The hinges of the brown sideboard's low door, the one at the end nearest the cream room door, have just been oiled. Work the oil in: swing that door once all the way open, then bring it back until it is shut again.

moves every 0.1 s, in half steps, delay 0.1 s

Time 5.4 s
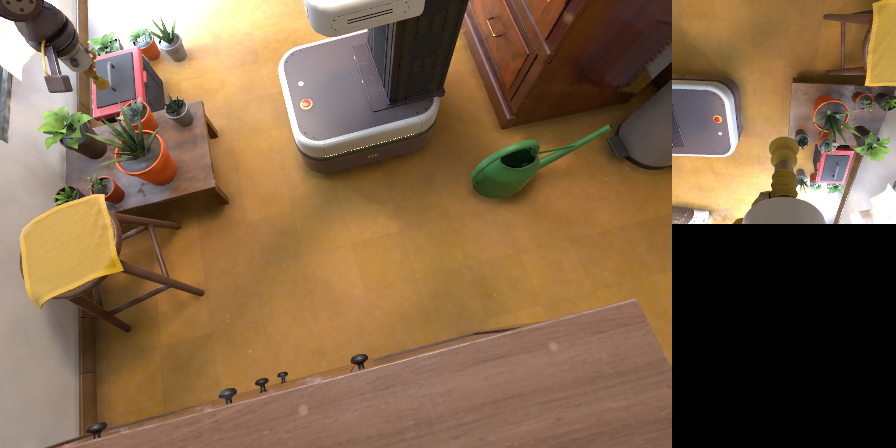C571 R383629365500600500414500450040e398587383

hold
R508502491496500502500
R524506477491498504500
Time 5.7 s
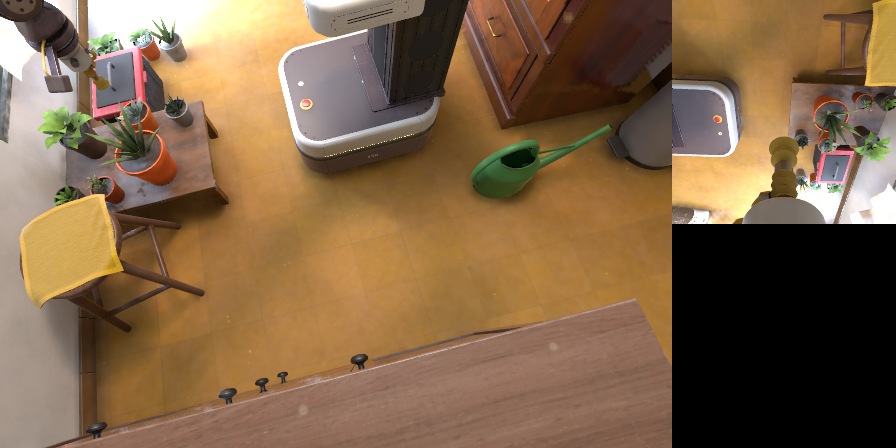C571 R383629365500600500414500450040e398587383

R544512459484496507500
R558516444478494510500
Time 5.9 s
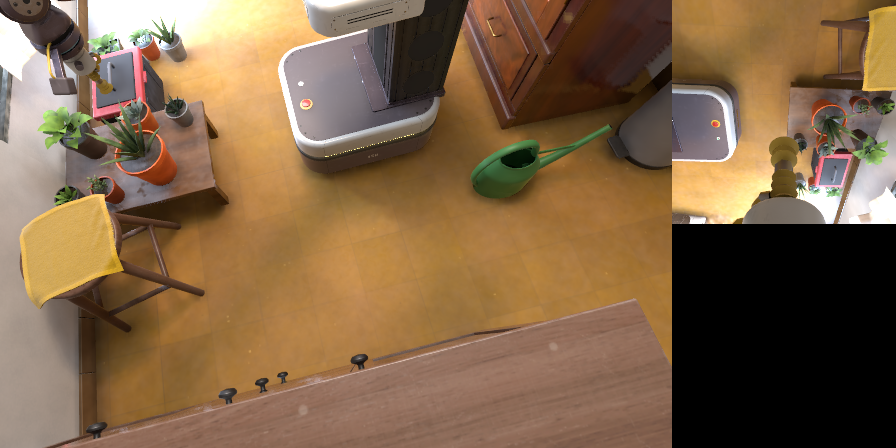C571 R385629362498600496414497449040e400587383

R574520431472494511500
R582522422468494513500
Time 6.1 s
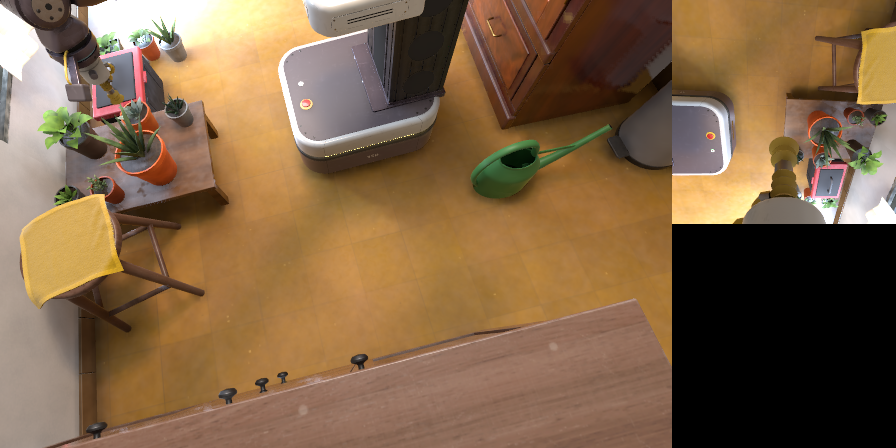C571 R391631356495599489415490448040e406589382

R587524418466492512500
R588524416466492512500
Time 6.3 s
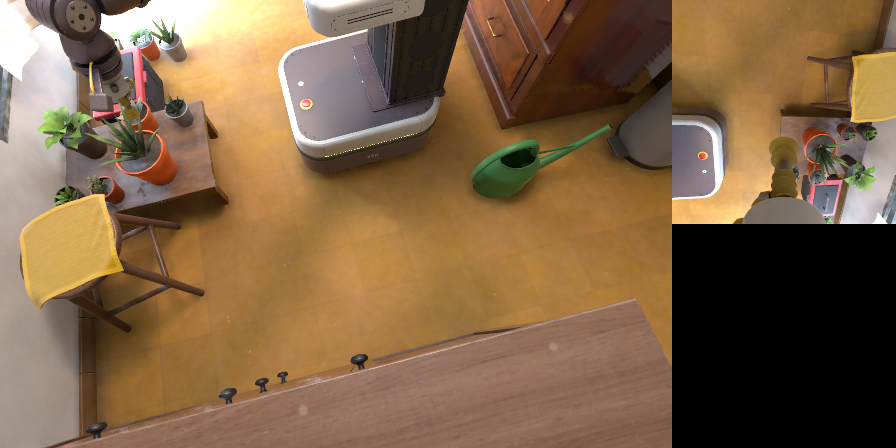C571 R399633348491597478417481448040e414591380

R587524418466492512500
R587524418466492512500
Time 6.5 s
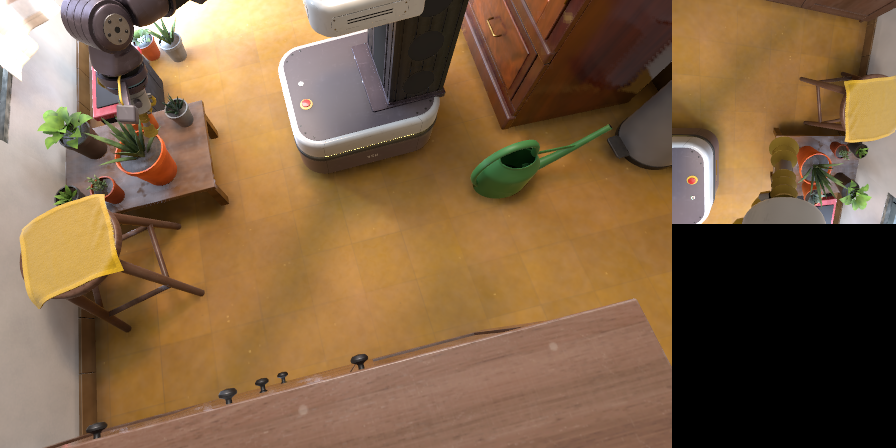C571 R406635342489595470419474448040e423595378

R587522418468492510500
R587524418468492510500
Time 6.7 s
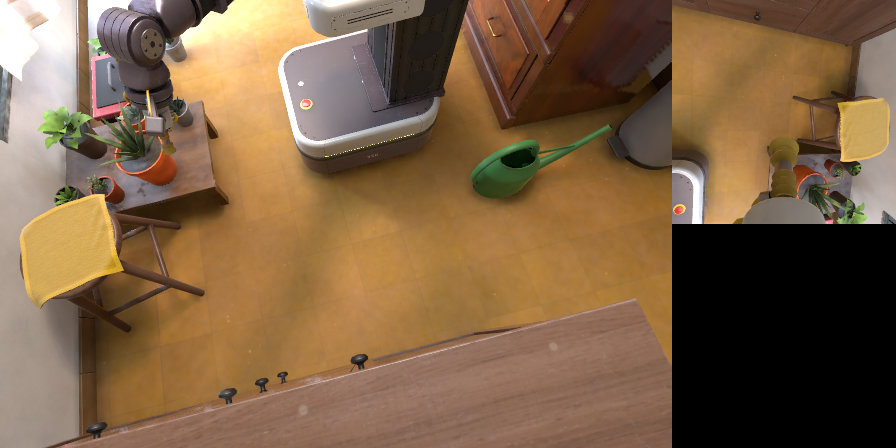C571 R416638332485589457422463449040e432599376

R589524419468492510500
R589524419466490509500
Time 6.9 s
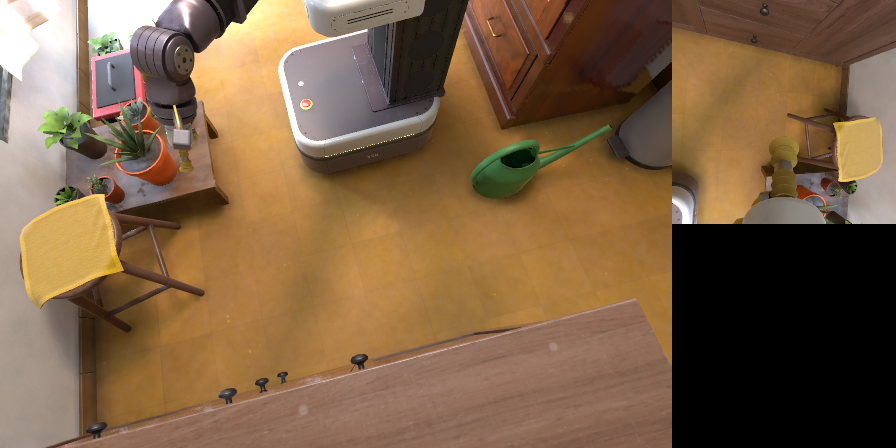C571 R425640324483583447425455452040e439603373

R590522417467490508500
R588524416467490508500
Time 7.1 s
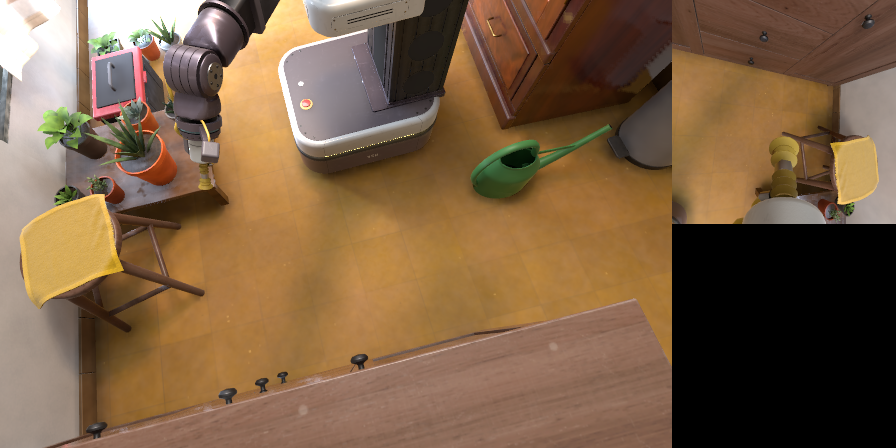C571 R433643316483577438428447455040e447607371

R587524418466490509500
R589524419466488509500
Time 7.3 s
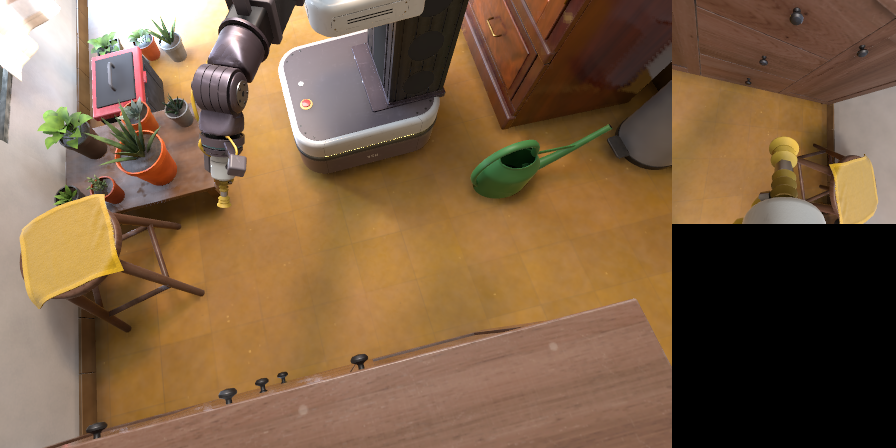C571 R442645308483569430431441459040e454612367

R589524419466488509500
R590524417464488508500
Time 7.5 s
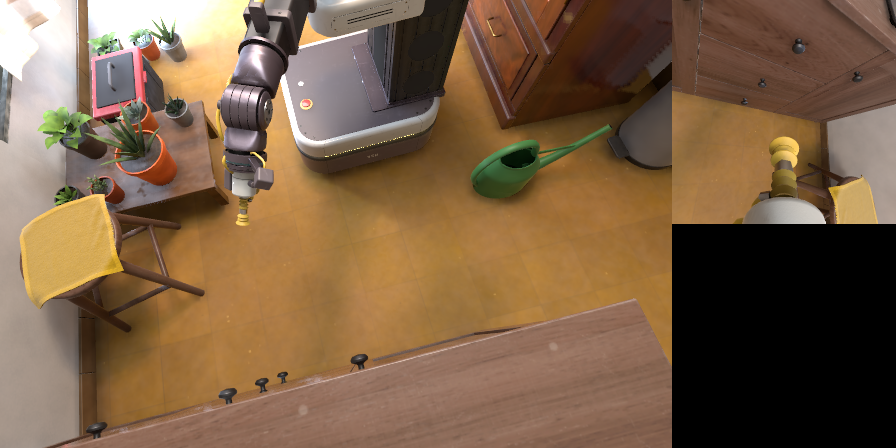C571 R450647300483560422434434463040e461618364

R588524416462486507500
R587524418464486508500
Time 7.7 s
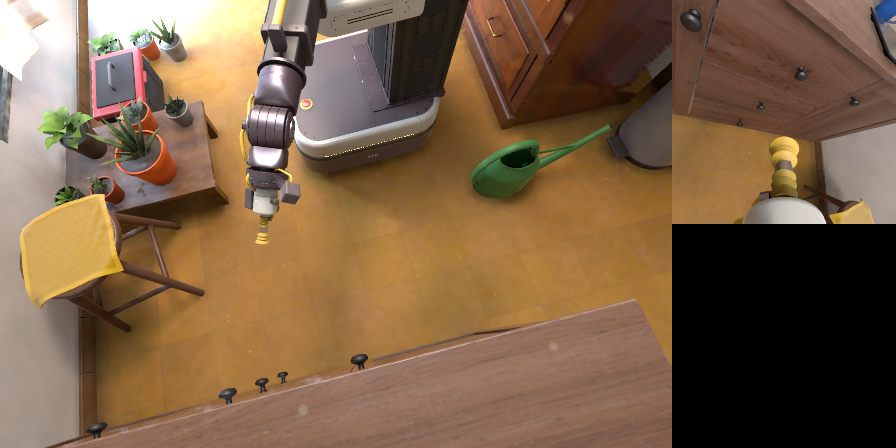C571 R459650292485550415438428469040e467624359

R587524418464484508500
R587524418464482505500
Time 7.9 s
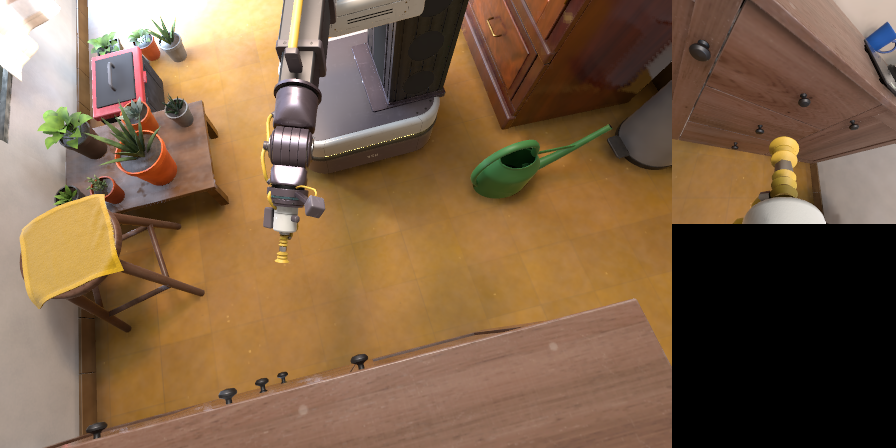C571 R467652284488539409441423475040e473630355

R586524415464480505500
R583524417464478505500
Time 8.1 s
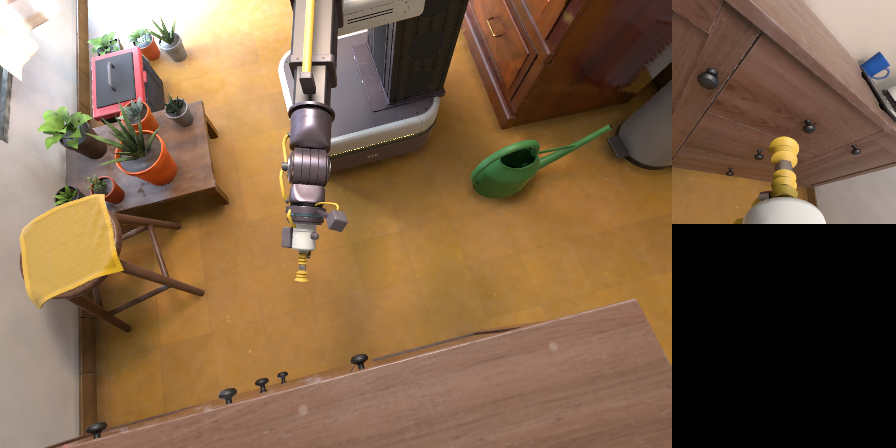C571 R476655276493527404444419481040e479637349

R579522419465478507500
R574520424466476505500
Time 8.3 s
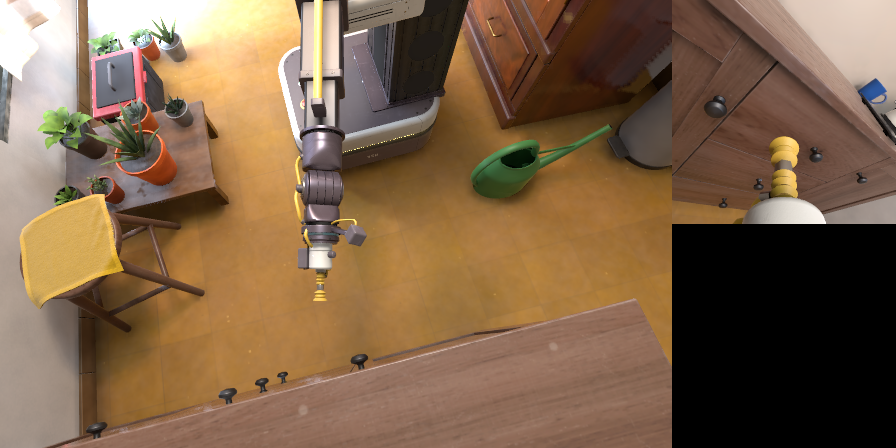C571 R483657268500515401447416487040e483644342

R567518431471478505500
R555514442476478504500
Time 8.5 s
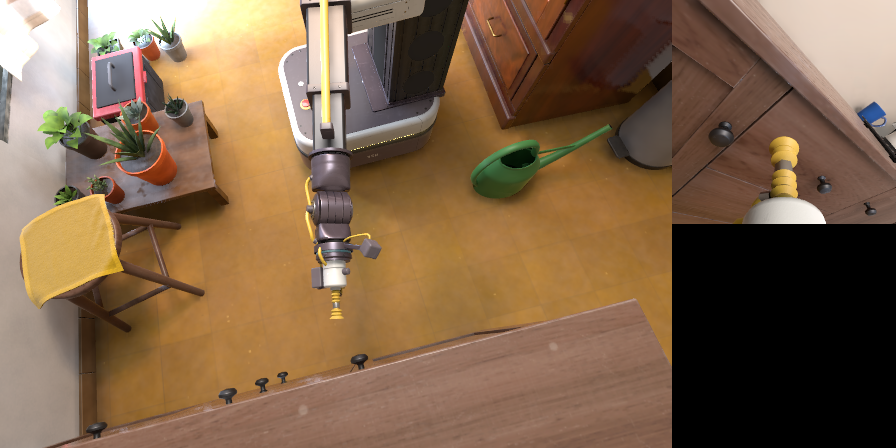C571 R490659261507505400449414492040e486650335

R542512456482482503500
R530508467487486501500
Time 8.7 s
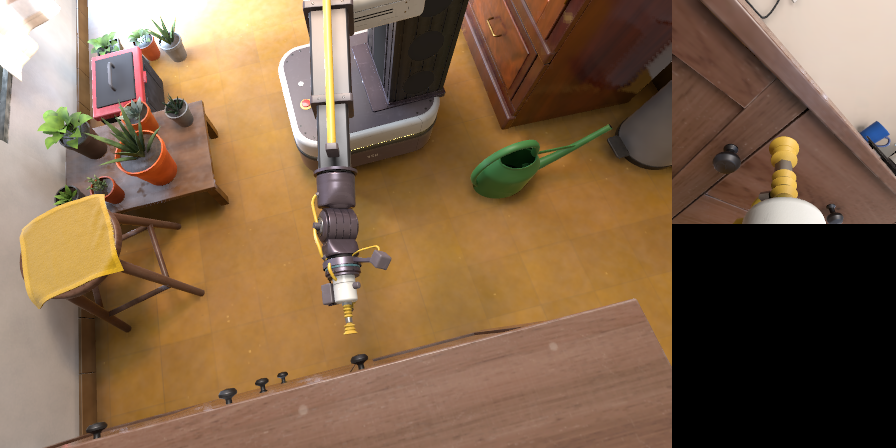C571 R495660255514498401451413495040e488655329

R519506481490492501500
R507502493
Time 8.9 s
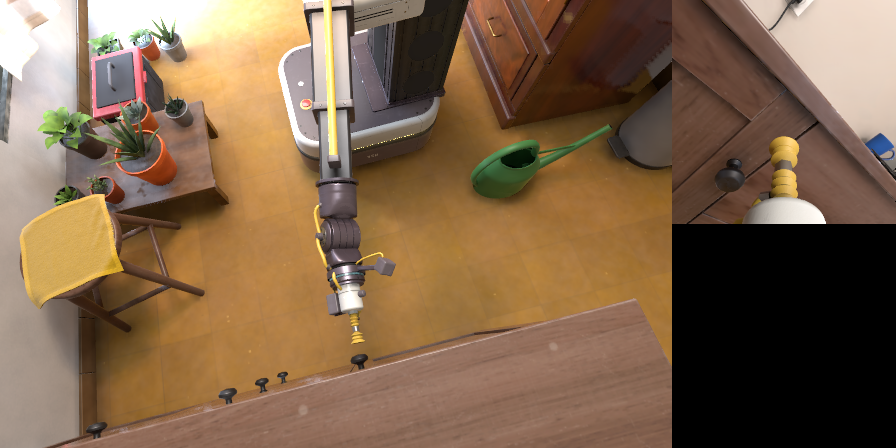C571 R498661252518494402452413497040e488658325

R501500498
hold
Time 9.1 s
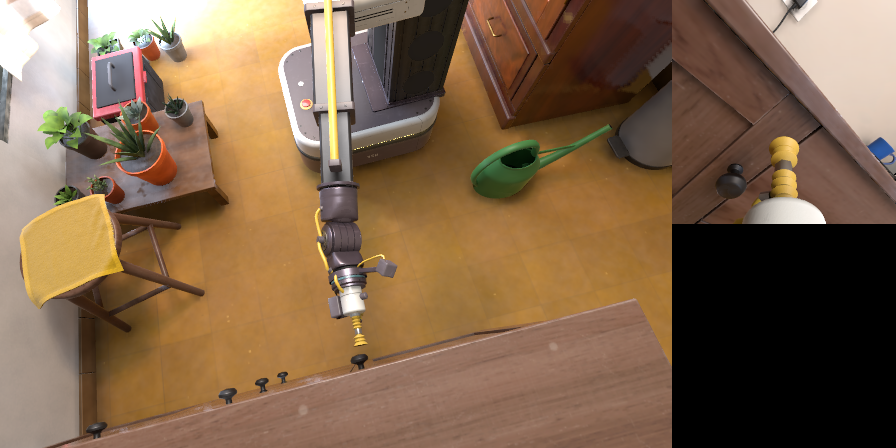C571 R498661252519492402452413498040e489659324

hold
R501500491500500500460
R504500482
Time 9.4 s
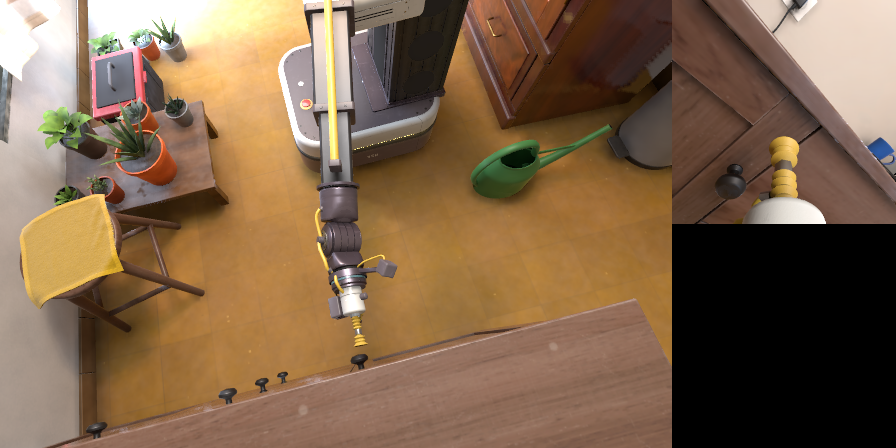C571 R498661252519492402452413498040e489659323

R506500471
R509498468
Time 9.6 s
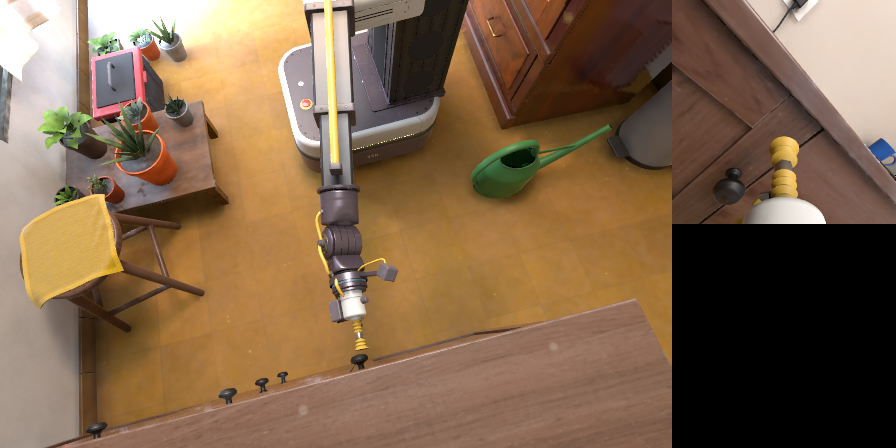C571 R499661250519492402452412498000e489659322

R509498468
R507500469
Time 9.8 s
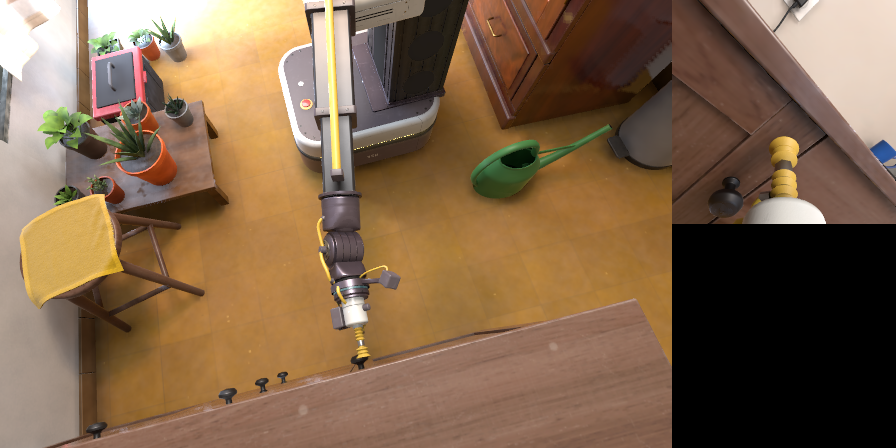C571 R500661246519492402452412498000e490659319

R505500473
R505500477
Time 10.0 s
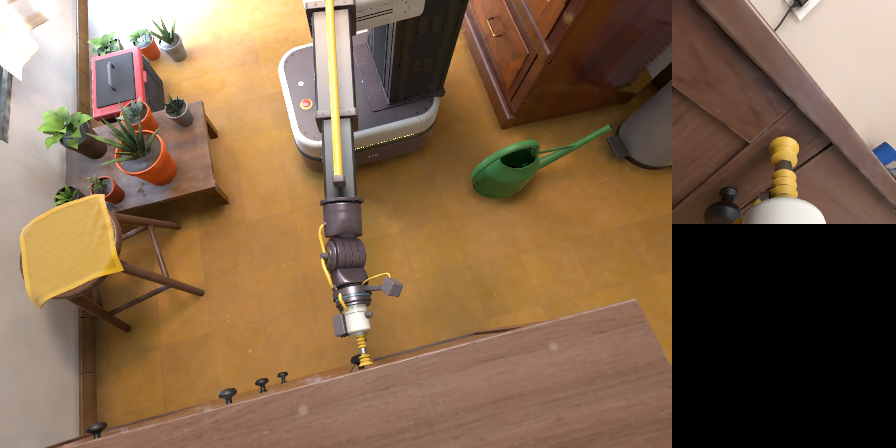C571 R501661243519492402452412498000e491659316

R505500484
R503500488
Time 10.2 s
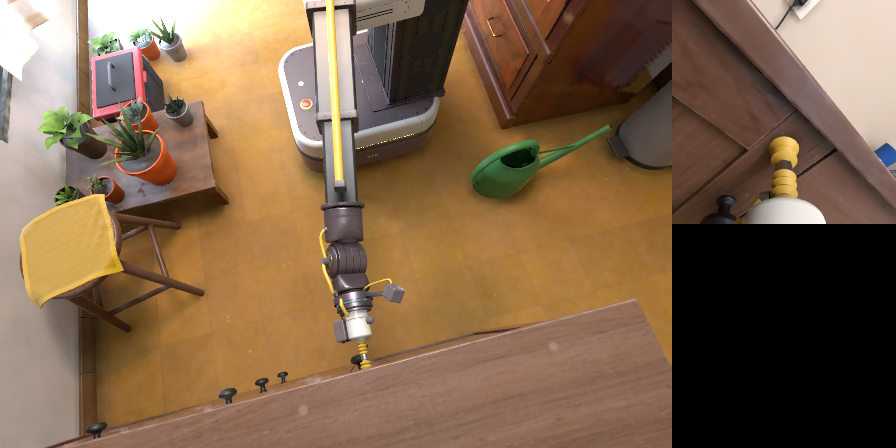C571 R501661241519492402452412498000e491660313

hold
hold
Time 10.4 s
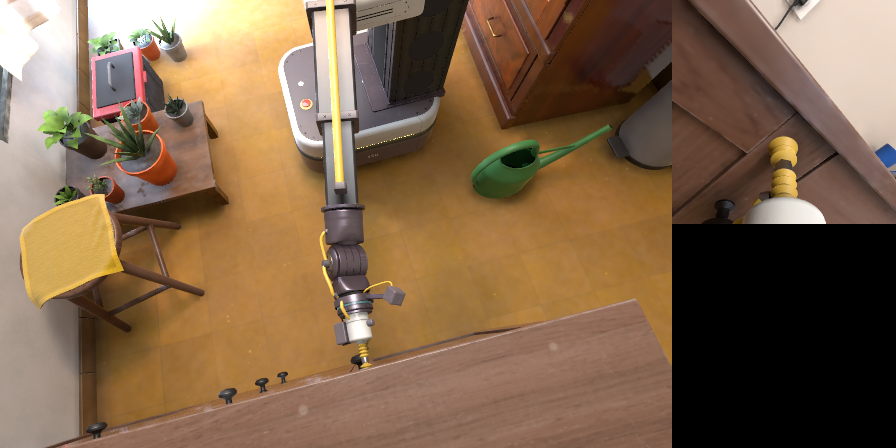C571 R501661241519492402452412498000e491660312

hold
R500502504500504500500
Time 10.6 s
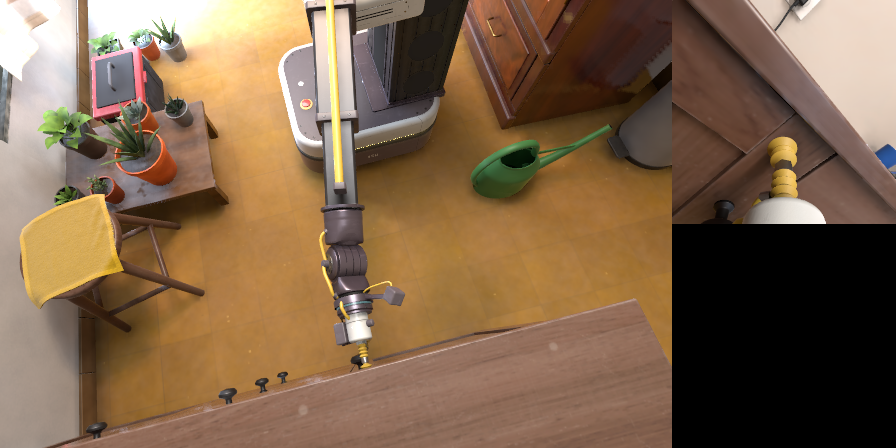C571 R501661241519492402452413498000e491659312

R496502514500506500500
R494502525500508500500
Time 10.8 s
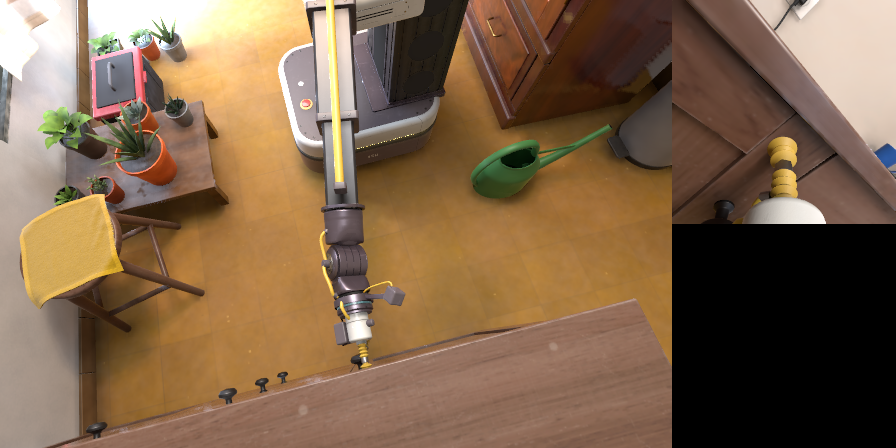C571 R501661241518492402452413498000e491659312

R492502535500510500500
R492502547500512500500
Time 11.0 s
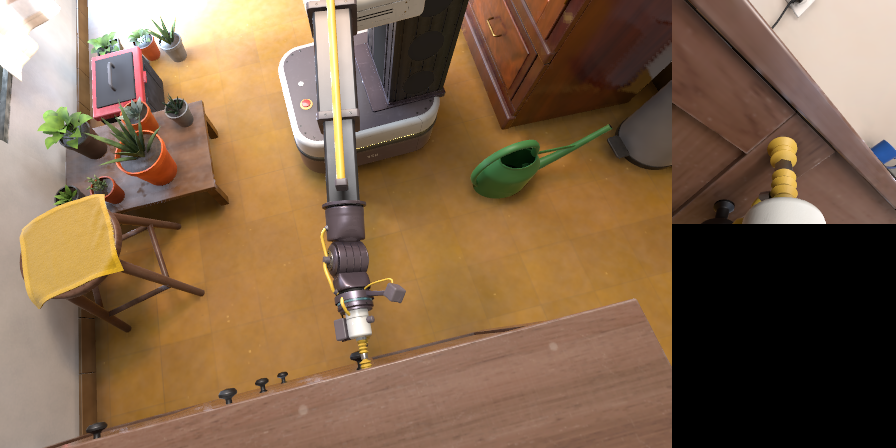C571 R501661243516492402451413499000e492659314

R492502559500514500500
R491502570500518500500
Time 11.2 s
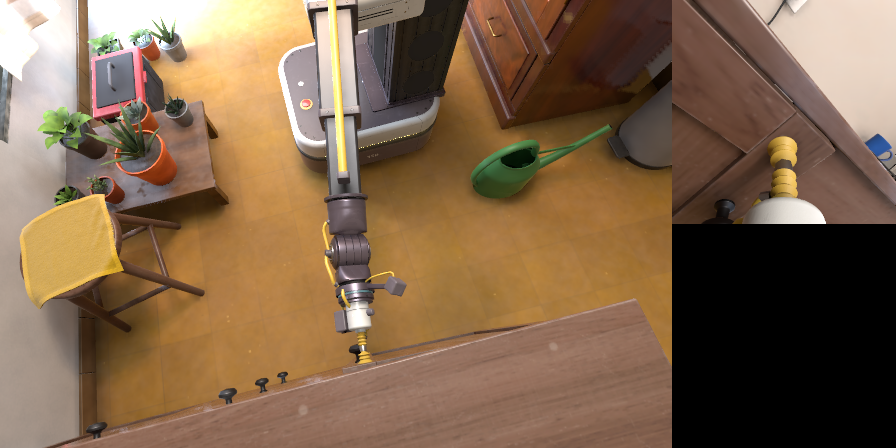C571 R500661246512492401451413501000e493659317

R492502577500520500500
R493500583500522500500
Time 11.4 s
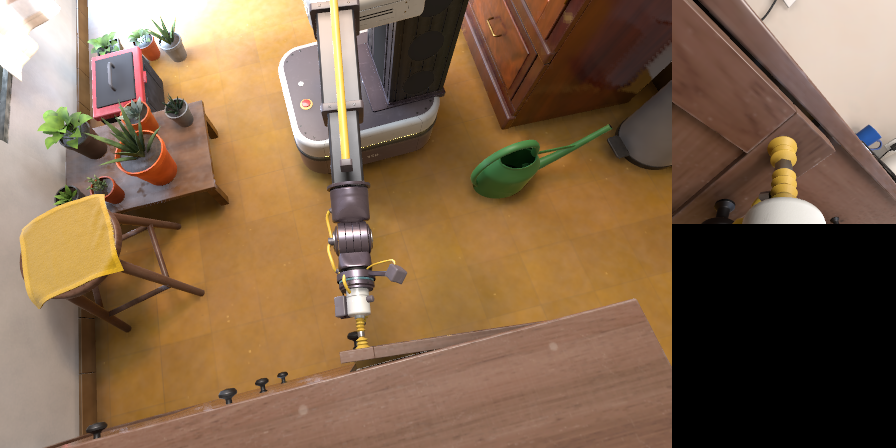C571 R499661253506492400451413504000e494659323

R495500587500524500500
R500500594499526502500
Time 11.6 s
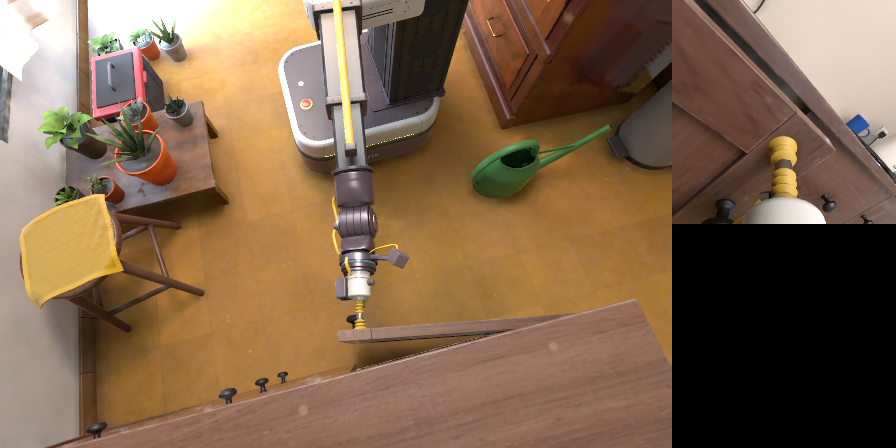C571 R498661260499493400452413507000e496659331

R504500599499528502500
R509500595500528500500
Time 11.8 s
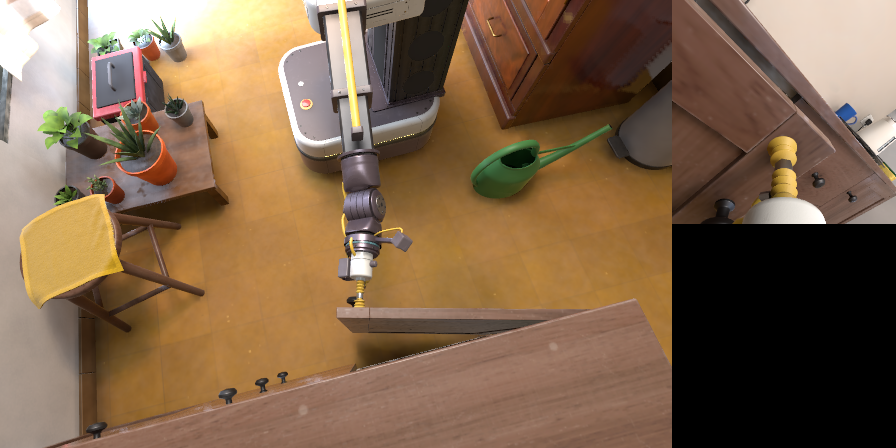C571 R498661269491492401453412511000e499659339

R511500585500524500500
R511500566500518500500
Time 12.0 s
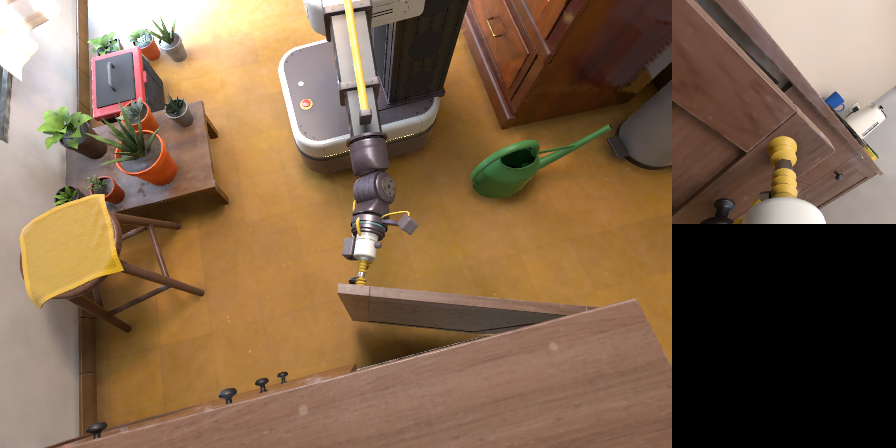C571 R499661278482493402454412515000e503658348

R509500546500514500530
R506500525
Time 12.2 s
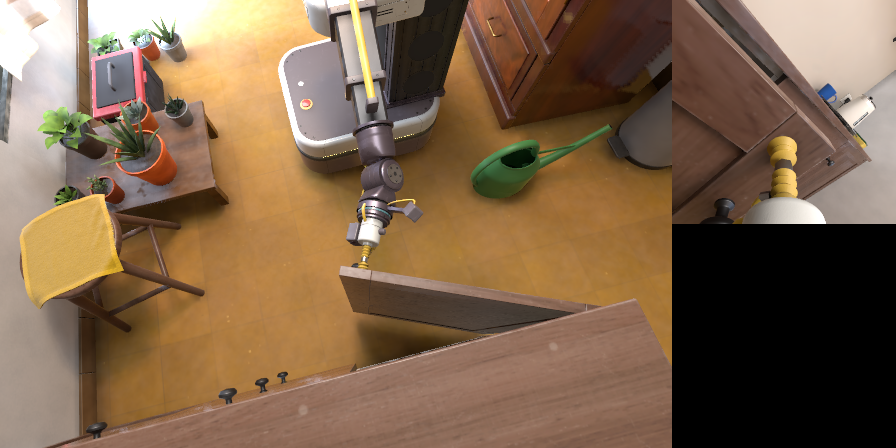C571 R500661284476493403455412517000e506658354

hold
hold
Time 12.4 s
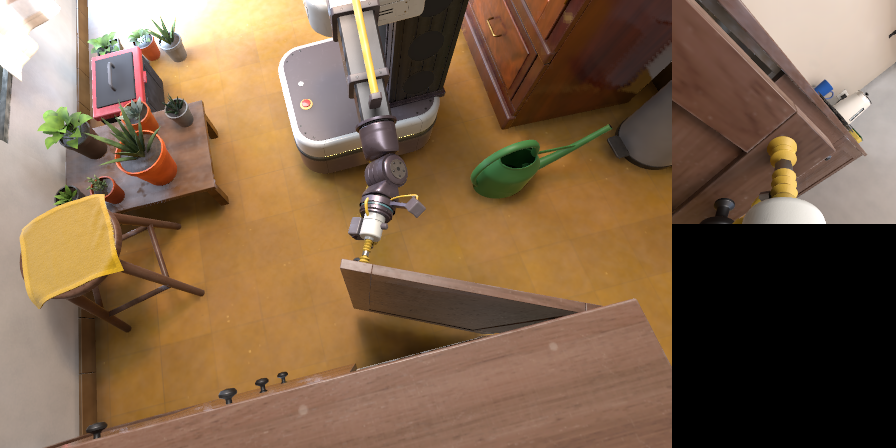C571 R500661286474493404455412518040e508658356

hold
hold
R506490509502494501500
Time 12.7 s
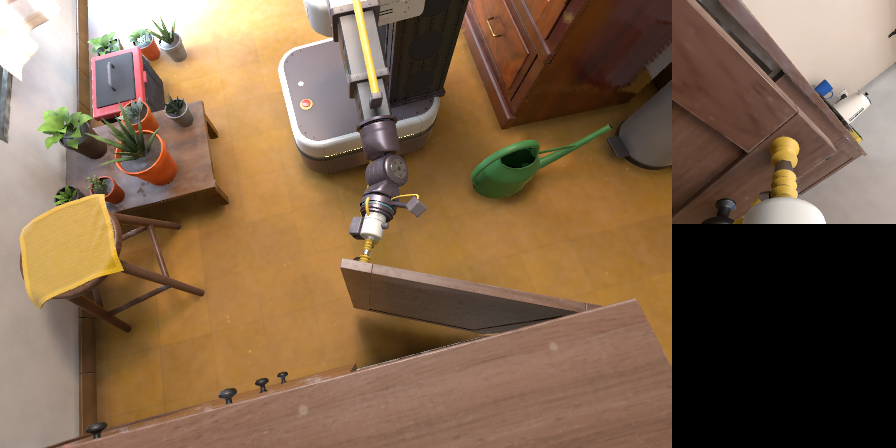C571 R500661286474493404455412518040e508658357

R514480516506486501500
R523468524512476503500
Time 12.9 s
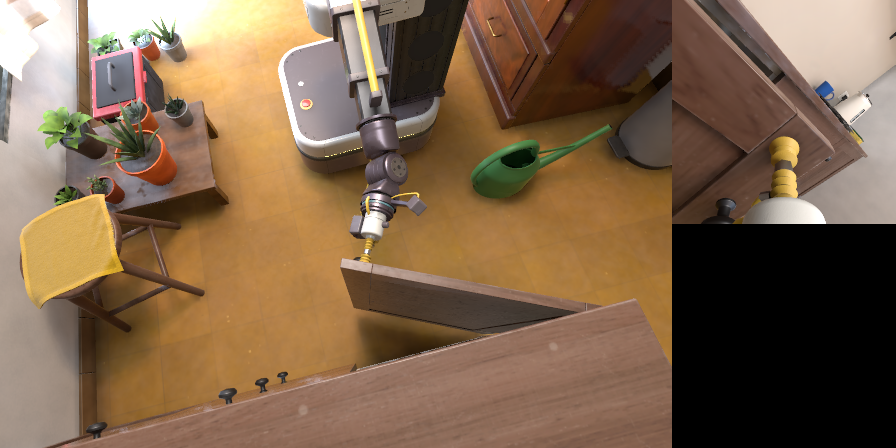C571 R501660287477494403455412517040e508657357

R527464524516468505500
R531458519519464507500
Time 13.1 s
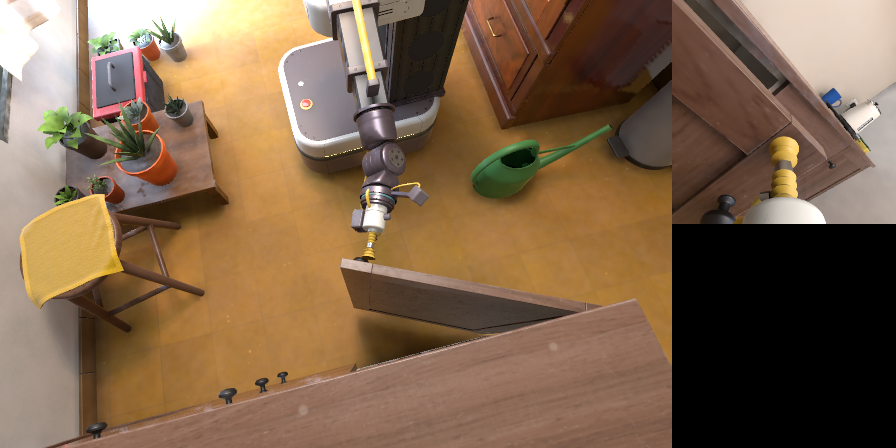C571 R503657289485498401455411509040e507654360

R530458509520462506500
R528460496520462506500
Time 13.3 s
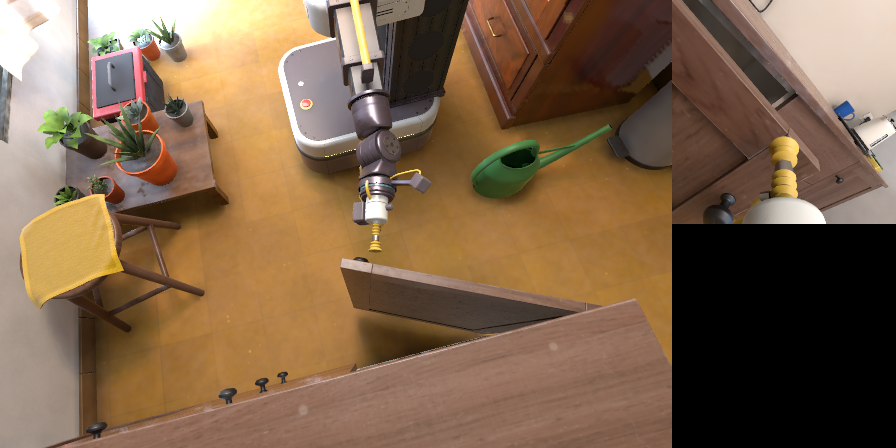C571 R506653291497504400457410498040e504648363

R526464485522464507500
R525470475522464507500
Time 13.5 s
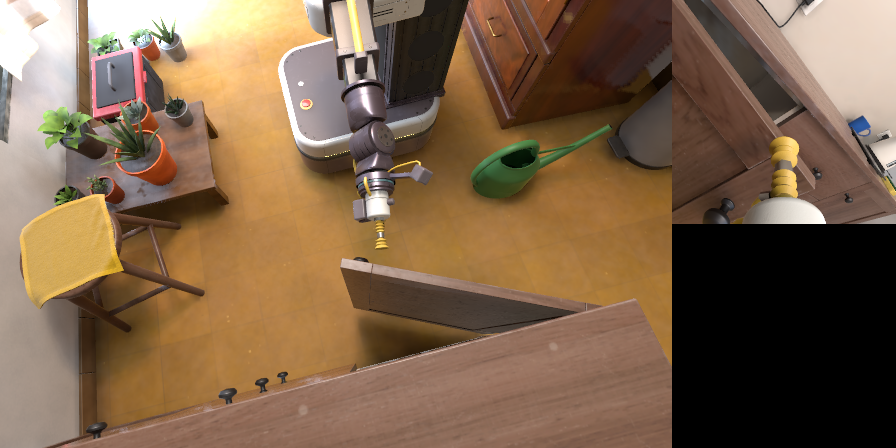C571 R509649290509511401459410487040e502642363

R525474468522464507500
R524482461523464505500
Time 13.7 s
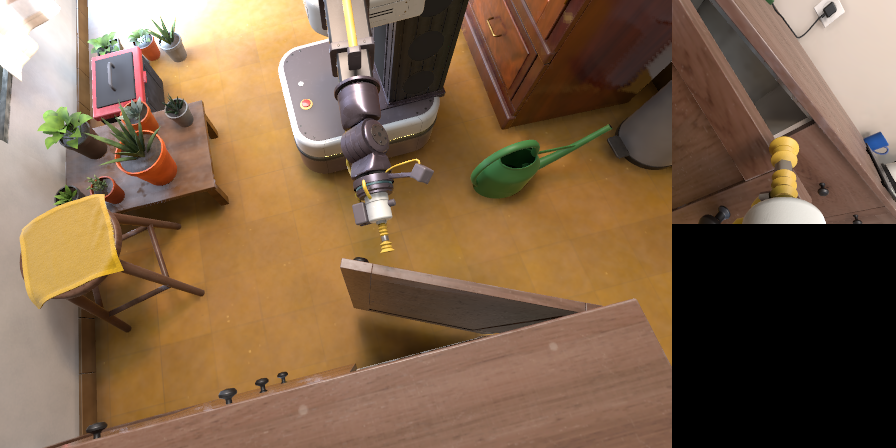C571 R511647288520518404464410475040e499636360

R523490455525464506500
R521498452526464507500
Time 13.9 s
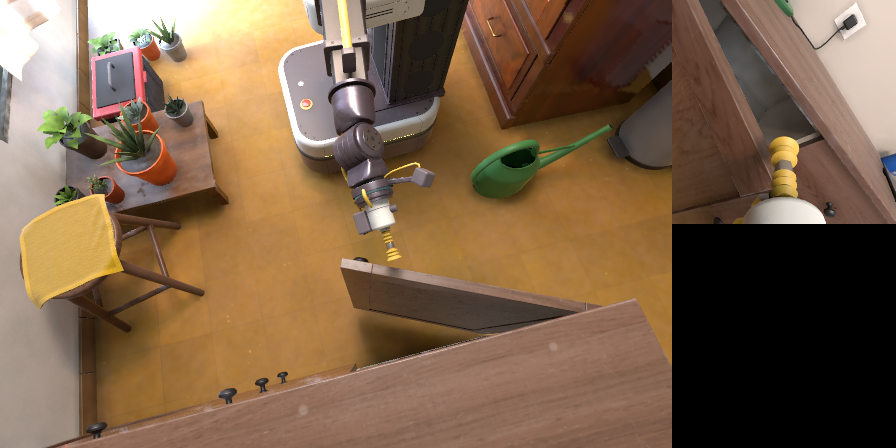C571 R513645284531526409469412464040e497632355

R524504451525464509500
R523508453525466509500
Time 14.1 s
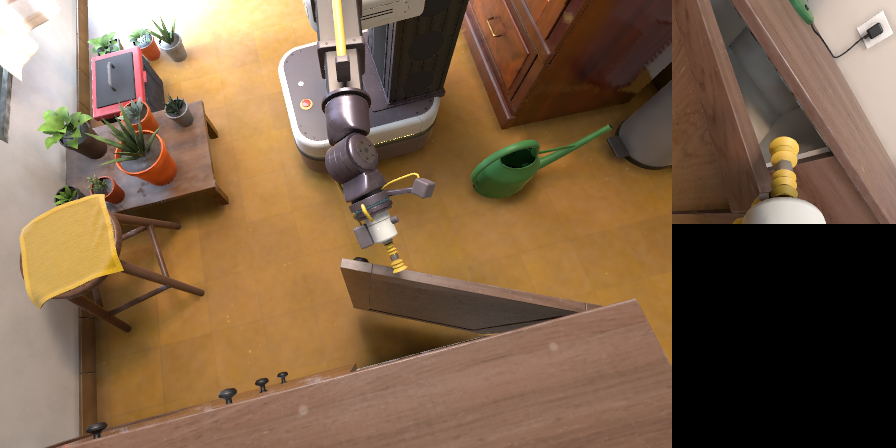C571 R515645279541535416476415453040e494628347

R521516454526466507500
R522524457526466507500
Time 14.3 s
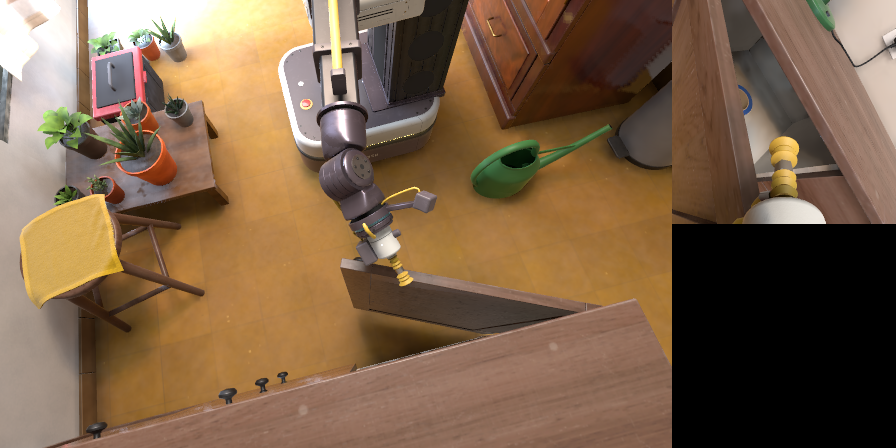C571 R518646275549543424484418444040e493625339

R524530461525466506500
R527534468525466506500
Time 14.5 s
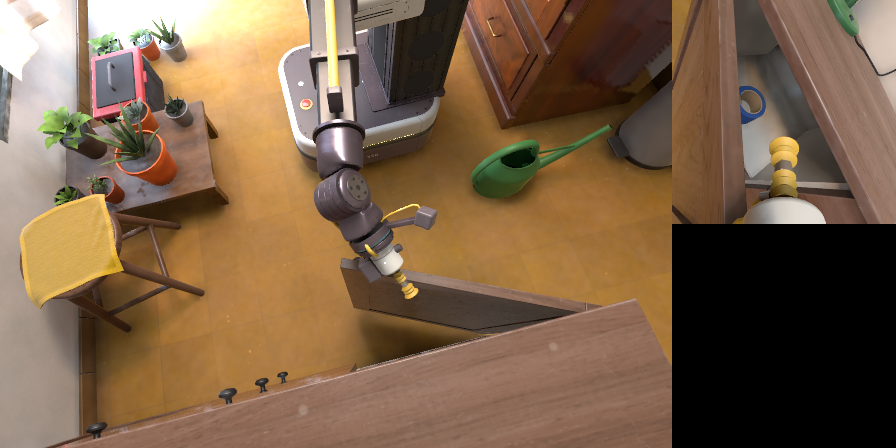C571 R520648271556550434493423436040e492624330

R527538472526466507500
R528542478526466507500
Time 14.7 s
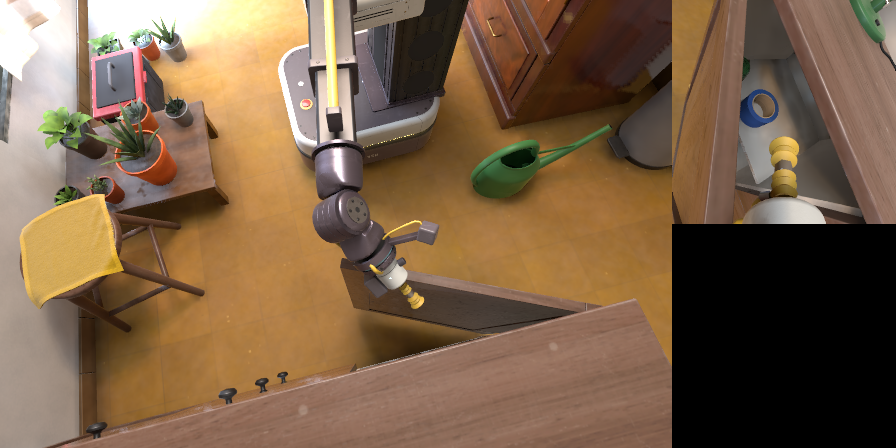C571 R522652268562556445502429430040e492624321

R528542485526466507500
R530538493525466506500
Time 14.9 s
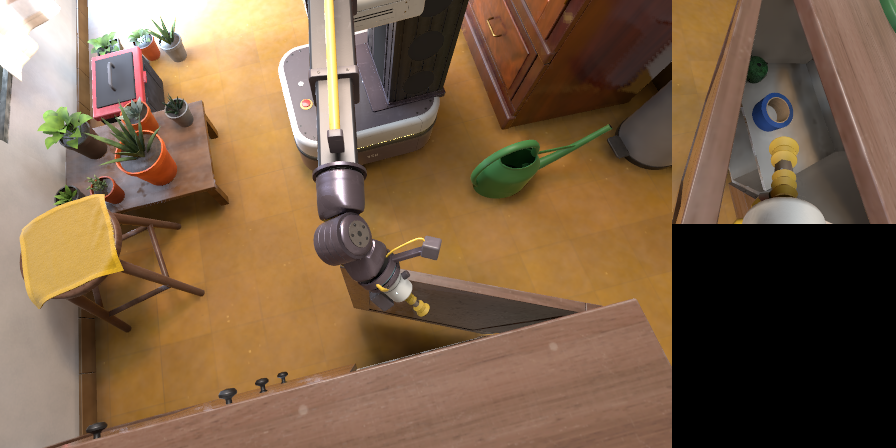C571 R525656265566562457512435425040e492625313

R532532501525466506500
R532520513523466505500
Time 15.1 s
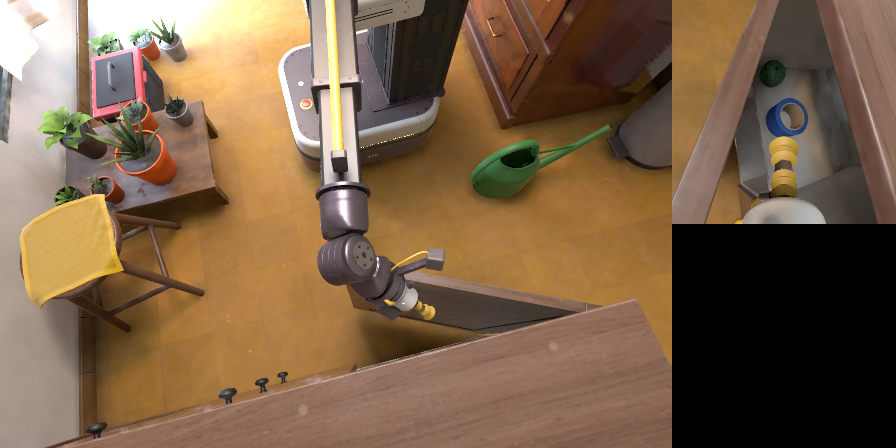C571 R528659265569566470522442421040e493627306

R531510522523468505500
R528500527518474502500
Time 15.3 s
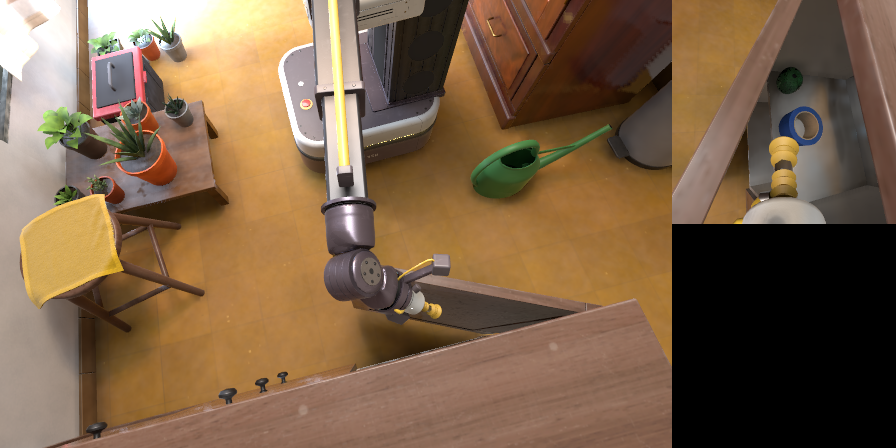C571 R531661266570569483532449420040e495627300

R525496528513478501500
R520496532512482500500
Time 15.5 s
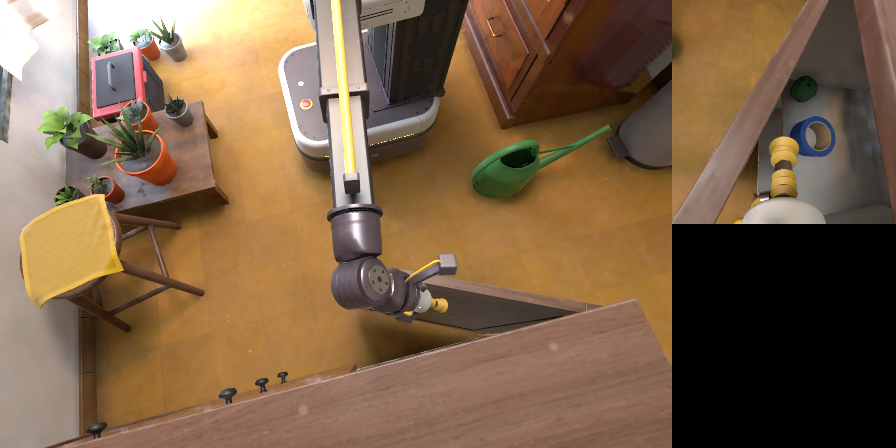C571 R534661269571570493538454420040e498627297

R519498538510482499500
R520500550509482496500
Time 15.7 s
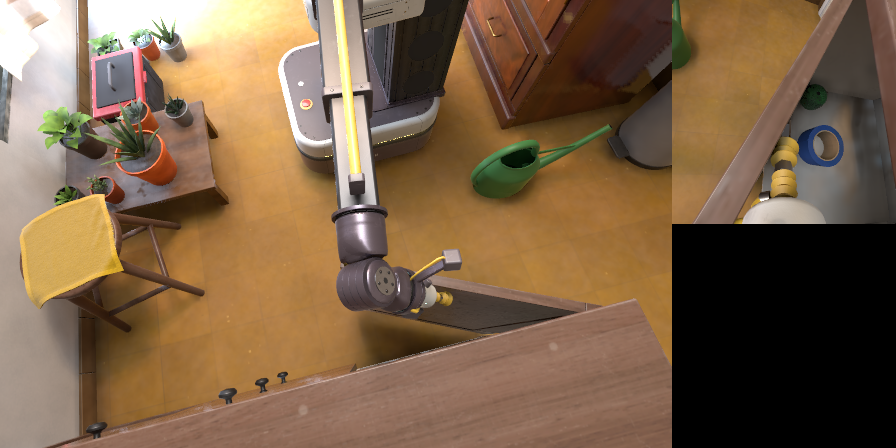C571 R536661272571571500543457421040e499626297

R525502565510482492500
R533502580509482489500
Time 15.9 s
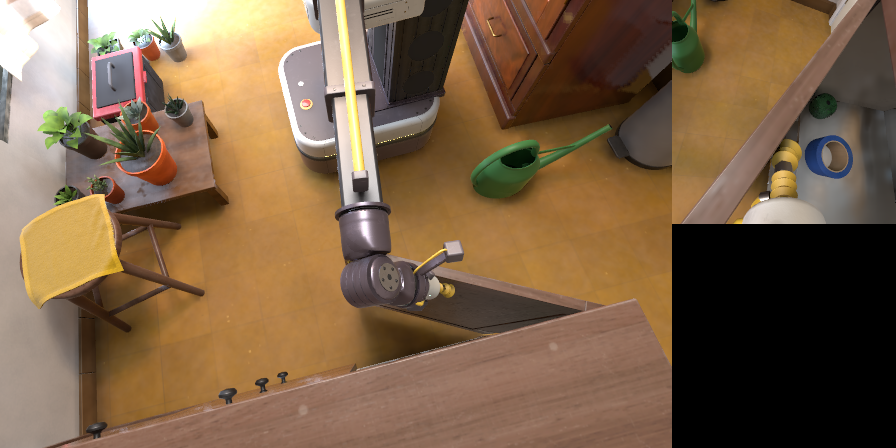C571 R538661277572570506548458423040e501627298

R538502590508480486500
R546500592506482483500
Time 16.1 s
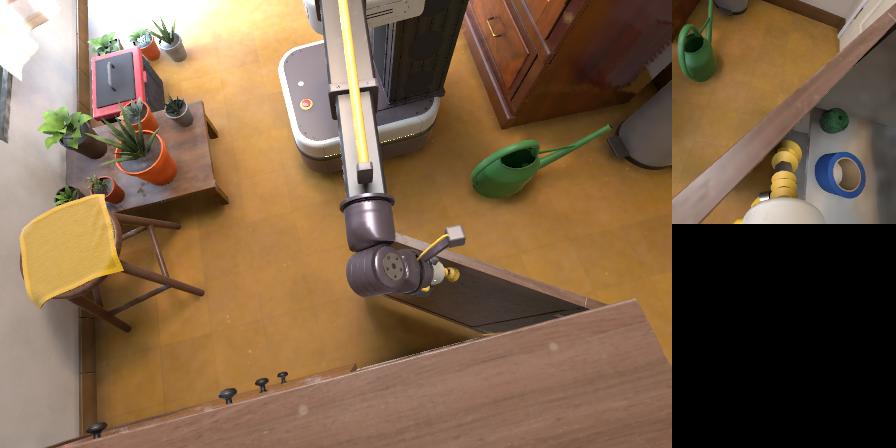C571 R541661285574566513550459424040e502628302

R553500589505484477500
R558498581505486473500
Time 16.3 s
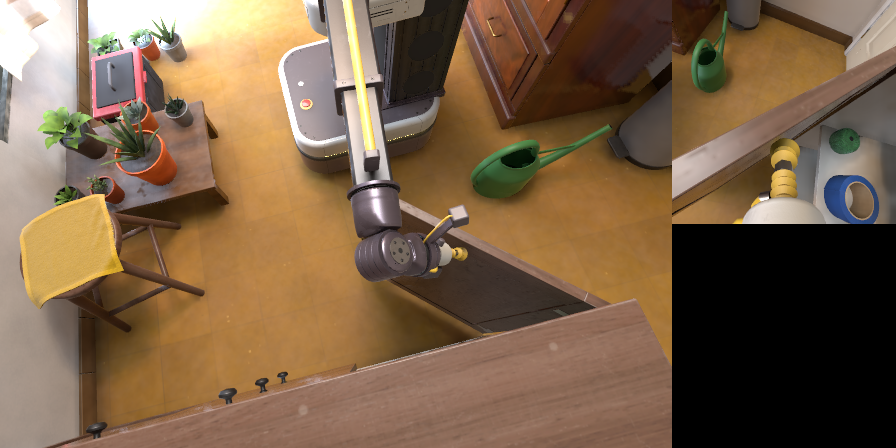C571 R545662293577562519552457426040e505630308

R560498573505486470500
R559500560506488468500
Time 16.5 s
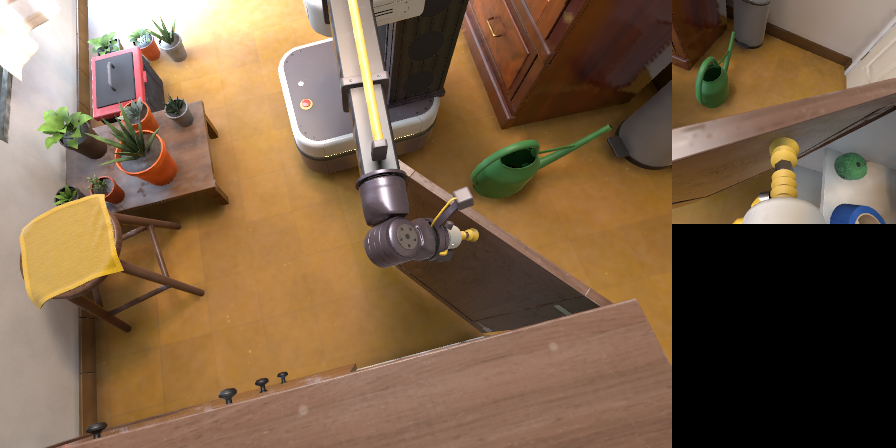C571 R551661301581554523552453428040e508633314

R561500553507490467500
R563500542507492467500
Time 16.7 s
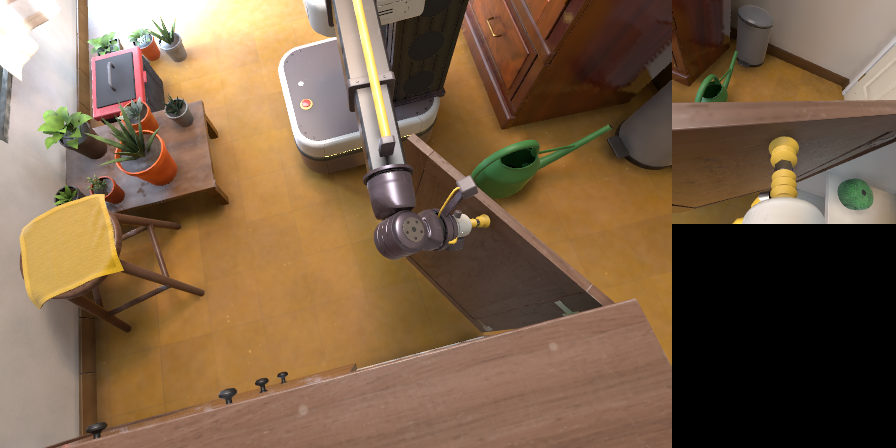C571 R556661306584547527550450429040e511637318

R567500540507492467500
R573498538505496465500
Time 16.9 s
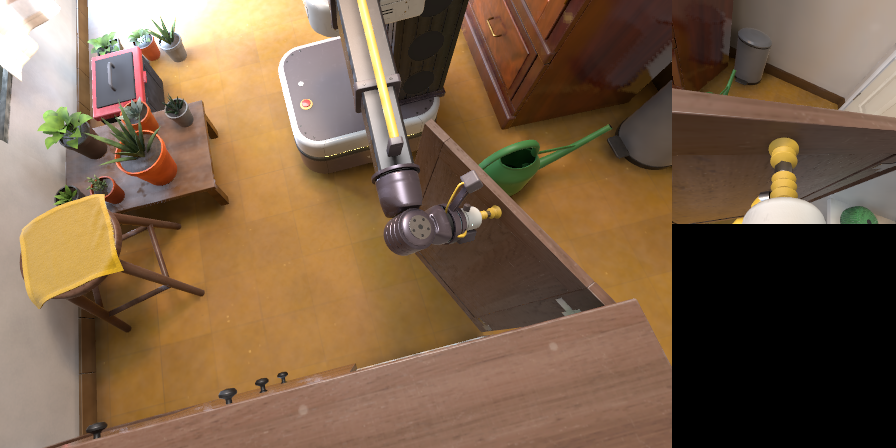C571 R563662311589534531545446429040e515641320

R577498539505500465460
R583498538505508470500
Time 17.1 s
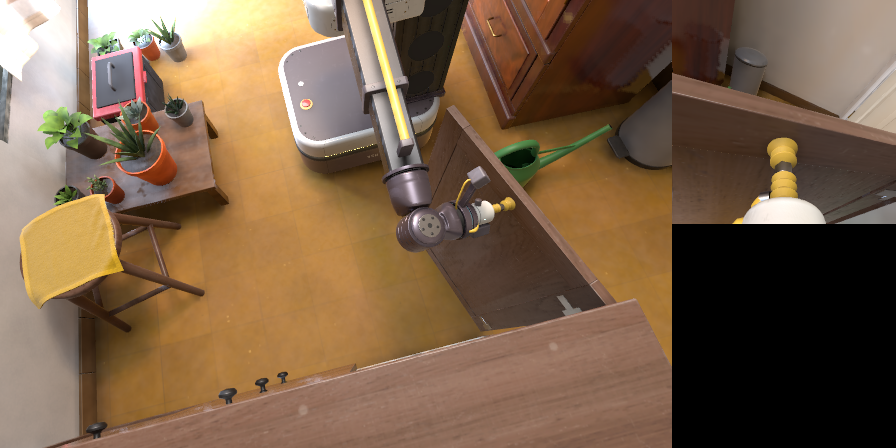C571 R570661315592523532540442429040e519645322

R585498537503516476500
R584500531501526487500
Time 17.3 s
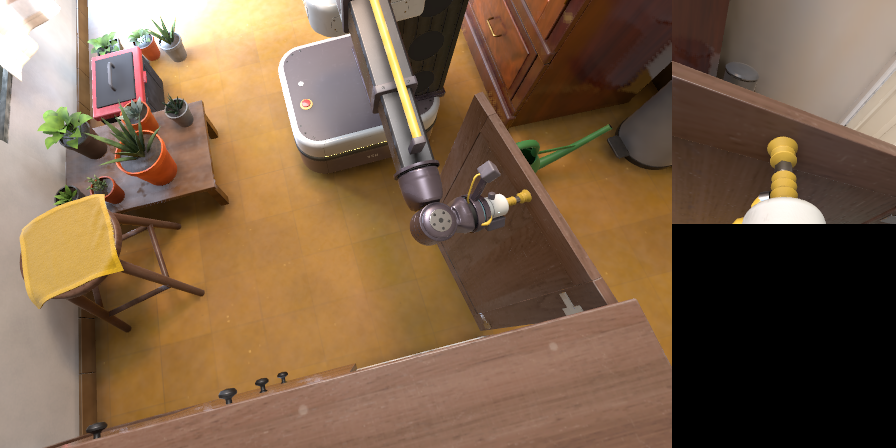C571 R578661318594513530532439427000e525650326

R579498524499536494500
R573498515498538499500
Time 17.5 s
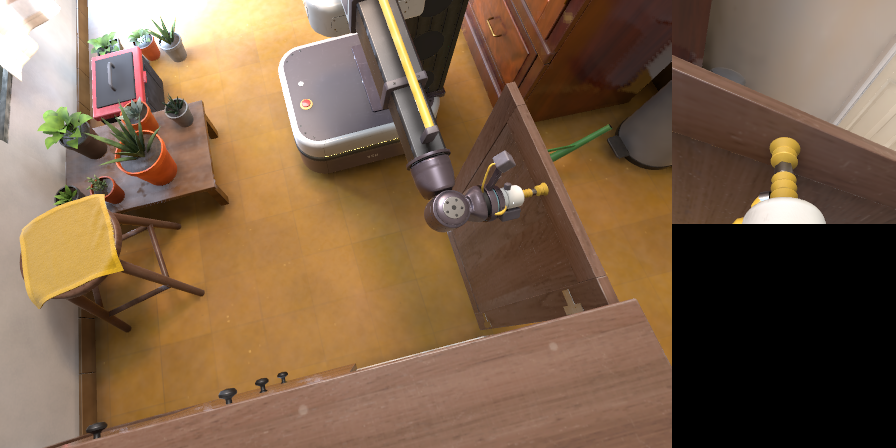C571 R586661321597509521523439424000e531652333

R565498510500534500500
R549498505500524500500
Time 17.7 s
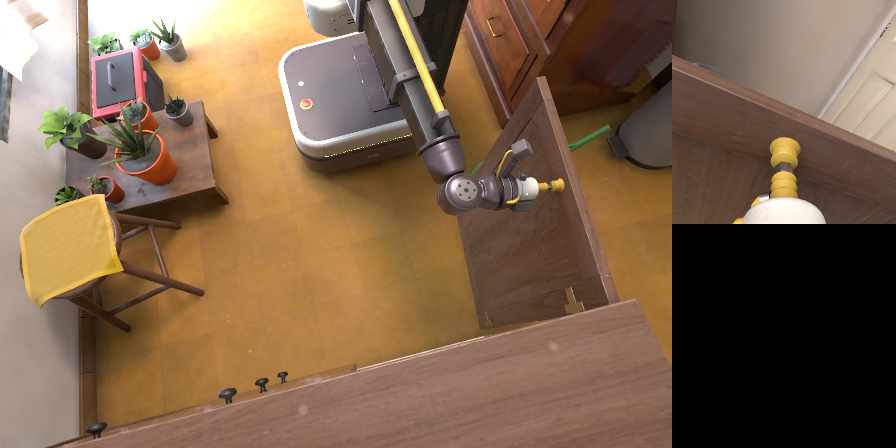C571 R594661323599509508512438422000e536652340

R534498502500518500500
R518498502
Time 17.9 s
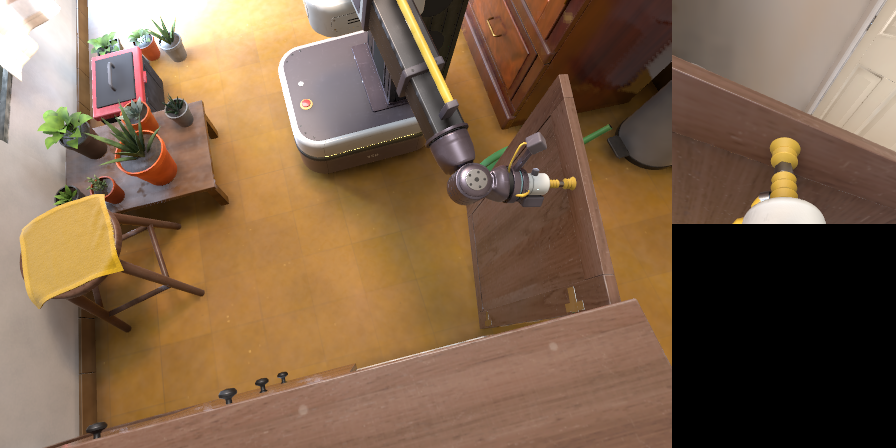C571 R598661323600509501506439421000e540652345

hold
hold
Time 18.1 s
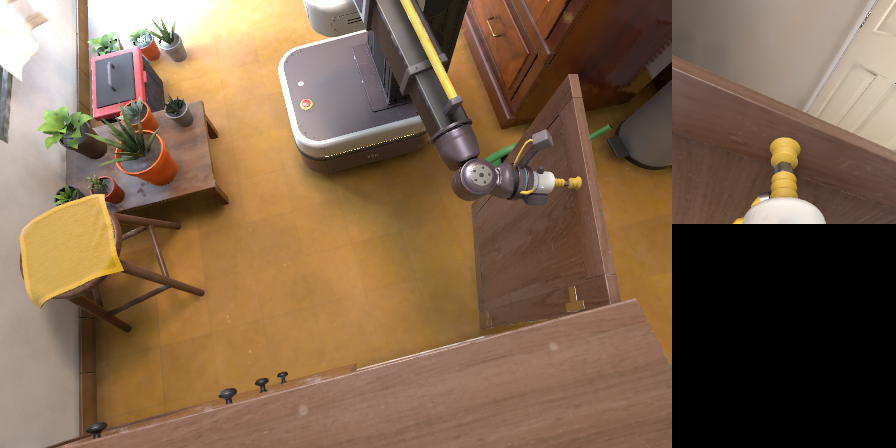C571 R600661323600509498503439421000e542652347

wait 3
R500496500
hold
hold
R502496501
R504496500500502500500
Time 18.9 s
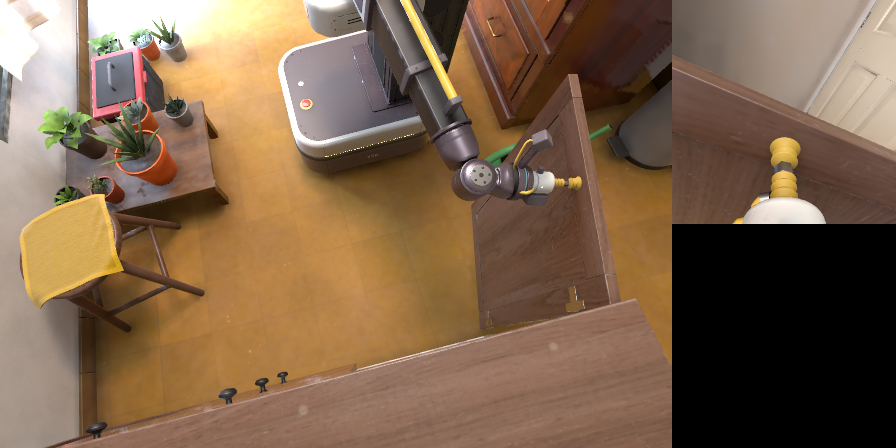C571 R600661323600509498504439421000e542652347

R506496501500504500500
R509496501499504502500
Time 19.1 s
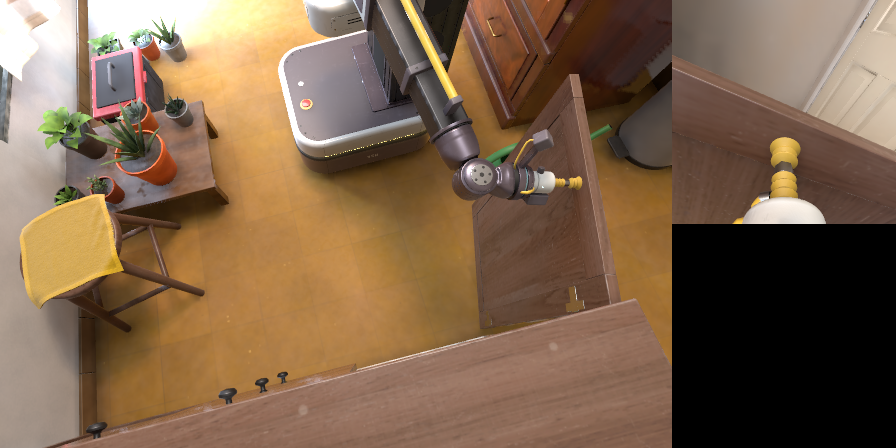C571 R600661323600509497503439421000e543652347

R509496501499504502500
R512496500500506500500
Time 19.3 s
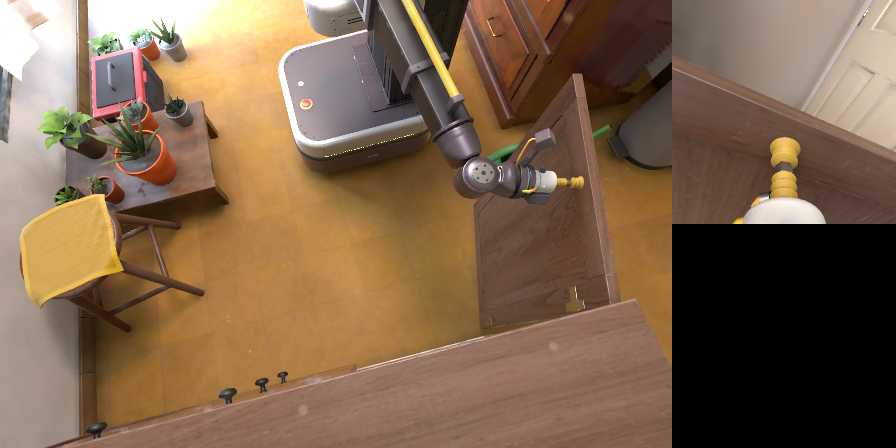C571 R601661323599509495502438421000e543652348

R513496501500506500500
R499498502500500500500
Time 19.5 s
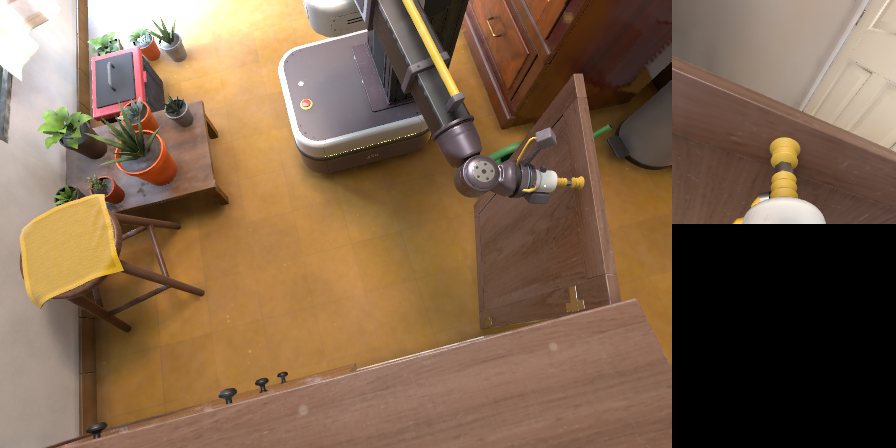C571 R601661323599509494500438421000e543652349

R497498501
R499498502
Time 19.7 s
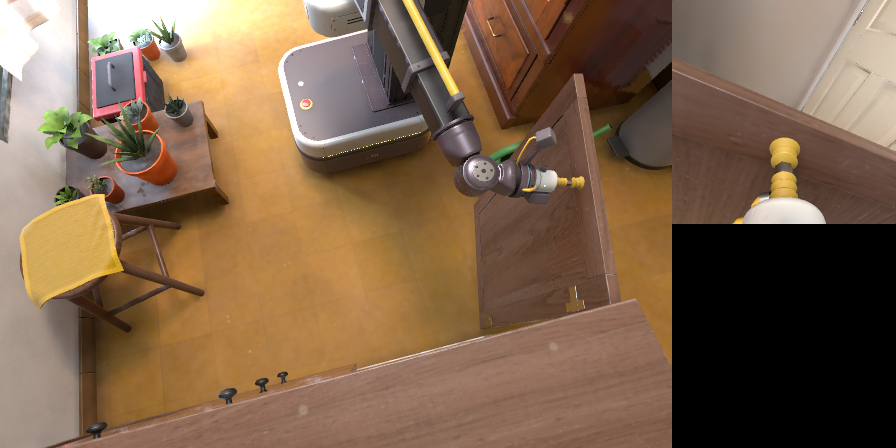C571 R601661323599508494500438421000e543652349

hold
hold
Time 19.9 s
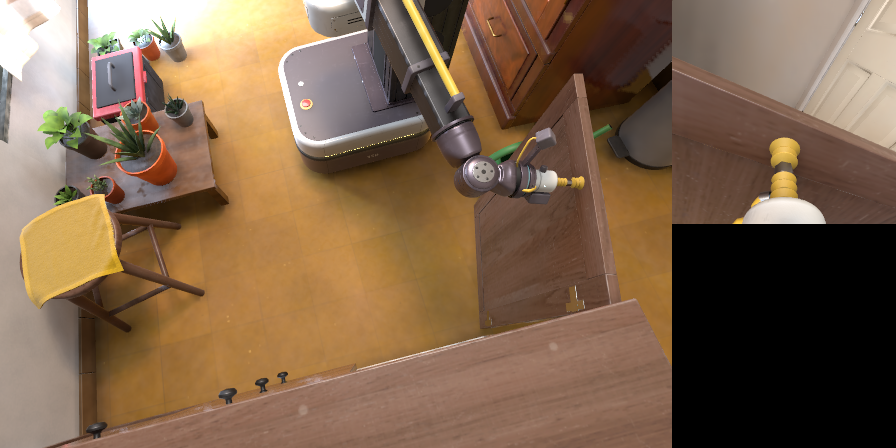C571 R601661323599508494500438421000e543652349

hold
R487496501501496503500
R474496500501490503500
R453496499499480502500
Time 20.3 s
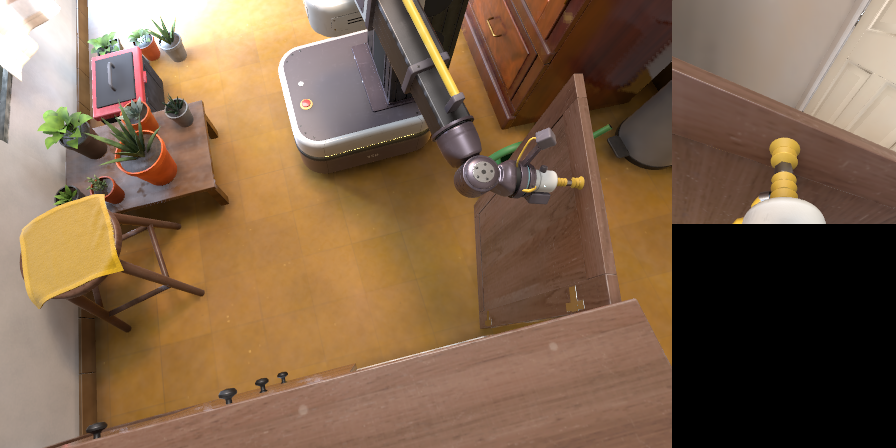C571 R601661323599509495501438421000e543652348

R441498496500472500500
R430498491500466500500
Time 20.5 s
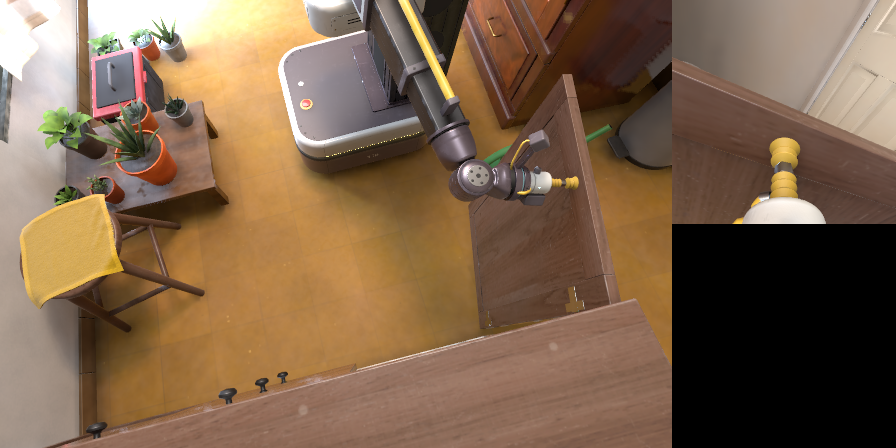C571 R597661323600509500506438421000e540652346

R426498487501462503500
R425498481501462503500
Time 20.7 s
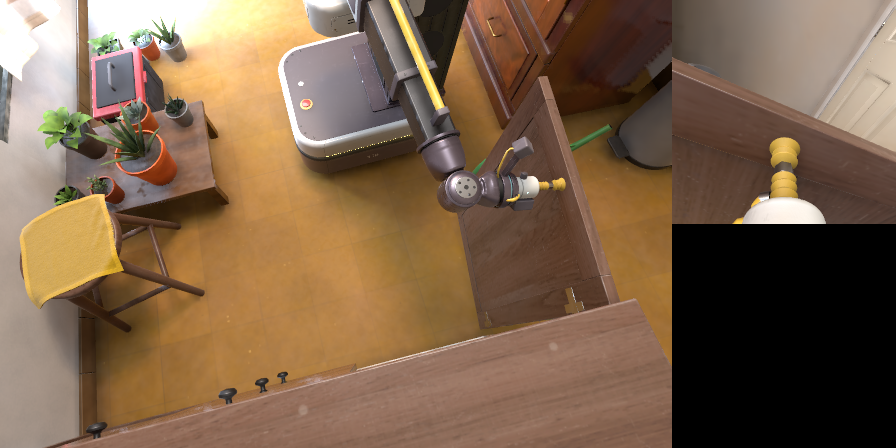C571 R591661322599508512514438423000e535652340

R425498477499462502500
R428500472499462502500
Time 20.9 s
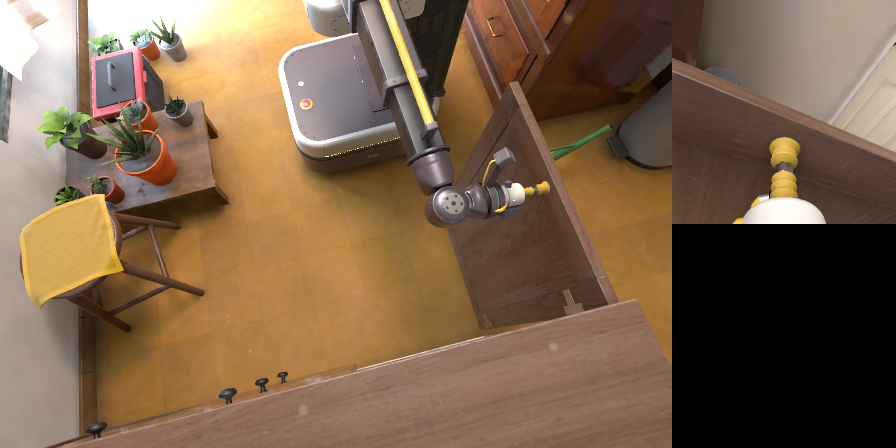C571 R583661321597509524524438425000e530652333

R435500469499464502500
R442500468499468502500
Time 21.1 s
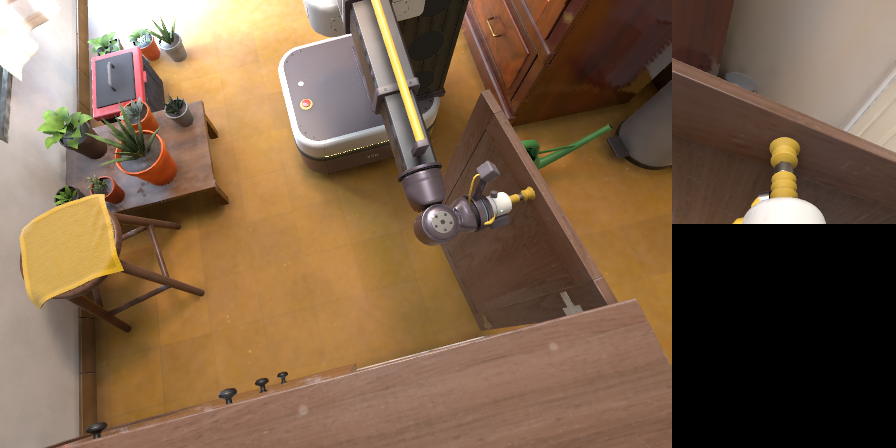C571 R576661318593509536534438429000e526652325

R454500471500474500500
R466500479500480500500
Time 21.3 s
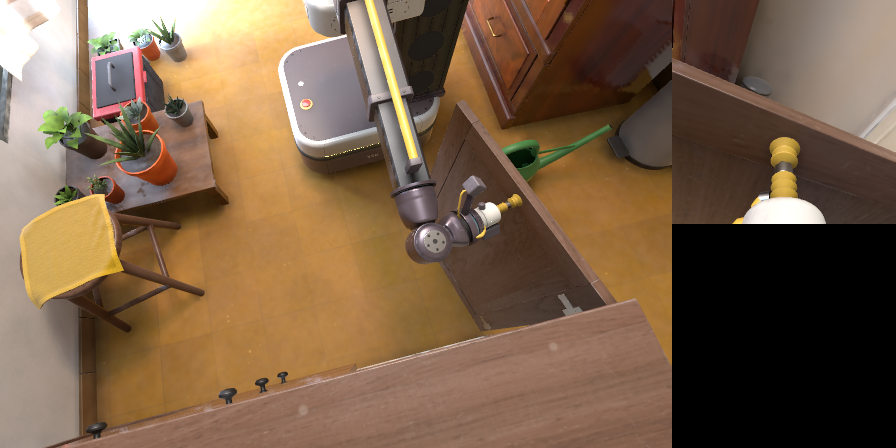C571 R570661315588509547542438433000e523652316

R478500486500486500530
R490500494
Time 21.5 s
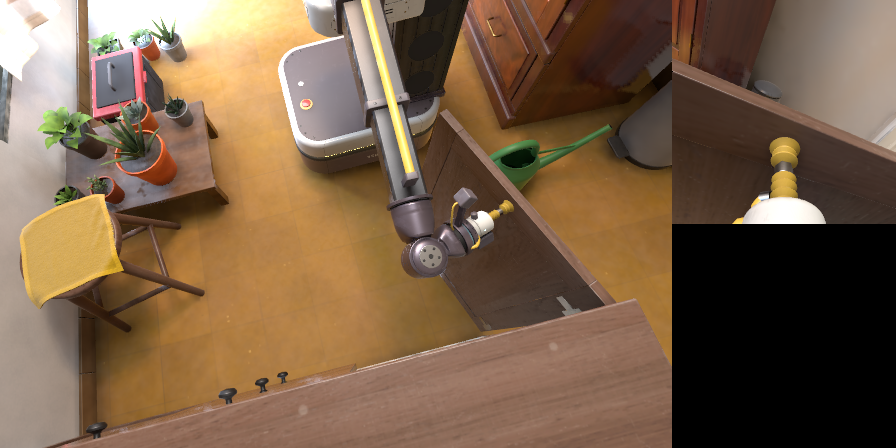C571 R567661312584509553547438437000e521652311

R495500497
R499500502499500502500
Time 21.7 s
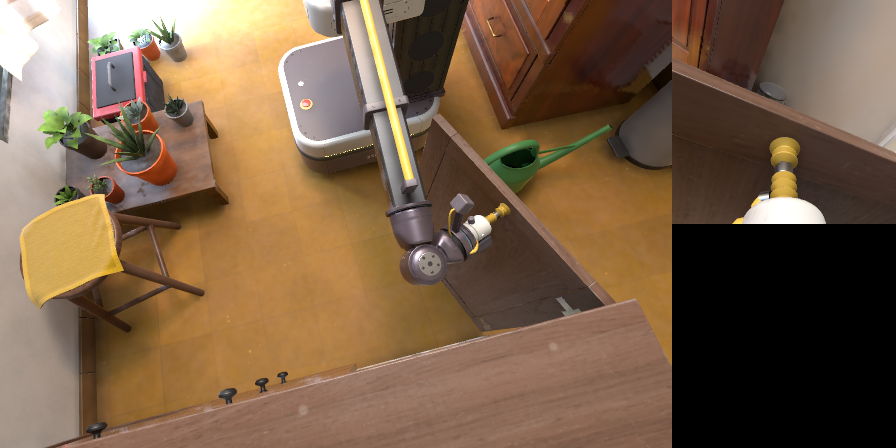C571 R565661311582509556549438438000e521653309

hold
hold
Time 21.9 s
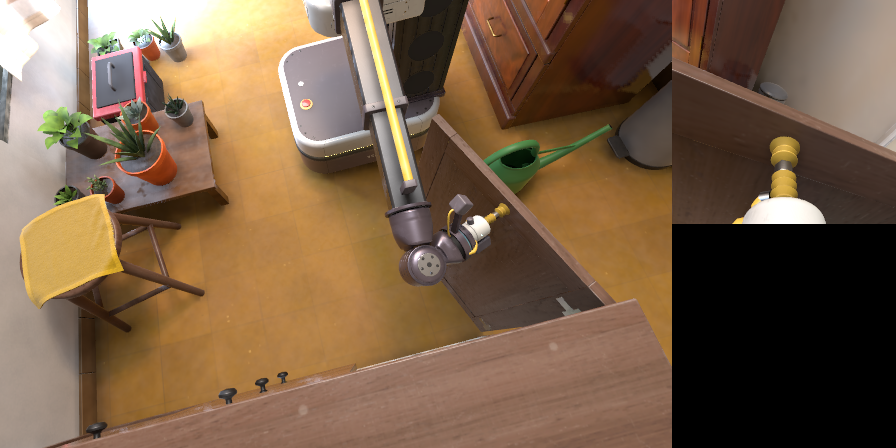C571 R565661311582509556549438438040e520652309

hold
hold
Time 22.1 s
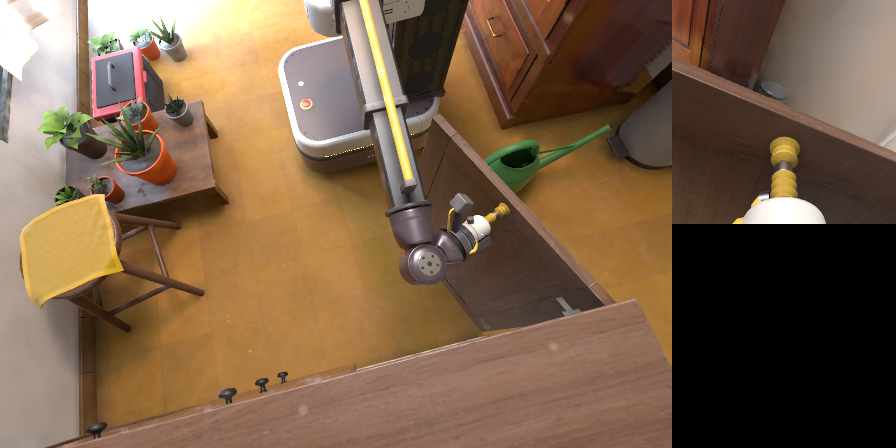C571 R565661312582509556549438438040e520652309

hold
hold
R501500498
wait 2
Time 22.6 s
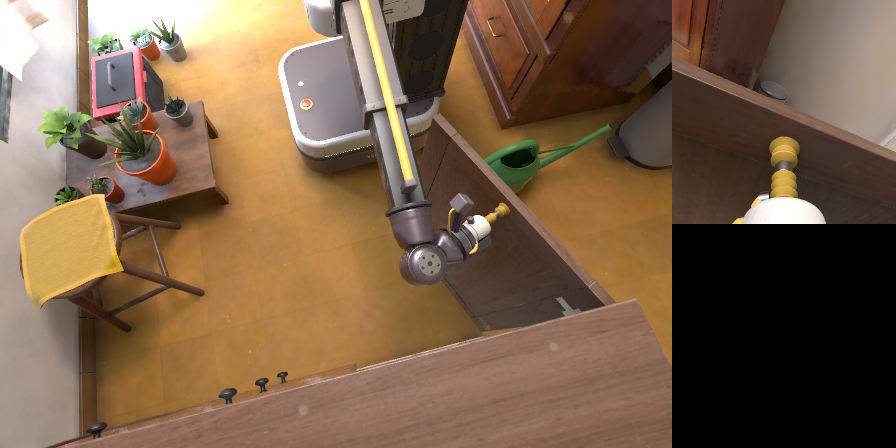C571 R565661312582509556549438438040e521652309

hold
R487490501495502504500
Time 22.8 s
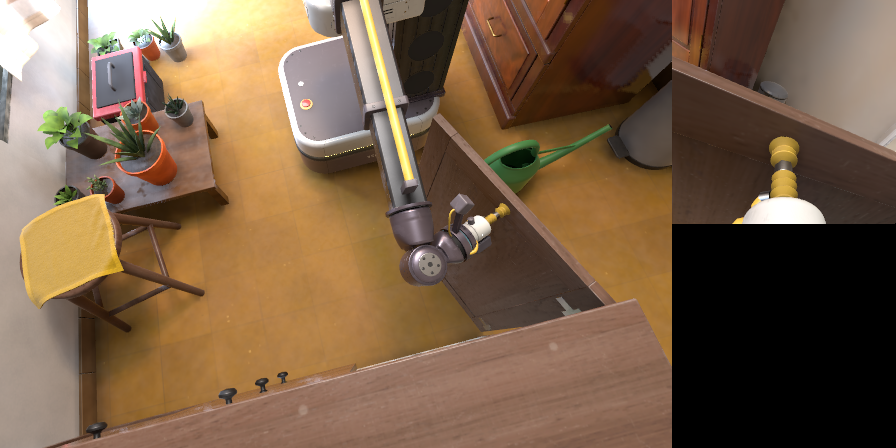C571 R565661311582509556549438438040e521652309

R473478502488504511500
R459462505479506518500
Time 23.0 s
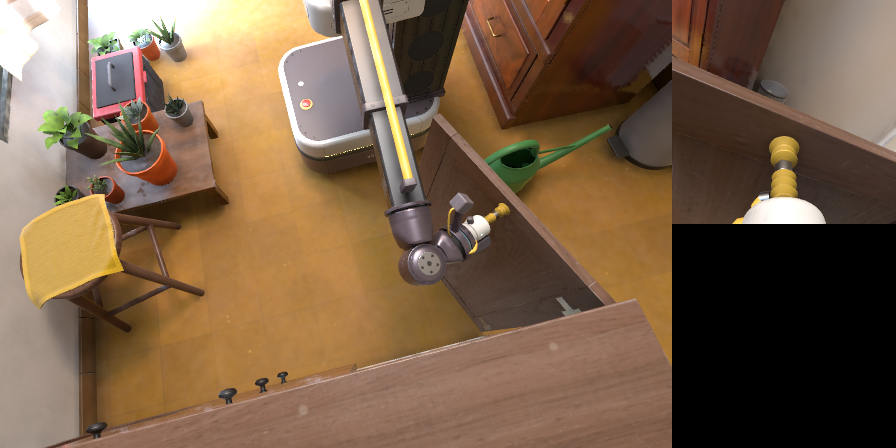C571 R564660311583512555550438439040e520652309

R457454508473508524500
R465450518470508526500
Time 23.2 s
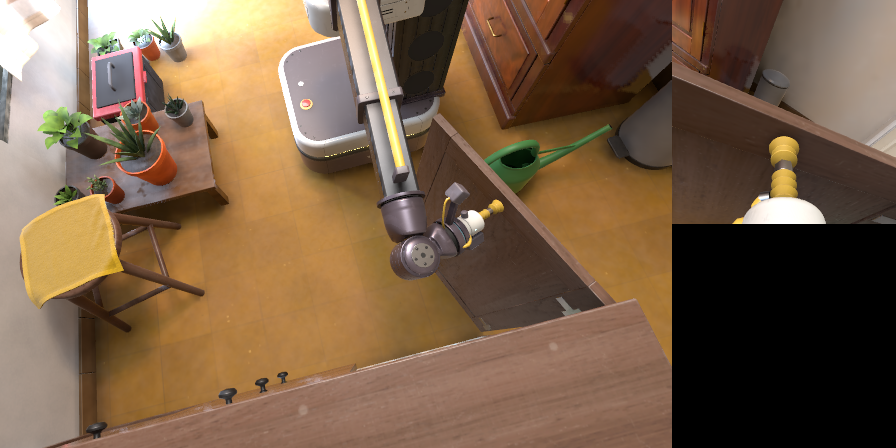C571 R560656312583521552552437443040e517645310

R478452528469510528500
R492460540467510526500
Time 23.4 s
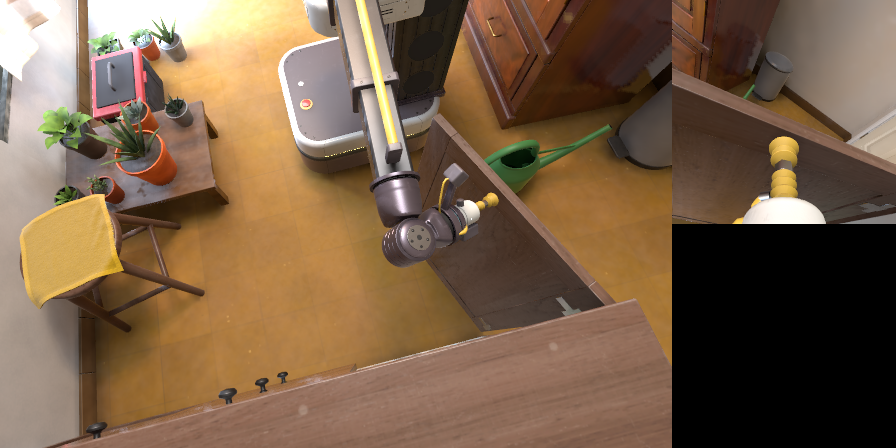C571 R557651314582534547557436448040e514636314

R501468548467508526500
R512478552469508528500
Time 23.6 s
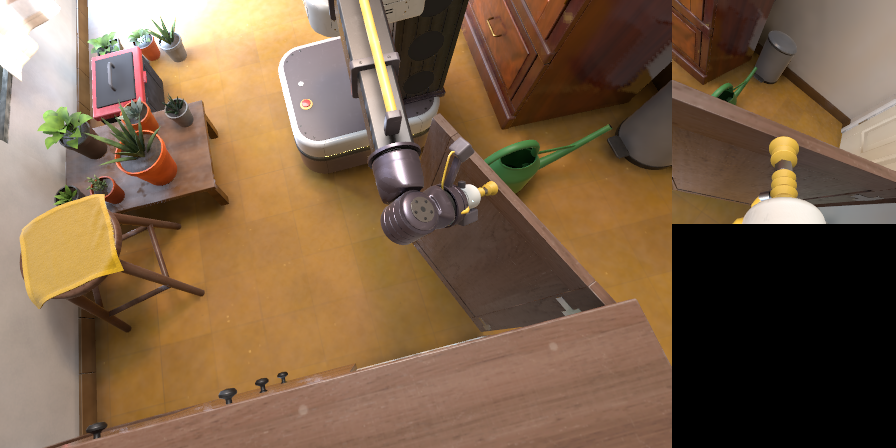C571 R556648318580546540560436453040e513627321

R517486556469508528500
R519496559467510526500
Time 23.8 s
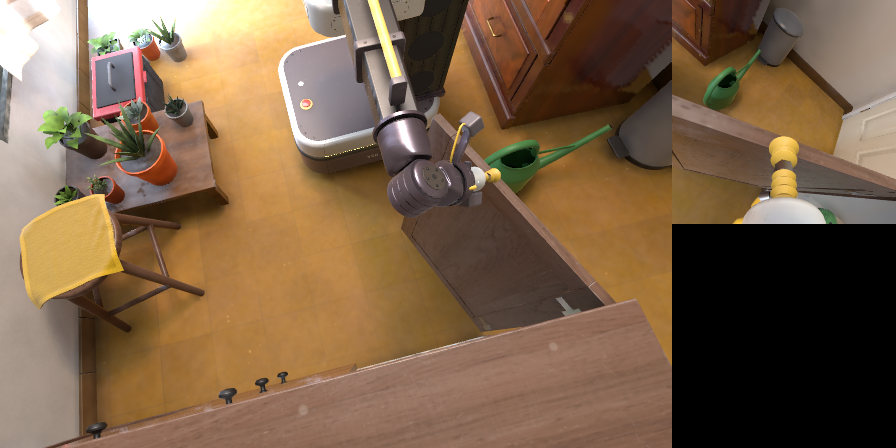C571 R557646323576557533565437458040e515620329

R521504560467510526500
R519516559467510526500
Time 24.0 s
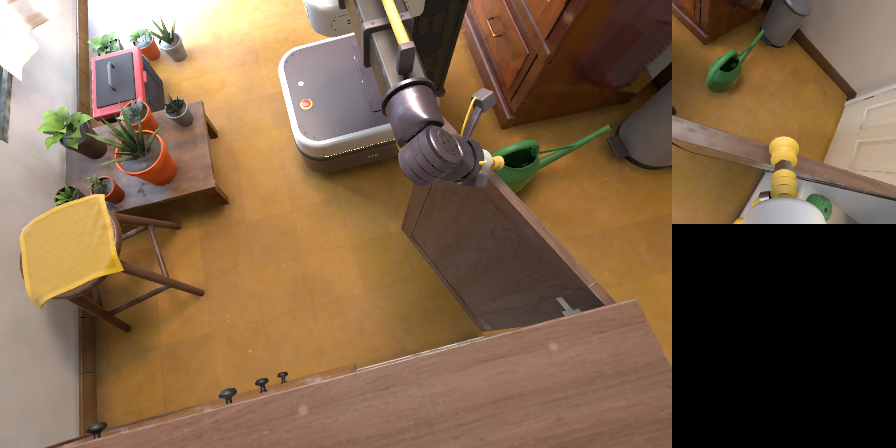C571 R559646328571566523569439462040e518616339

R515526554467508526500
R509536550467508526500
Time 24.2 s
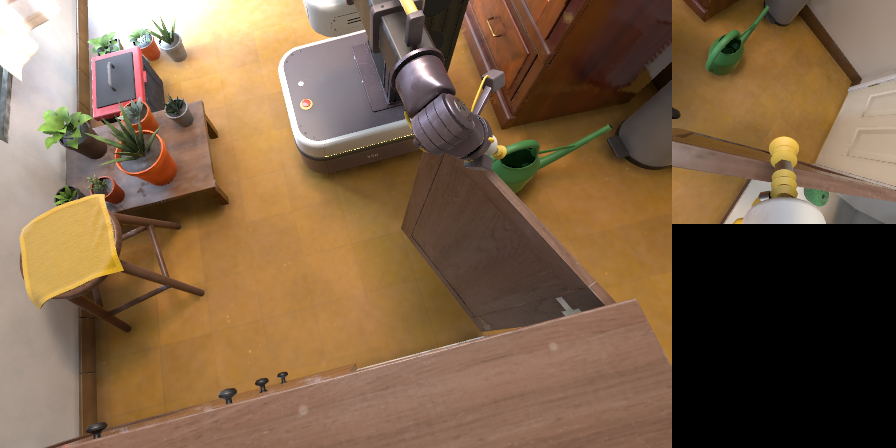C571 R561647334565574513574441467040e522613349

R502542546468510525500
R495548542468510525500
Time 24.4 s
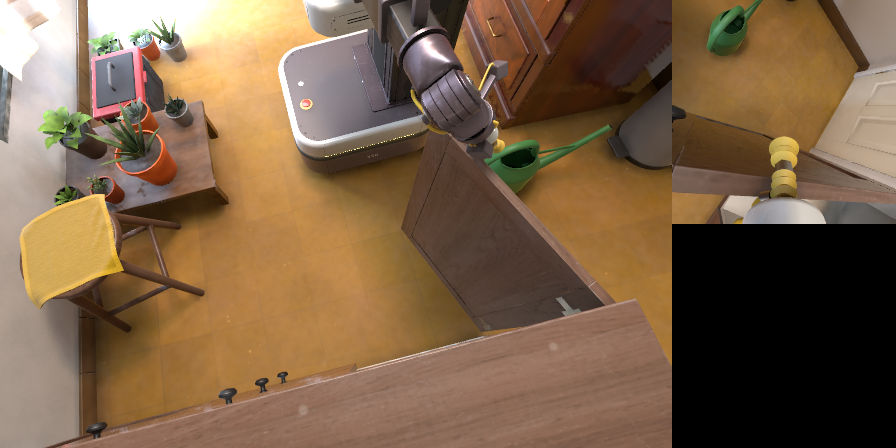C571 R562651339559581503578444471040e525613358

R488548535466510524500
R482542524465510523500
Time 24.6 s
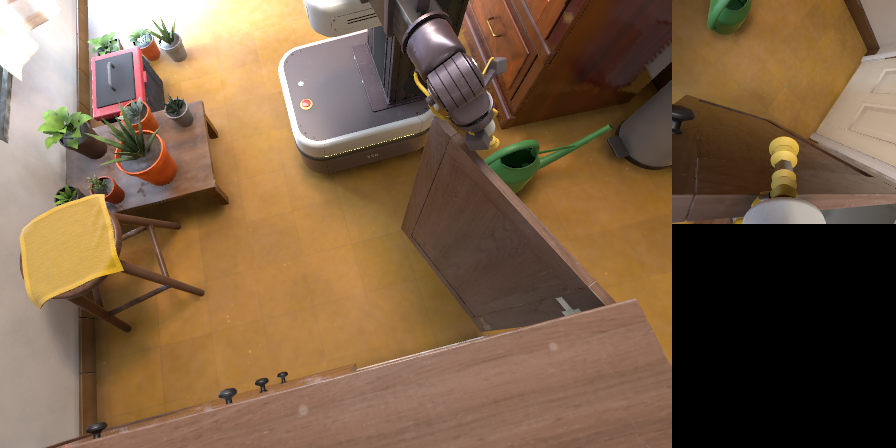C571 R561656343552585492581448474040e527615368

R474532515464510520500
R471518505468510518500
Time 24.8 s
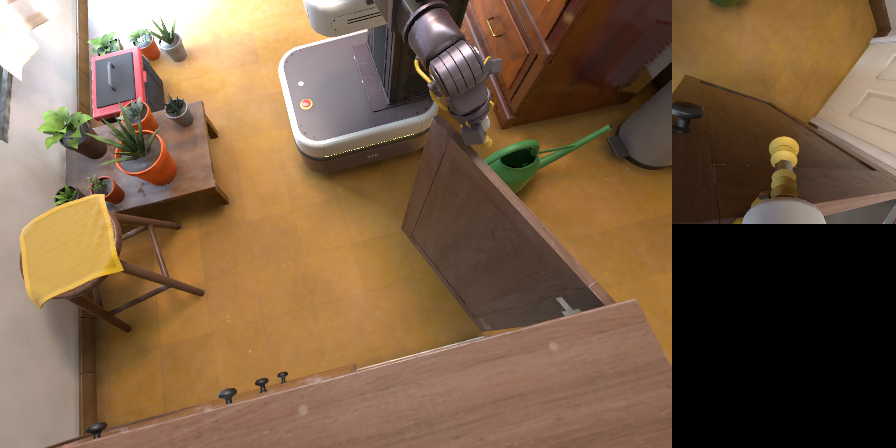C571 R559660345545587480584451477040e528618376

R471506498473510514500
R475498491476510511500
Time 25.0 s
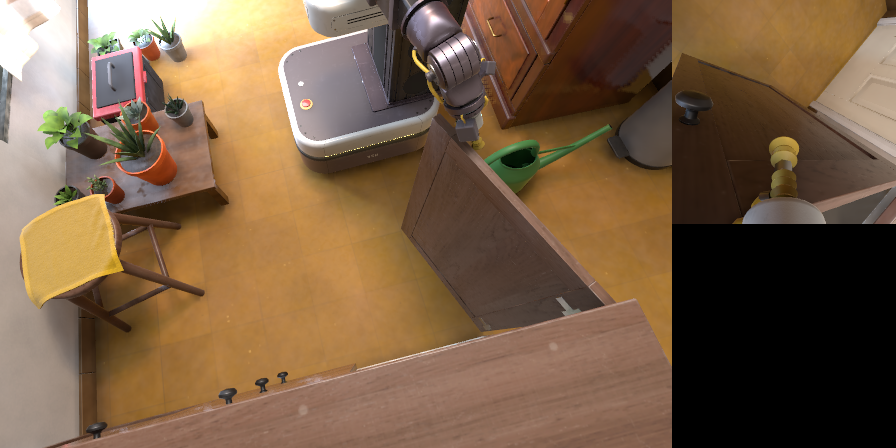C571 R556661345540587470586454480040e528620382

R478498486479508508500
R478498482481506507500
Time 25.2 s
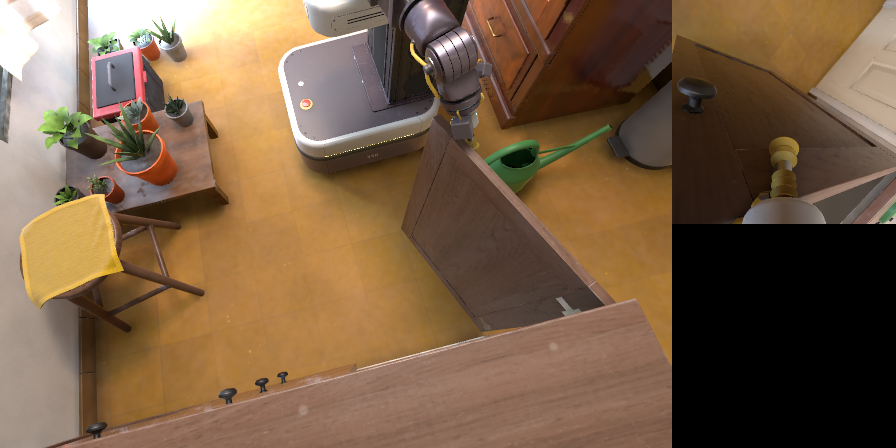C571 R554661344536585462587455480040e527620385

R473498476481506504500
R461500464476506504500
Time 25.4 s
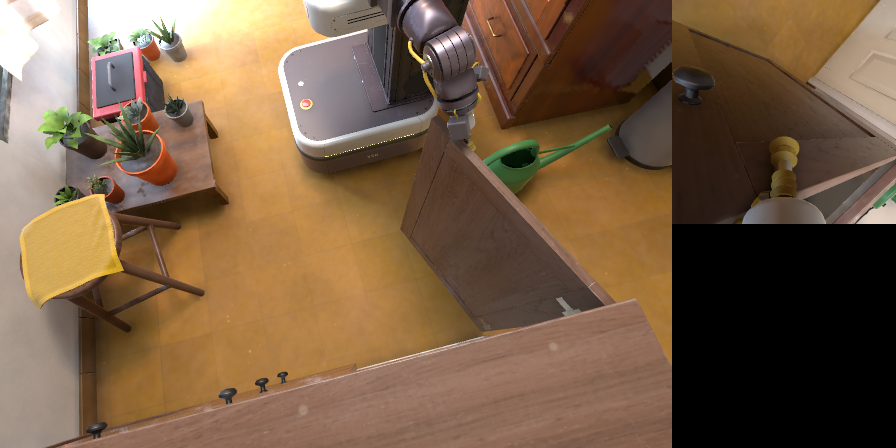C571 R552661342533584456588456482040e527621386

R449502454473508502500
R440504441467508500500
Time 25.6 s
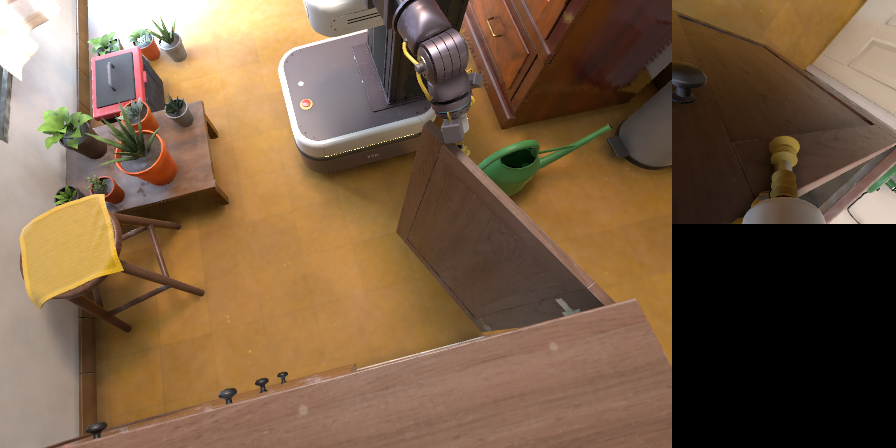C571 R548661339531580449588455483040e525622387

R438504433463508498500
R439502429461508494500
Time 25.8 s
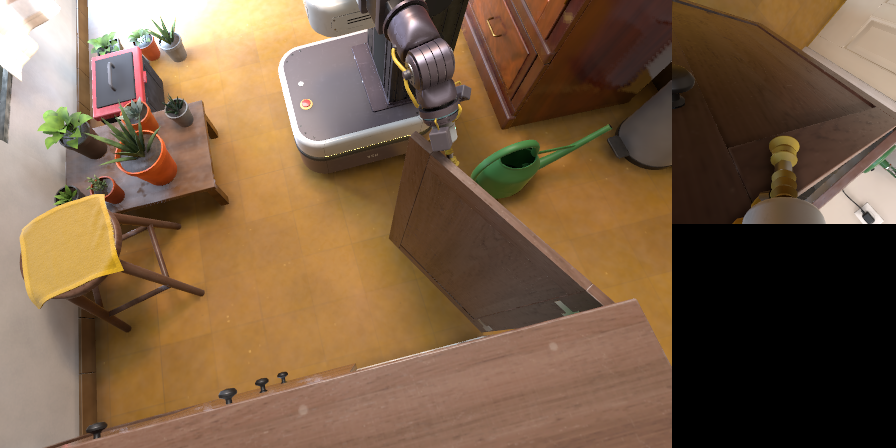C571 R542661333530574439587453486040e521624386

R443502429460508492500
R449500430460508492500
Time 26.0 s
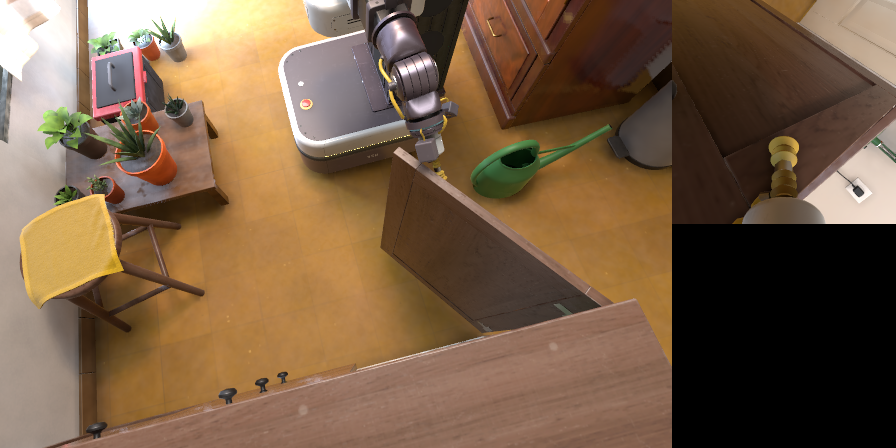C571 R536662326530565430586450490040e516628384

R452502430460508492500
R459502430463510491500
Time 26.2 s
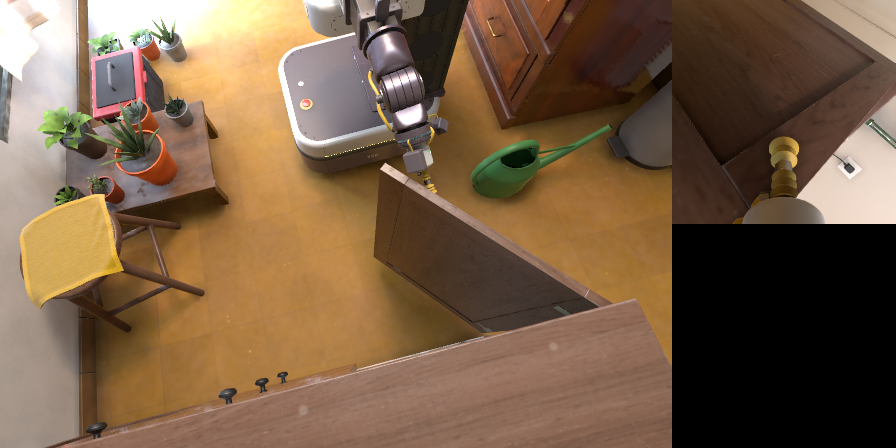C571 R532662319529554421584447495040e512632382

R462502429463512491500
R465502431463514491500
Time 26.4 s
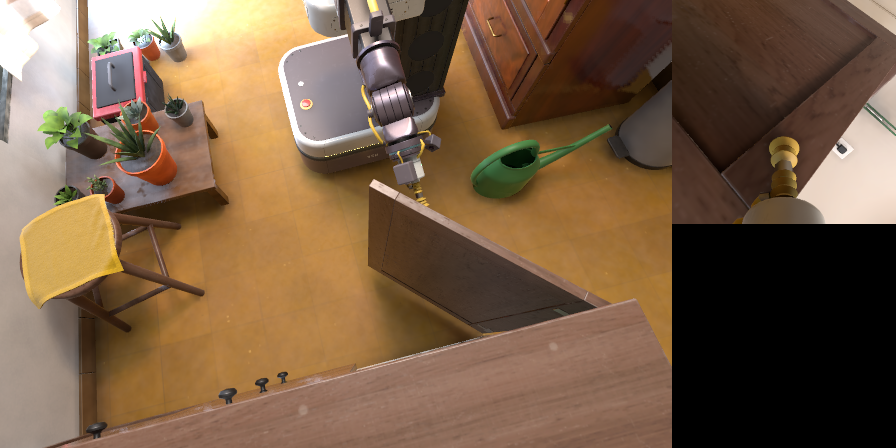C571 R528662312528543414583444499040e509637379

R469502433464516494500
R474504432465520495500
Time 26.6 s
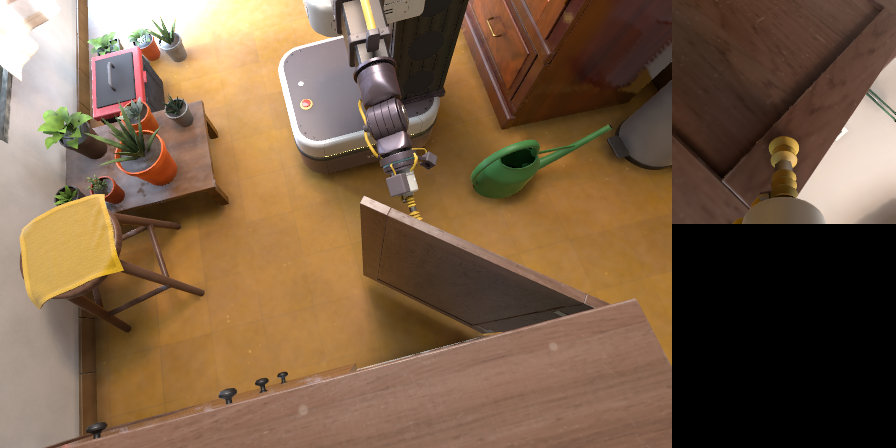C571 R524662306525531408581441502040e508642375

R478502430465522495500
R481502429468526494500
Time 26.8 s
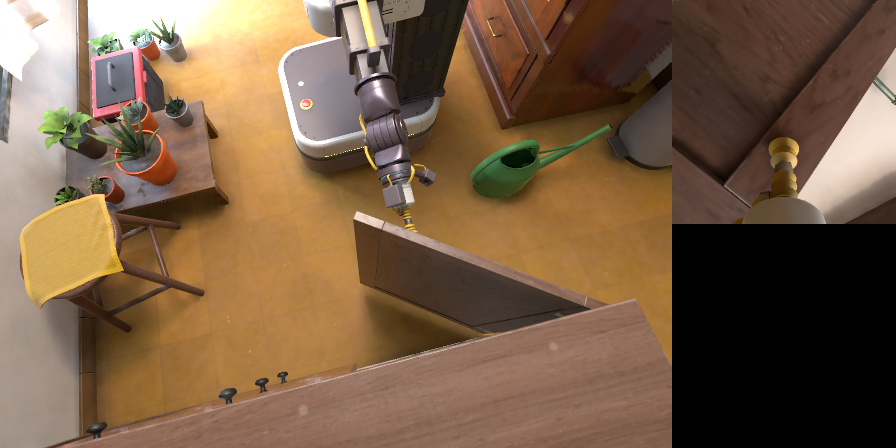C571 R522663299519520404580440504040e508646371

R484500428470528495500
R485500422472530496500
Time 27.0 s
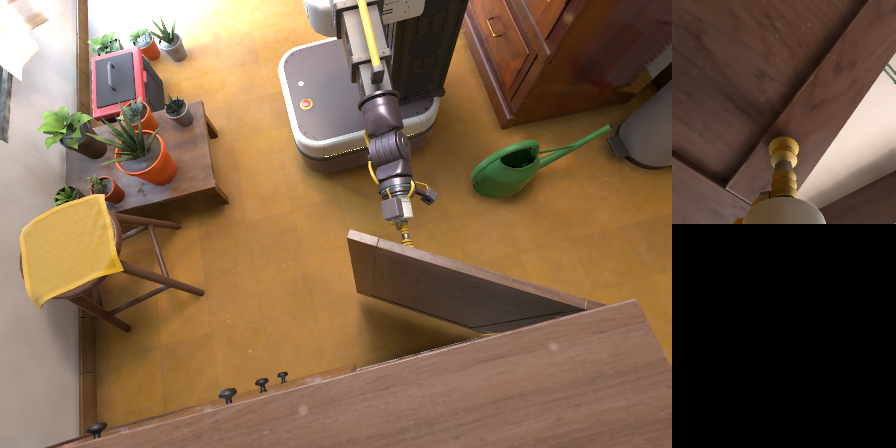C571 R520663292511509401579439503040e509651365

R485500415473528497460
R487500404478516498500
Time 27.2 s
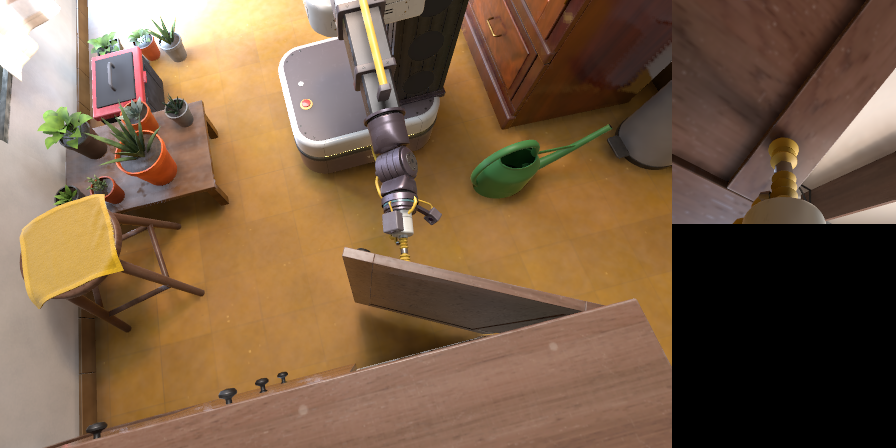C571 R519662285501500400579439501040e512655359

R489500401485502498500
R493500406491488499500
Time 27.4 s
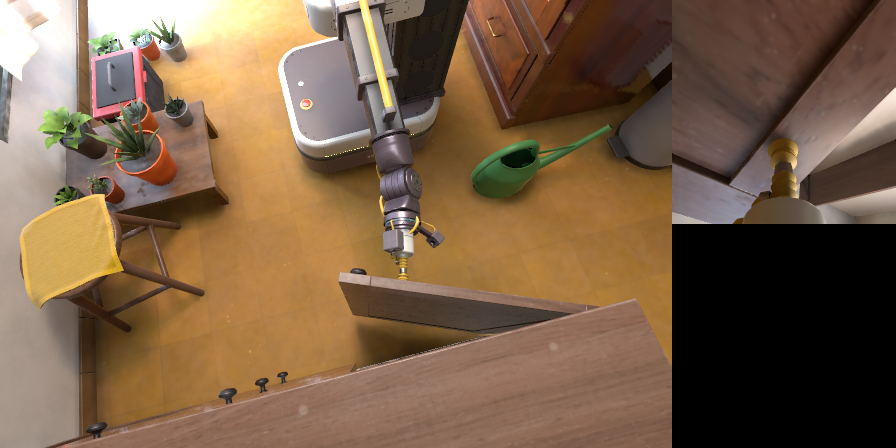C571 R517663275497493400579438502000e514659349

R499500419498480499500
R500502432500478500500
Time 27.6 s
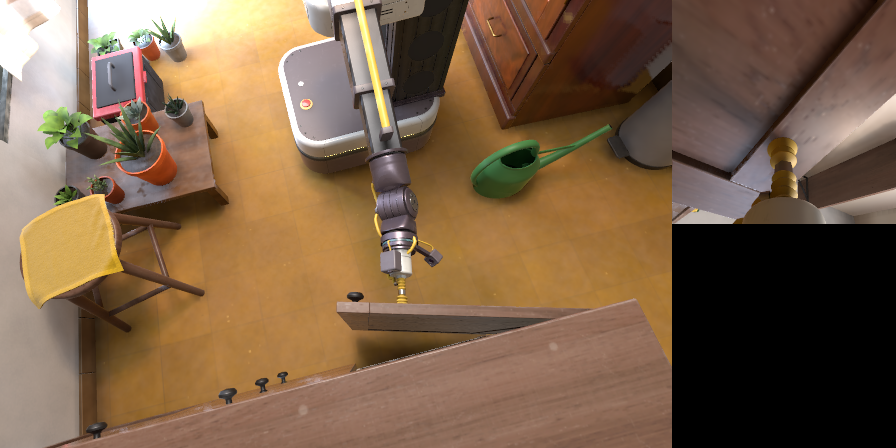C571 R517662266501490400578438507000e513661340

R503504443500480500500
R504504453500484500500
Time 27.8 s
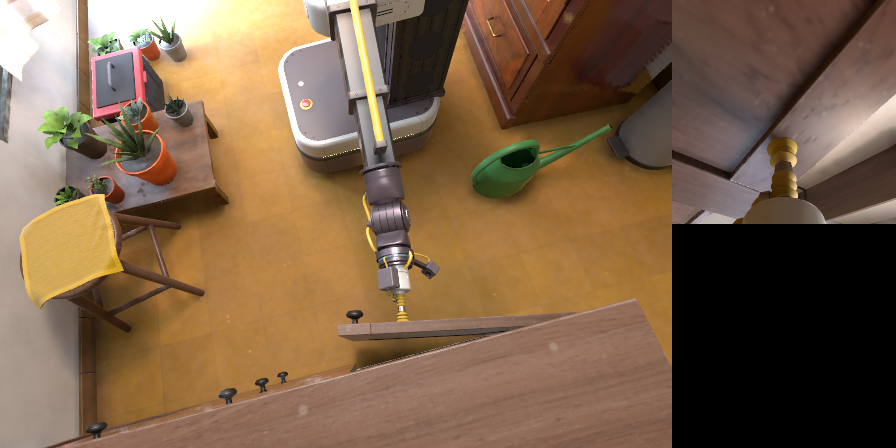C571 R517662260508491401577438512000e510661333

R505502458500486500500
R505502465500488500500
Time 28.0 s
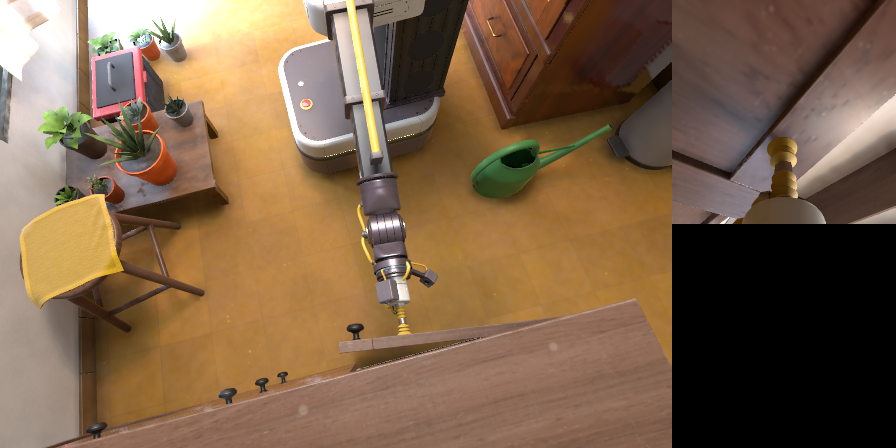C571 R517662255514490401576438517000e508661328

R505502473500490500500
R504502479500492500500
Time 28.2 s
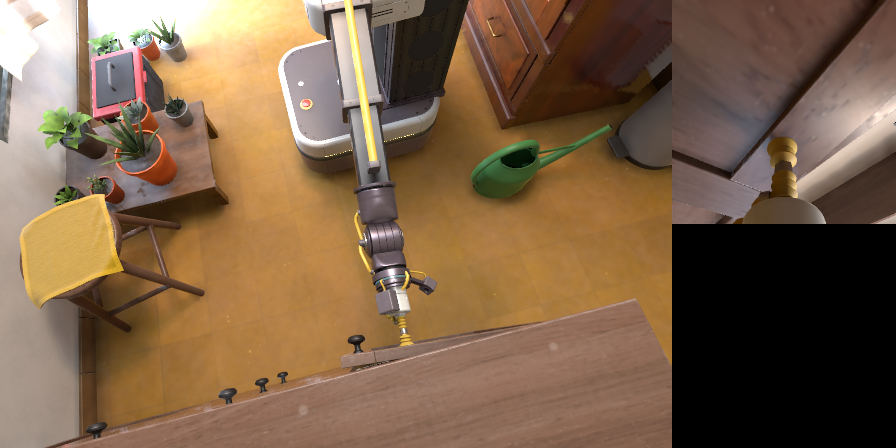C571 R518662251518490402576438520000e506661323

R503502483500492500500
R503502488502494501500
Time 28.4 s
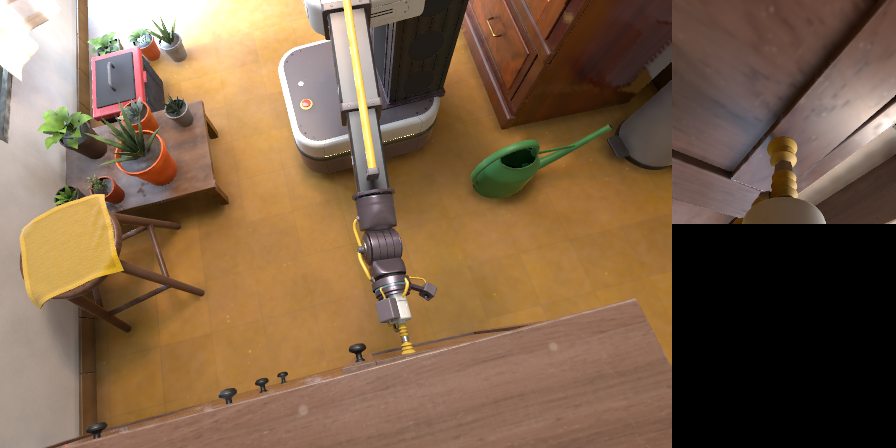C571 R519662248521490403575438522000e506662320

R501502494502494501500
R501502498
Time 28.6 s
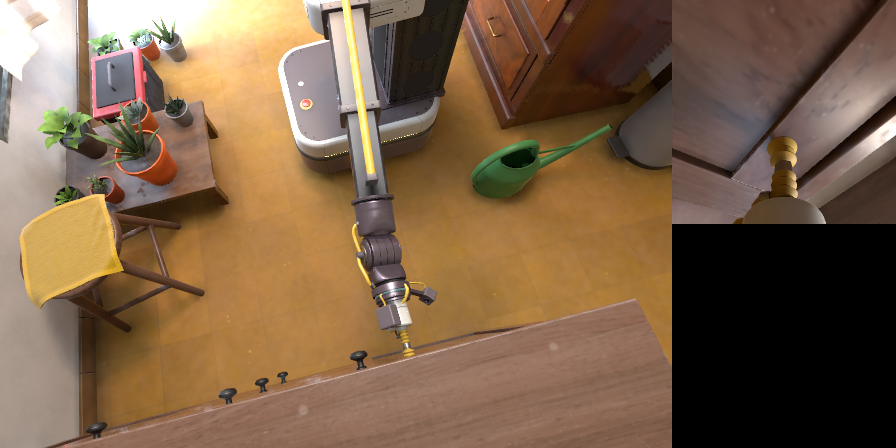C571 R519663246523491403575438524000e505662317

R500502500500496500530
R500502500
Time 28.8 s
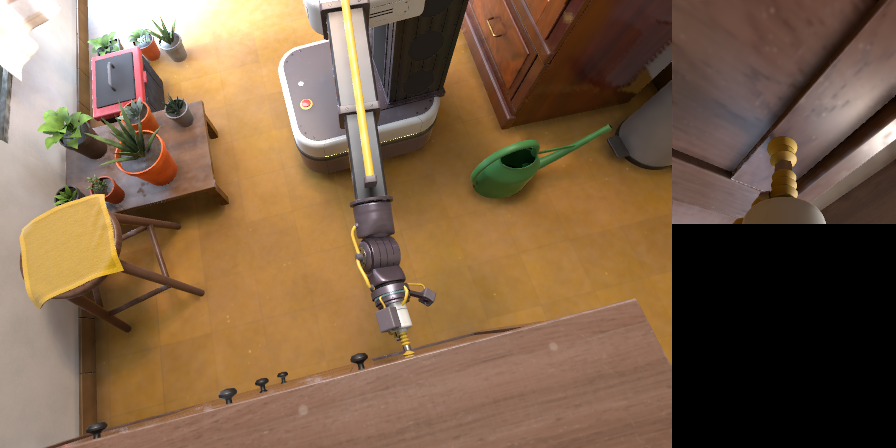C571 R519663245525491404574438525000e505661316

hold
hold
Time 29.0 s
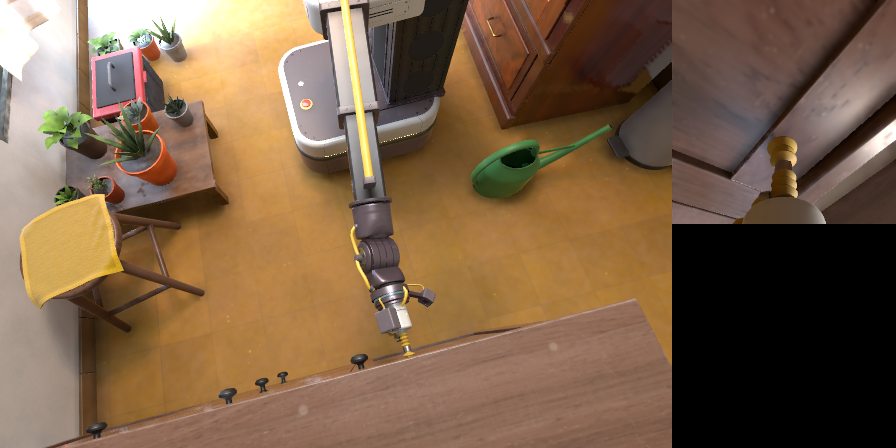C571 R519663245526491404574438526040e504662316

hold
hold
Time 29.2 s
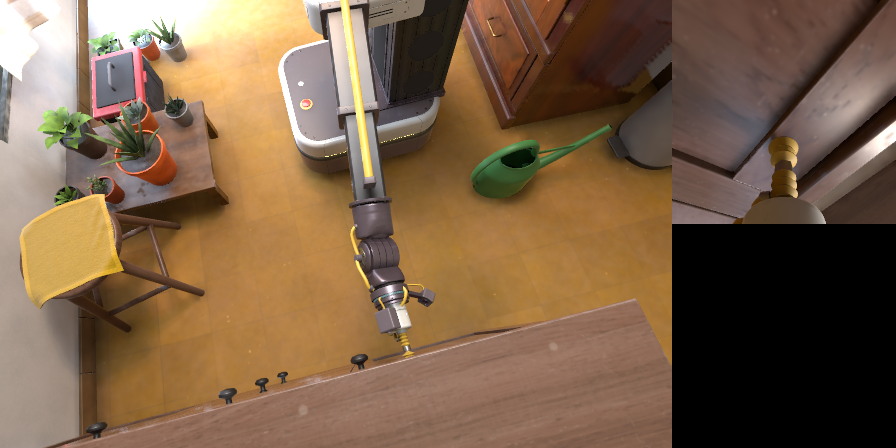C571 R519663245525491404574438526040e504662316

hold
R499498521506504501500
R496498540512506503500
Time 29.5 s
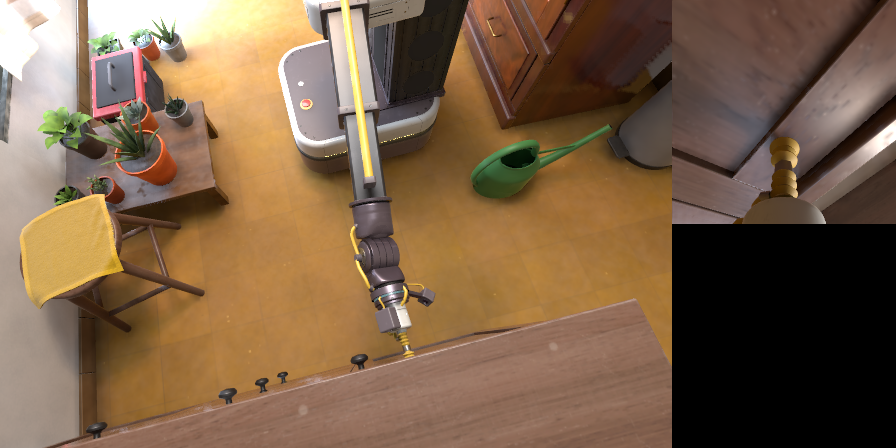C571 R519663245525491404574438525040e504662316

R493496568521508504500
R490496584527510505500
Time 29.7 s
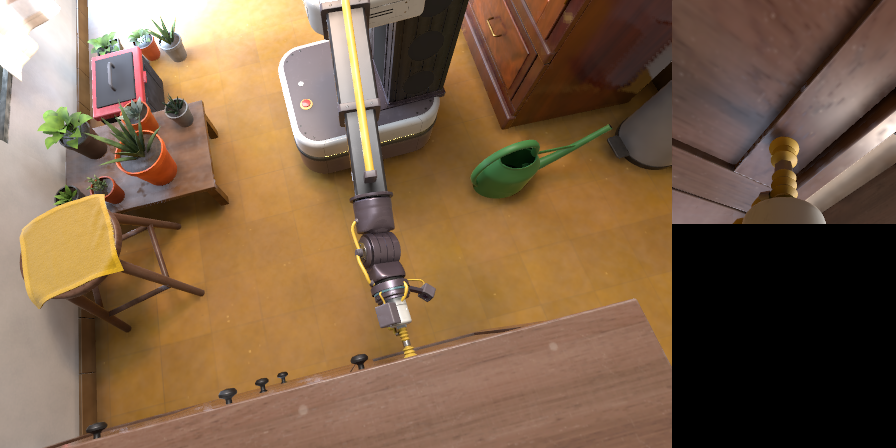C571 R519663249524494403575438522040e505660320

R489494597532512506500
R487494600532514506500
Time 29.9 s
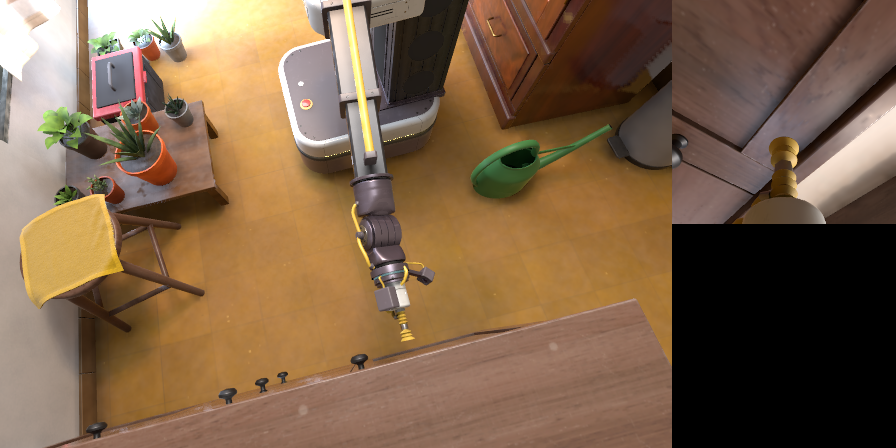C571 R518663256521503402577437514040e505656328

R485494592529512506500
R489496578525510506500
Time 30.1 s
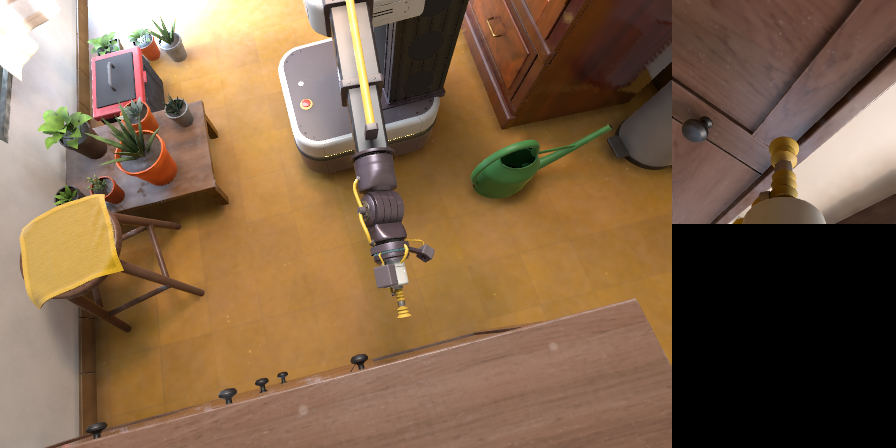C571 R517662266516514402578438504040e506650338

R493496560521506504500
R495498542515504502500
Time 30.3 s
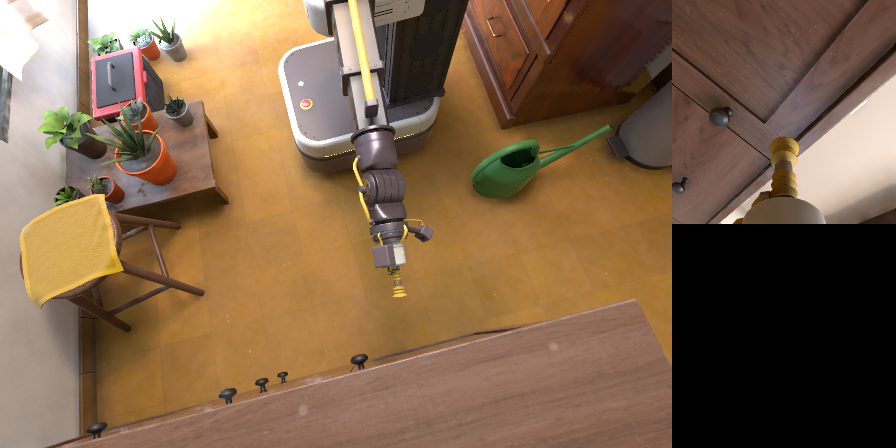C571 R516661274512523403579439496040e506646345

R495500523
R497500508
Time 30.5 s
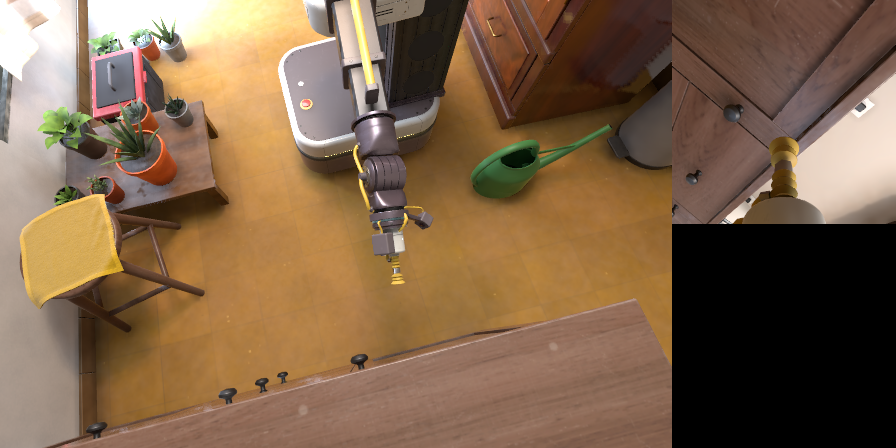C571 R515661279511528405580440491040e506644349

hold
hold
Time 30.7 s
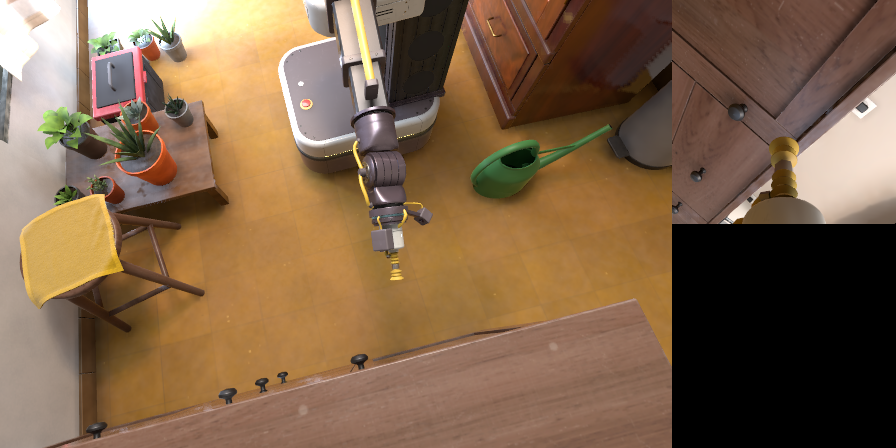C571 R515661280510529405580441491040e506643350

hold
hold
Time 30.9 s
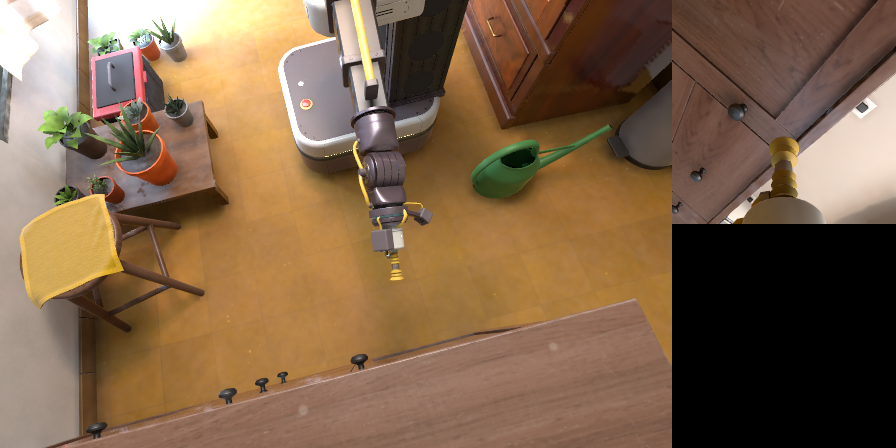C571 R515661280510529405580441491040e506643350

hold
hold
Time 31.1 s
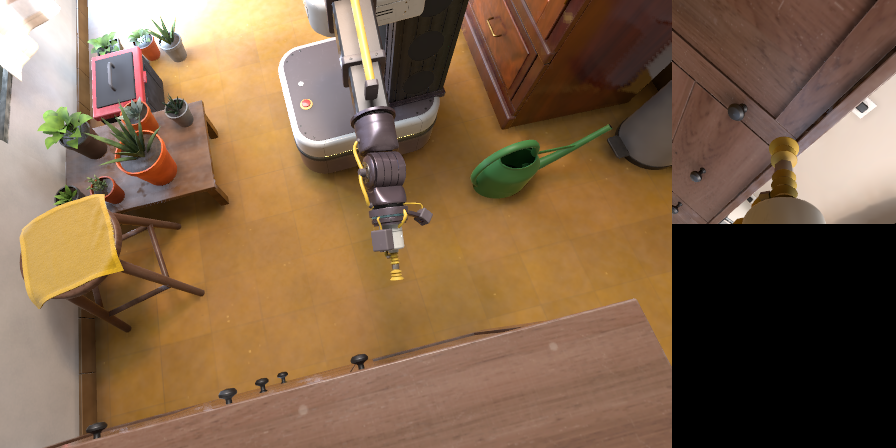C571 R515661280510529405580441491040e506643350

hold
hold
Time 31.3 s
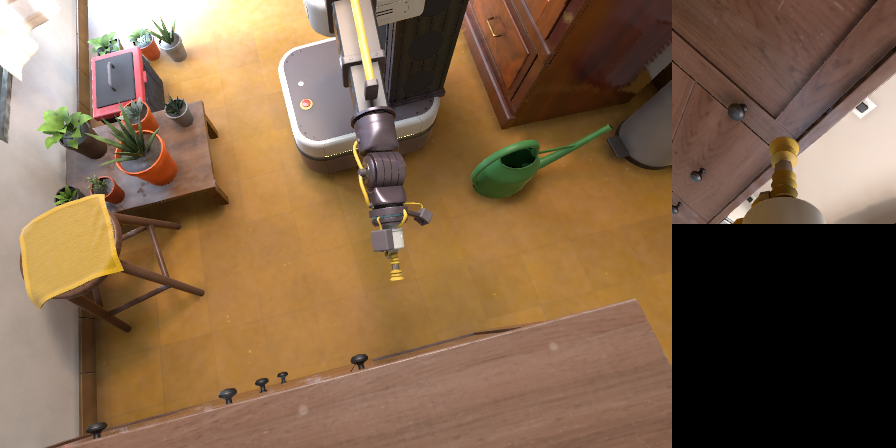C571 R515661280510529405580441491040e506643350

hold
hold
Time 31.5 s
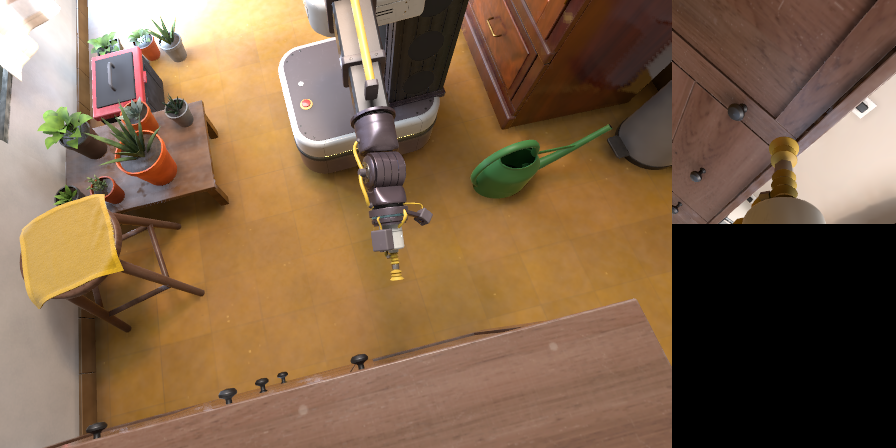C571 R515661280510529405580441491040e506643350

done
